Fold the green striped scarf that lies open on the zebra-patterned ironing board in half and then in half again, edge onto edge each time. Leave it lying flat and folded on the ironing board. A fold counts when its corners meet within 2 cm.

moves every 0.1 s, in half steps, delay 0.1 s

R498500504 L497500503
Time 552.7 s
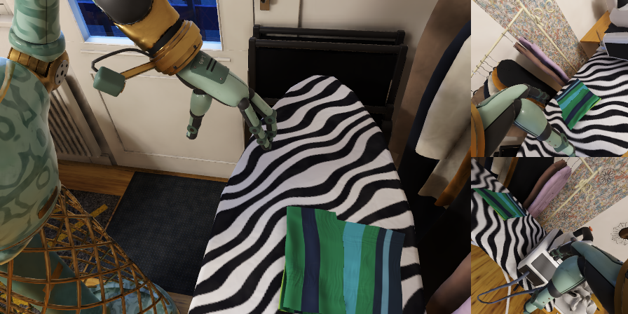C548 R448597255500600500598500479081t513490603i518589604m503590605e412534306 L493582332500600500402500521081t513510603i518411604m503411605e433535380

Le512506503
Le521510511
Le528514516
L501502503498502499500t500497501i500503501m500503500e530516517
L518518499498514495500t500489501i500511501m500512500e535522515
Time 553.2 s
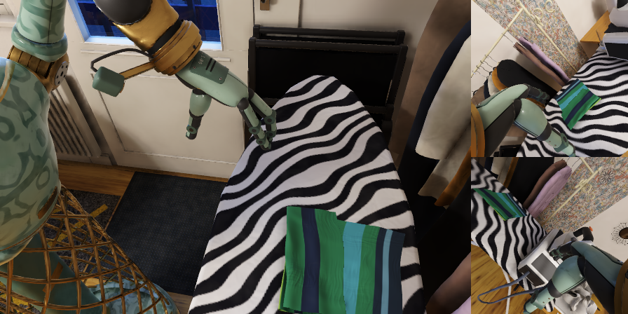C548 R448597255500600500598500479081t513490603i518589604m503590605e413534306 L493582332500600500402500521081t513510603i518411604m503411605e436536383

L535536494498528490500t500488501i500511501m500512500
L543544491497532488500t500488500i500512500m500512500
L545546491495532487500t500490500i500510500m500512500
L544546493493530486500t500489500i500511500m500512500
L542544494491526485500t500493500i500507500m500508500
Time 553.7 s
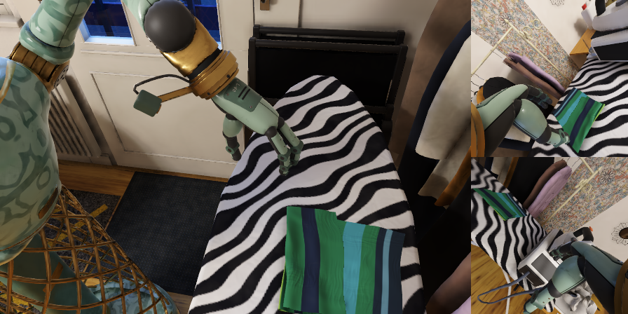C548 R448597255500600500598500479081t513490603i518589604m503590605e413534306 L504592329509599496411510545055t513495605i518428606m504428605e446543387

L540544493489522484500t500490499i500505499m500501499
L541546492489520484500t500499500i500502500m500502500
L542548494488512482500t500497500i500503500m500504500
L539550495487504479500t501491499i500507500m500505500e521530481
L527544494488500482500t500498500i500502500m500502500e523536493
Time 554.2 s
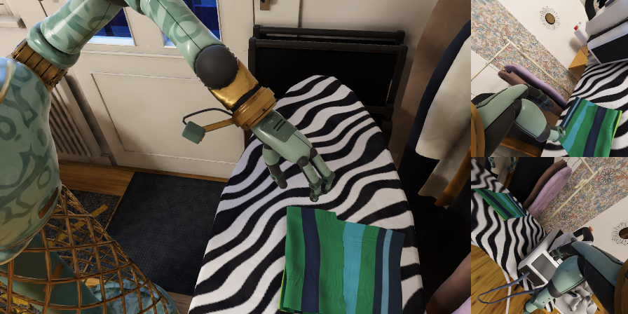C548 R448597255500600500598500479081t513490603i518589604m503590605e412534306 L517605327523596483423528557040t513487604i518435605m504435605e454552388

L516534494489496486500t500491499i500506499m500503499e528548510
L514528497489494486500t499503500i500498500m500500501e529556519
L516528498489494484500m500500501
L521536496488492482500m500499500
L528546495485490478500
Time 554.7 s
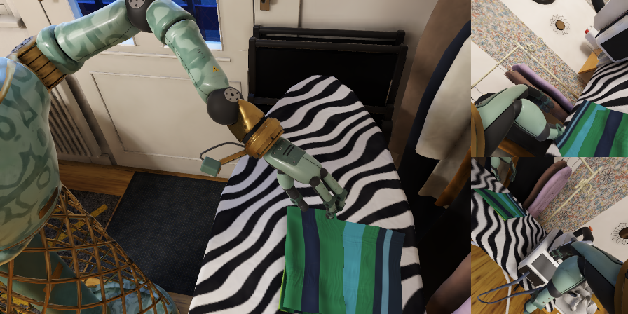C548 R448597255500600500598500479081t513490603i518589604m503590605e412534306 L523613324535591475426542552033t513483604i518438605m504437606e461565391

L528548497490486483500
L521546496497482492500
L516540494502480501500
L513538495504476506500
L511536496506474511500
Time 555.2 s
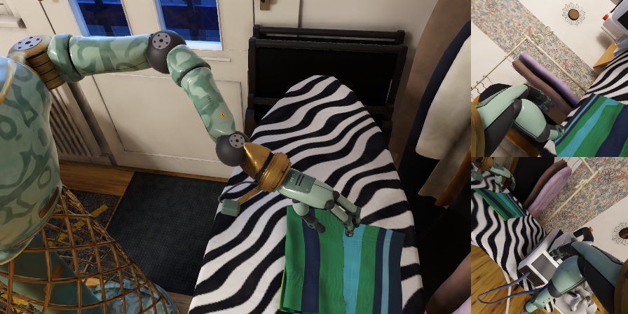C548 R448597255500600500598500479081t513490603i518589604m503590605e412534306 L531627323547586478423552536036t512485604i518436605m504436605e464582387

L511536496507472514500
L510534498505472518500
L507532499505472519500
L502520501503480514500
hold
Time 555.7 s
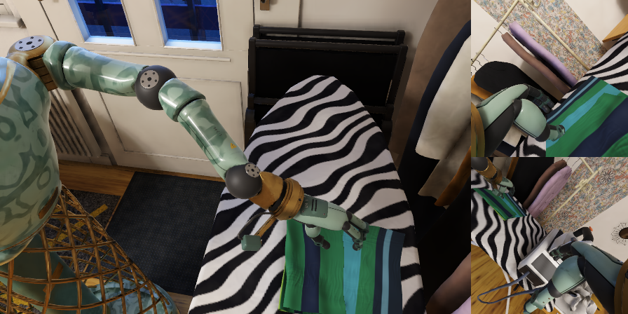C548 R448597255500600500598500479081t513490603i518589604m503590605e412534306 L535637321536593493409537517036t512485604i518436605m504436605e461588370

R497498503
L495498507500500500500
hold
hold
hold
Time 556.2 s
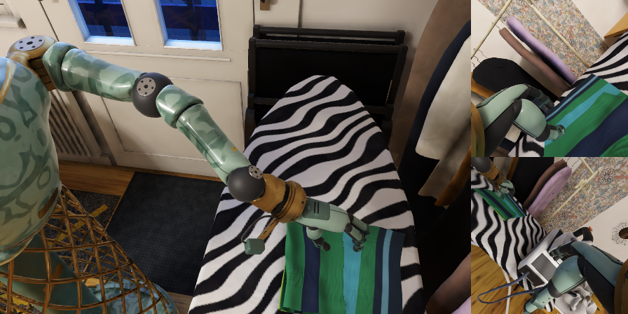C548 R448596255500600500598500479081t513490603i518589604m503590605e412534307 L535637321535593494408536515036t512485604i518436605m504436605e460590367

hold
hold
L495504507499502497500
L497508507500502496500
L497510507501500494500
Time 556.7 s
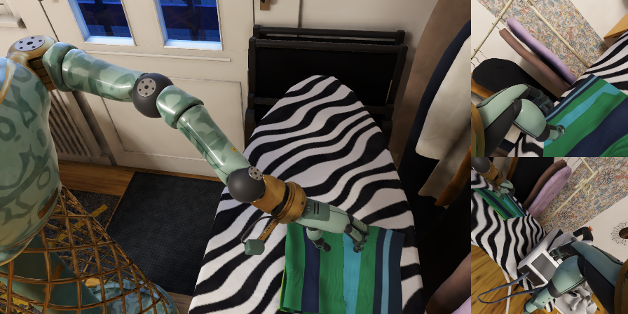C548 R448597255500600500598500479081t513490603i518589604m503590605e412534306 L535638321536593494408536516036t512485604i518436605m504436605e460590368

L496510505498500495500
L496510505498502495500
L496510505
L495510507
L493510506
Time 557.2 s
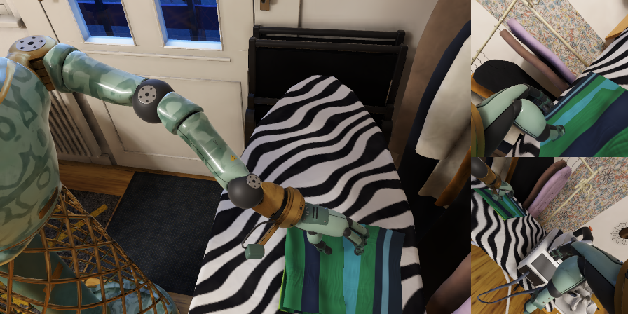C548 R448597255500600500598500479081t513490603i518589604m503590605e412534306 L536641322540591493410541516036t512485604i518436605m504436605e460593367

L493508506
L494508504
L493510506
L491510505
L493508506
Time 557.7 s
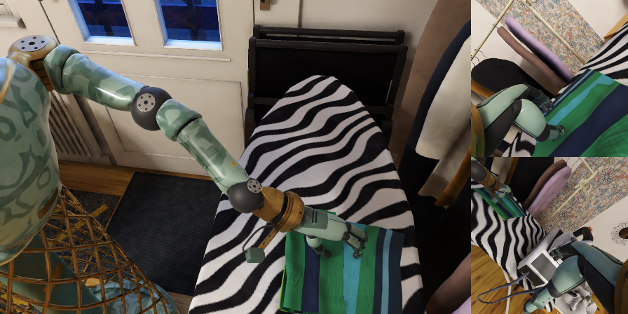C548 R448597255500600500598500479081t513490603i518589604m503590605e412534306 L536644322540591493410540516036t512485604i518436605m504436605e459595366

L493508506
L491510505
L493498506t501502501
hold
hold
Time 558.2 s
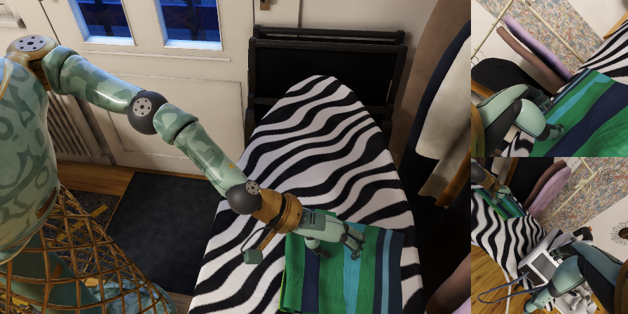C548 R447596255500600500598500479081t513490603i518589604m503590605e412534306 L536645322540591493410541516035t512484604i518436605m504436605e458597364

hold
hold
hold
L493502506t500502500
L491504511500498504500
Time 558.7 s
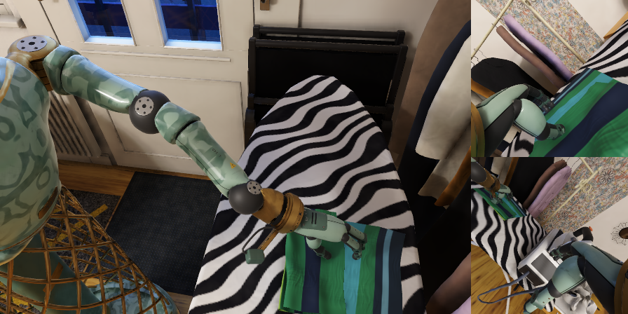C548 R448597255500600500598500479081t513490603i518589604m503590605e412534306 L536645322540591493410541516035t513484604i518436605m504436605e458596365

L488506519502498510500t500503500
L486506527504500517500
L484508532503500523500t499506501
L482508536504500526500
L481508538506500527500t498508501
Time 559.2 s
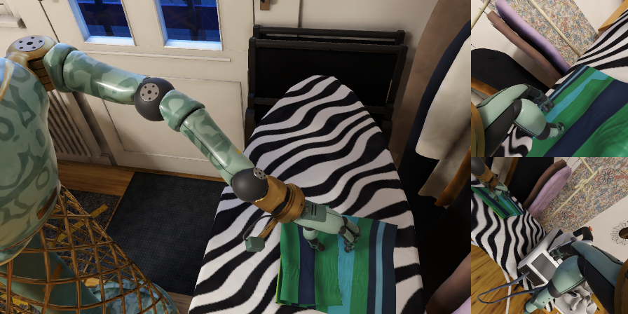C548 R448597255500600500598500479081t513490603i518589604m503590605e412534306 L533646327526596496405527516032t514481604i518436605m504436605e461593369

L480508537506500527500
L480508537504500526500t498508501
L480508537503500523500t498508501
L479508539504500521500
L479506539503500514500
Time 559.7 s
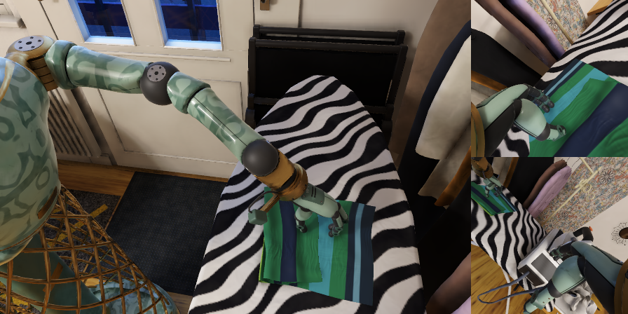C548 R448597255500600500598500479081t513490603i518589604m503590605e413534306 L528647336503600500401503517038t513487605i518436605m504436605e463590375

L477506538501500507500t499503500
L477504538t500500499i500501500
L477504538t501491499i500505500m500502500
L475504537t501483497i500509498m500504499e500494546
L475504537t502480496i500512498m500506499
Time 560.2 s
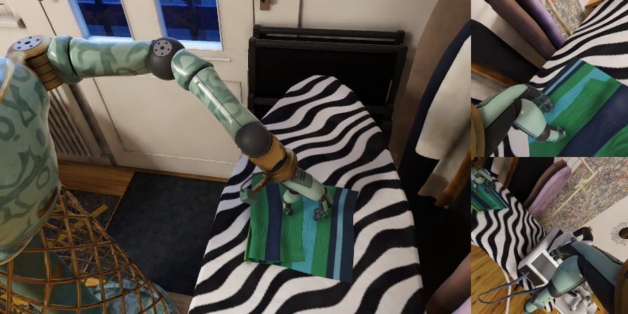C548 R448596255500600500598500479081t513490603i518589604m503590605e412534306 L523647345498600500401498517035t513486605i518439605m504437605e464586387

L475504537t501487497i500508498m500505499
L475502537t500496499i500503500
L475500537t499503501m500502501
L476500535t499505502i500498501
L478500536t499505502i500498501
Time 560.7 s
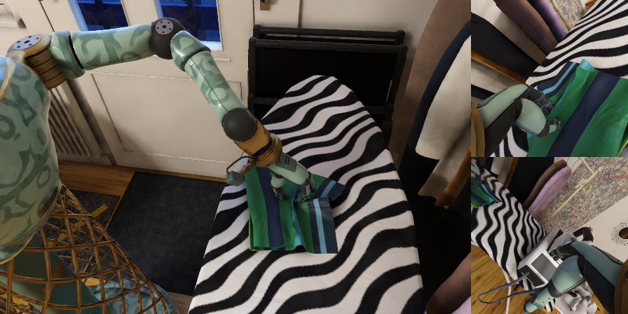C548 R448596255500600500598500479081t513490603i518589604m503590605e412533306 L518648355498600500401498517014t514472602i518447604m504443604e463583399

L478502534
L484502521
Lt500502501
hold
Lt500502501i500499501m500500501
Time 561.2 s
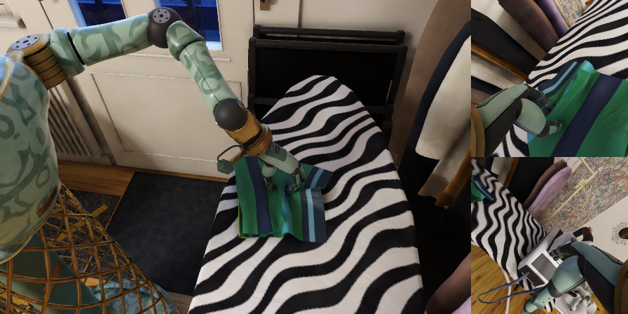C548 R448596255500600500598500479081t513490603i518589604m503590605e413533306 L514648361498600500401498517018t513476604i518446604m504444604e462582406

hold
Li500498501m500499501
Lt500502500i500497500
hold
Lt500502500i500497500m500498500
Li500497501
Lt499502501
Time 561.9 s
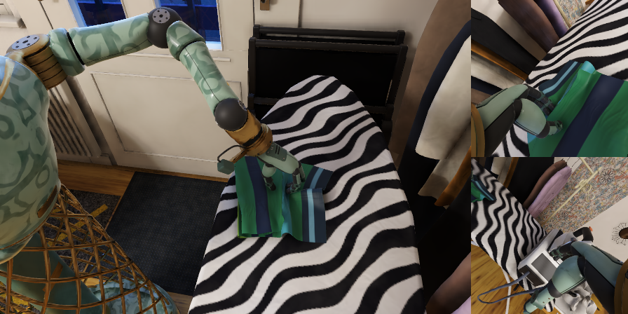C548 R448596255500600500598500479081t513490603i518589604m503590605e413534306 L514648360498600501401498517021t513477604i518444605m504444605e462581406

hold
Lt499502501i500497501m499499501
hold
Lt500502500
Lm500501500
hold
Lt500496499i500502499
Lt501488497i500507498m501503499
Lt502481495i500511497m501506498
Lt502479493i500513496m500507498
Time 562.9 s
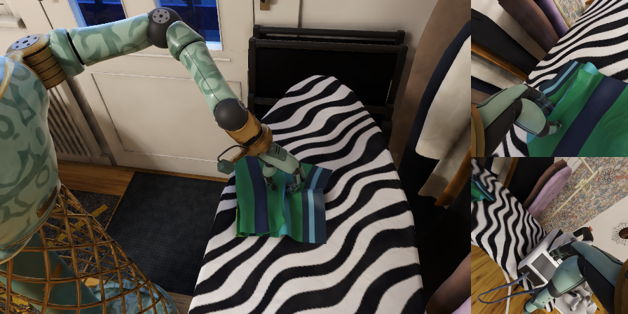C548 R448597255500600500598500479081t513490603i518589604m503590605e413534306 L514648360498600501401498517015t513474603i518446604m503445605e462581406

Lt502486495
Lt500494498i500505499m500502500
Lt500500501i499502500m500499501
Lt500502501i499501500
Lt500503502i500500501
Lt500504502m500499501
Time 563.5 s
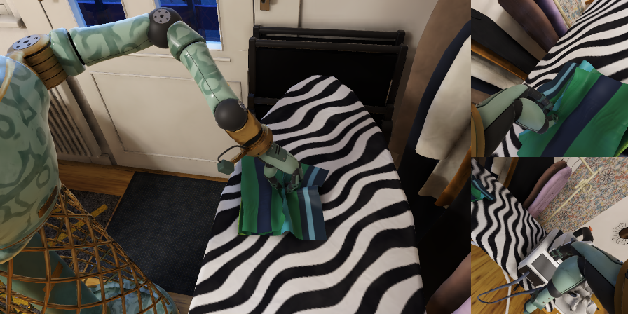C548 R448596255500600500598500479081t513490603i518589604m503590605e412533306 L514648361498600501401498517002t513465602i517451604m504449604e462582406

L497496501t500505502i500498501
L497492501t500506502i500496501m500498501
L497490501t500507501i500496501
L497490501
hold
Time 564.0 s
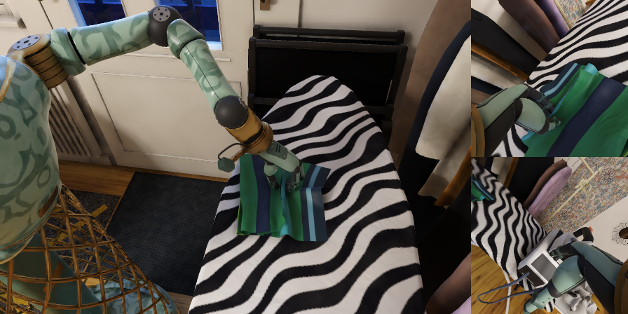C548 R448596255500600500598500479081t513490603i518589604m503590605e413533306 L515646361498600501401498517010t513471604i518449605m503448605e461581407

L496496498i500499500
L496498498
hold
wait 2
L495500502
L493500501
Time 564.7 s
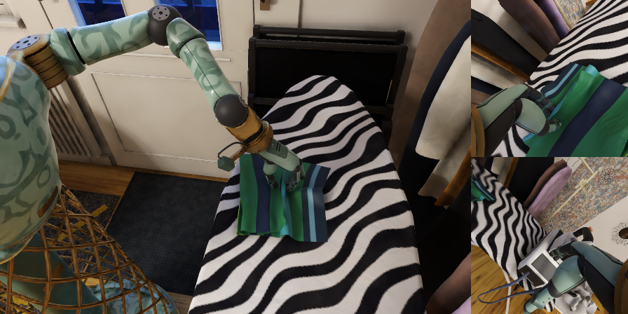C548 R448596255500600500598500479081t513490603i518589604m503590605e412533306 L515646361498600501401498517014t513474604i518447605m503447605e461580407

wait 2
Lt500499500i500501500m500501500
Lt500496500i500505500m500504500
hold
Lt500496500i500505500m500505500
Lt500496500i500505500m500505500
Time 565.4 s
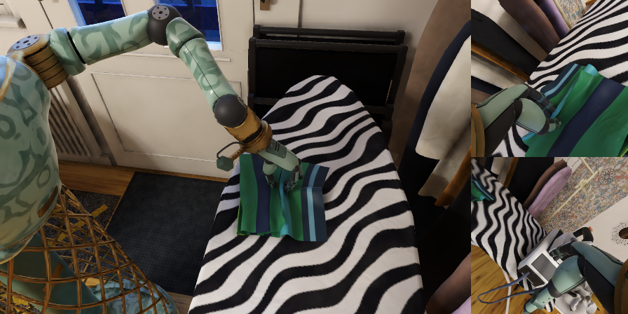C548 R448596255500600500598500479081t513490603i518589604m503590605e412533306 L514646361498600501401498517009t513472604i518450605m503450605e461580407

Li500505500m500505500
Lt499496500i500506500m500505500
Lt499496500i500506499m500505500
Lt499496500i500507498m500505500
Lt500494500m500506500
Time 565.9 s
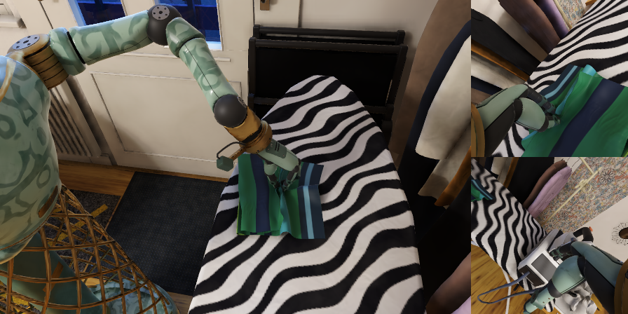C548 R448596255500600500598500479081t513490603i518589604m503590605e412533306 L514646361498600501401498517000t513468605i518455606m503456606e461580407

Lt500496499i500503499m500502499
Lt501488496i499508497m500504497
Lt502481493i498512495m501507496
Lt502479492i498514494m501508496
hold
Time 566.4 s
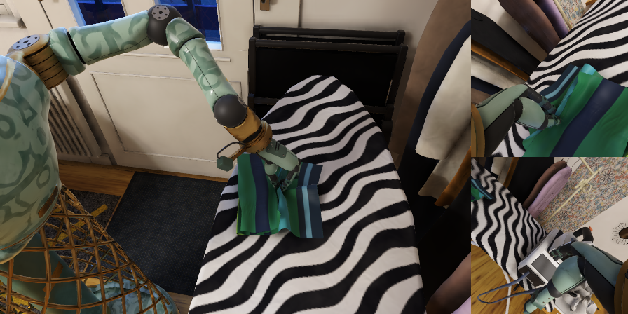C548 R448596255500600500598500479081t513490603i518589604m503590605e412533306 L514646361498600501401498517000t512468605i519457606m503458606e461580407

L498492499
L501484498
L505480498
L510478498
L508484497
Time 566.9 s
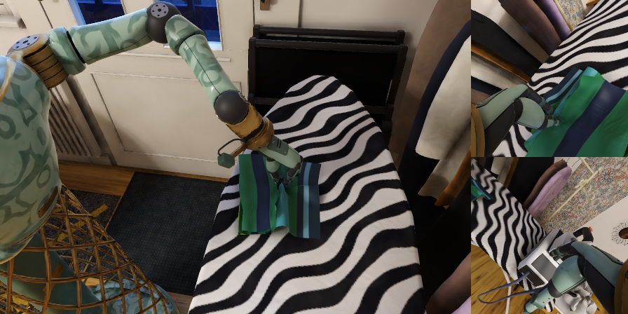C548 R448596255500600500598500479081t513490603i518589604m503590605e412533306 L515643360498600501401498517000t511468605i515457606m503459606e461579407

hold
hold
hold
hold
hold
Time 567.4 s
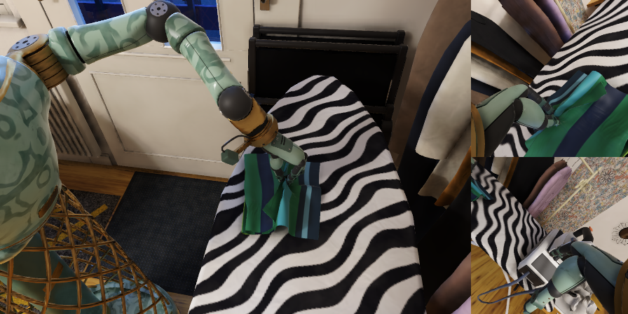C548 R448596255500600500598500479081t513490603i518589604m503590605e412533306 L517641360498600501401498517000t511468605i515457606m503459606e461578406

hold
L490508502500502500500
L485516504
L488516503e501518503
L492514503
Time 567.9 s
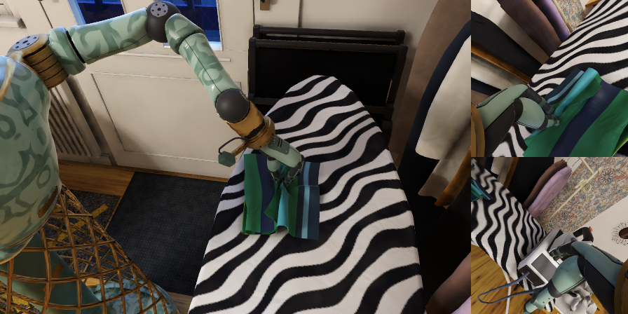C548 R448596255500600500598500479081t513490603i518589604m503590605e412533306 L515643360498600501402498518000t511468605i515457606m503459606e461579407

L493510501t503488495i502508497m500500498
Lt502504499i502493500m500487500
Lt502515499i502482500m500476501
Lt501518499i502479499m500479500
Li501482499
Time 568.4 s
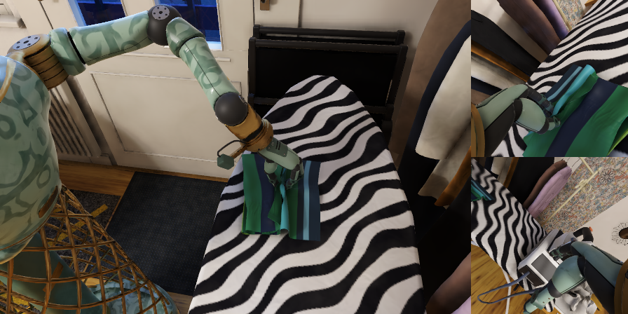C548 R448596255500600500598500479081t513490603i518589604m503590605e412534306 L515645361498600501402498517016t513475605i517448606m503444606e461581407

Lt500507500i501492500m500496499
hold
hold
Li500501500
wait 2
L507504499500498500500
L516508498500496500500
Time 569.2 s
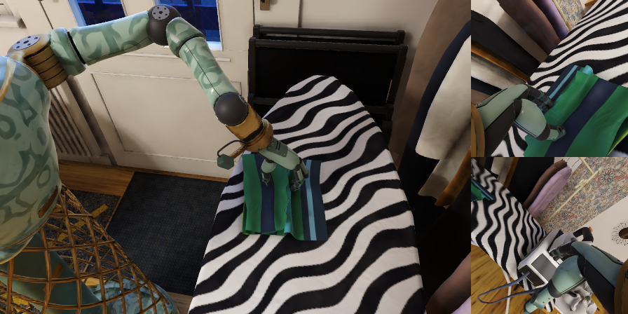C548 R448596255500600500598500479081t513490603i518589604m503590605e412534306 L515645361498600501402497517037t513485604i518436605m503436605e461581407

L512512499
L503514499t500504500i500496500m500496500
Lt500512500i500488500m500487500
Lt500517500i500483500m500483500
Lt500517499i500483499m500483499
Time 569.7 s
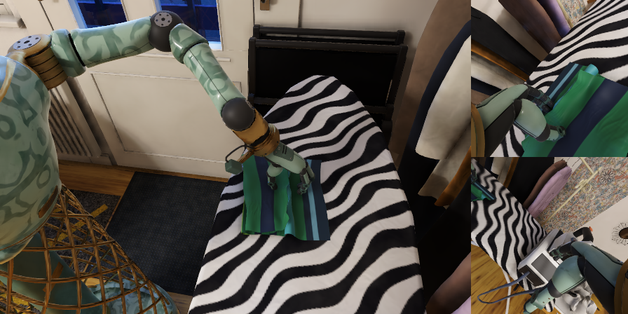C548 R448596255500600500598500479081t513490603i518589604m503590605e412534306 L517647360498600501401497516043t512488605i518433605m503433605e462582405

L497504501t500509500i500487499m500487499
Lt500502500i500497500m501491499
Li500502500
L496502500t500495501i500505501m500502501
Lt501490501i500508501m500508501
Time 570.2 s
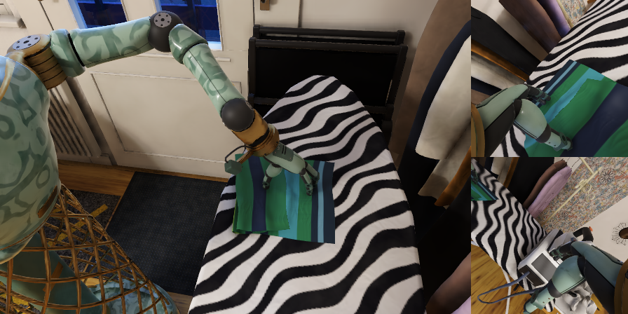C548 R448596255500600500598500479081t513490603i518589604m503590605e413534306 L517648360498600501401498516075t512503605i518417605m504414604e462582405

L495502502t501484501i499510502m500510501
L493502501t501484500i499510501m500509501
Lt501489499m500506500
Lt500496499
L497504503t500499499i500504499m500505500
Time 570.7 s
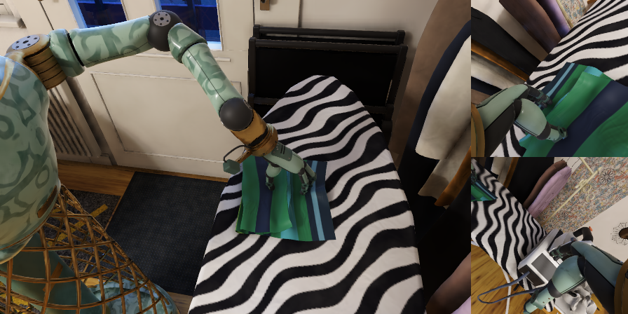C548 R448596255500600500598500479081t513490603i518589604m503590605e413534306 L517647360498600500401498516052t513489606i517426607m504424605e462582405

L495504502m500505500
Lt500501500
Li501503500m500504500
Lm500503500
hold
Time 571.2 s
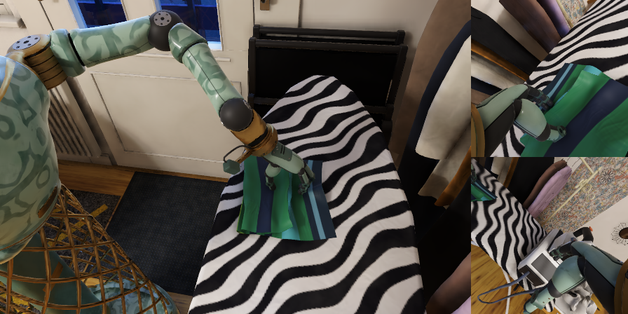C548 R448597255500600500598500479081t513490603i518589604m503590605e413534306 L517647360498600500401498516044t513487604i517431606m504430605e462582405

L495504502m500502500
hold
L497500501500500500500
hold
Lt499500500
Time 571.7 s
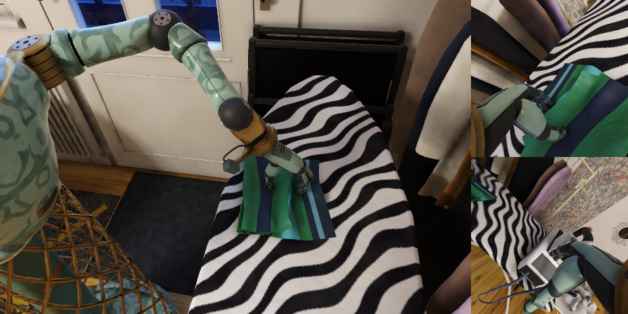C548 R448596255500600500598500479081t513490603i518589604m503590605e413534306 L517647360498600500401498516042t513487605i518432606m504433605e462582405

Lt500499500i500501500m500501500
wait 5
Lt500501500i500499500m500499500
L496502500t500507500i500493500m500493500
Lt500514500i500487500m500486500
Lt500515500i500487500m500486500
L496502500t500514499i500489499
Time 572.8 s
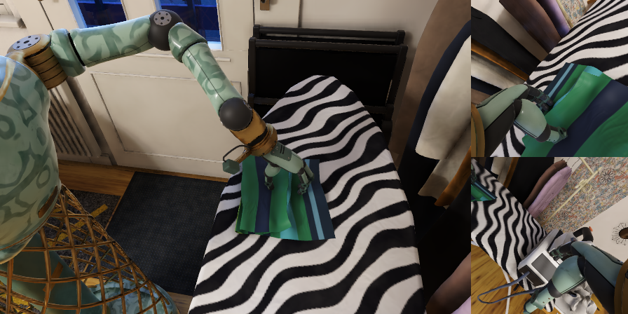C548 R448596255500600500598500479081t513490603i518589604m503590605e412534306 L517647360498600500401498516047t513490605i518430606m504431605e462582405

Li500493499m500494500
Lt500502500i500495499m500496500
Li499500500
Li500502500
L497500501
hold
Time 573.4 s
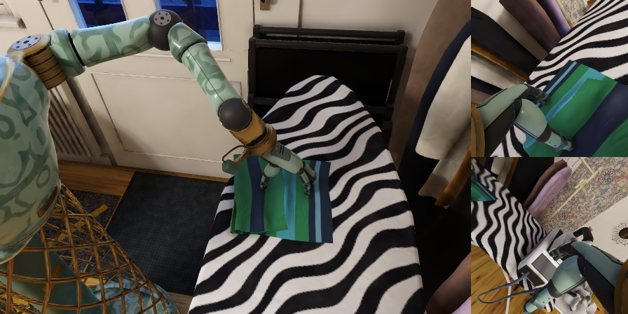C548 R448596255500600500598500479081t513490603i518589604m503590605e413534306 L516647360498600500401498516074t513504605i518417605m504417605e462582405

Li500501500m499500500
hold
hold
Lm500501501
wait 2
Lm500501500
Lt500501500i500498500m501500500
L496502500500504500500t500502500i500497500m500499500
L496502500500510500500m500498500
L497502501500514500500
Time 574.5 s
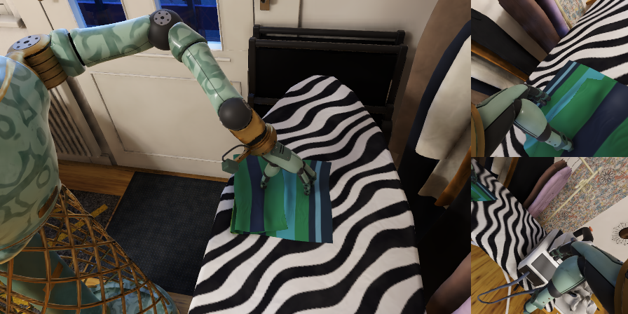C548 R448596255500600500598500479081t513490603i518589604m503590605e412534306 L516647360498600500401498517075t513504605i518417605m503417605e462582406

L497500501500516500500
L497502501500516500500
L497502501500514500500
L496494500501510503500
L496482500501502503500i500502500m501500500
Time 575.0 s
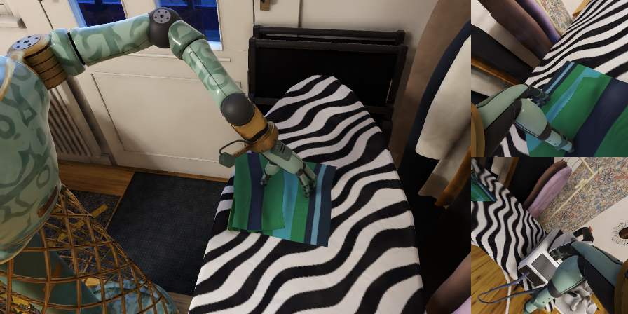C548 R448596255500600500598500479081t513490603i518589604m503590605e413534306 L516647360499600500405498530077t513506605i518416605m503415605e461582407

L494478499500488500500t500491500i500510500m500509500
L489486500500474500500t500488500i500513500m500512500
L491494500500476500500i500512500m500512500
Lt500491499i500512500m500512500
L496500500t500490500i500505500m500511500
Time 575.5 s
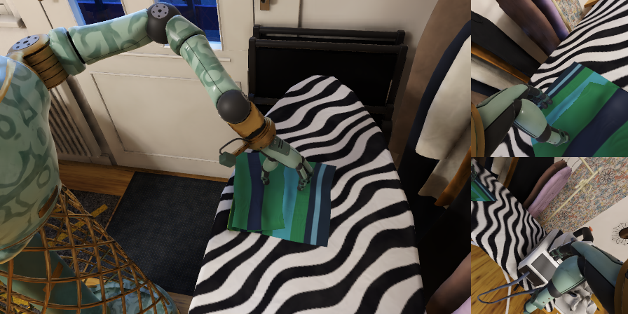C548 R448596255500600500598500479081t513490603i518589604m503590605e412534306 L516644361497600500402497518054t513494605i518429605m503427605e461579407

Lt500495500i500505500m500505500
Lt500496500i500503500m500504500
Lt500497500
Lt500495499i500504499m500503499
Lt500498500i500501500m500501500
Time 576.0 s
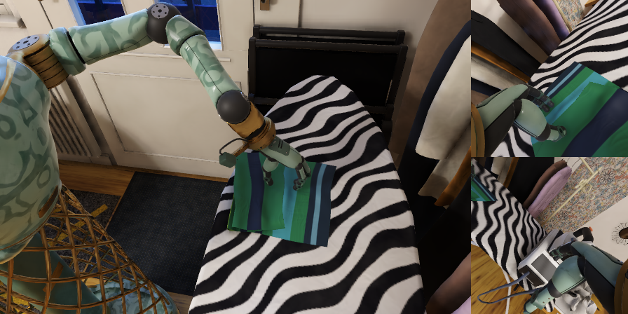C548 R448596255500600500598500479081t513490603i518589604m503590605e412534306 L515644361497600500402497518038t513487605i518436605m503436605e461579407

Lt500495499i500504499m500502499
Lt500501500i500499500m500500501
Li500499500
L492506503500494500500
L486514507500486500500
L488518508501488498500m500500499
L492516503
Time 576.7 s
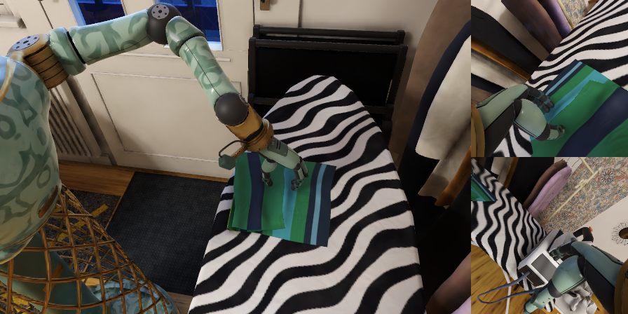C548 R448596255500600500598500479081t513490603i518589604m503590605e412534306 L514645361497600500401497513036t513485604i518437605m503436606e461580407

L496510500
hold
hold
Lt500495500i500504500m500504500
hold
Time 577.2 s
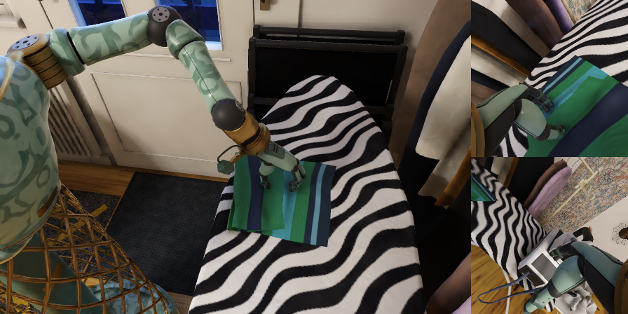C548 R448596255500600500598500479081t513490603i518589604m503590605e413534306 L514647362498600500401498511036t513485604i518436605m503437605e461581407

hold
Lt500496500i500504500m500504500
Li500501500m500501500
Lt500491498i500505499m500502499
Lt501485496i500509498m500504499
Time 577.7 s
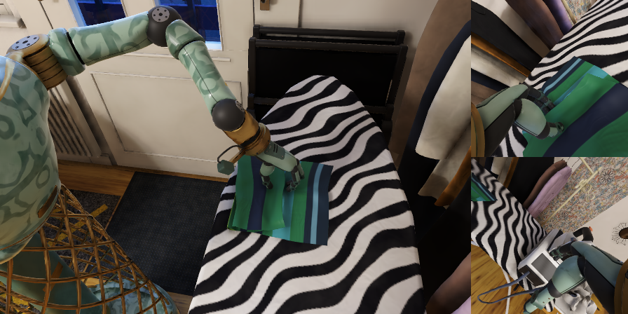C548 R448596255500600500598500479081t513490603i518589604m503590605e413534306 L514647362498600500401498511026t513480604i518442605m503442605e461581406

Lt501485496i500509498m500505499
Li500507498
Li500504499m500503500
Lt500501501i500501500
Lt499504502i500498501m500500501
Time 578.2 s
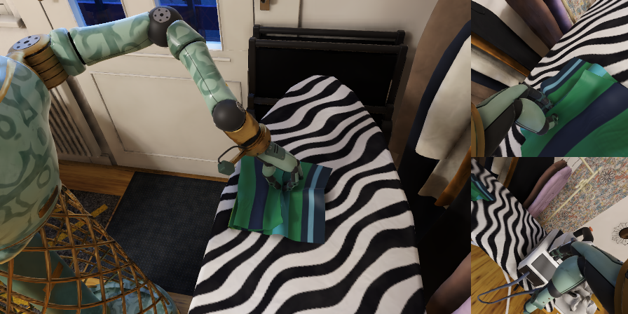C548 R448596255500600500598500479081t513490603i518589604m503590605e412534306 L514648362498600500401498511003t514465600i518451603m504447604e461581407

Lt499506503i500497502
Lm500500501
Lt500504502
Lt500503501
hold
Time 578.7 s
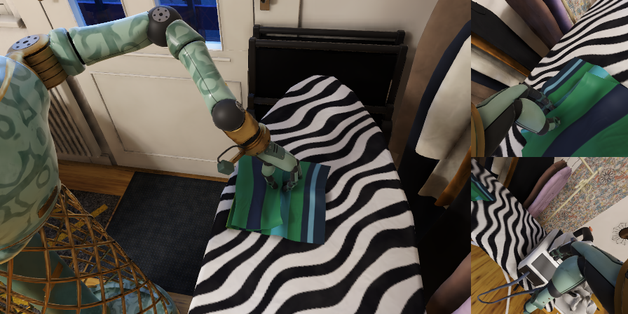C548 R448596255500600500598500479081t513490603i518589604m503590605e412534306 L514648362498600500401498511010t513470603i518449604m504448605e461581407

hold
L497498501
L497492501t500502501i500499501
L497490501t500503501i500499501
L496488500i500499501m500499501
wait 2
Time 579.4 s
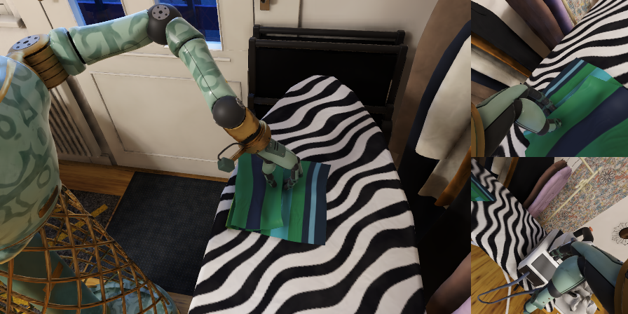C548 R448596255500600500598500479081t513490603i518589604m503590605e412534306 L514646362498600500401498511014t513474605i518447605m503447605e461580407

hold
L498500499
hold
hold
L493496501
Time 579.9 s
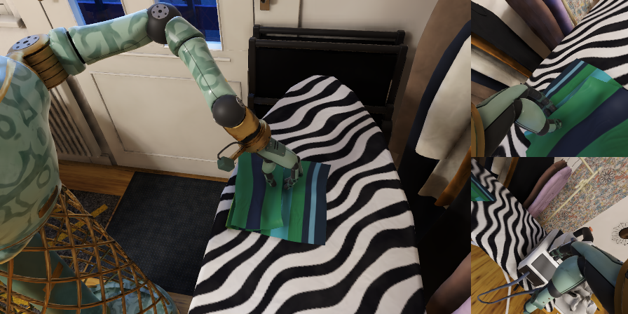C548 R448596255500600500598500479081t513490603i518589604m503590605e412534306 L514645362498600500401498511015t513474605i518447606m503447606e461579407

L488494501
L488494501
L491494500
hold
L496498500
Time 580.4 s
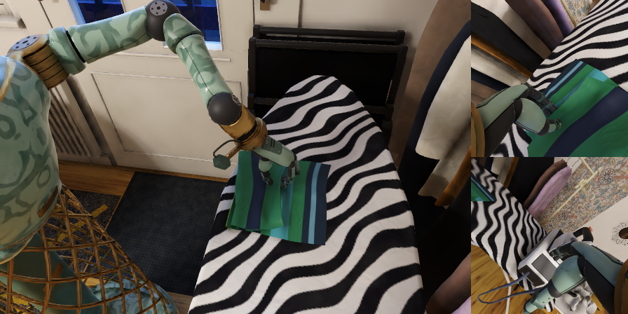C548 R448596255500600500598500479081t513490603i518589604m503590605e412534306 L512644362498600500401498511015t513474605i518447606m503447606e461579408

L496500500
hold
Lt500495500i500506500m500505500
Lt500494500m500506500
Li500507500m500506500
Lt500495500i500507500m500506500
Lt500495500i500507499m500506499
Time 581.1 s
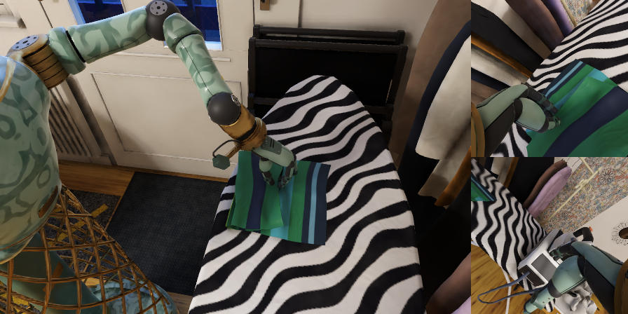C548 R448596255500600500598500479081t513490603i518589604m503590605e412534306 L512644362498600500401498511006t513470605i518452606m503451606e461578408

Lt500495500i500507498m500506499
L498498499t500494500i500506498m500506499e500508500
L501492498t500493499m500505500
L507484499t500493499i499502500m500501500
L512482497t501490496i499506498m500502498
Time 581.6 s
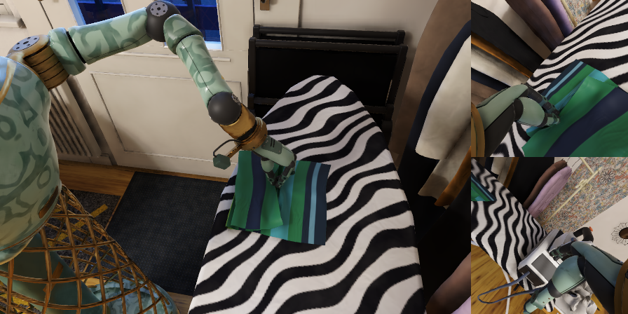C548 R448596255500600500598500479081t513490603i518589604m503590605e412534306 L512644362498600500401498511000t513466606i519457606m503459606e461579408

L515484496t501483494i498510496m501504497
L510492498t502478492i498514494m501508497
Lm501508497
hold
hold
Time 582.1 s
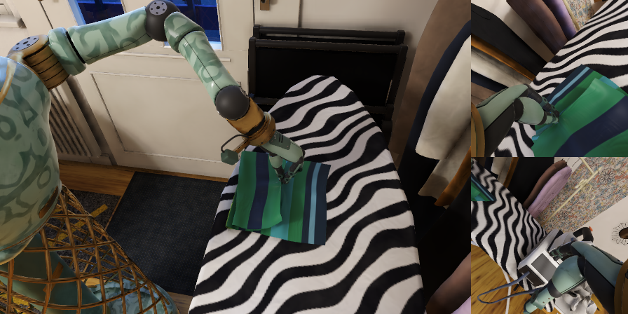C548 R448596255500600500598500479081t513490603i518589604m503590605e412534306 L516641361498600500401498511000t511465606i518459605m504459606e461578407

Lt504477492
L497498501
hold
L507500494498504499500i498511495m499508496
L522500485500510496500
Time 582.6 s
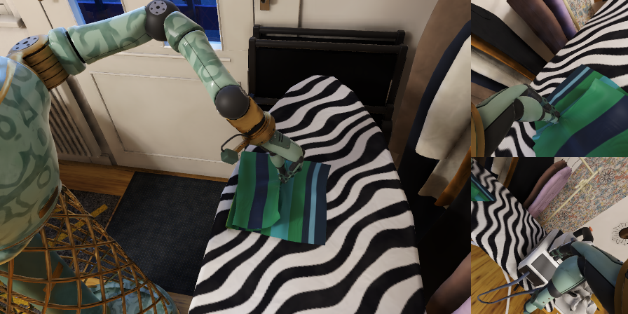C548 R448596255500600500598500479081t513490603i518589604m503590605e412534306 L516640361498600500401498511000t511464605i518461605m505459606e461578407

L531500479501516494500t504478492
L535500476499518493500
L532500477498516495500
L530502481499514497500i498512494
L527506483499512497500
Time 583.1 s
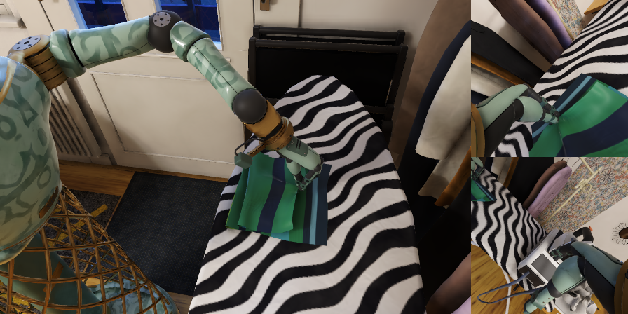C548 R448596255500600500598500479081t513490603i518589604m503590605e412534306 L525641356502600500403502524000t510464605i518460605m502460606e463581400

L527506483499512497500
L520504489499510497500
L506502496m502506497
Li497509496
Lt502501501i499497501m501499500
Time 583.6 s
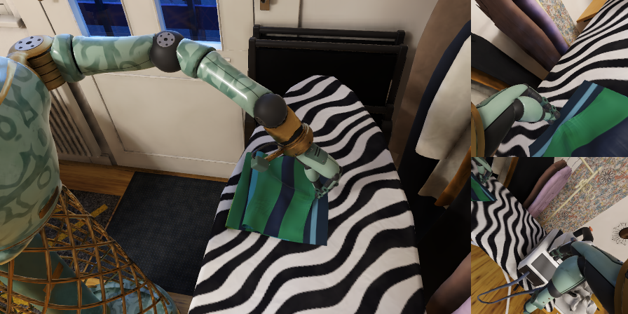C548 R448597255500600500598500479081t513490603i518589604m503590605e412534306 L532642352503600499406503533000t511459604i519463604m502461605e464585392

Lt501504500i499496501m501497499
Lt501504500i498497501
hold
L493498501t501500499i500502499m500501499
Lt501502500i500501500m500501500
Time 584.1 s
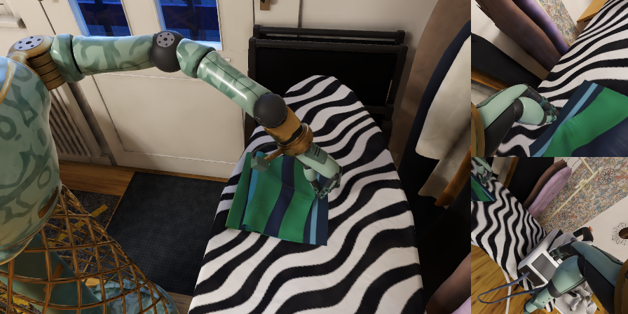C548 R448596255500600500598500479081t513490603i518589604m503590605e412534306 L532642352503600499406504533000t511460603i518458605m503458605e464585393

Lt501501500
L493500501t501500499m499500500
Lt500501499i501500500
hold
hold
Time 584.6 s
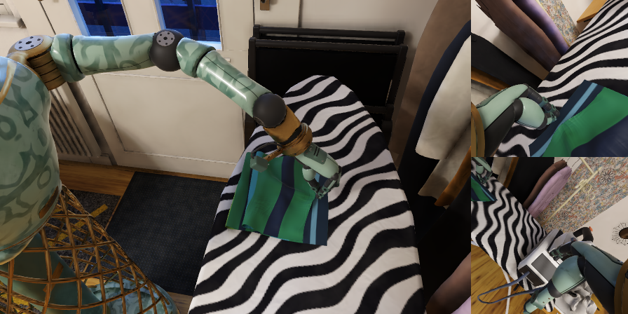C548 R448596255500600500598500479081t513490603i518589604m503590605e412534306 L532642353503600499406504533000t511460602i519460605m502458605e464585393

L489498504500498500500t500502500i501498501m500498501
L486498507501496503500t500511502i501490503m499491502
L485498509t500522502i502480503m499482502
L483500508501498503500t499525501i501478501m500480501
L486500507501496503500t500518500
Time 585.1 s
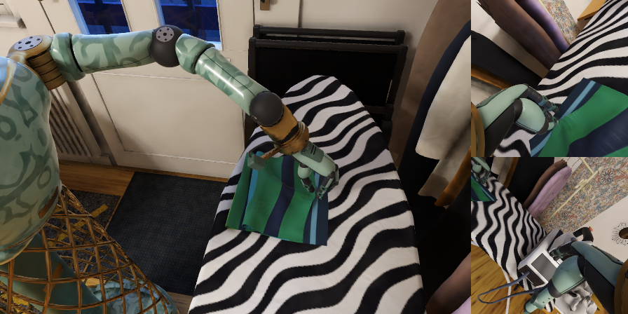C548 R448596255500600500598500479081t513490603i518589604m503590605e412534306 L530642354502600499405502531012t511473604i521448608m501447607e464584395

L486498507501496503500i499490498m501491499
L486498507501496503500t501503500i498496498m501496499
L486500507
L489510504t501500501i498500499
L492520503
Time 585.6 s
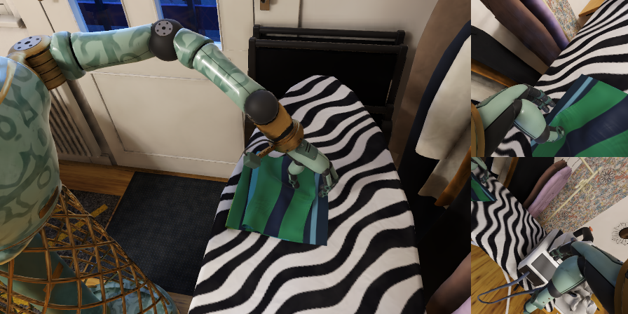C548 R448596255500600500598500479081t513490603i518589604m503590605e412534306 L527642355500600500404500528038t511486604i519436606m503436606e464582397

L495520502m500501500
L496516500t501499501i499501500m501501500
L496514500t501499500
L496510500
L494504499
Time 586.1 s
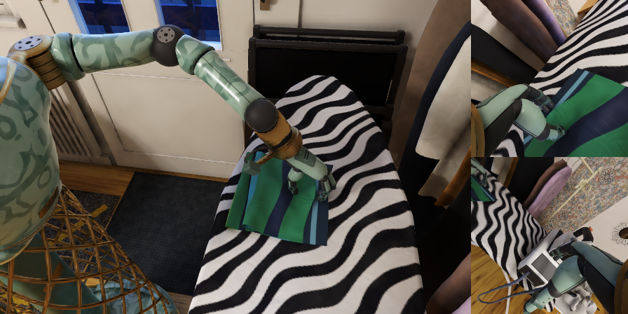C548 R448596255500600500598500479081t513490603i518589604m503590605e412534306 L527647356500600500404500528036t512485605i518437606m504436606e464585396

L494502499
Lt501500500
hold
hold
L496502500499498497500i500499499e500512500
L495504502t501496501i500505500m500504500
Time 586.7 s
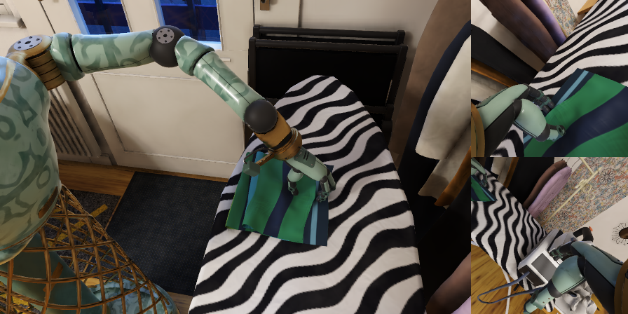C548 R448596255500600500598500479081t513490603i518589604m503590605e412534306 L527647356500600500404500528036t512485604i517437606m504437605e464585396

L495504502499500497500t500495500m500505500
Li500504500m500506500
Lt500497500i500501500m500501500
Lt501493499i500504499m500502499
Lt501487497i500508498m500503498
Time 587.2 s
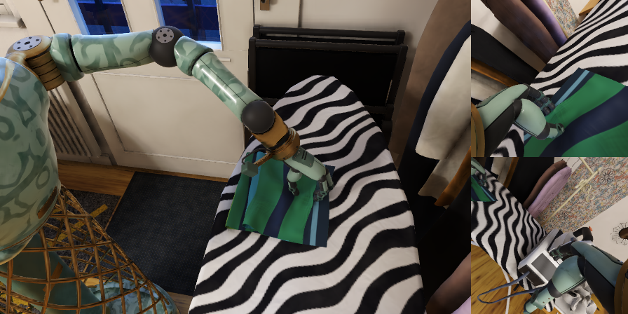C548 R447596255500600500598500479081t513490603i518589604m503590605e413534306 L527647356502600499404502528028t512482604i517441605m504442606e464586397

Lt502483496i500511497m500506498
Li500509498
Lm500504500
Lt500499500i500501500
Lt499503502i500499501
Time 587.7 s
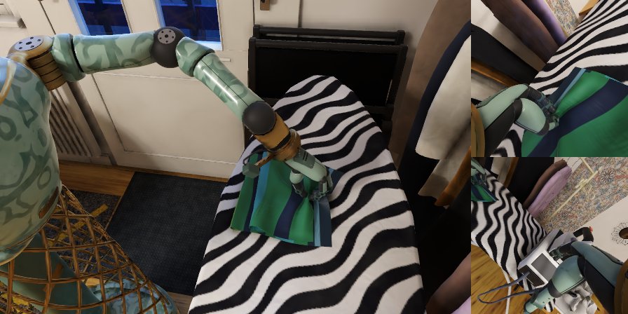C548 R448597255500600500598500479081t513490603i518589604m503590605e412534306 L527648356501600499404502528005t514467601i517451603m504447603e464586397

Lt499505502i500498501m500500501
Lt499505502
Li500499501
Lt500504502
Lt500504501
hold
Lm500501500
hold
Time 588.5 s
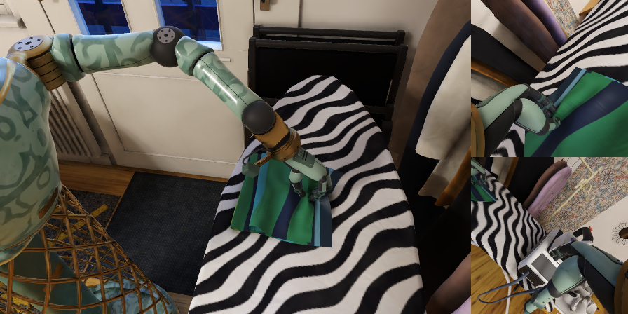C548 R448596255500600500598500479081t513490603i518589604m503590605e412534306 L527648356502600499404502528010t513471603i517450605m504448605e464586397

hold
L496498500501500503500t500503501
L496494500502500505500i500499500m500499500
L496494500i500498501
Lm500498501
hold
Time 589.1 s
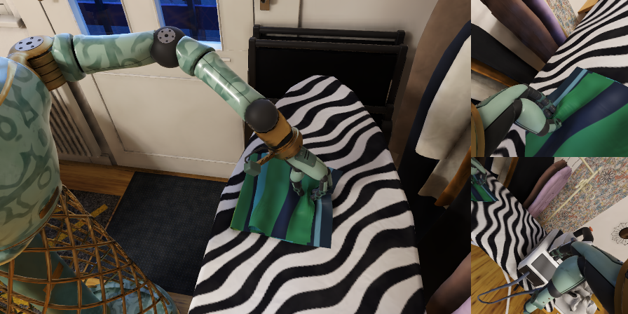C548 R448597255500600500598500479081t513490603i518589604m503590605e412534306 L527647356499600500404499528013t513474604i518448605m504448605e464586396

Li500499500
hold
L496500500500500496500
L496502500499500493500t500497501i500505500m500505500
L495500502498500495500t500496501i500506500m500506500
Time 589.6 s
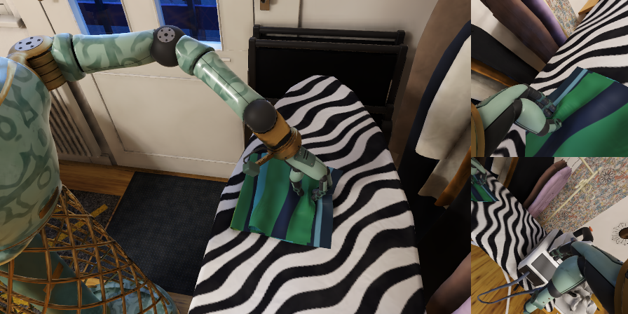C548 R448596255500600500598500479081t513490603i518589604m503590605e412534306 L527647356501600500404501528014t513474604i518447606m504447606e464585397

Li500506500
Lt500494500i500507500m500506500
Lt500493500i500506500m500506500
Lt500493499i500507498m500506499
Lt500493499i500508497m500506499
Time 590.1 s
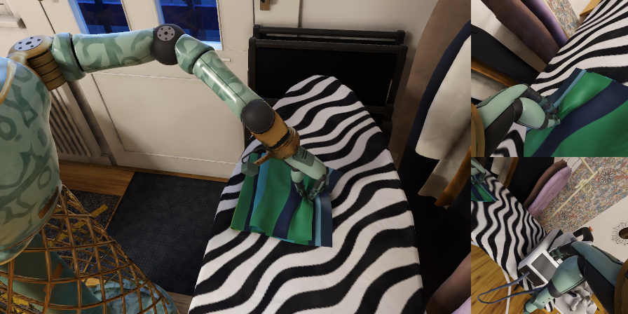C548 R448596255500600500598500479081t513490603i518589604m503590605e412534306 L527647356503600499404503528000t513468605i518455606m504455606e464585398

Lt500492499i500505498
Lt500490497i499507498m500502499
Lt501483494i498511496m500505497
L496500500t502477491i498516493m500508496
L501490498
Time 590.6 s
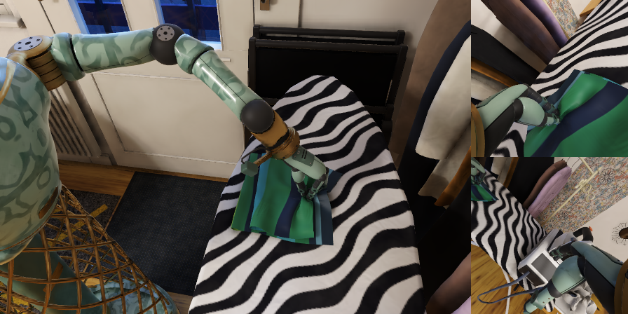C548 R448596255500600500598500479081t513490603i518589604m503590605e412534306 L527647356503600499404503528000t512467606i518456606m503457606e464585398

L505480498
L503482499
hold
hold
hold
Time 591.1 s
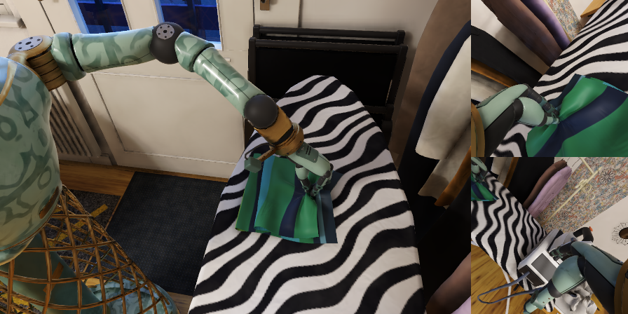C548 R448596255500600500598500479081t513490603i518589604m503590605e412534306 L529644355503600499404503528000t511466606i517456606m502459606e464584397

L490502502501500503500
L488506503502500505500
L486506503501500507500
L486504503501500507500t503478492i500515494
Lt502485495i500510496m502502498
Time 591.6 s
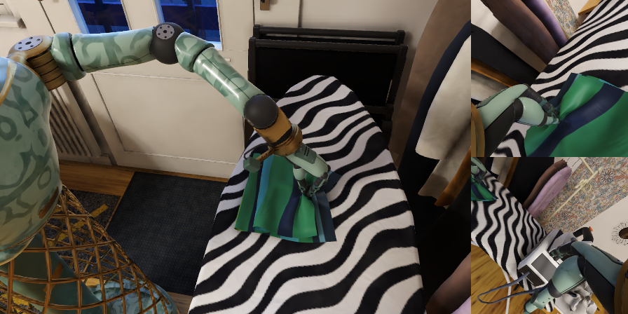C548 R448596255500600500598500479081t513490603i518589604m503590605e412534306 L527645356498600500404498528000t511466606i516456606m502459606e464584397

L493500501t502498498i501499499m501495499
Lt502507499i502491500m501488500
Lt501508498i501489500m501488500
Lt501509499i501487499
Lt500505500i501494499m500497500
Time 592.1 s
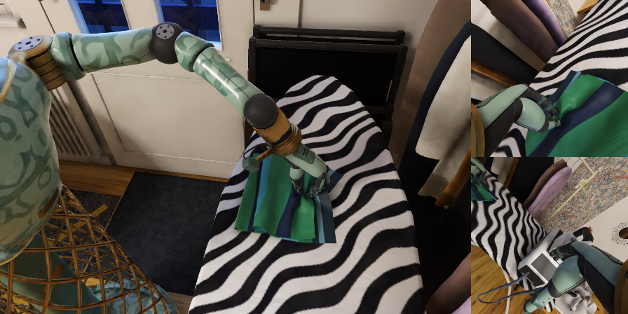C548 R448596255500600500598500479081t513490603i518589604m503590605e412534306 L526645356497600501404497528010t513472604i517450606m503448605e464584397

L496500500
Li500501500
Lt500499500
hold
Li500501500
hold
Lt500503500i500497500m500497500
L497500501
L498502499499500497500t500503500
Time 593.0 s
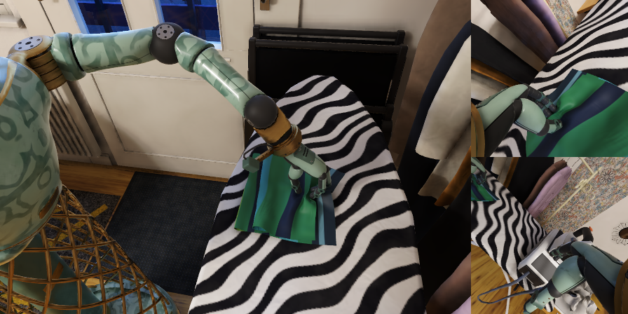C548 R448596255500600500598500479081t513490603i518589604m503590605e412534306 L526645356497600501404497528017t513476605i518446605m503446605e464584397

L498504499
L496506500
L496508500
L496506500t500504500i500496500m500496500
Lt500508500i500492500m500492500
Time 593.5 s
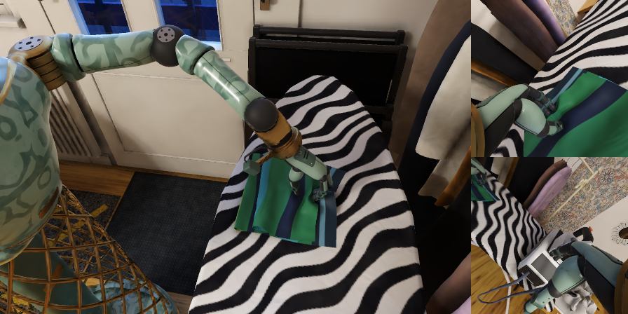C548 R448596255500600500598500479081t513490603i518589604m503590605e412534306 L527647356498600500404498528021t512478605i518444605m503444605e464585396

L497502501i500493500m501491500
L500502500m501492500
hold
L500500500m500496500
L500500500
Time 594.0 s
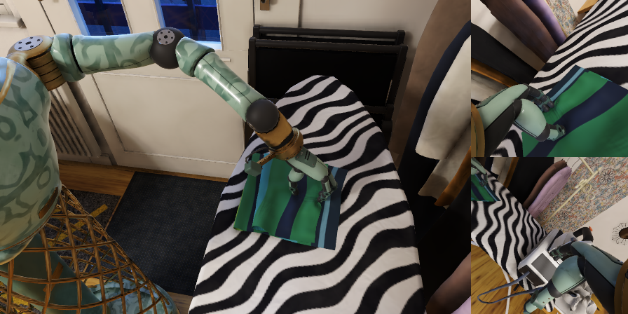C548 R448596255500600500598500479081t513490603i518589604m503590605e412534306 L527647355499600500404499528037t512485605i518436605m504435605e464586396

L498500499
L498500499m500499501
L497502501m500500501
L495504502501500498500
L488504503m499500501
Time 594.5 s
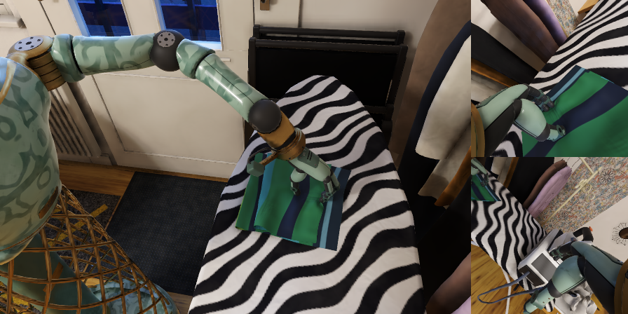C548 R448596255500600500598500479081t513490603i518589604m503590605e412534306 L528647355499600500404499528038t512486605i518436605m504434605e464586394

L480504506m499501501
L477504507
L474504508
L474504508m500501501
L477504507m500501500
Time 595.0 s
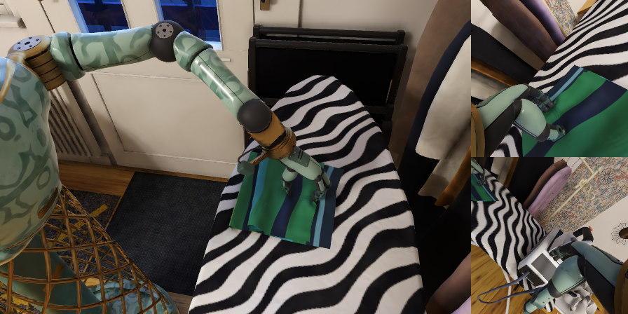C548 R448597255500600500598500479081t513490603i518589604m503590605e412534306 L524647356500600500404500528038t512486605i518436605m503435605e464584398

L485504504499500502500i500499501m500502500
L490504502
Lm501501500
hold
L495502502
L500494500501500503500i500501500
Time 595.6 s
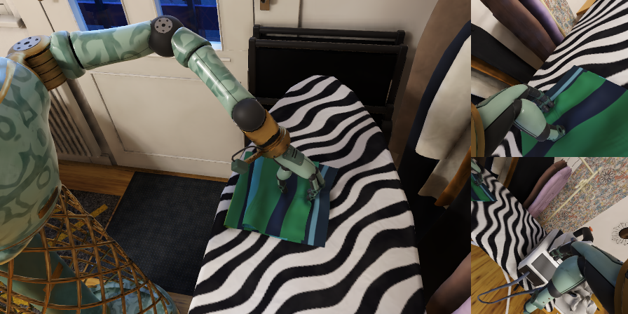C548 R448596255500600500598500479081t513490603i518589604m503590605e412534306 L522647357500600500404500528037t512486605i518435606m504436605e463583401

L504486500
L508484497501500503500i500501499
L513488495
L518494493m500499500
L518498493
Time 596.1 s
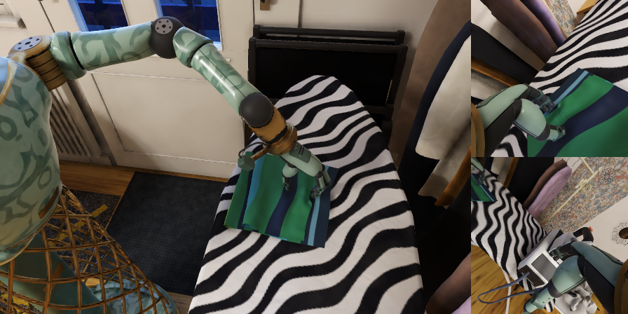C548 R448596255500600500598500479081t513490603i518589604m503590605e412534306 L525645356497600501404497528037t512486605i518436605m504436605e464582398

L510498498
hold
hold
hold
L493506501t500502500i500498500m500498500
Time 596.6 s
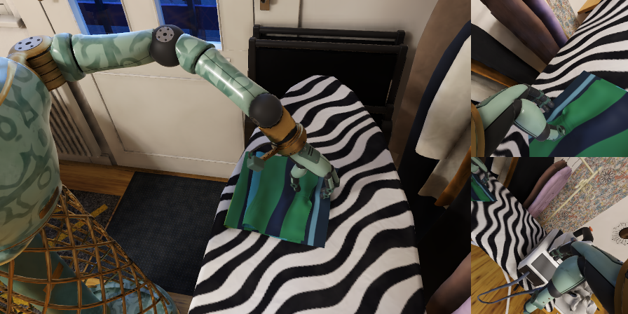C548 R448596255500600500598500479081t513490603i518589604m503590605e412534306 L528644355497600501404497528037t512486605i518436605m504436605e464584395

L491512500502500501500
L493512501
L496510500
L496508500
L493506501t500495500i500504500m500504500
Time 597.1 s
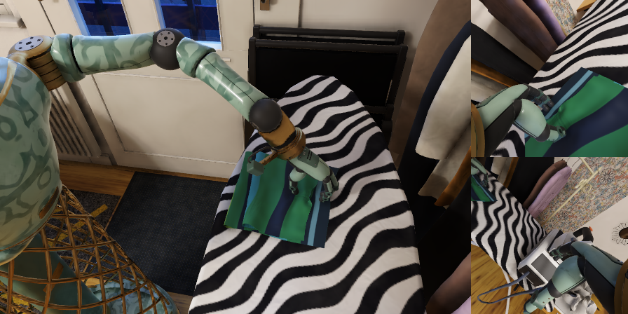C548 R448596255500600500598500479081t513490603i518589604m503590605e412534306 L528647355497600501404497528041t512487605i518434605m504434605e464585394

Li500505500m500505500
L490504502499500502500t500495500
L490504502t500499500i500502500
L490502502t501494499i500503500
L490502502t501487497i500507499m500503499
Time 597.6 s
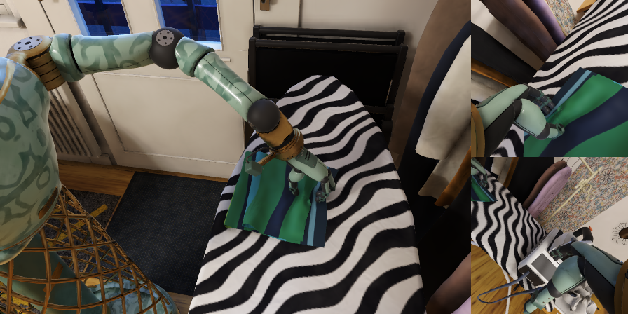C548 R448596255500600500598500479081t513490603i518589604m503590605e412534306 L527647355497600501404497528031t512483605i518439605m504439605e464585395

L492504503t502483496i500510498m500505499
L492502503t501486496i500509498m500505499
Lt501493498
Lt500500501i500501500
Lt499504502i500498501m500501501
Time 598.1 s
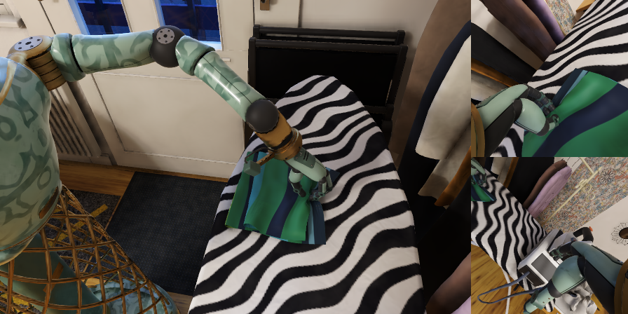C548 R448597255500600500598500479081t513490603i518589604m503590605e412534306 L526648356497600501404496528007t514466601i518449603m504444604e464585395

Lt499505502m500500501
L495498502501500498500t499507502i500496501m499498501
L496498500499500497500t499509502i500494501m499496501
L498498499t500517502i500486501m500488501
Lt500516501
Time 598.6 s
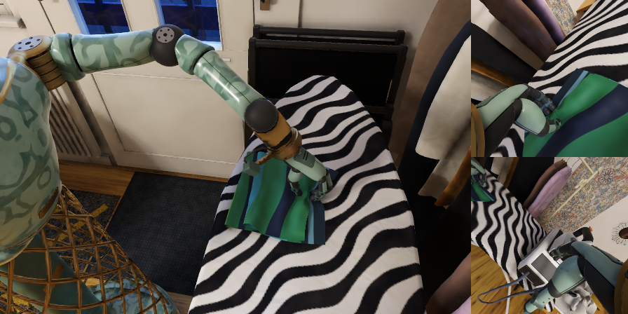C548 R448596255500600500598500479081t513490603i518589604m503590605e412534306 L526647356498600500404497528019t513475604i518444605m503442605e464584396

L498500499
L498500499t500506500m500495500
L498500499t500502500
L498500499m500497500
L500500500
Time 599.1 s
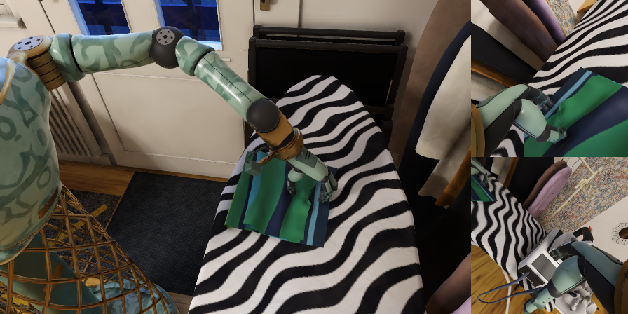C548 R448596255500600500598500479081t513490603i518589604m503590605e412534306 L527647355498600500404498528044t513489605i518433605m504432605e464585395

L500498500
L496488500
L490476502t500504500i500495500m500496500
L475470507t500505500i500494500e496482524
L458474510i500495500e492478538
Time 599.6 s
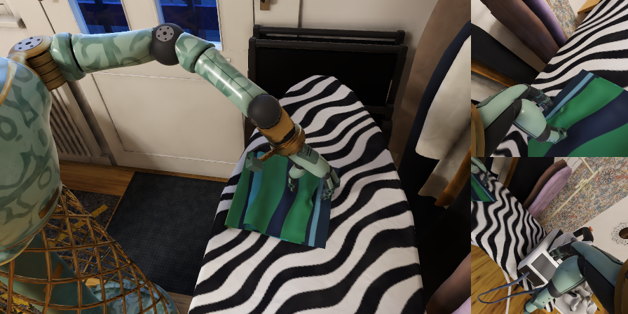C548 R448597255500600500598500479081t513490603i518589604m503590605e412534306 L528645355498600500404498528046t513489605i518432605m504430605e464583395

L448482514e492478538
L443492515e487482540
L443498515e489490535
L443500515e487492534
L439500515e486492533
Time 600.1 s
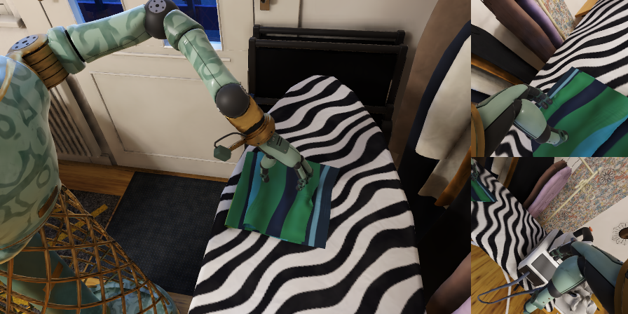C548 R448596255500600500598500479081t513490603i518589604m503590605e412533306 L513641359498600500404498528054t513494605i518427605m504427605e461577407

L442500514e484494532
L464500508e494502515
hold
L496500498
hold
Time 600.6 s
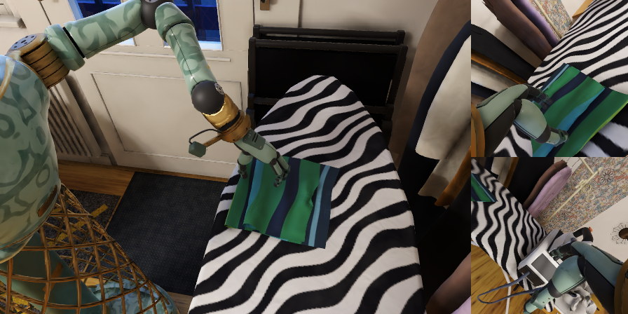C548 R448596255500600500598500479081t513490603i518589604m503590605e413533306 L504641362498600500404498528054t513494605i518427605m504427605e458576415

L498502499
L496518500501500498500
L493532501500500496500
L496526500
L497514501
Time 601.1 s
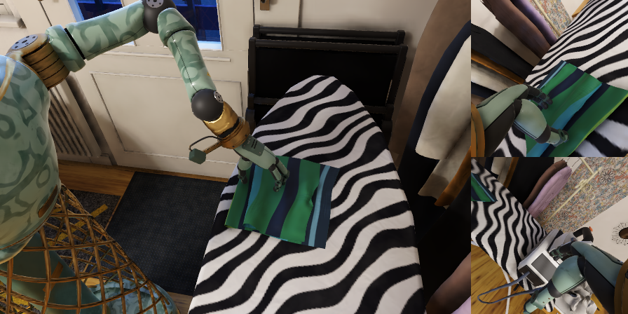C548 R448596255500600500598500479081t513490603i518589604m503590605e412533306 L504645362499600500404499528054t513494605i518427605m504427605e458578414

L496510500
L496508498t500504500i500496500m500496500
L501504498t500512500i500488500m500488500
Lt500513500i500490501m500487500
L501500498i500492500m500487500
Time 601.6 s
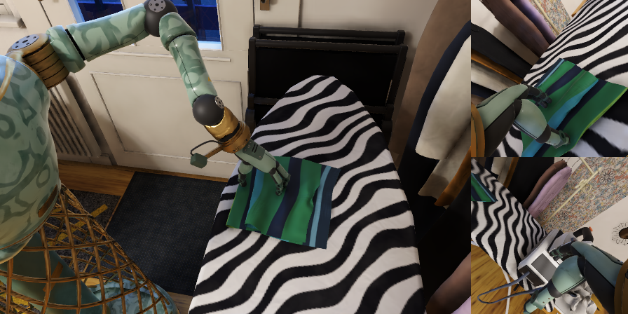C548 R448596255500600500598500479081t513490603i518589604m503590605e413533306 L504647362499600500404499528061t513497605i518423605m504424605e458580414

L503500497i500496500m500491500
L503502499
L503502499
L503500499
L501500498m499500500
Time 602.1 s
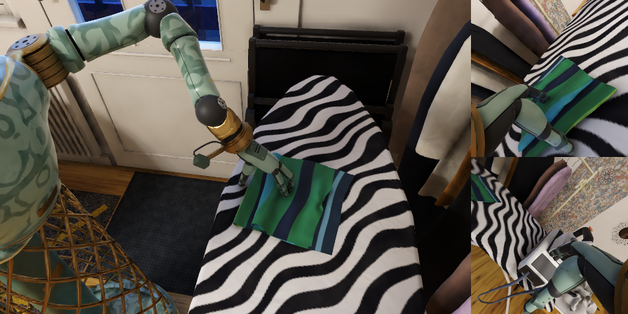C548 R448596255500600500598500479081t513490603i518589604m503590605e413533306 L506647361500600500404500528081t513507604i518414605m504410605e459580413

L501500498m500501500
L503500499m500502500
L503500499m500503500
L501502498
Lm500502500
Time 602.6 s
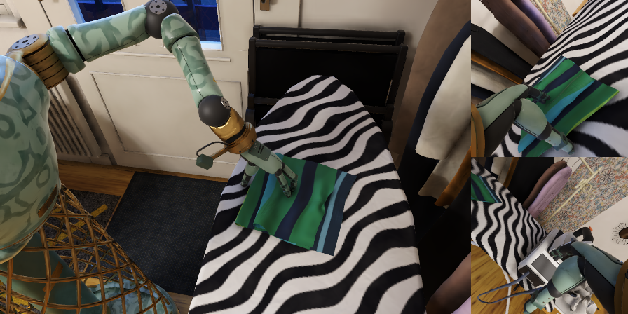C548 R448596255500600500598500479081t513490603i518589604m503590605e413533306 L507647361499600500404499528081t513507604i518414605m503412605e459580412

Lm500502500
hold
L497500501
L497498501i500501500m500502500
L496488500500502500500
L496478500499504497500t500495500i500503500m500506500
L498482499499504497500t500488500i500511500m500513500
L502494496499504497500t500488500i500512500m500513500
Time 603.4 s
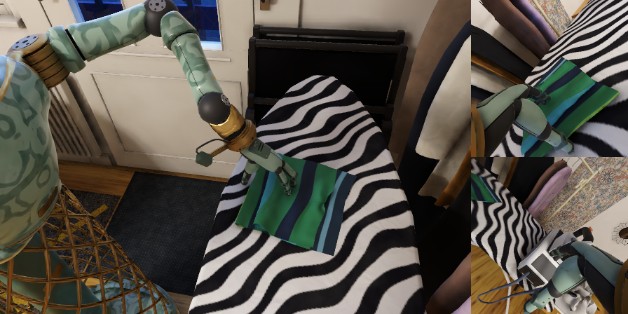C548 R448596255500600500598500479081t513490603i518589604m503590605e413533306 L507646361500600500404500529079t513507604i518415605m503415605e459578413

L504500495499504497500t500491500i500510500m500506501
L504500495501504498500i500504500m500503501
L505500498501504498500t500496500m500502500
L505500498499506497500t500492500i500504500m500504500
L503500497t500497500i500502500m500501500
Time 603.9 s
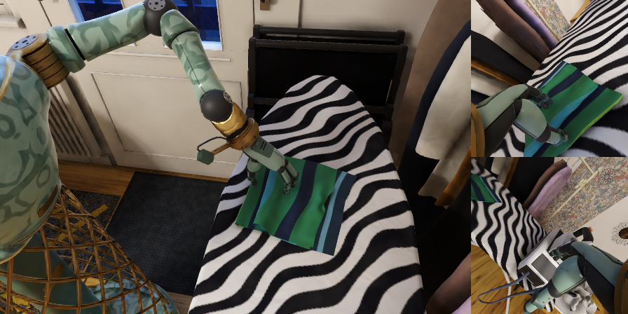C548 R448596255500600500598500479081t513490603i518589604m503590605e413533306 L509644360502600500406502533053t513493605i518428606m503427606e459578412

L503500497498504499500t500501500i500500499
L502504496i500498500m500499500
L498508499
L496508500
L496506500
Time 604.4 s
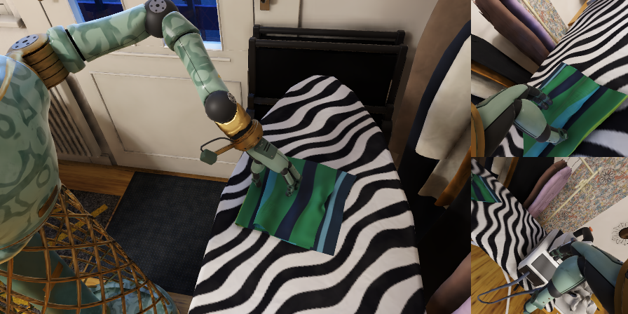C548 R448596255500600500598500479081t513490603i518589604m503590605e412533306 L510645359503600498407503536051t513492605i518428605m503428606e459579412

L497504501
hold
L496500498
hold
hold
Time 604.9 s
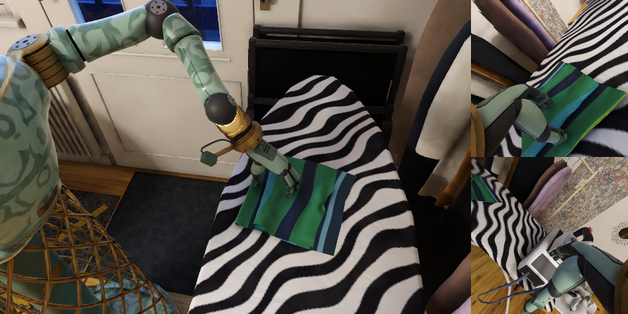C548 R448596255500600500598500479081t513490603i518589604m503590605e413533306 L510646359503600498407503536052t513492605i518428606m503428605e459580411

L497504501
L497510501
hold
hold
Lt500501500
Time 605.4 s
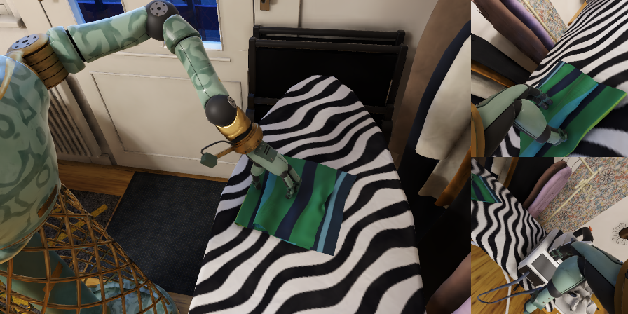C548 R448596255500600500598500479081t513490603i518589604m503590605e413533306 L510647359503600498407503536052t512492605i518428606m503428605e460580411

hold
hold
hold
L498504499502500501500t501504500i500498500m500497500
hold
L501504498500502500500t501507500i500496500m500496500
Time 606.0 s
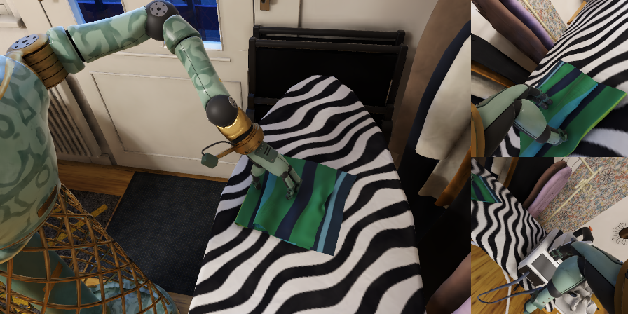C548 R448596255500600500598500479081t513490603i518589604m503590605e413533306 L510647359502600499407502536054t512494605i518427606m503427605e460580411

L503504497t501507500m500496500
L503504497500502500500t501508500i500496500m500495500
L503504499t501508499i500496500m500493500
L503504499501502498500t501508499i500495500m500492500
L502504496t501508499i500495500m500491500
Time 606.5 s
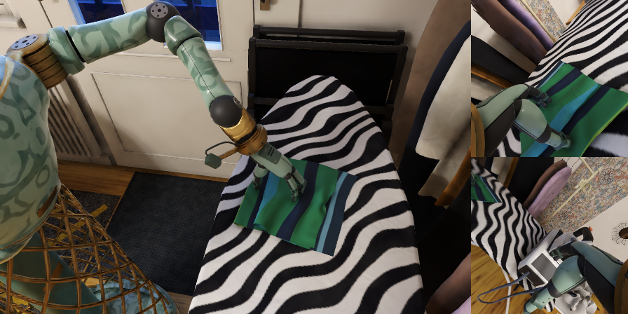C548 R448596255500600500598500479081t513490603i518589604m503590605e413533306 L512647358502600499407502538068t513502604i518422606m503422605e460580409

L502504496500502500500t500509499i500495500m500491499
L503504499t501508499i500496500m501491499
L503504499500502500500t500507497i500495499m501491498
L503502497t500506498i500496499m501492499
L502502496500502500500t500504498i500496498
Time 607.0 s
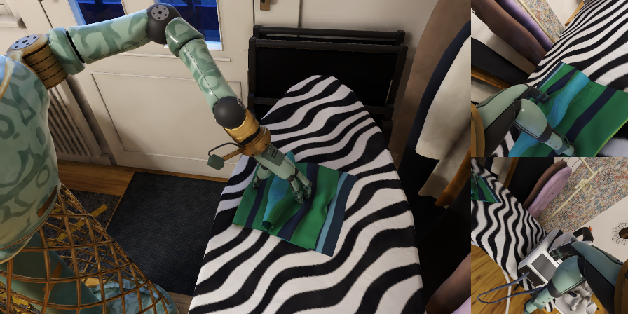C548 R448596255500600500598500479081t513490603i518589604m503590605e413533306 L513648358502600500408502539081t514511603i518415606m504411604e461580408

Lt500501499i500497499m500501501
Lm499504501
L497500501t500496501m499505501
Lt499495502i500501500m499505501
Lt499495502i500502500m499505501
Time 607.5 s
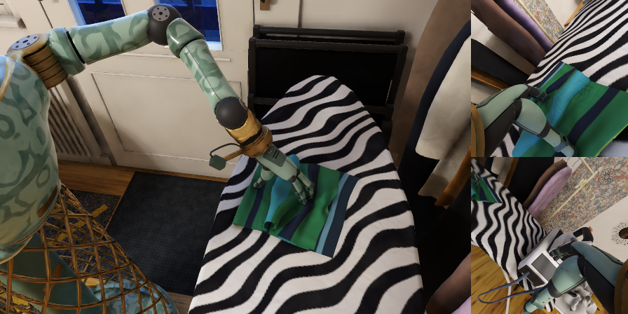C548 R448596255500600500598500479081t513490603i518589604m503590605e413533306 L514648357502600499408502540081t513514601i518411604m504409604e461580407

Li500502501m500505501
Lt500497501
Lt500497501
Lm500503501
hold
Lt501498501
Lt501498500
Lt501500500
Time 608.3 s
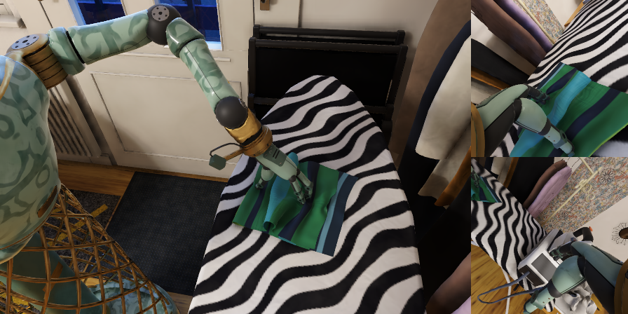C548 R448596255500600500598500479081t513490603i518589604m503590605e413533306 L514648357502600499408502540081t512509603i518413605m503413605e461580407

Lt500501499
Lt500503499
L493504501t500504498
L488504503
L482504507t500499501
L476504509m500502500
L474504510t500497502
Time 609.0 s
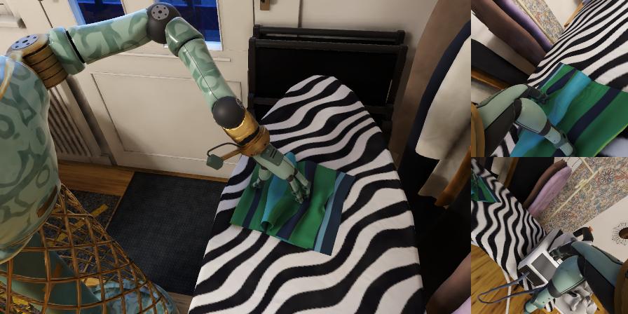C548 R448596255500600500598500479081t513490603i518589604m503590605e413533306 L512648358502600499408502540081t513512602i518413605m503413605e461580409

L471504511
L474500510
L484490506m501501501
L498478510t500494501i500504500m500506500
L512468523t500495501m500505500
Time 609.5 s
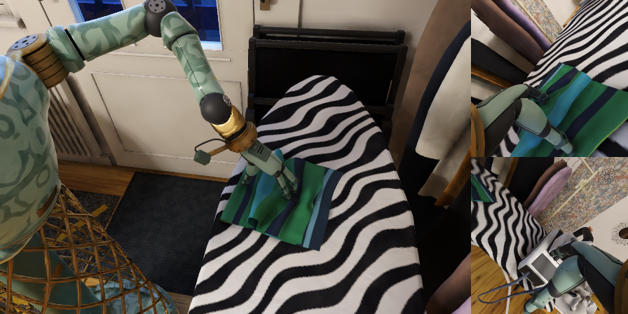C548 R448596255500600500598500479081t513490603i518589604m503590605e413533306 L507647360502600499408502540081t513509604i518413605m503414605e459579413

L524470539i500504500e491494516
L538484552500502500500t500497500i500505500m500504500
L545498557t500497500
L541504551
L528506536t500499499
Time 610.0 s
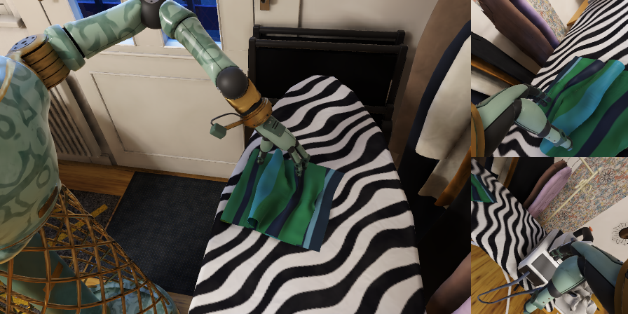C548 R448596255500600500598500479081t513490603i518589604m503590605e412534306 L516642372501600499409501541069t513502605i518421605m503421605e456577417

L512504516i500502500m500501500
L499502502501500498500t500492501i500506501m500503500
Lt500498500i500501500m500501500
L495498498i500499500m500499500
hold
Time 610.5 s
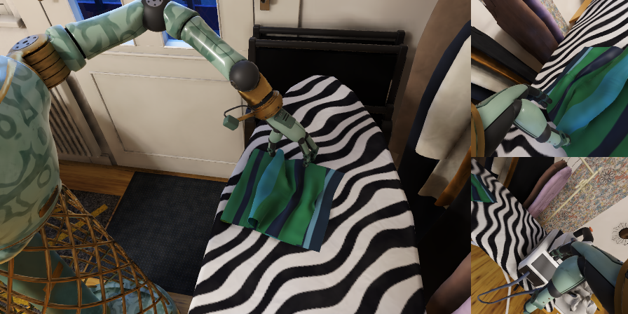C548 R448596255500600500598500479081t513490603i518589604m503590605e412534306 L520643376502600499409502541060t513497605i518425606m503423605e456579417

hold
L497500497t500501500
hold
L497500497
hold
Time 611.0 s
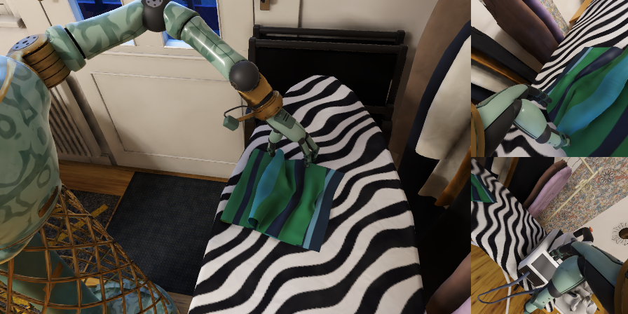C548 R448596256500600500598500479081t513490603i518589604m503590605e412534306 L520643376502600499409502541065t513499605i518422606m503422605e457579417

hold
L497514497i500499500
L499526497
L499524497
L499516497t500503500i500497500m500497500
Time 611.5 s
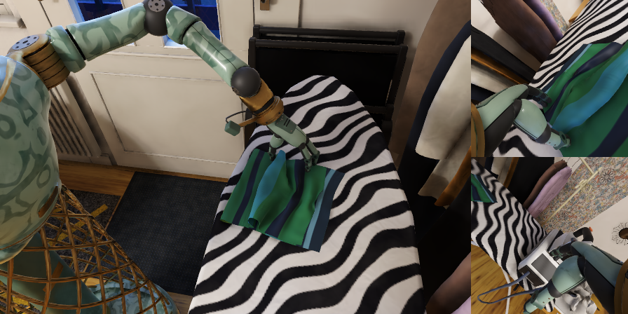C548 R448596256500600500598500479081t513490603i518589604m503590605e412534306 L521646376502600499409502541065t513500605i518422606m503422605e457580416

L499508497500502500500
L500504496t500504500i500496500m500495500
L502504495t500504500i500497500m500495500
L504504495500502500500t501506500i500496500m500493500
L506504496t501506499i500497500m500493500
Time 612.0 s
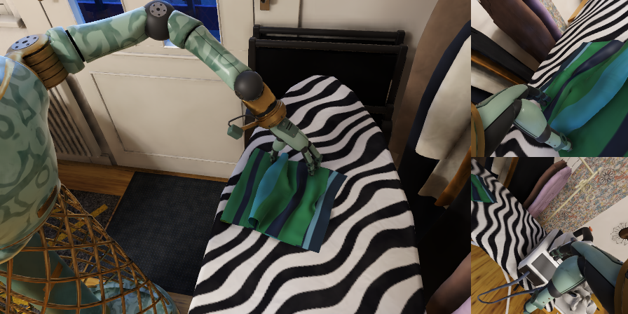C548 R447596255500600500598500479081t513490603i518589604m503590605e413534306 L522647375502600499409502542073t512504605i518417606m503418605e459582414

L504504495t501506498i500496499m500492499
L504504495500502500500t501506498i500497499m500492499
L504504495m500493499
hold
Lt500501499
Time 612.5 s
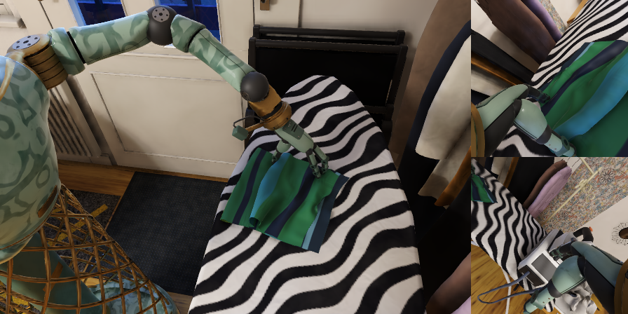C548 R448596255500600500598500479081t513490603i518589604m503590605e413534306 L524648374502600499410502543081t513512602i518413605m504409605e460583412

Li500498499
Lt500499499m500499500
Lt501499500i500497499
Lm500500501
L496502500499498497500t501498501i501496499
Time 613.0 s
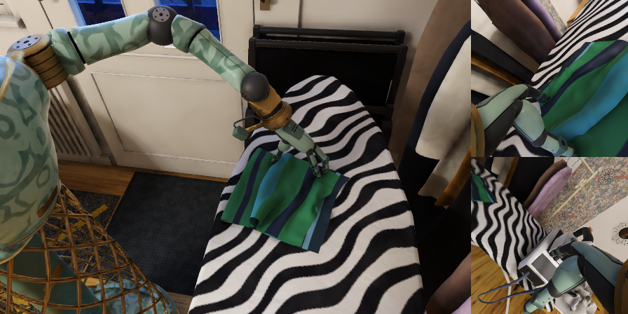C548 R448596255500600500598500479081t513490603i518589604m503590605e413534306 L524648374502600499410502543081t514512602i517412605m504408604e460583412

L498502499499496497500t501497501m500501501
L500502500500496500500i501500500
L500504500t502497500i500501500m500501500
Lt503497500m500502500
hold
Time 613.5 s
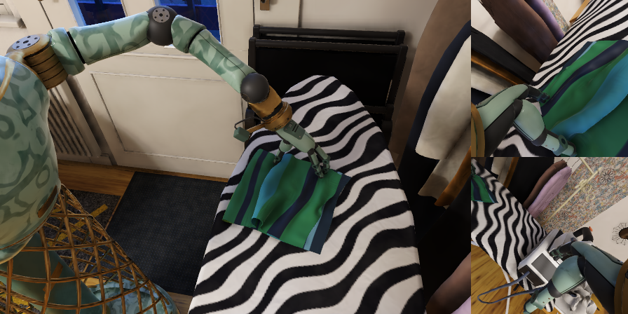C548 R448596255500600500598500479081t513490603i518589604m503590605e413534306 L525648374503600499409503541081t515511602i518412605m504409605e460583411

Lt501497501
Lt500497501i500496499m500502500
hold
Li500495498
Lt502498500i500498499
Lt499497501m499502501
Lt501498501
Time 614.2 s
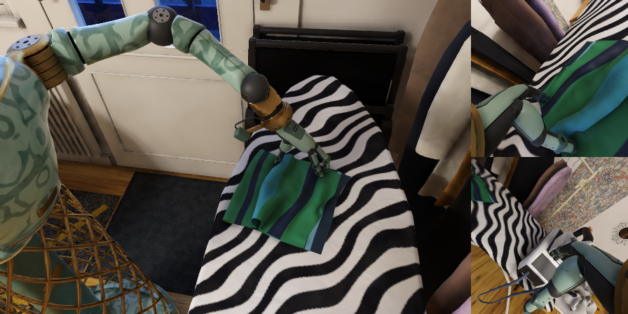C548 R448596255500600500598500479081t513490603i518589604m503590605e413534306 L525648374503600499409503541081t516509602i518412605m504410605e460583411

Lt499498501
hold
Li500497499
Lt502498500m500501500
Lt500498500
Lt502497501i500499500m500503500
L496502500t499497501
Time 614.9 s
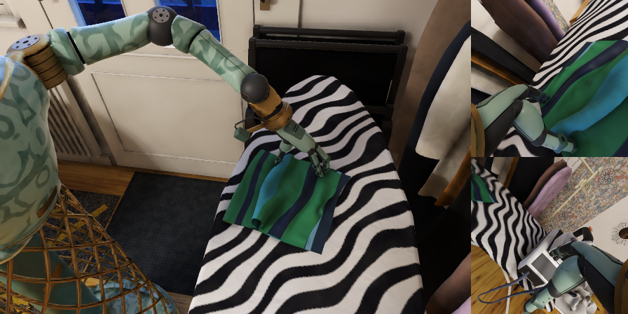C548 R448596255500600500598500479081t513490603i518589604m503590605e413534306 L525648374503600499409504541081t516508602i518412605m503410605e460583411

L496502500501500503500t499496501i500501500m500504500
Lt499499500i500499499m500501500
L496502498t501500500m500500501
L498502499t499500500m500499501
Lt502500500i500499500
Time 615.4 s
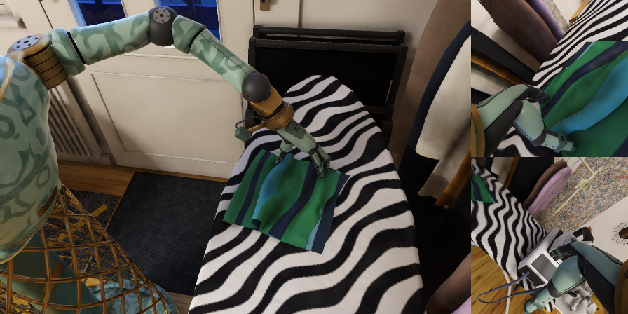C548 R448596255500600500598500479081t513490603i518589604m503590605e413534306 L525648374502600499409503541081t516507603i518412604m503412605e460583411

Lt499499500
Lt502500500m500499500
Lt499500500
Lt501500500m501499500
Lt499499500
hold
Lt501500500
Lt499500500
Lt501500500
Lt501500500
Lm500501500
Lt499499500
hold
Lm499501500
Lt501500500
Lt499500500
L496496498t502497501i500503501m500506500
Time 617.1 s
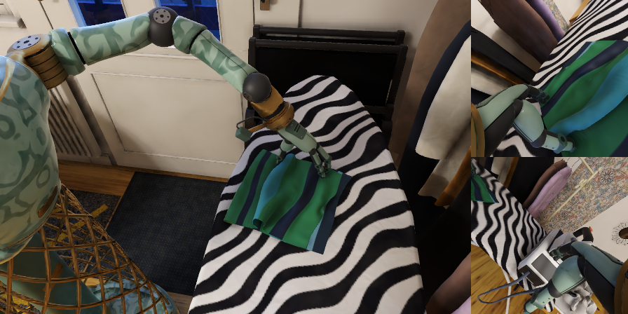C548 R448596255500600500598500479081t513490603i518589604m503590605e413534306 L526648374502600499409503541081t516507602i518411604m503410605e460583410

L496484500t500496501
L492480503t498492503i500508501m500506500
L490486509t496494502m500506501
L486494511t497496501i500506500m500506500
L487500510t498502500i500500501m500501500
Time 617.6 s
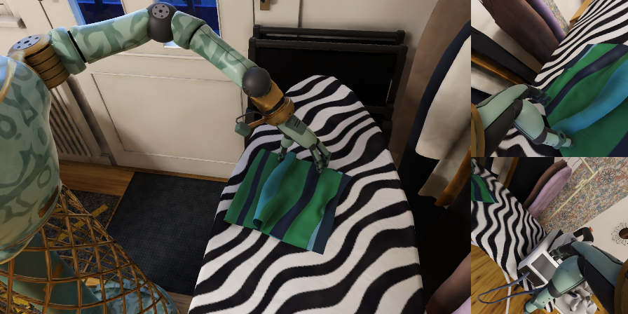C548 R448596255500600500598500479081t513490603i518589604m503590605e412534306 L525645375502600499409502541070t514501605i518418605m503417605e459581412

L490502507t500496501i500504501m500502500
L490504507t500500499i500502500
L489506504t500494500i500504500m500503500
L493506501t500490500i500505500m500504500
L495508498t500502500i500500499m500501500
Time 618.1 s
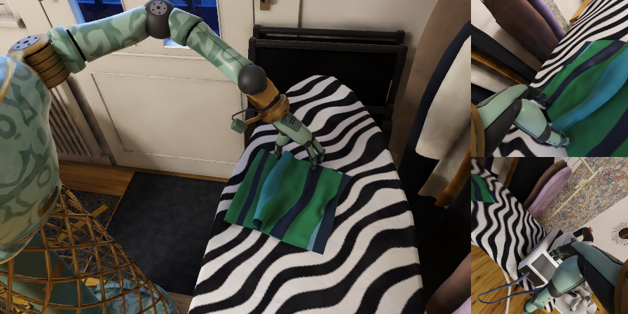C548 R448596256500600500598500479081t513490603i518589604m503590605e412534306 L524646377502600499409502541064t513498605i518422606m503421605e458581414

L495508498i500499499
L497506497t500509499i500495499m500496500
L500504496t500507499i500496500m500497500
L502504496t500508499i500495500m500495500
L503504497t500507499
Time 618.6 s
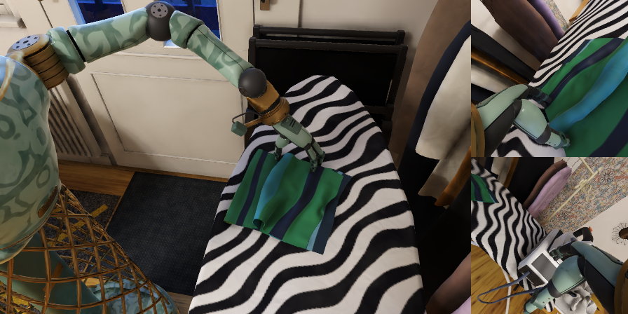C548 R448596255500600500598500479081t513490603i518589604m503590605e412534306 L524647377502600499409502541067t512500604i518421605m503420605e459582414

L502504496t500509499i500495500m500494500
L502504496i500497500m500494500
L501504498t501506499m500494500
Lm500495500
Lt501501499
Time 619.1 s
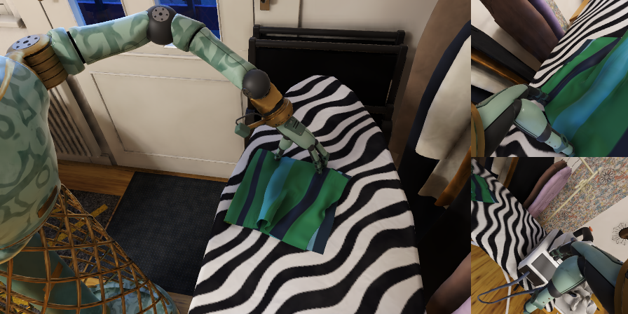C548 R448596255500600500598500479081t513490603i518589604m503590605e413534306 L525648376502600499409502541081t512510603i518415605m503415605e459583412

Li500502501m500499500
Lt500490503i500508501m500505500
Lt500484504i500512501m500508500
Lt500487503i500509500
Lt500492502i500503500m500503500
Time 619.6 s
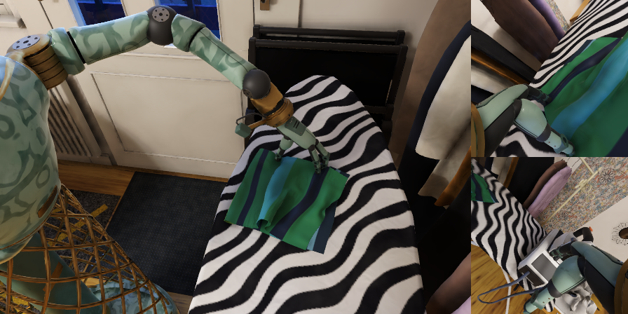C548 R448596255500600500598500479081t513490603i518589604m503590605e413534306 L526647376502600499409502541075t513507604i518421606m503418605e459583412

Lt500496501m500501500
Lt501499500i500499500
Lt501500500i500499499
hold
L489506506501496498500t501501500i500496500m500498500
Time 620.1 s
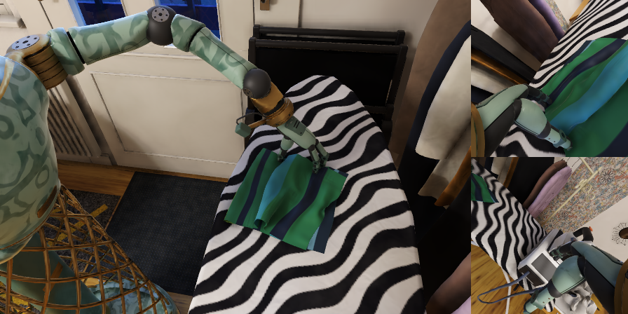C548 R448596255500600500598500479081t513490603i518589604m503590605e413534306 L525647376502600499409502541067t512503605i518424606m503421605e460583412

L481506509501494498500t501503499i500492500m500494500
L475506511500494500500t501505499i500491500m500492500e494496515
L476504509498494499500t501505499i500493499e494498515
L484494506t501504499i500496499m500496500e493494512
L489482500t500496500i500504500m500504500e498492504
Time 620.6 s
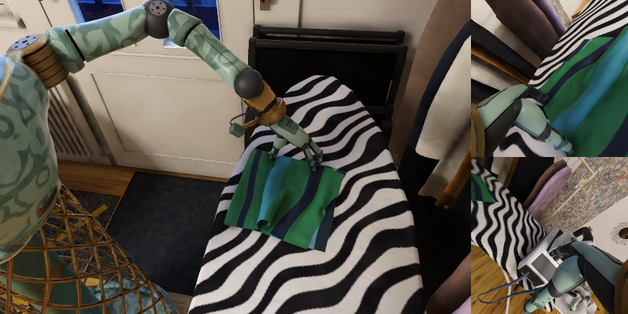C548 R448596255500600500598500479081t513490603i518589604m503590605e413533306 L522648378502600499407502537081t513507604i518414605m503414605e458581415

L486472481t500489501i500510500m500512500e498486499
L478470460500502500500t500487501
L472478440500504500500t500496500m500505500
L465490426500504500500t500498500i500499499m500504500
L461498420500504500500m500501500
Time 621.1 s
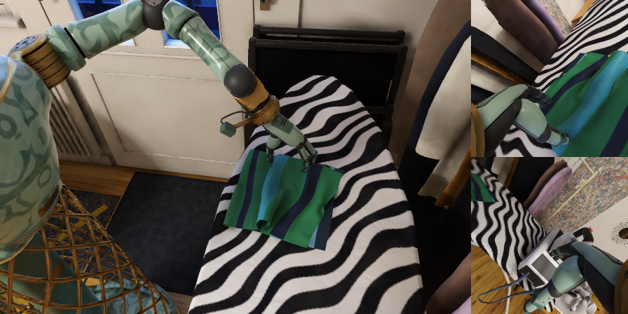C548 R448596256500600500598500479081t513490603i518589604m503590605e412534306 L519642372502600499407502538061t513498605i518424606m503423605e458576414

L462500418t500495500i500503500m500503500e518504458
L464500419500502500500t500499500i500503500
L467500425498502499500t500498500i500502500
L473504438498502499500t500491500i500506500m500504500
L478508455t499500500i500501500m500501500
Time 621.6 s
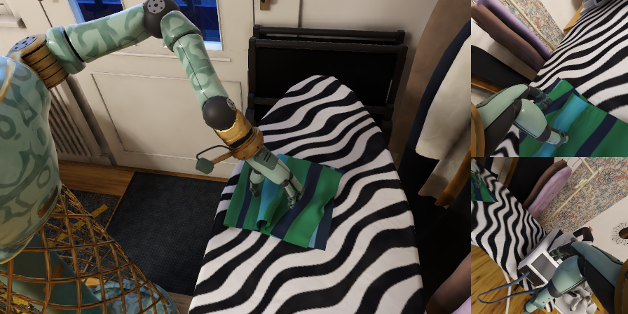C548 R448596255500600500598500479081t513490603i518589604m503590605e412534306 L509641348502600499408502540057t513496605i518426605m504426605e462575403

L486506477t500494500i500505500m500503500
Lt500504500i500498500m500498500
Lt500503499i500498500
hold
hold
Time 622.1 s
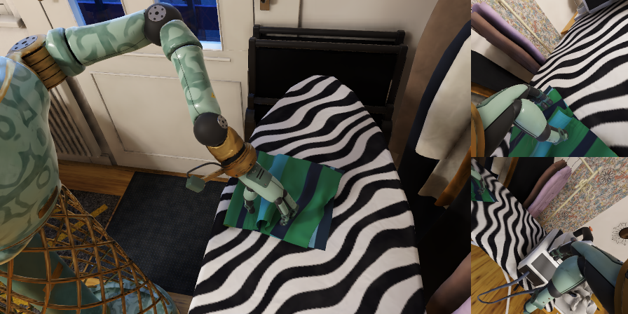C548 R448596255500600500598500479081t513490603i518589604m503590605e412534306 L506643342502600499409503541051t513492605i518429606m504428605e463576399

hold
hold
L498500504
hold
hold
hold
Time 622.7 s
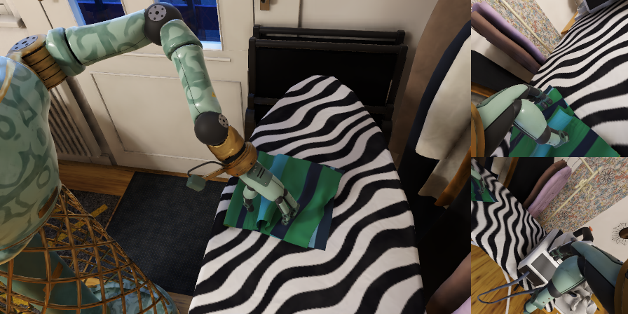C548 R448596255500600500598500479081t513490603i518589604m503590605e412534306 L506643342502600499409503541056t513495604i518427606m504426605e463576399

L500502489500496500500
L504506480500492500500
L502512486501492498500
L499518493
L496516498
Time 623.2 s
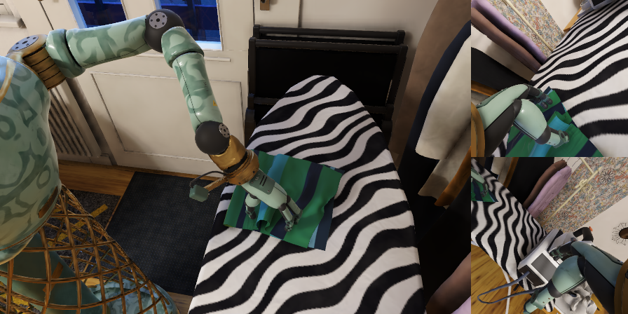C548 R448597255500600500598500479081t513490603i518589604m503590605e412534306 L507645339503600499407503536056t513495604i518427606m504426605e464577395

L497512503
L497510503
L497510501t500502500i500497500m500498500
L500506500
L502504501t500503501i500496500m500497500
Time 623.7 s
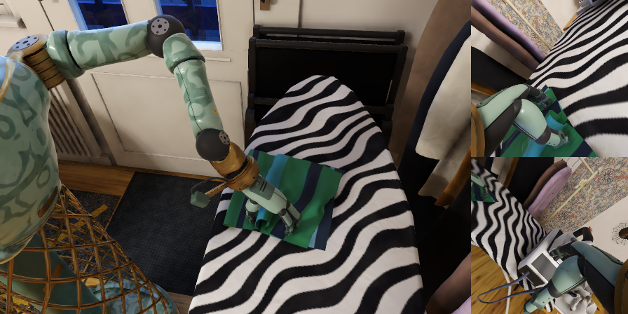C548 R448596255500600500598500479081t513490603i518589604m503590605e412534306 L507647339503600499407503536057t512496604i518426606m504426605e464579394

L504504500t501505501i500497500m500497500
L505504498t501505500i500497500m500496500
L504506500t501506500i500497500m500496500
L503506499498500499500t501507499i500495500m500495500
L503504499
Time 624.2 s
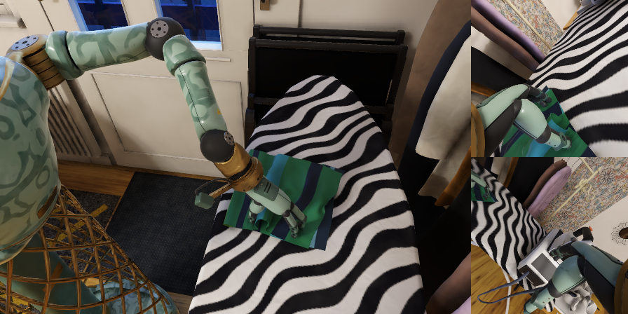C548 R448597255500600500598500479081t513490603i518589604m503590605e413534306 L509647338502600499407503536069t512502605i518421606m503421605e464579393

L504504502t501506499i500496500m500495500
L502500501t501505499m500497500
L497494501m500497500
L497480501m500499500
L497468503t500498501
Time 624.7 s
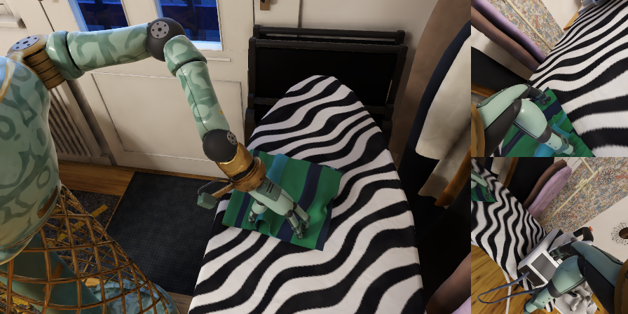C548 R448597255500600500598500479081t513490603i518589604m503590605e413534306 L510647338503600499407503536081t513509603i518416606m503416605e464579392

L497476503t500497501
hold
hold
Lt500499500
L495500502t500495500i500503500m500504500
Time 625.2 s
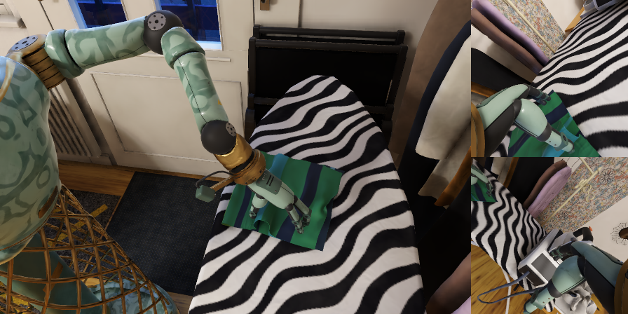C548 R448596255500600500598500479081t513490603i518589604m503590605e412534306 L510643338503600499407503536078t513506604i518416606m503415605e464577393

L481500509500498500500t500491500i500509500m500506500
L469500517500496500500t500494501i500502500m500501500e498502519
L468500519500494500500t499498500i500500499m500502500
L471502516t499496500i500503500m500505500
L477512512t500497500i500503500m500505500
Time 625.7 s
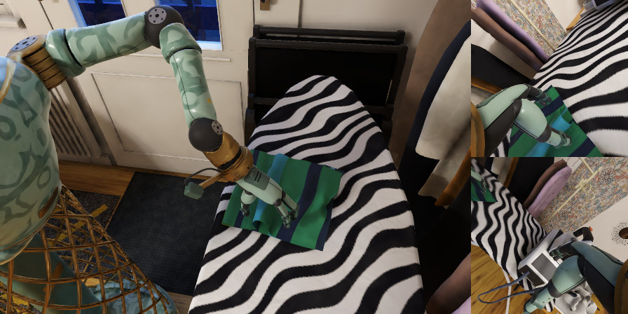C548 R448596255500600500598500479081t513490603i518589604m503590605e412534306 L505643341503600499406503533067t513500605i518420606m503419605e463576397

L485522509t500497500i500505500m500505500
L492520503t500498500i500502500m500501500
L496512500t500491500i500506500m500503500
L497510501t500499500i499500500m500501500
L497510501t500498500i500502500m500502500
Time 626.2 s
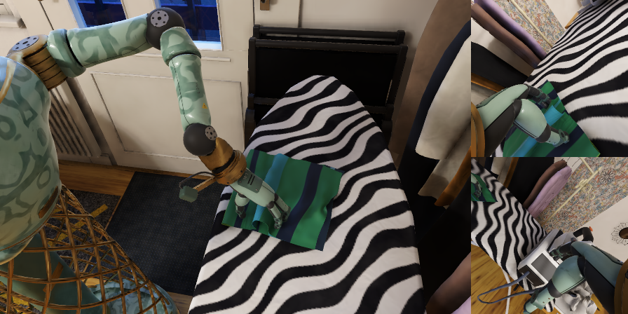C548 R448597255500600500598500479081t513490603i518589604m503590605e412534306 L502647342503600499406503533055t513493605i518427606m504425605e463578398

L495506502t500502500i500499500m500500499
Lt500505500i500497500m500498500
L497506503t501507500i500495500m500496500
L496506505
L494506504500498500500t501510500i500495500m500495500
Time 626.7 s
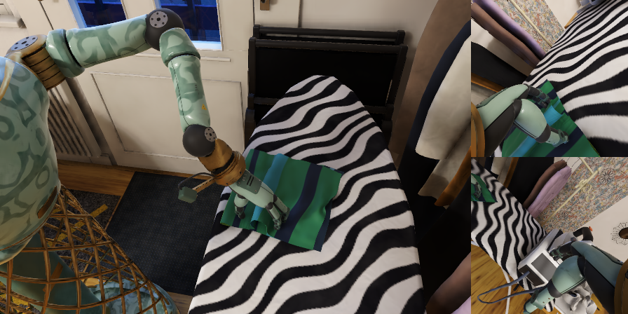C548 R448597255500600500598500479081t513490603i518589604m503590605e413534306 L502647342502600499406503533060t512496605i518423606m504423605e463578398

L494506504t501509499i500496500m500496500
L494506504500500500500t501510499i500496500m500495500
Lt501510498i500495500m500495500
L495504502m500495500
L494504504t501508497i500496499m500493500
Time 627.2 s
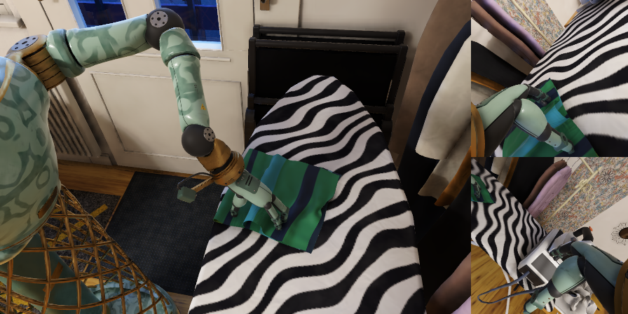C548 R448597255500600500598500479081t513490603i518589604m503590605e413534306 L501648343502600499405502533079t513508604i518416606m504418605e463578398

L497500503m500493500
L497494501t500503499m500494500
L497478501t500498501m500496500
L497464501t499495502m500501500
L496472500
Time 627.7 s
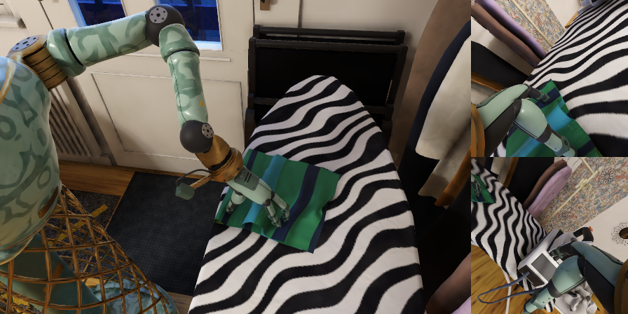C548 R448597255500600500598500479081t513490603i518589604m503590605e413534306 L501645343502600499405502533081t513513602i518417606m504410605e463577399

Lm500503500
Lt500498501
hold
hold
hold
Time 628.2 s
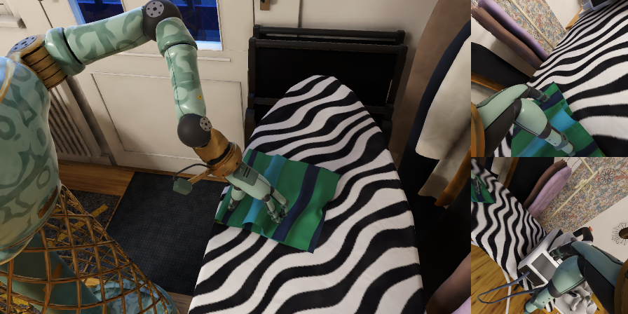C548 R448596255500600500598500479081t513490603i518589604m503590605e412534306 L501642343502600499405502533081t513509604i518417606m504413605e462575400

L518498508500504500500t500492500i500504499m500508500
L537496514501506503500t500489500i500508499m500512500
L545494517501506503500t500488500m500512500
L546496516502508501500t500489500i500509499m500512500
L546500516502508501500t500488500i500512500m500512500
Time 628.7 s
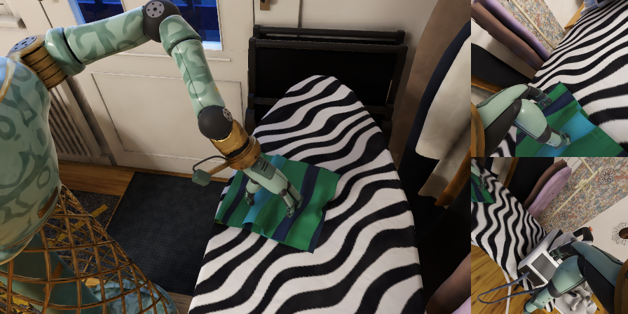C548 R448596255500600500598500479081t513490603i518589604m503590605e412534306 L508641345500600500407500536062t513498604i517424605m504423605e462574399

L546500514499506502500t500488500i500513500m500512500
L547500512500508500500t500490500i500511500m500511500
L545502511502508501500t500496500i500505500m500505500
L542504509502506501500t500497500i500503500m500504500
L535504509500506500500t500497500
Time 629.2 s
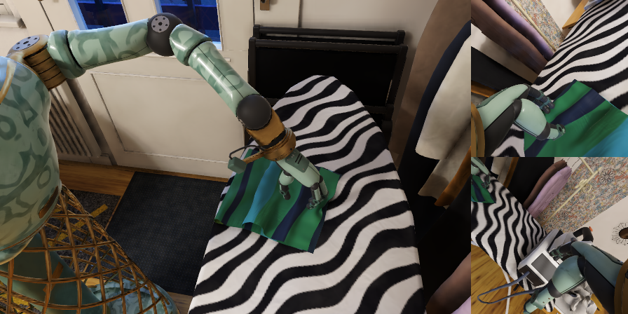C548 R448596255500600500598500479081t513490603i518589604m503590605e412534306 L522642348498600501410498543033t513484605i517439605m504439605e464579395

L524508506i500503500
L512510503501504498500i500501500
L504506502
L497500501500500500500
hold
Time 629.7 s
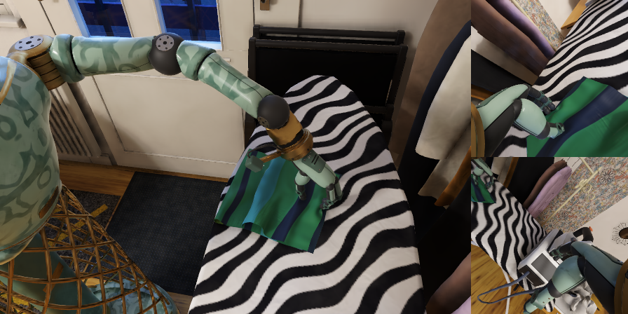C548 R448596255500600500598500479081t513490603i518589604m503590605e412534306 L529644349498600501411498546028t513482605i517441605m504441605e464585390

hold
hold
hold
L493500501
L490498502
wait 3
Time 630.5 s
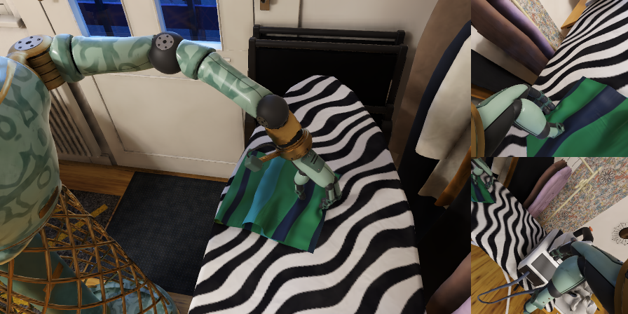C548 R448596255500600500598500479081t513490603i518589604m503590605e412534306 L528644350498600501411497546028t513481605i517441605m504441605e464585391

hold
L494500499e500496489
Re506500496 Le501488483
Le500488480
Le501490478
hold
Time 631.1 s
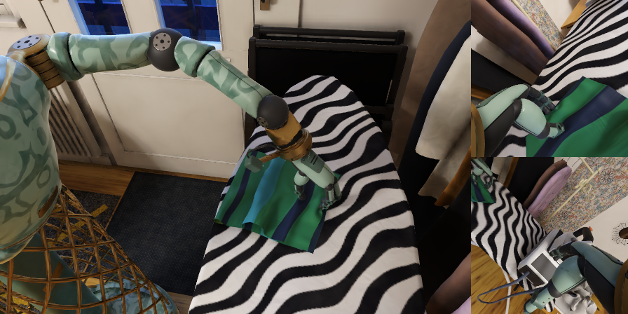C548 R448597255500600500598500479081t513490603i518589604m503590605e412533306 L528644350498600501411497546028t513481605i517441605m504441605e464582389

Le499494482
hold
hold
hold
L497510501
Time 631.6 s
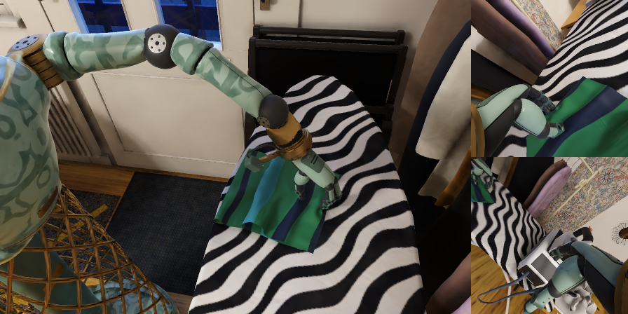C548 R448596255500600500598500479081t513490603i518589604m503590605e412533306 L528644349498600501411498546028t513481605i517441605m504441605e464579386

L499518502
L497520501
L496516500
hold
L492504503
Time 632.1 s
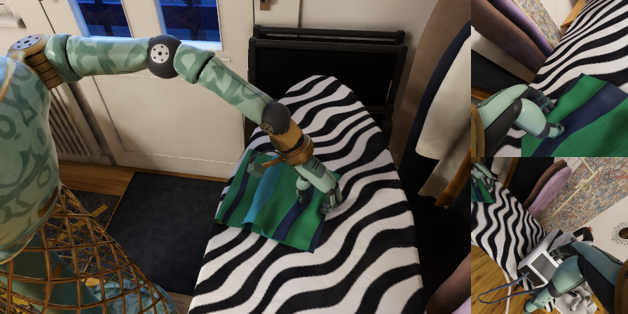C548 R448596255500600500598500479081t513490603i518589604m503590605e412533306 L530647349498600501411498546028t513481605i517441605m504442605e464583384

Lt500496500i500504500m500503500
Lt500495500m500504500
Lt500495500i500505500
Lt500495500i500505500m500504501
Lt500495500i500505500m500504501
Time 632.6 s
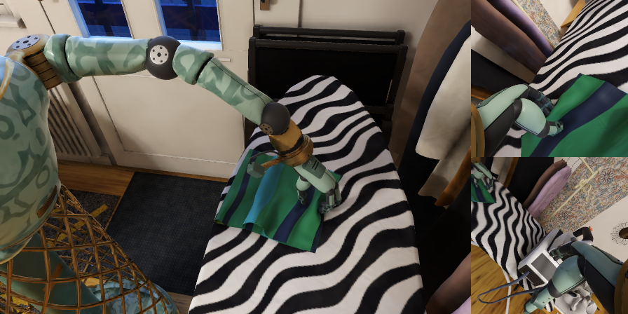C548 R448597255500600500598500479081t513490603i518589604m503590605e412533306 L529647349498600501411498546021t513478605i517444605m504445605e464584384

Lt500495500i500505500m500504501
Lt500495500i500505500m500505500
Lt500495500i500505500m500505500
Lt500494500i500505500m500505500
Lt500494500i500505500m500504500
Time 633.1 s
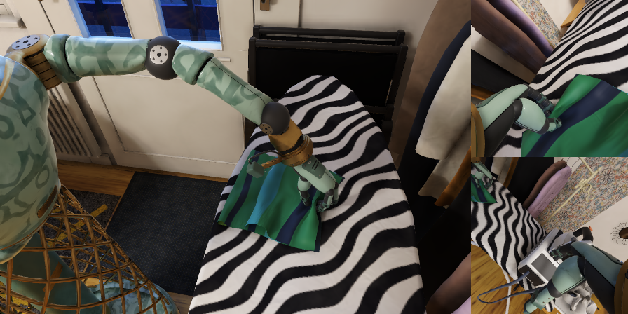C548 R448596255500600500598500479081t513490603i518589604m503590605e413533306 L529647349498600501411498546008t513472605i517452605m504452605e464584384

Lt500494500i500505500m500504500
Lt500493499i500506499m500505500
Lt500497499i500507498m500505500
Lm500506500
Lt500492498i500503499m500502499
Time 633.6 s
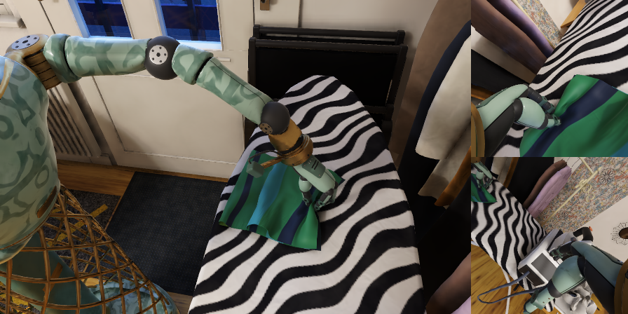C548 R448596255500600500598500479081t513490603i518589604m503590605e413533306 L529647349498600501411498546000t513469606i518456606m504457606e464584384

Lt501485496i499506498m500503498
Lt502479493i499510496m500504497
Lt502477492i499512495m500505497
Li499513495
Lm501506497
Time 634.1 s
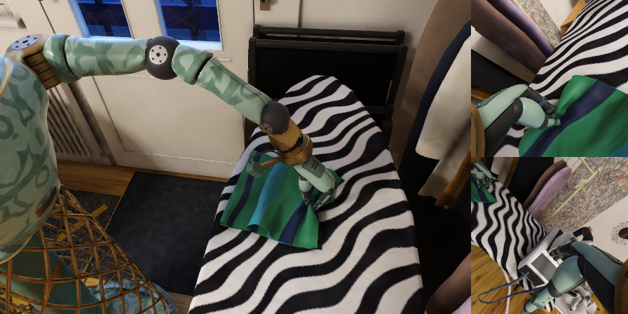C548 R447596255500600500598500479081t513490603i518589604m503590605e413533306 L529647349498600501411498546000t513469606i519457606m503457606e464584384

Lt502477492m501508497
hold
hold
L495496502495500487500t503476492m501508496
L490490502488500473500
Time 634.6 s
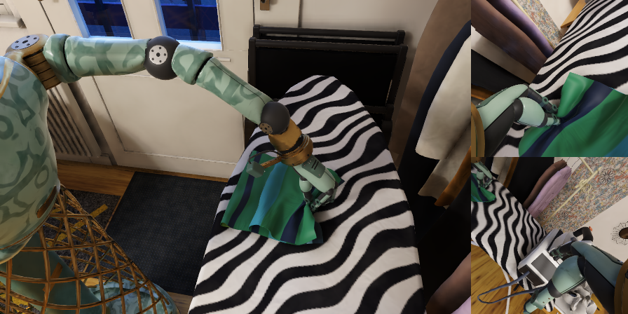C548 R448597255500600500598500479081t513490603i518589604m503590605e413533306 L529647349499600500411499546000t512468606i522460605m503457606e464584384

L484486502483500469500
L479484504482500470500m500509495
L479478508484500471500t503476491i494511495m499510495
L481476509485498469500
L483480510483498469500
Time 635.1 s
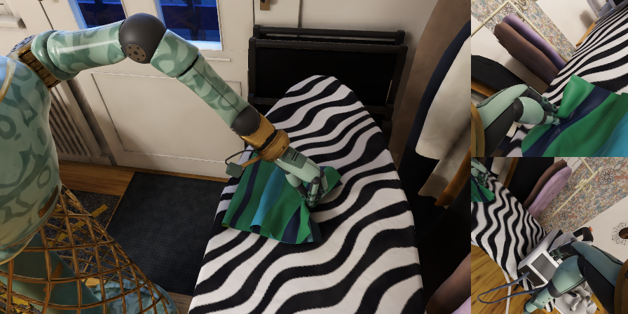C548 R448596255500600500598500479081t513490603i518589604m503590605e412533306 L527643350524596487415528544000t512467606i522459605m504456607e460568374

L486484511485498469500t504476491i496513494m503510495
L492492509493498482500
hold
Li496514494m500511495
Lt503476491
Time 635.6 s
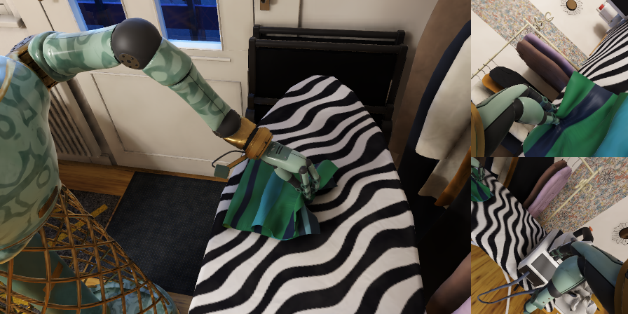C548 R448596255500600500598500479081t513490603i518589604m503590605e412533306 L525640351543588479421548539000t511467606i520458605m505456607e459568370

hold
hold
hold
L500500500
hold
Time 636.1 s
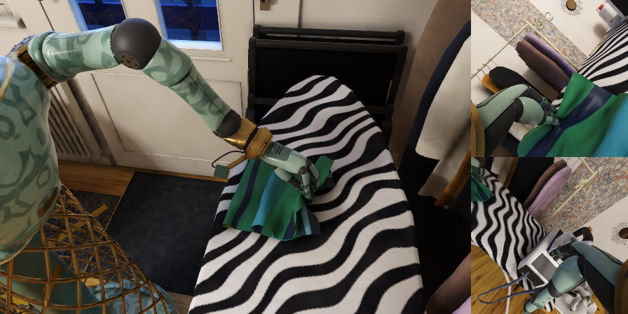C548 R448596255500600500598500479081t513490603i518589604m503590605e412533306 L525639351543588479421548539000t510467606i519459605m501457607e459568370

hold
hold
L489492504491500485500
L482486507484498471500
L476486509485498469500
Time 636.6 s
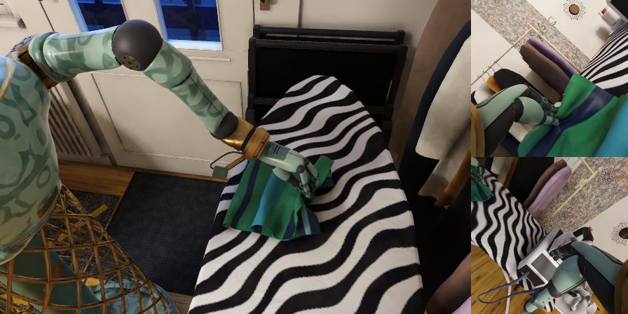C548 R448597255500600500598500479081t513490603i518589604m503590605e412533306 L525639351547585477424553538000t510467606i519459605m501457607e459568370

L472488510488496473500
L460492515490494478500
L447496521493494486500
L443508521500492500500
L448522519507492514500
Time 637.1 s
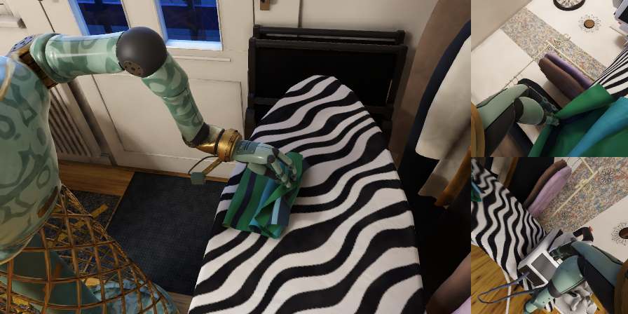C548 R448596255500600500598500479081t513490603i518589604m503590605e412533306 L515636355566570472436572527000t510467606i519459605m501457607e460571370

L459526515508494521500
L471524511506496520500
L484514506503498512500
hold
hold
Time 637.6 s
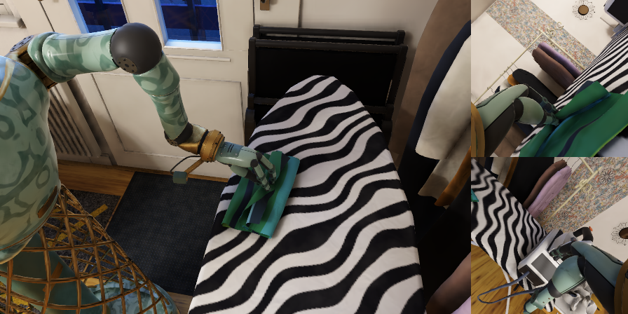C548 R448597255500600500598500479081t513490603i518589604m503590605e412533306 L507641358557580479425561528000t510467606i519459605m501457607e459569368

L497500501
L497500503
L491500505501500503500
L486502507503500503500
L483502508503500503500
L483502508500500504500
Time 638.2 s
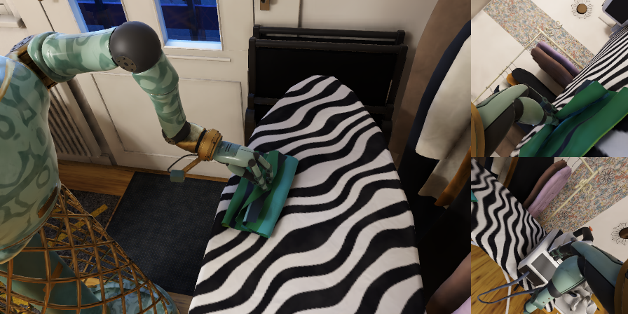C548 R448597255500600500598500479081t513490603i518589604m503590605e412533306 L505642359555581480424559529000t510467606i519459605m501457607e458568368

L489500504t504483495i498507497m502504497
L495500502t503501498i500493500m502493499
Lt503514499i499481501m501483500
Lt503518498i499481500m501486499
Lt501517499i498483499m501486499
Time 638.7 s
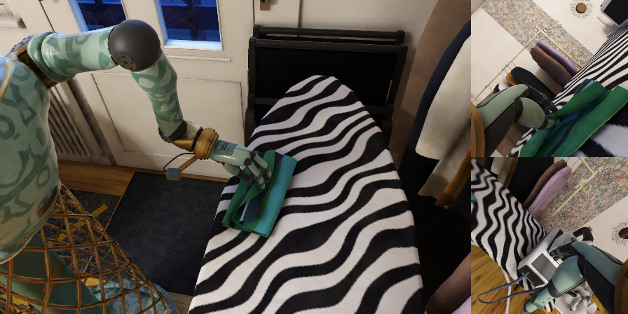C548 R448597255500600500598500479081t513490603i518589604m503590605e412533306 L503642360554582480423557529011t512471605i519449606m503447606e458568369

Lt500508499i499493499m501493499
Lm501497499
hold
Li500501500
hold
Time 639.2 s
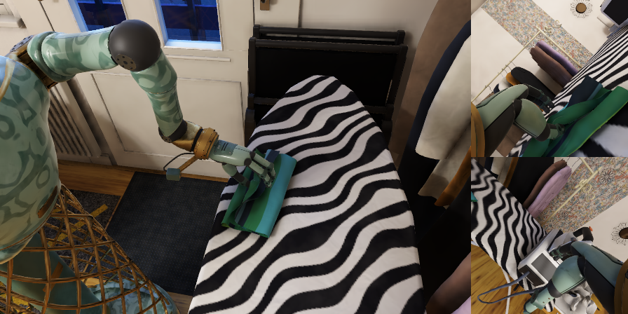C548 R448597255500600500598500479081t513490603i518589604m503590605e412533306 L503642360554582480423557529033t513483604i518438605m504439605e458568369

hold
hold
hold
L498500504
hold
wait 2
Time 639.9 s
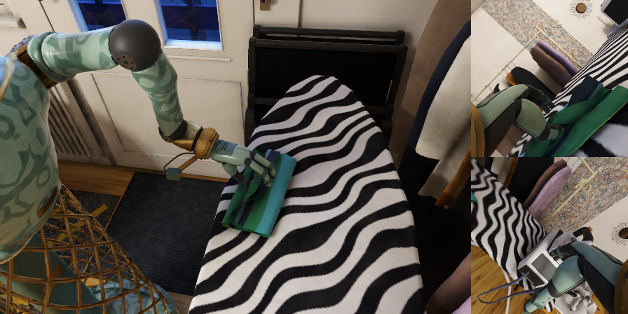C548 R448597255500600500598500479081t513490603i518589604m503590605e412533306 L503642360554582479423557529032t513483604i518439605m504439605e458568369

L491482505503500503500t500507500i500492500m500492500
L483464508505500509500t500511500i500488500m500488500e483448510
L477444512506500516500e468420523
L473428512507502523500i500494500e448402523
L469418515508502526500
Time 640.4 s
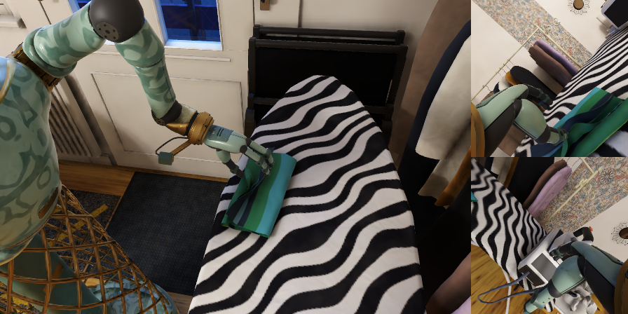C548 R448597255500600500598500479081t513490603i518589604m503590605e412534306 L500633362546587483418549531052t513493604i518428605m504428605e454557371

L471420516508500526500
L480448511506498516500
hold
hold
hold
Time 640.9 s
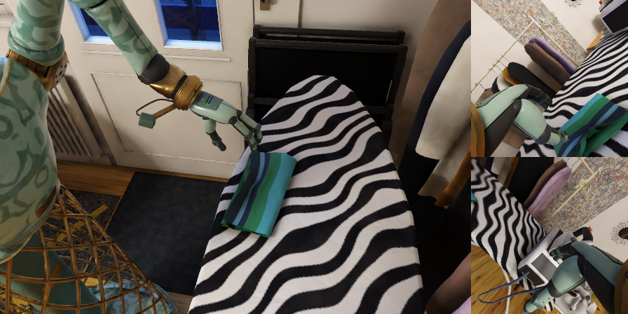C548 R447596255500600500598500479081t513490603i518589604m503590605e413533306 L494619364532594488412535533055t513494604i518427605m504427605e438538376

hold
hold
L497522497506500516500t500493500i500505500m500505500
L500546491511500529500
L500554489512502532500i500505500
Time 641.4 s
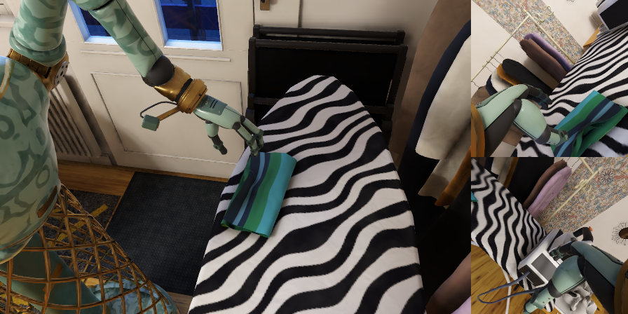C548 R447596255500600500598500479081t513490603i518589604m503590605e412533306 L494623364525597491410526534050t513492604i518429605m504429605e439538375

L502552490512500532500t500500501i500501500
L501546492511500529500t500496500i500503500m500501500
L499544493508500526500t500499500m500503500
L497540497508500521500t500495500i500503500m500501500
L496534498507500518500t499500500i500501500m500502500
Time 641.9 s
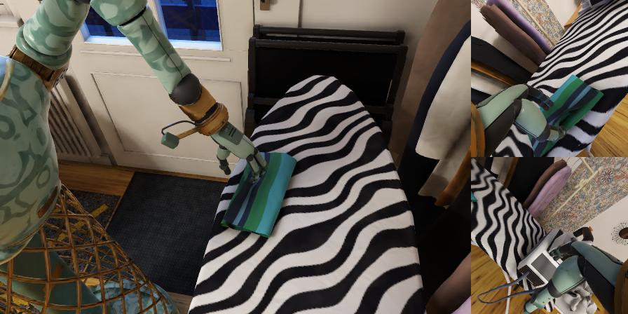C548 R448597255500600500598500479081t513490603i518589604m503590605e412533306 L494637361497600501407497536041t513487604i518434605m504433605e447545376

L493526501505500513500t500501500
L489520506503500508500
L486516507t500501500
L486512507501500503500
L487510505
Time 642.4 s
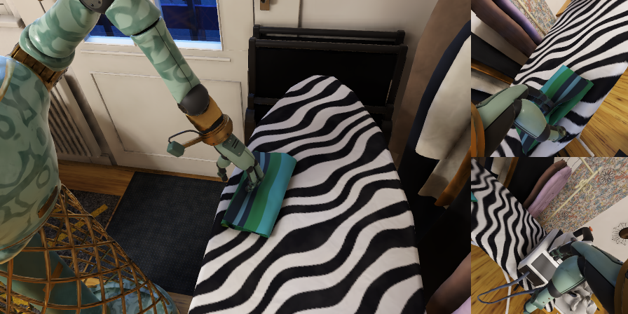C548 R448596255500600500598500479081t513490603i518589604m503590605e412533306 L492643362488599505407487535040t513487604i518434605m504434605e451549377

L487504505
L489484506
L490464507498500499500
L491446505496500494500
L489434504497500488500
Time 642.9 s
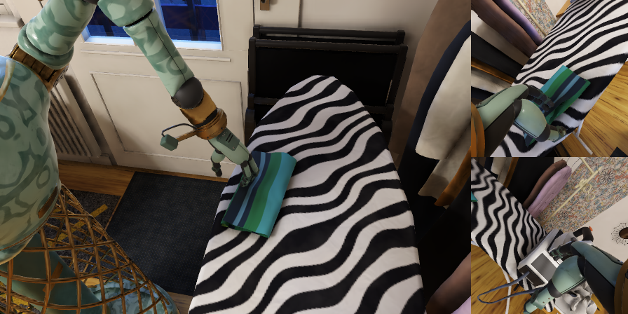C548 R448597255500600500598500479081t513490603i518589604m503590605e412533306 L489639363488599504407487535040t513487604i518434605m504434605e449546378

L489424504494500484500
L492424503492500483500
L495452502496500489500
hold
L500500500
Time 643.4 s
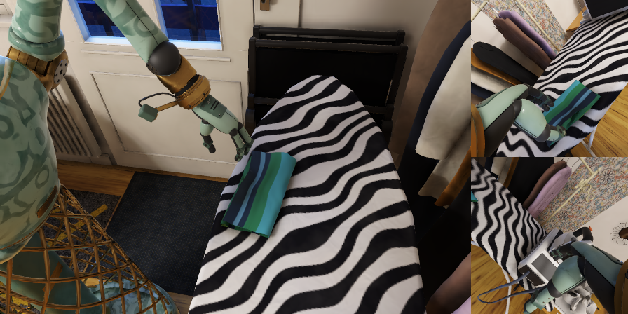C548 R447596255500600500598500479081t513490603i518589604m503590605e412533306 L488622364500600500406500535040t513487604i518434605m504434605e436535383

hold
hold
hold
hold
hold
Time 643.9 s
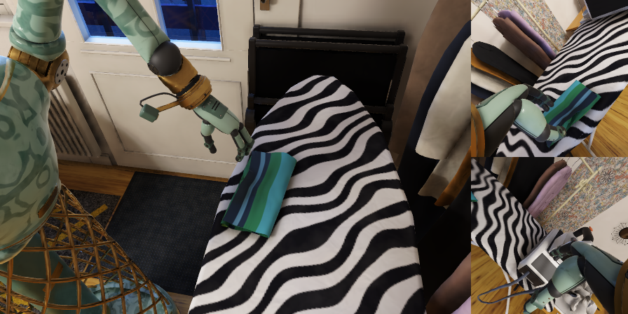C548 R448597255500600500598500479081t513490603i518589604m503590605e413533306 L488623364500600500406500535040t513487604i518434605m504434605e436535383

hold
hold
hold
hold
hold
hold
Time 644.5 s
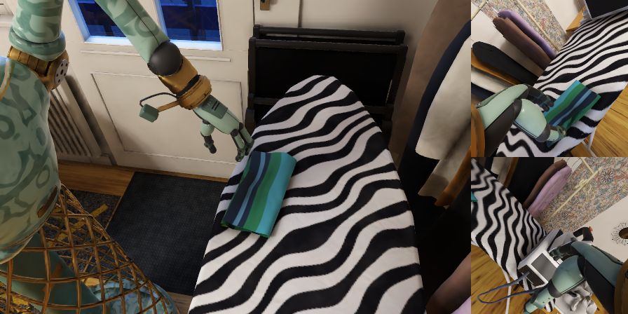C548 R448597255500600500598500479081t513490603i518589604m503590605e413533306 L488623364500600500406500535040t513487604i518434605m504434605e436535383

hold
hold
hold
hold
hold
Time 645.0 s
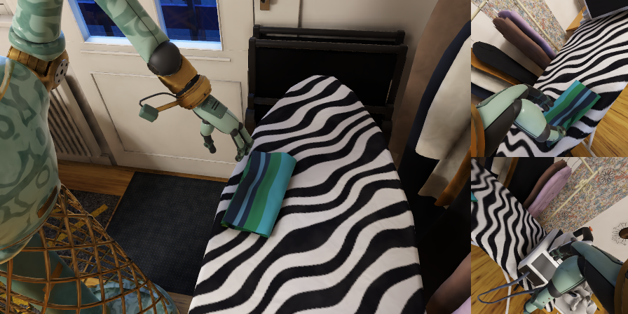C548 R448596255500600500598500479081t513490603i518589604m503590605e413533306 L488623364500600500406500535040t513487604i518434605m504434605e436535383

done
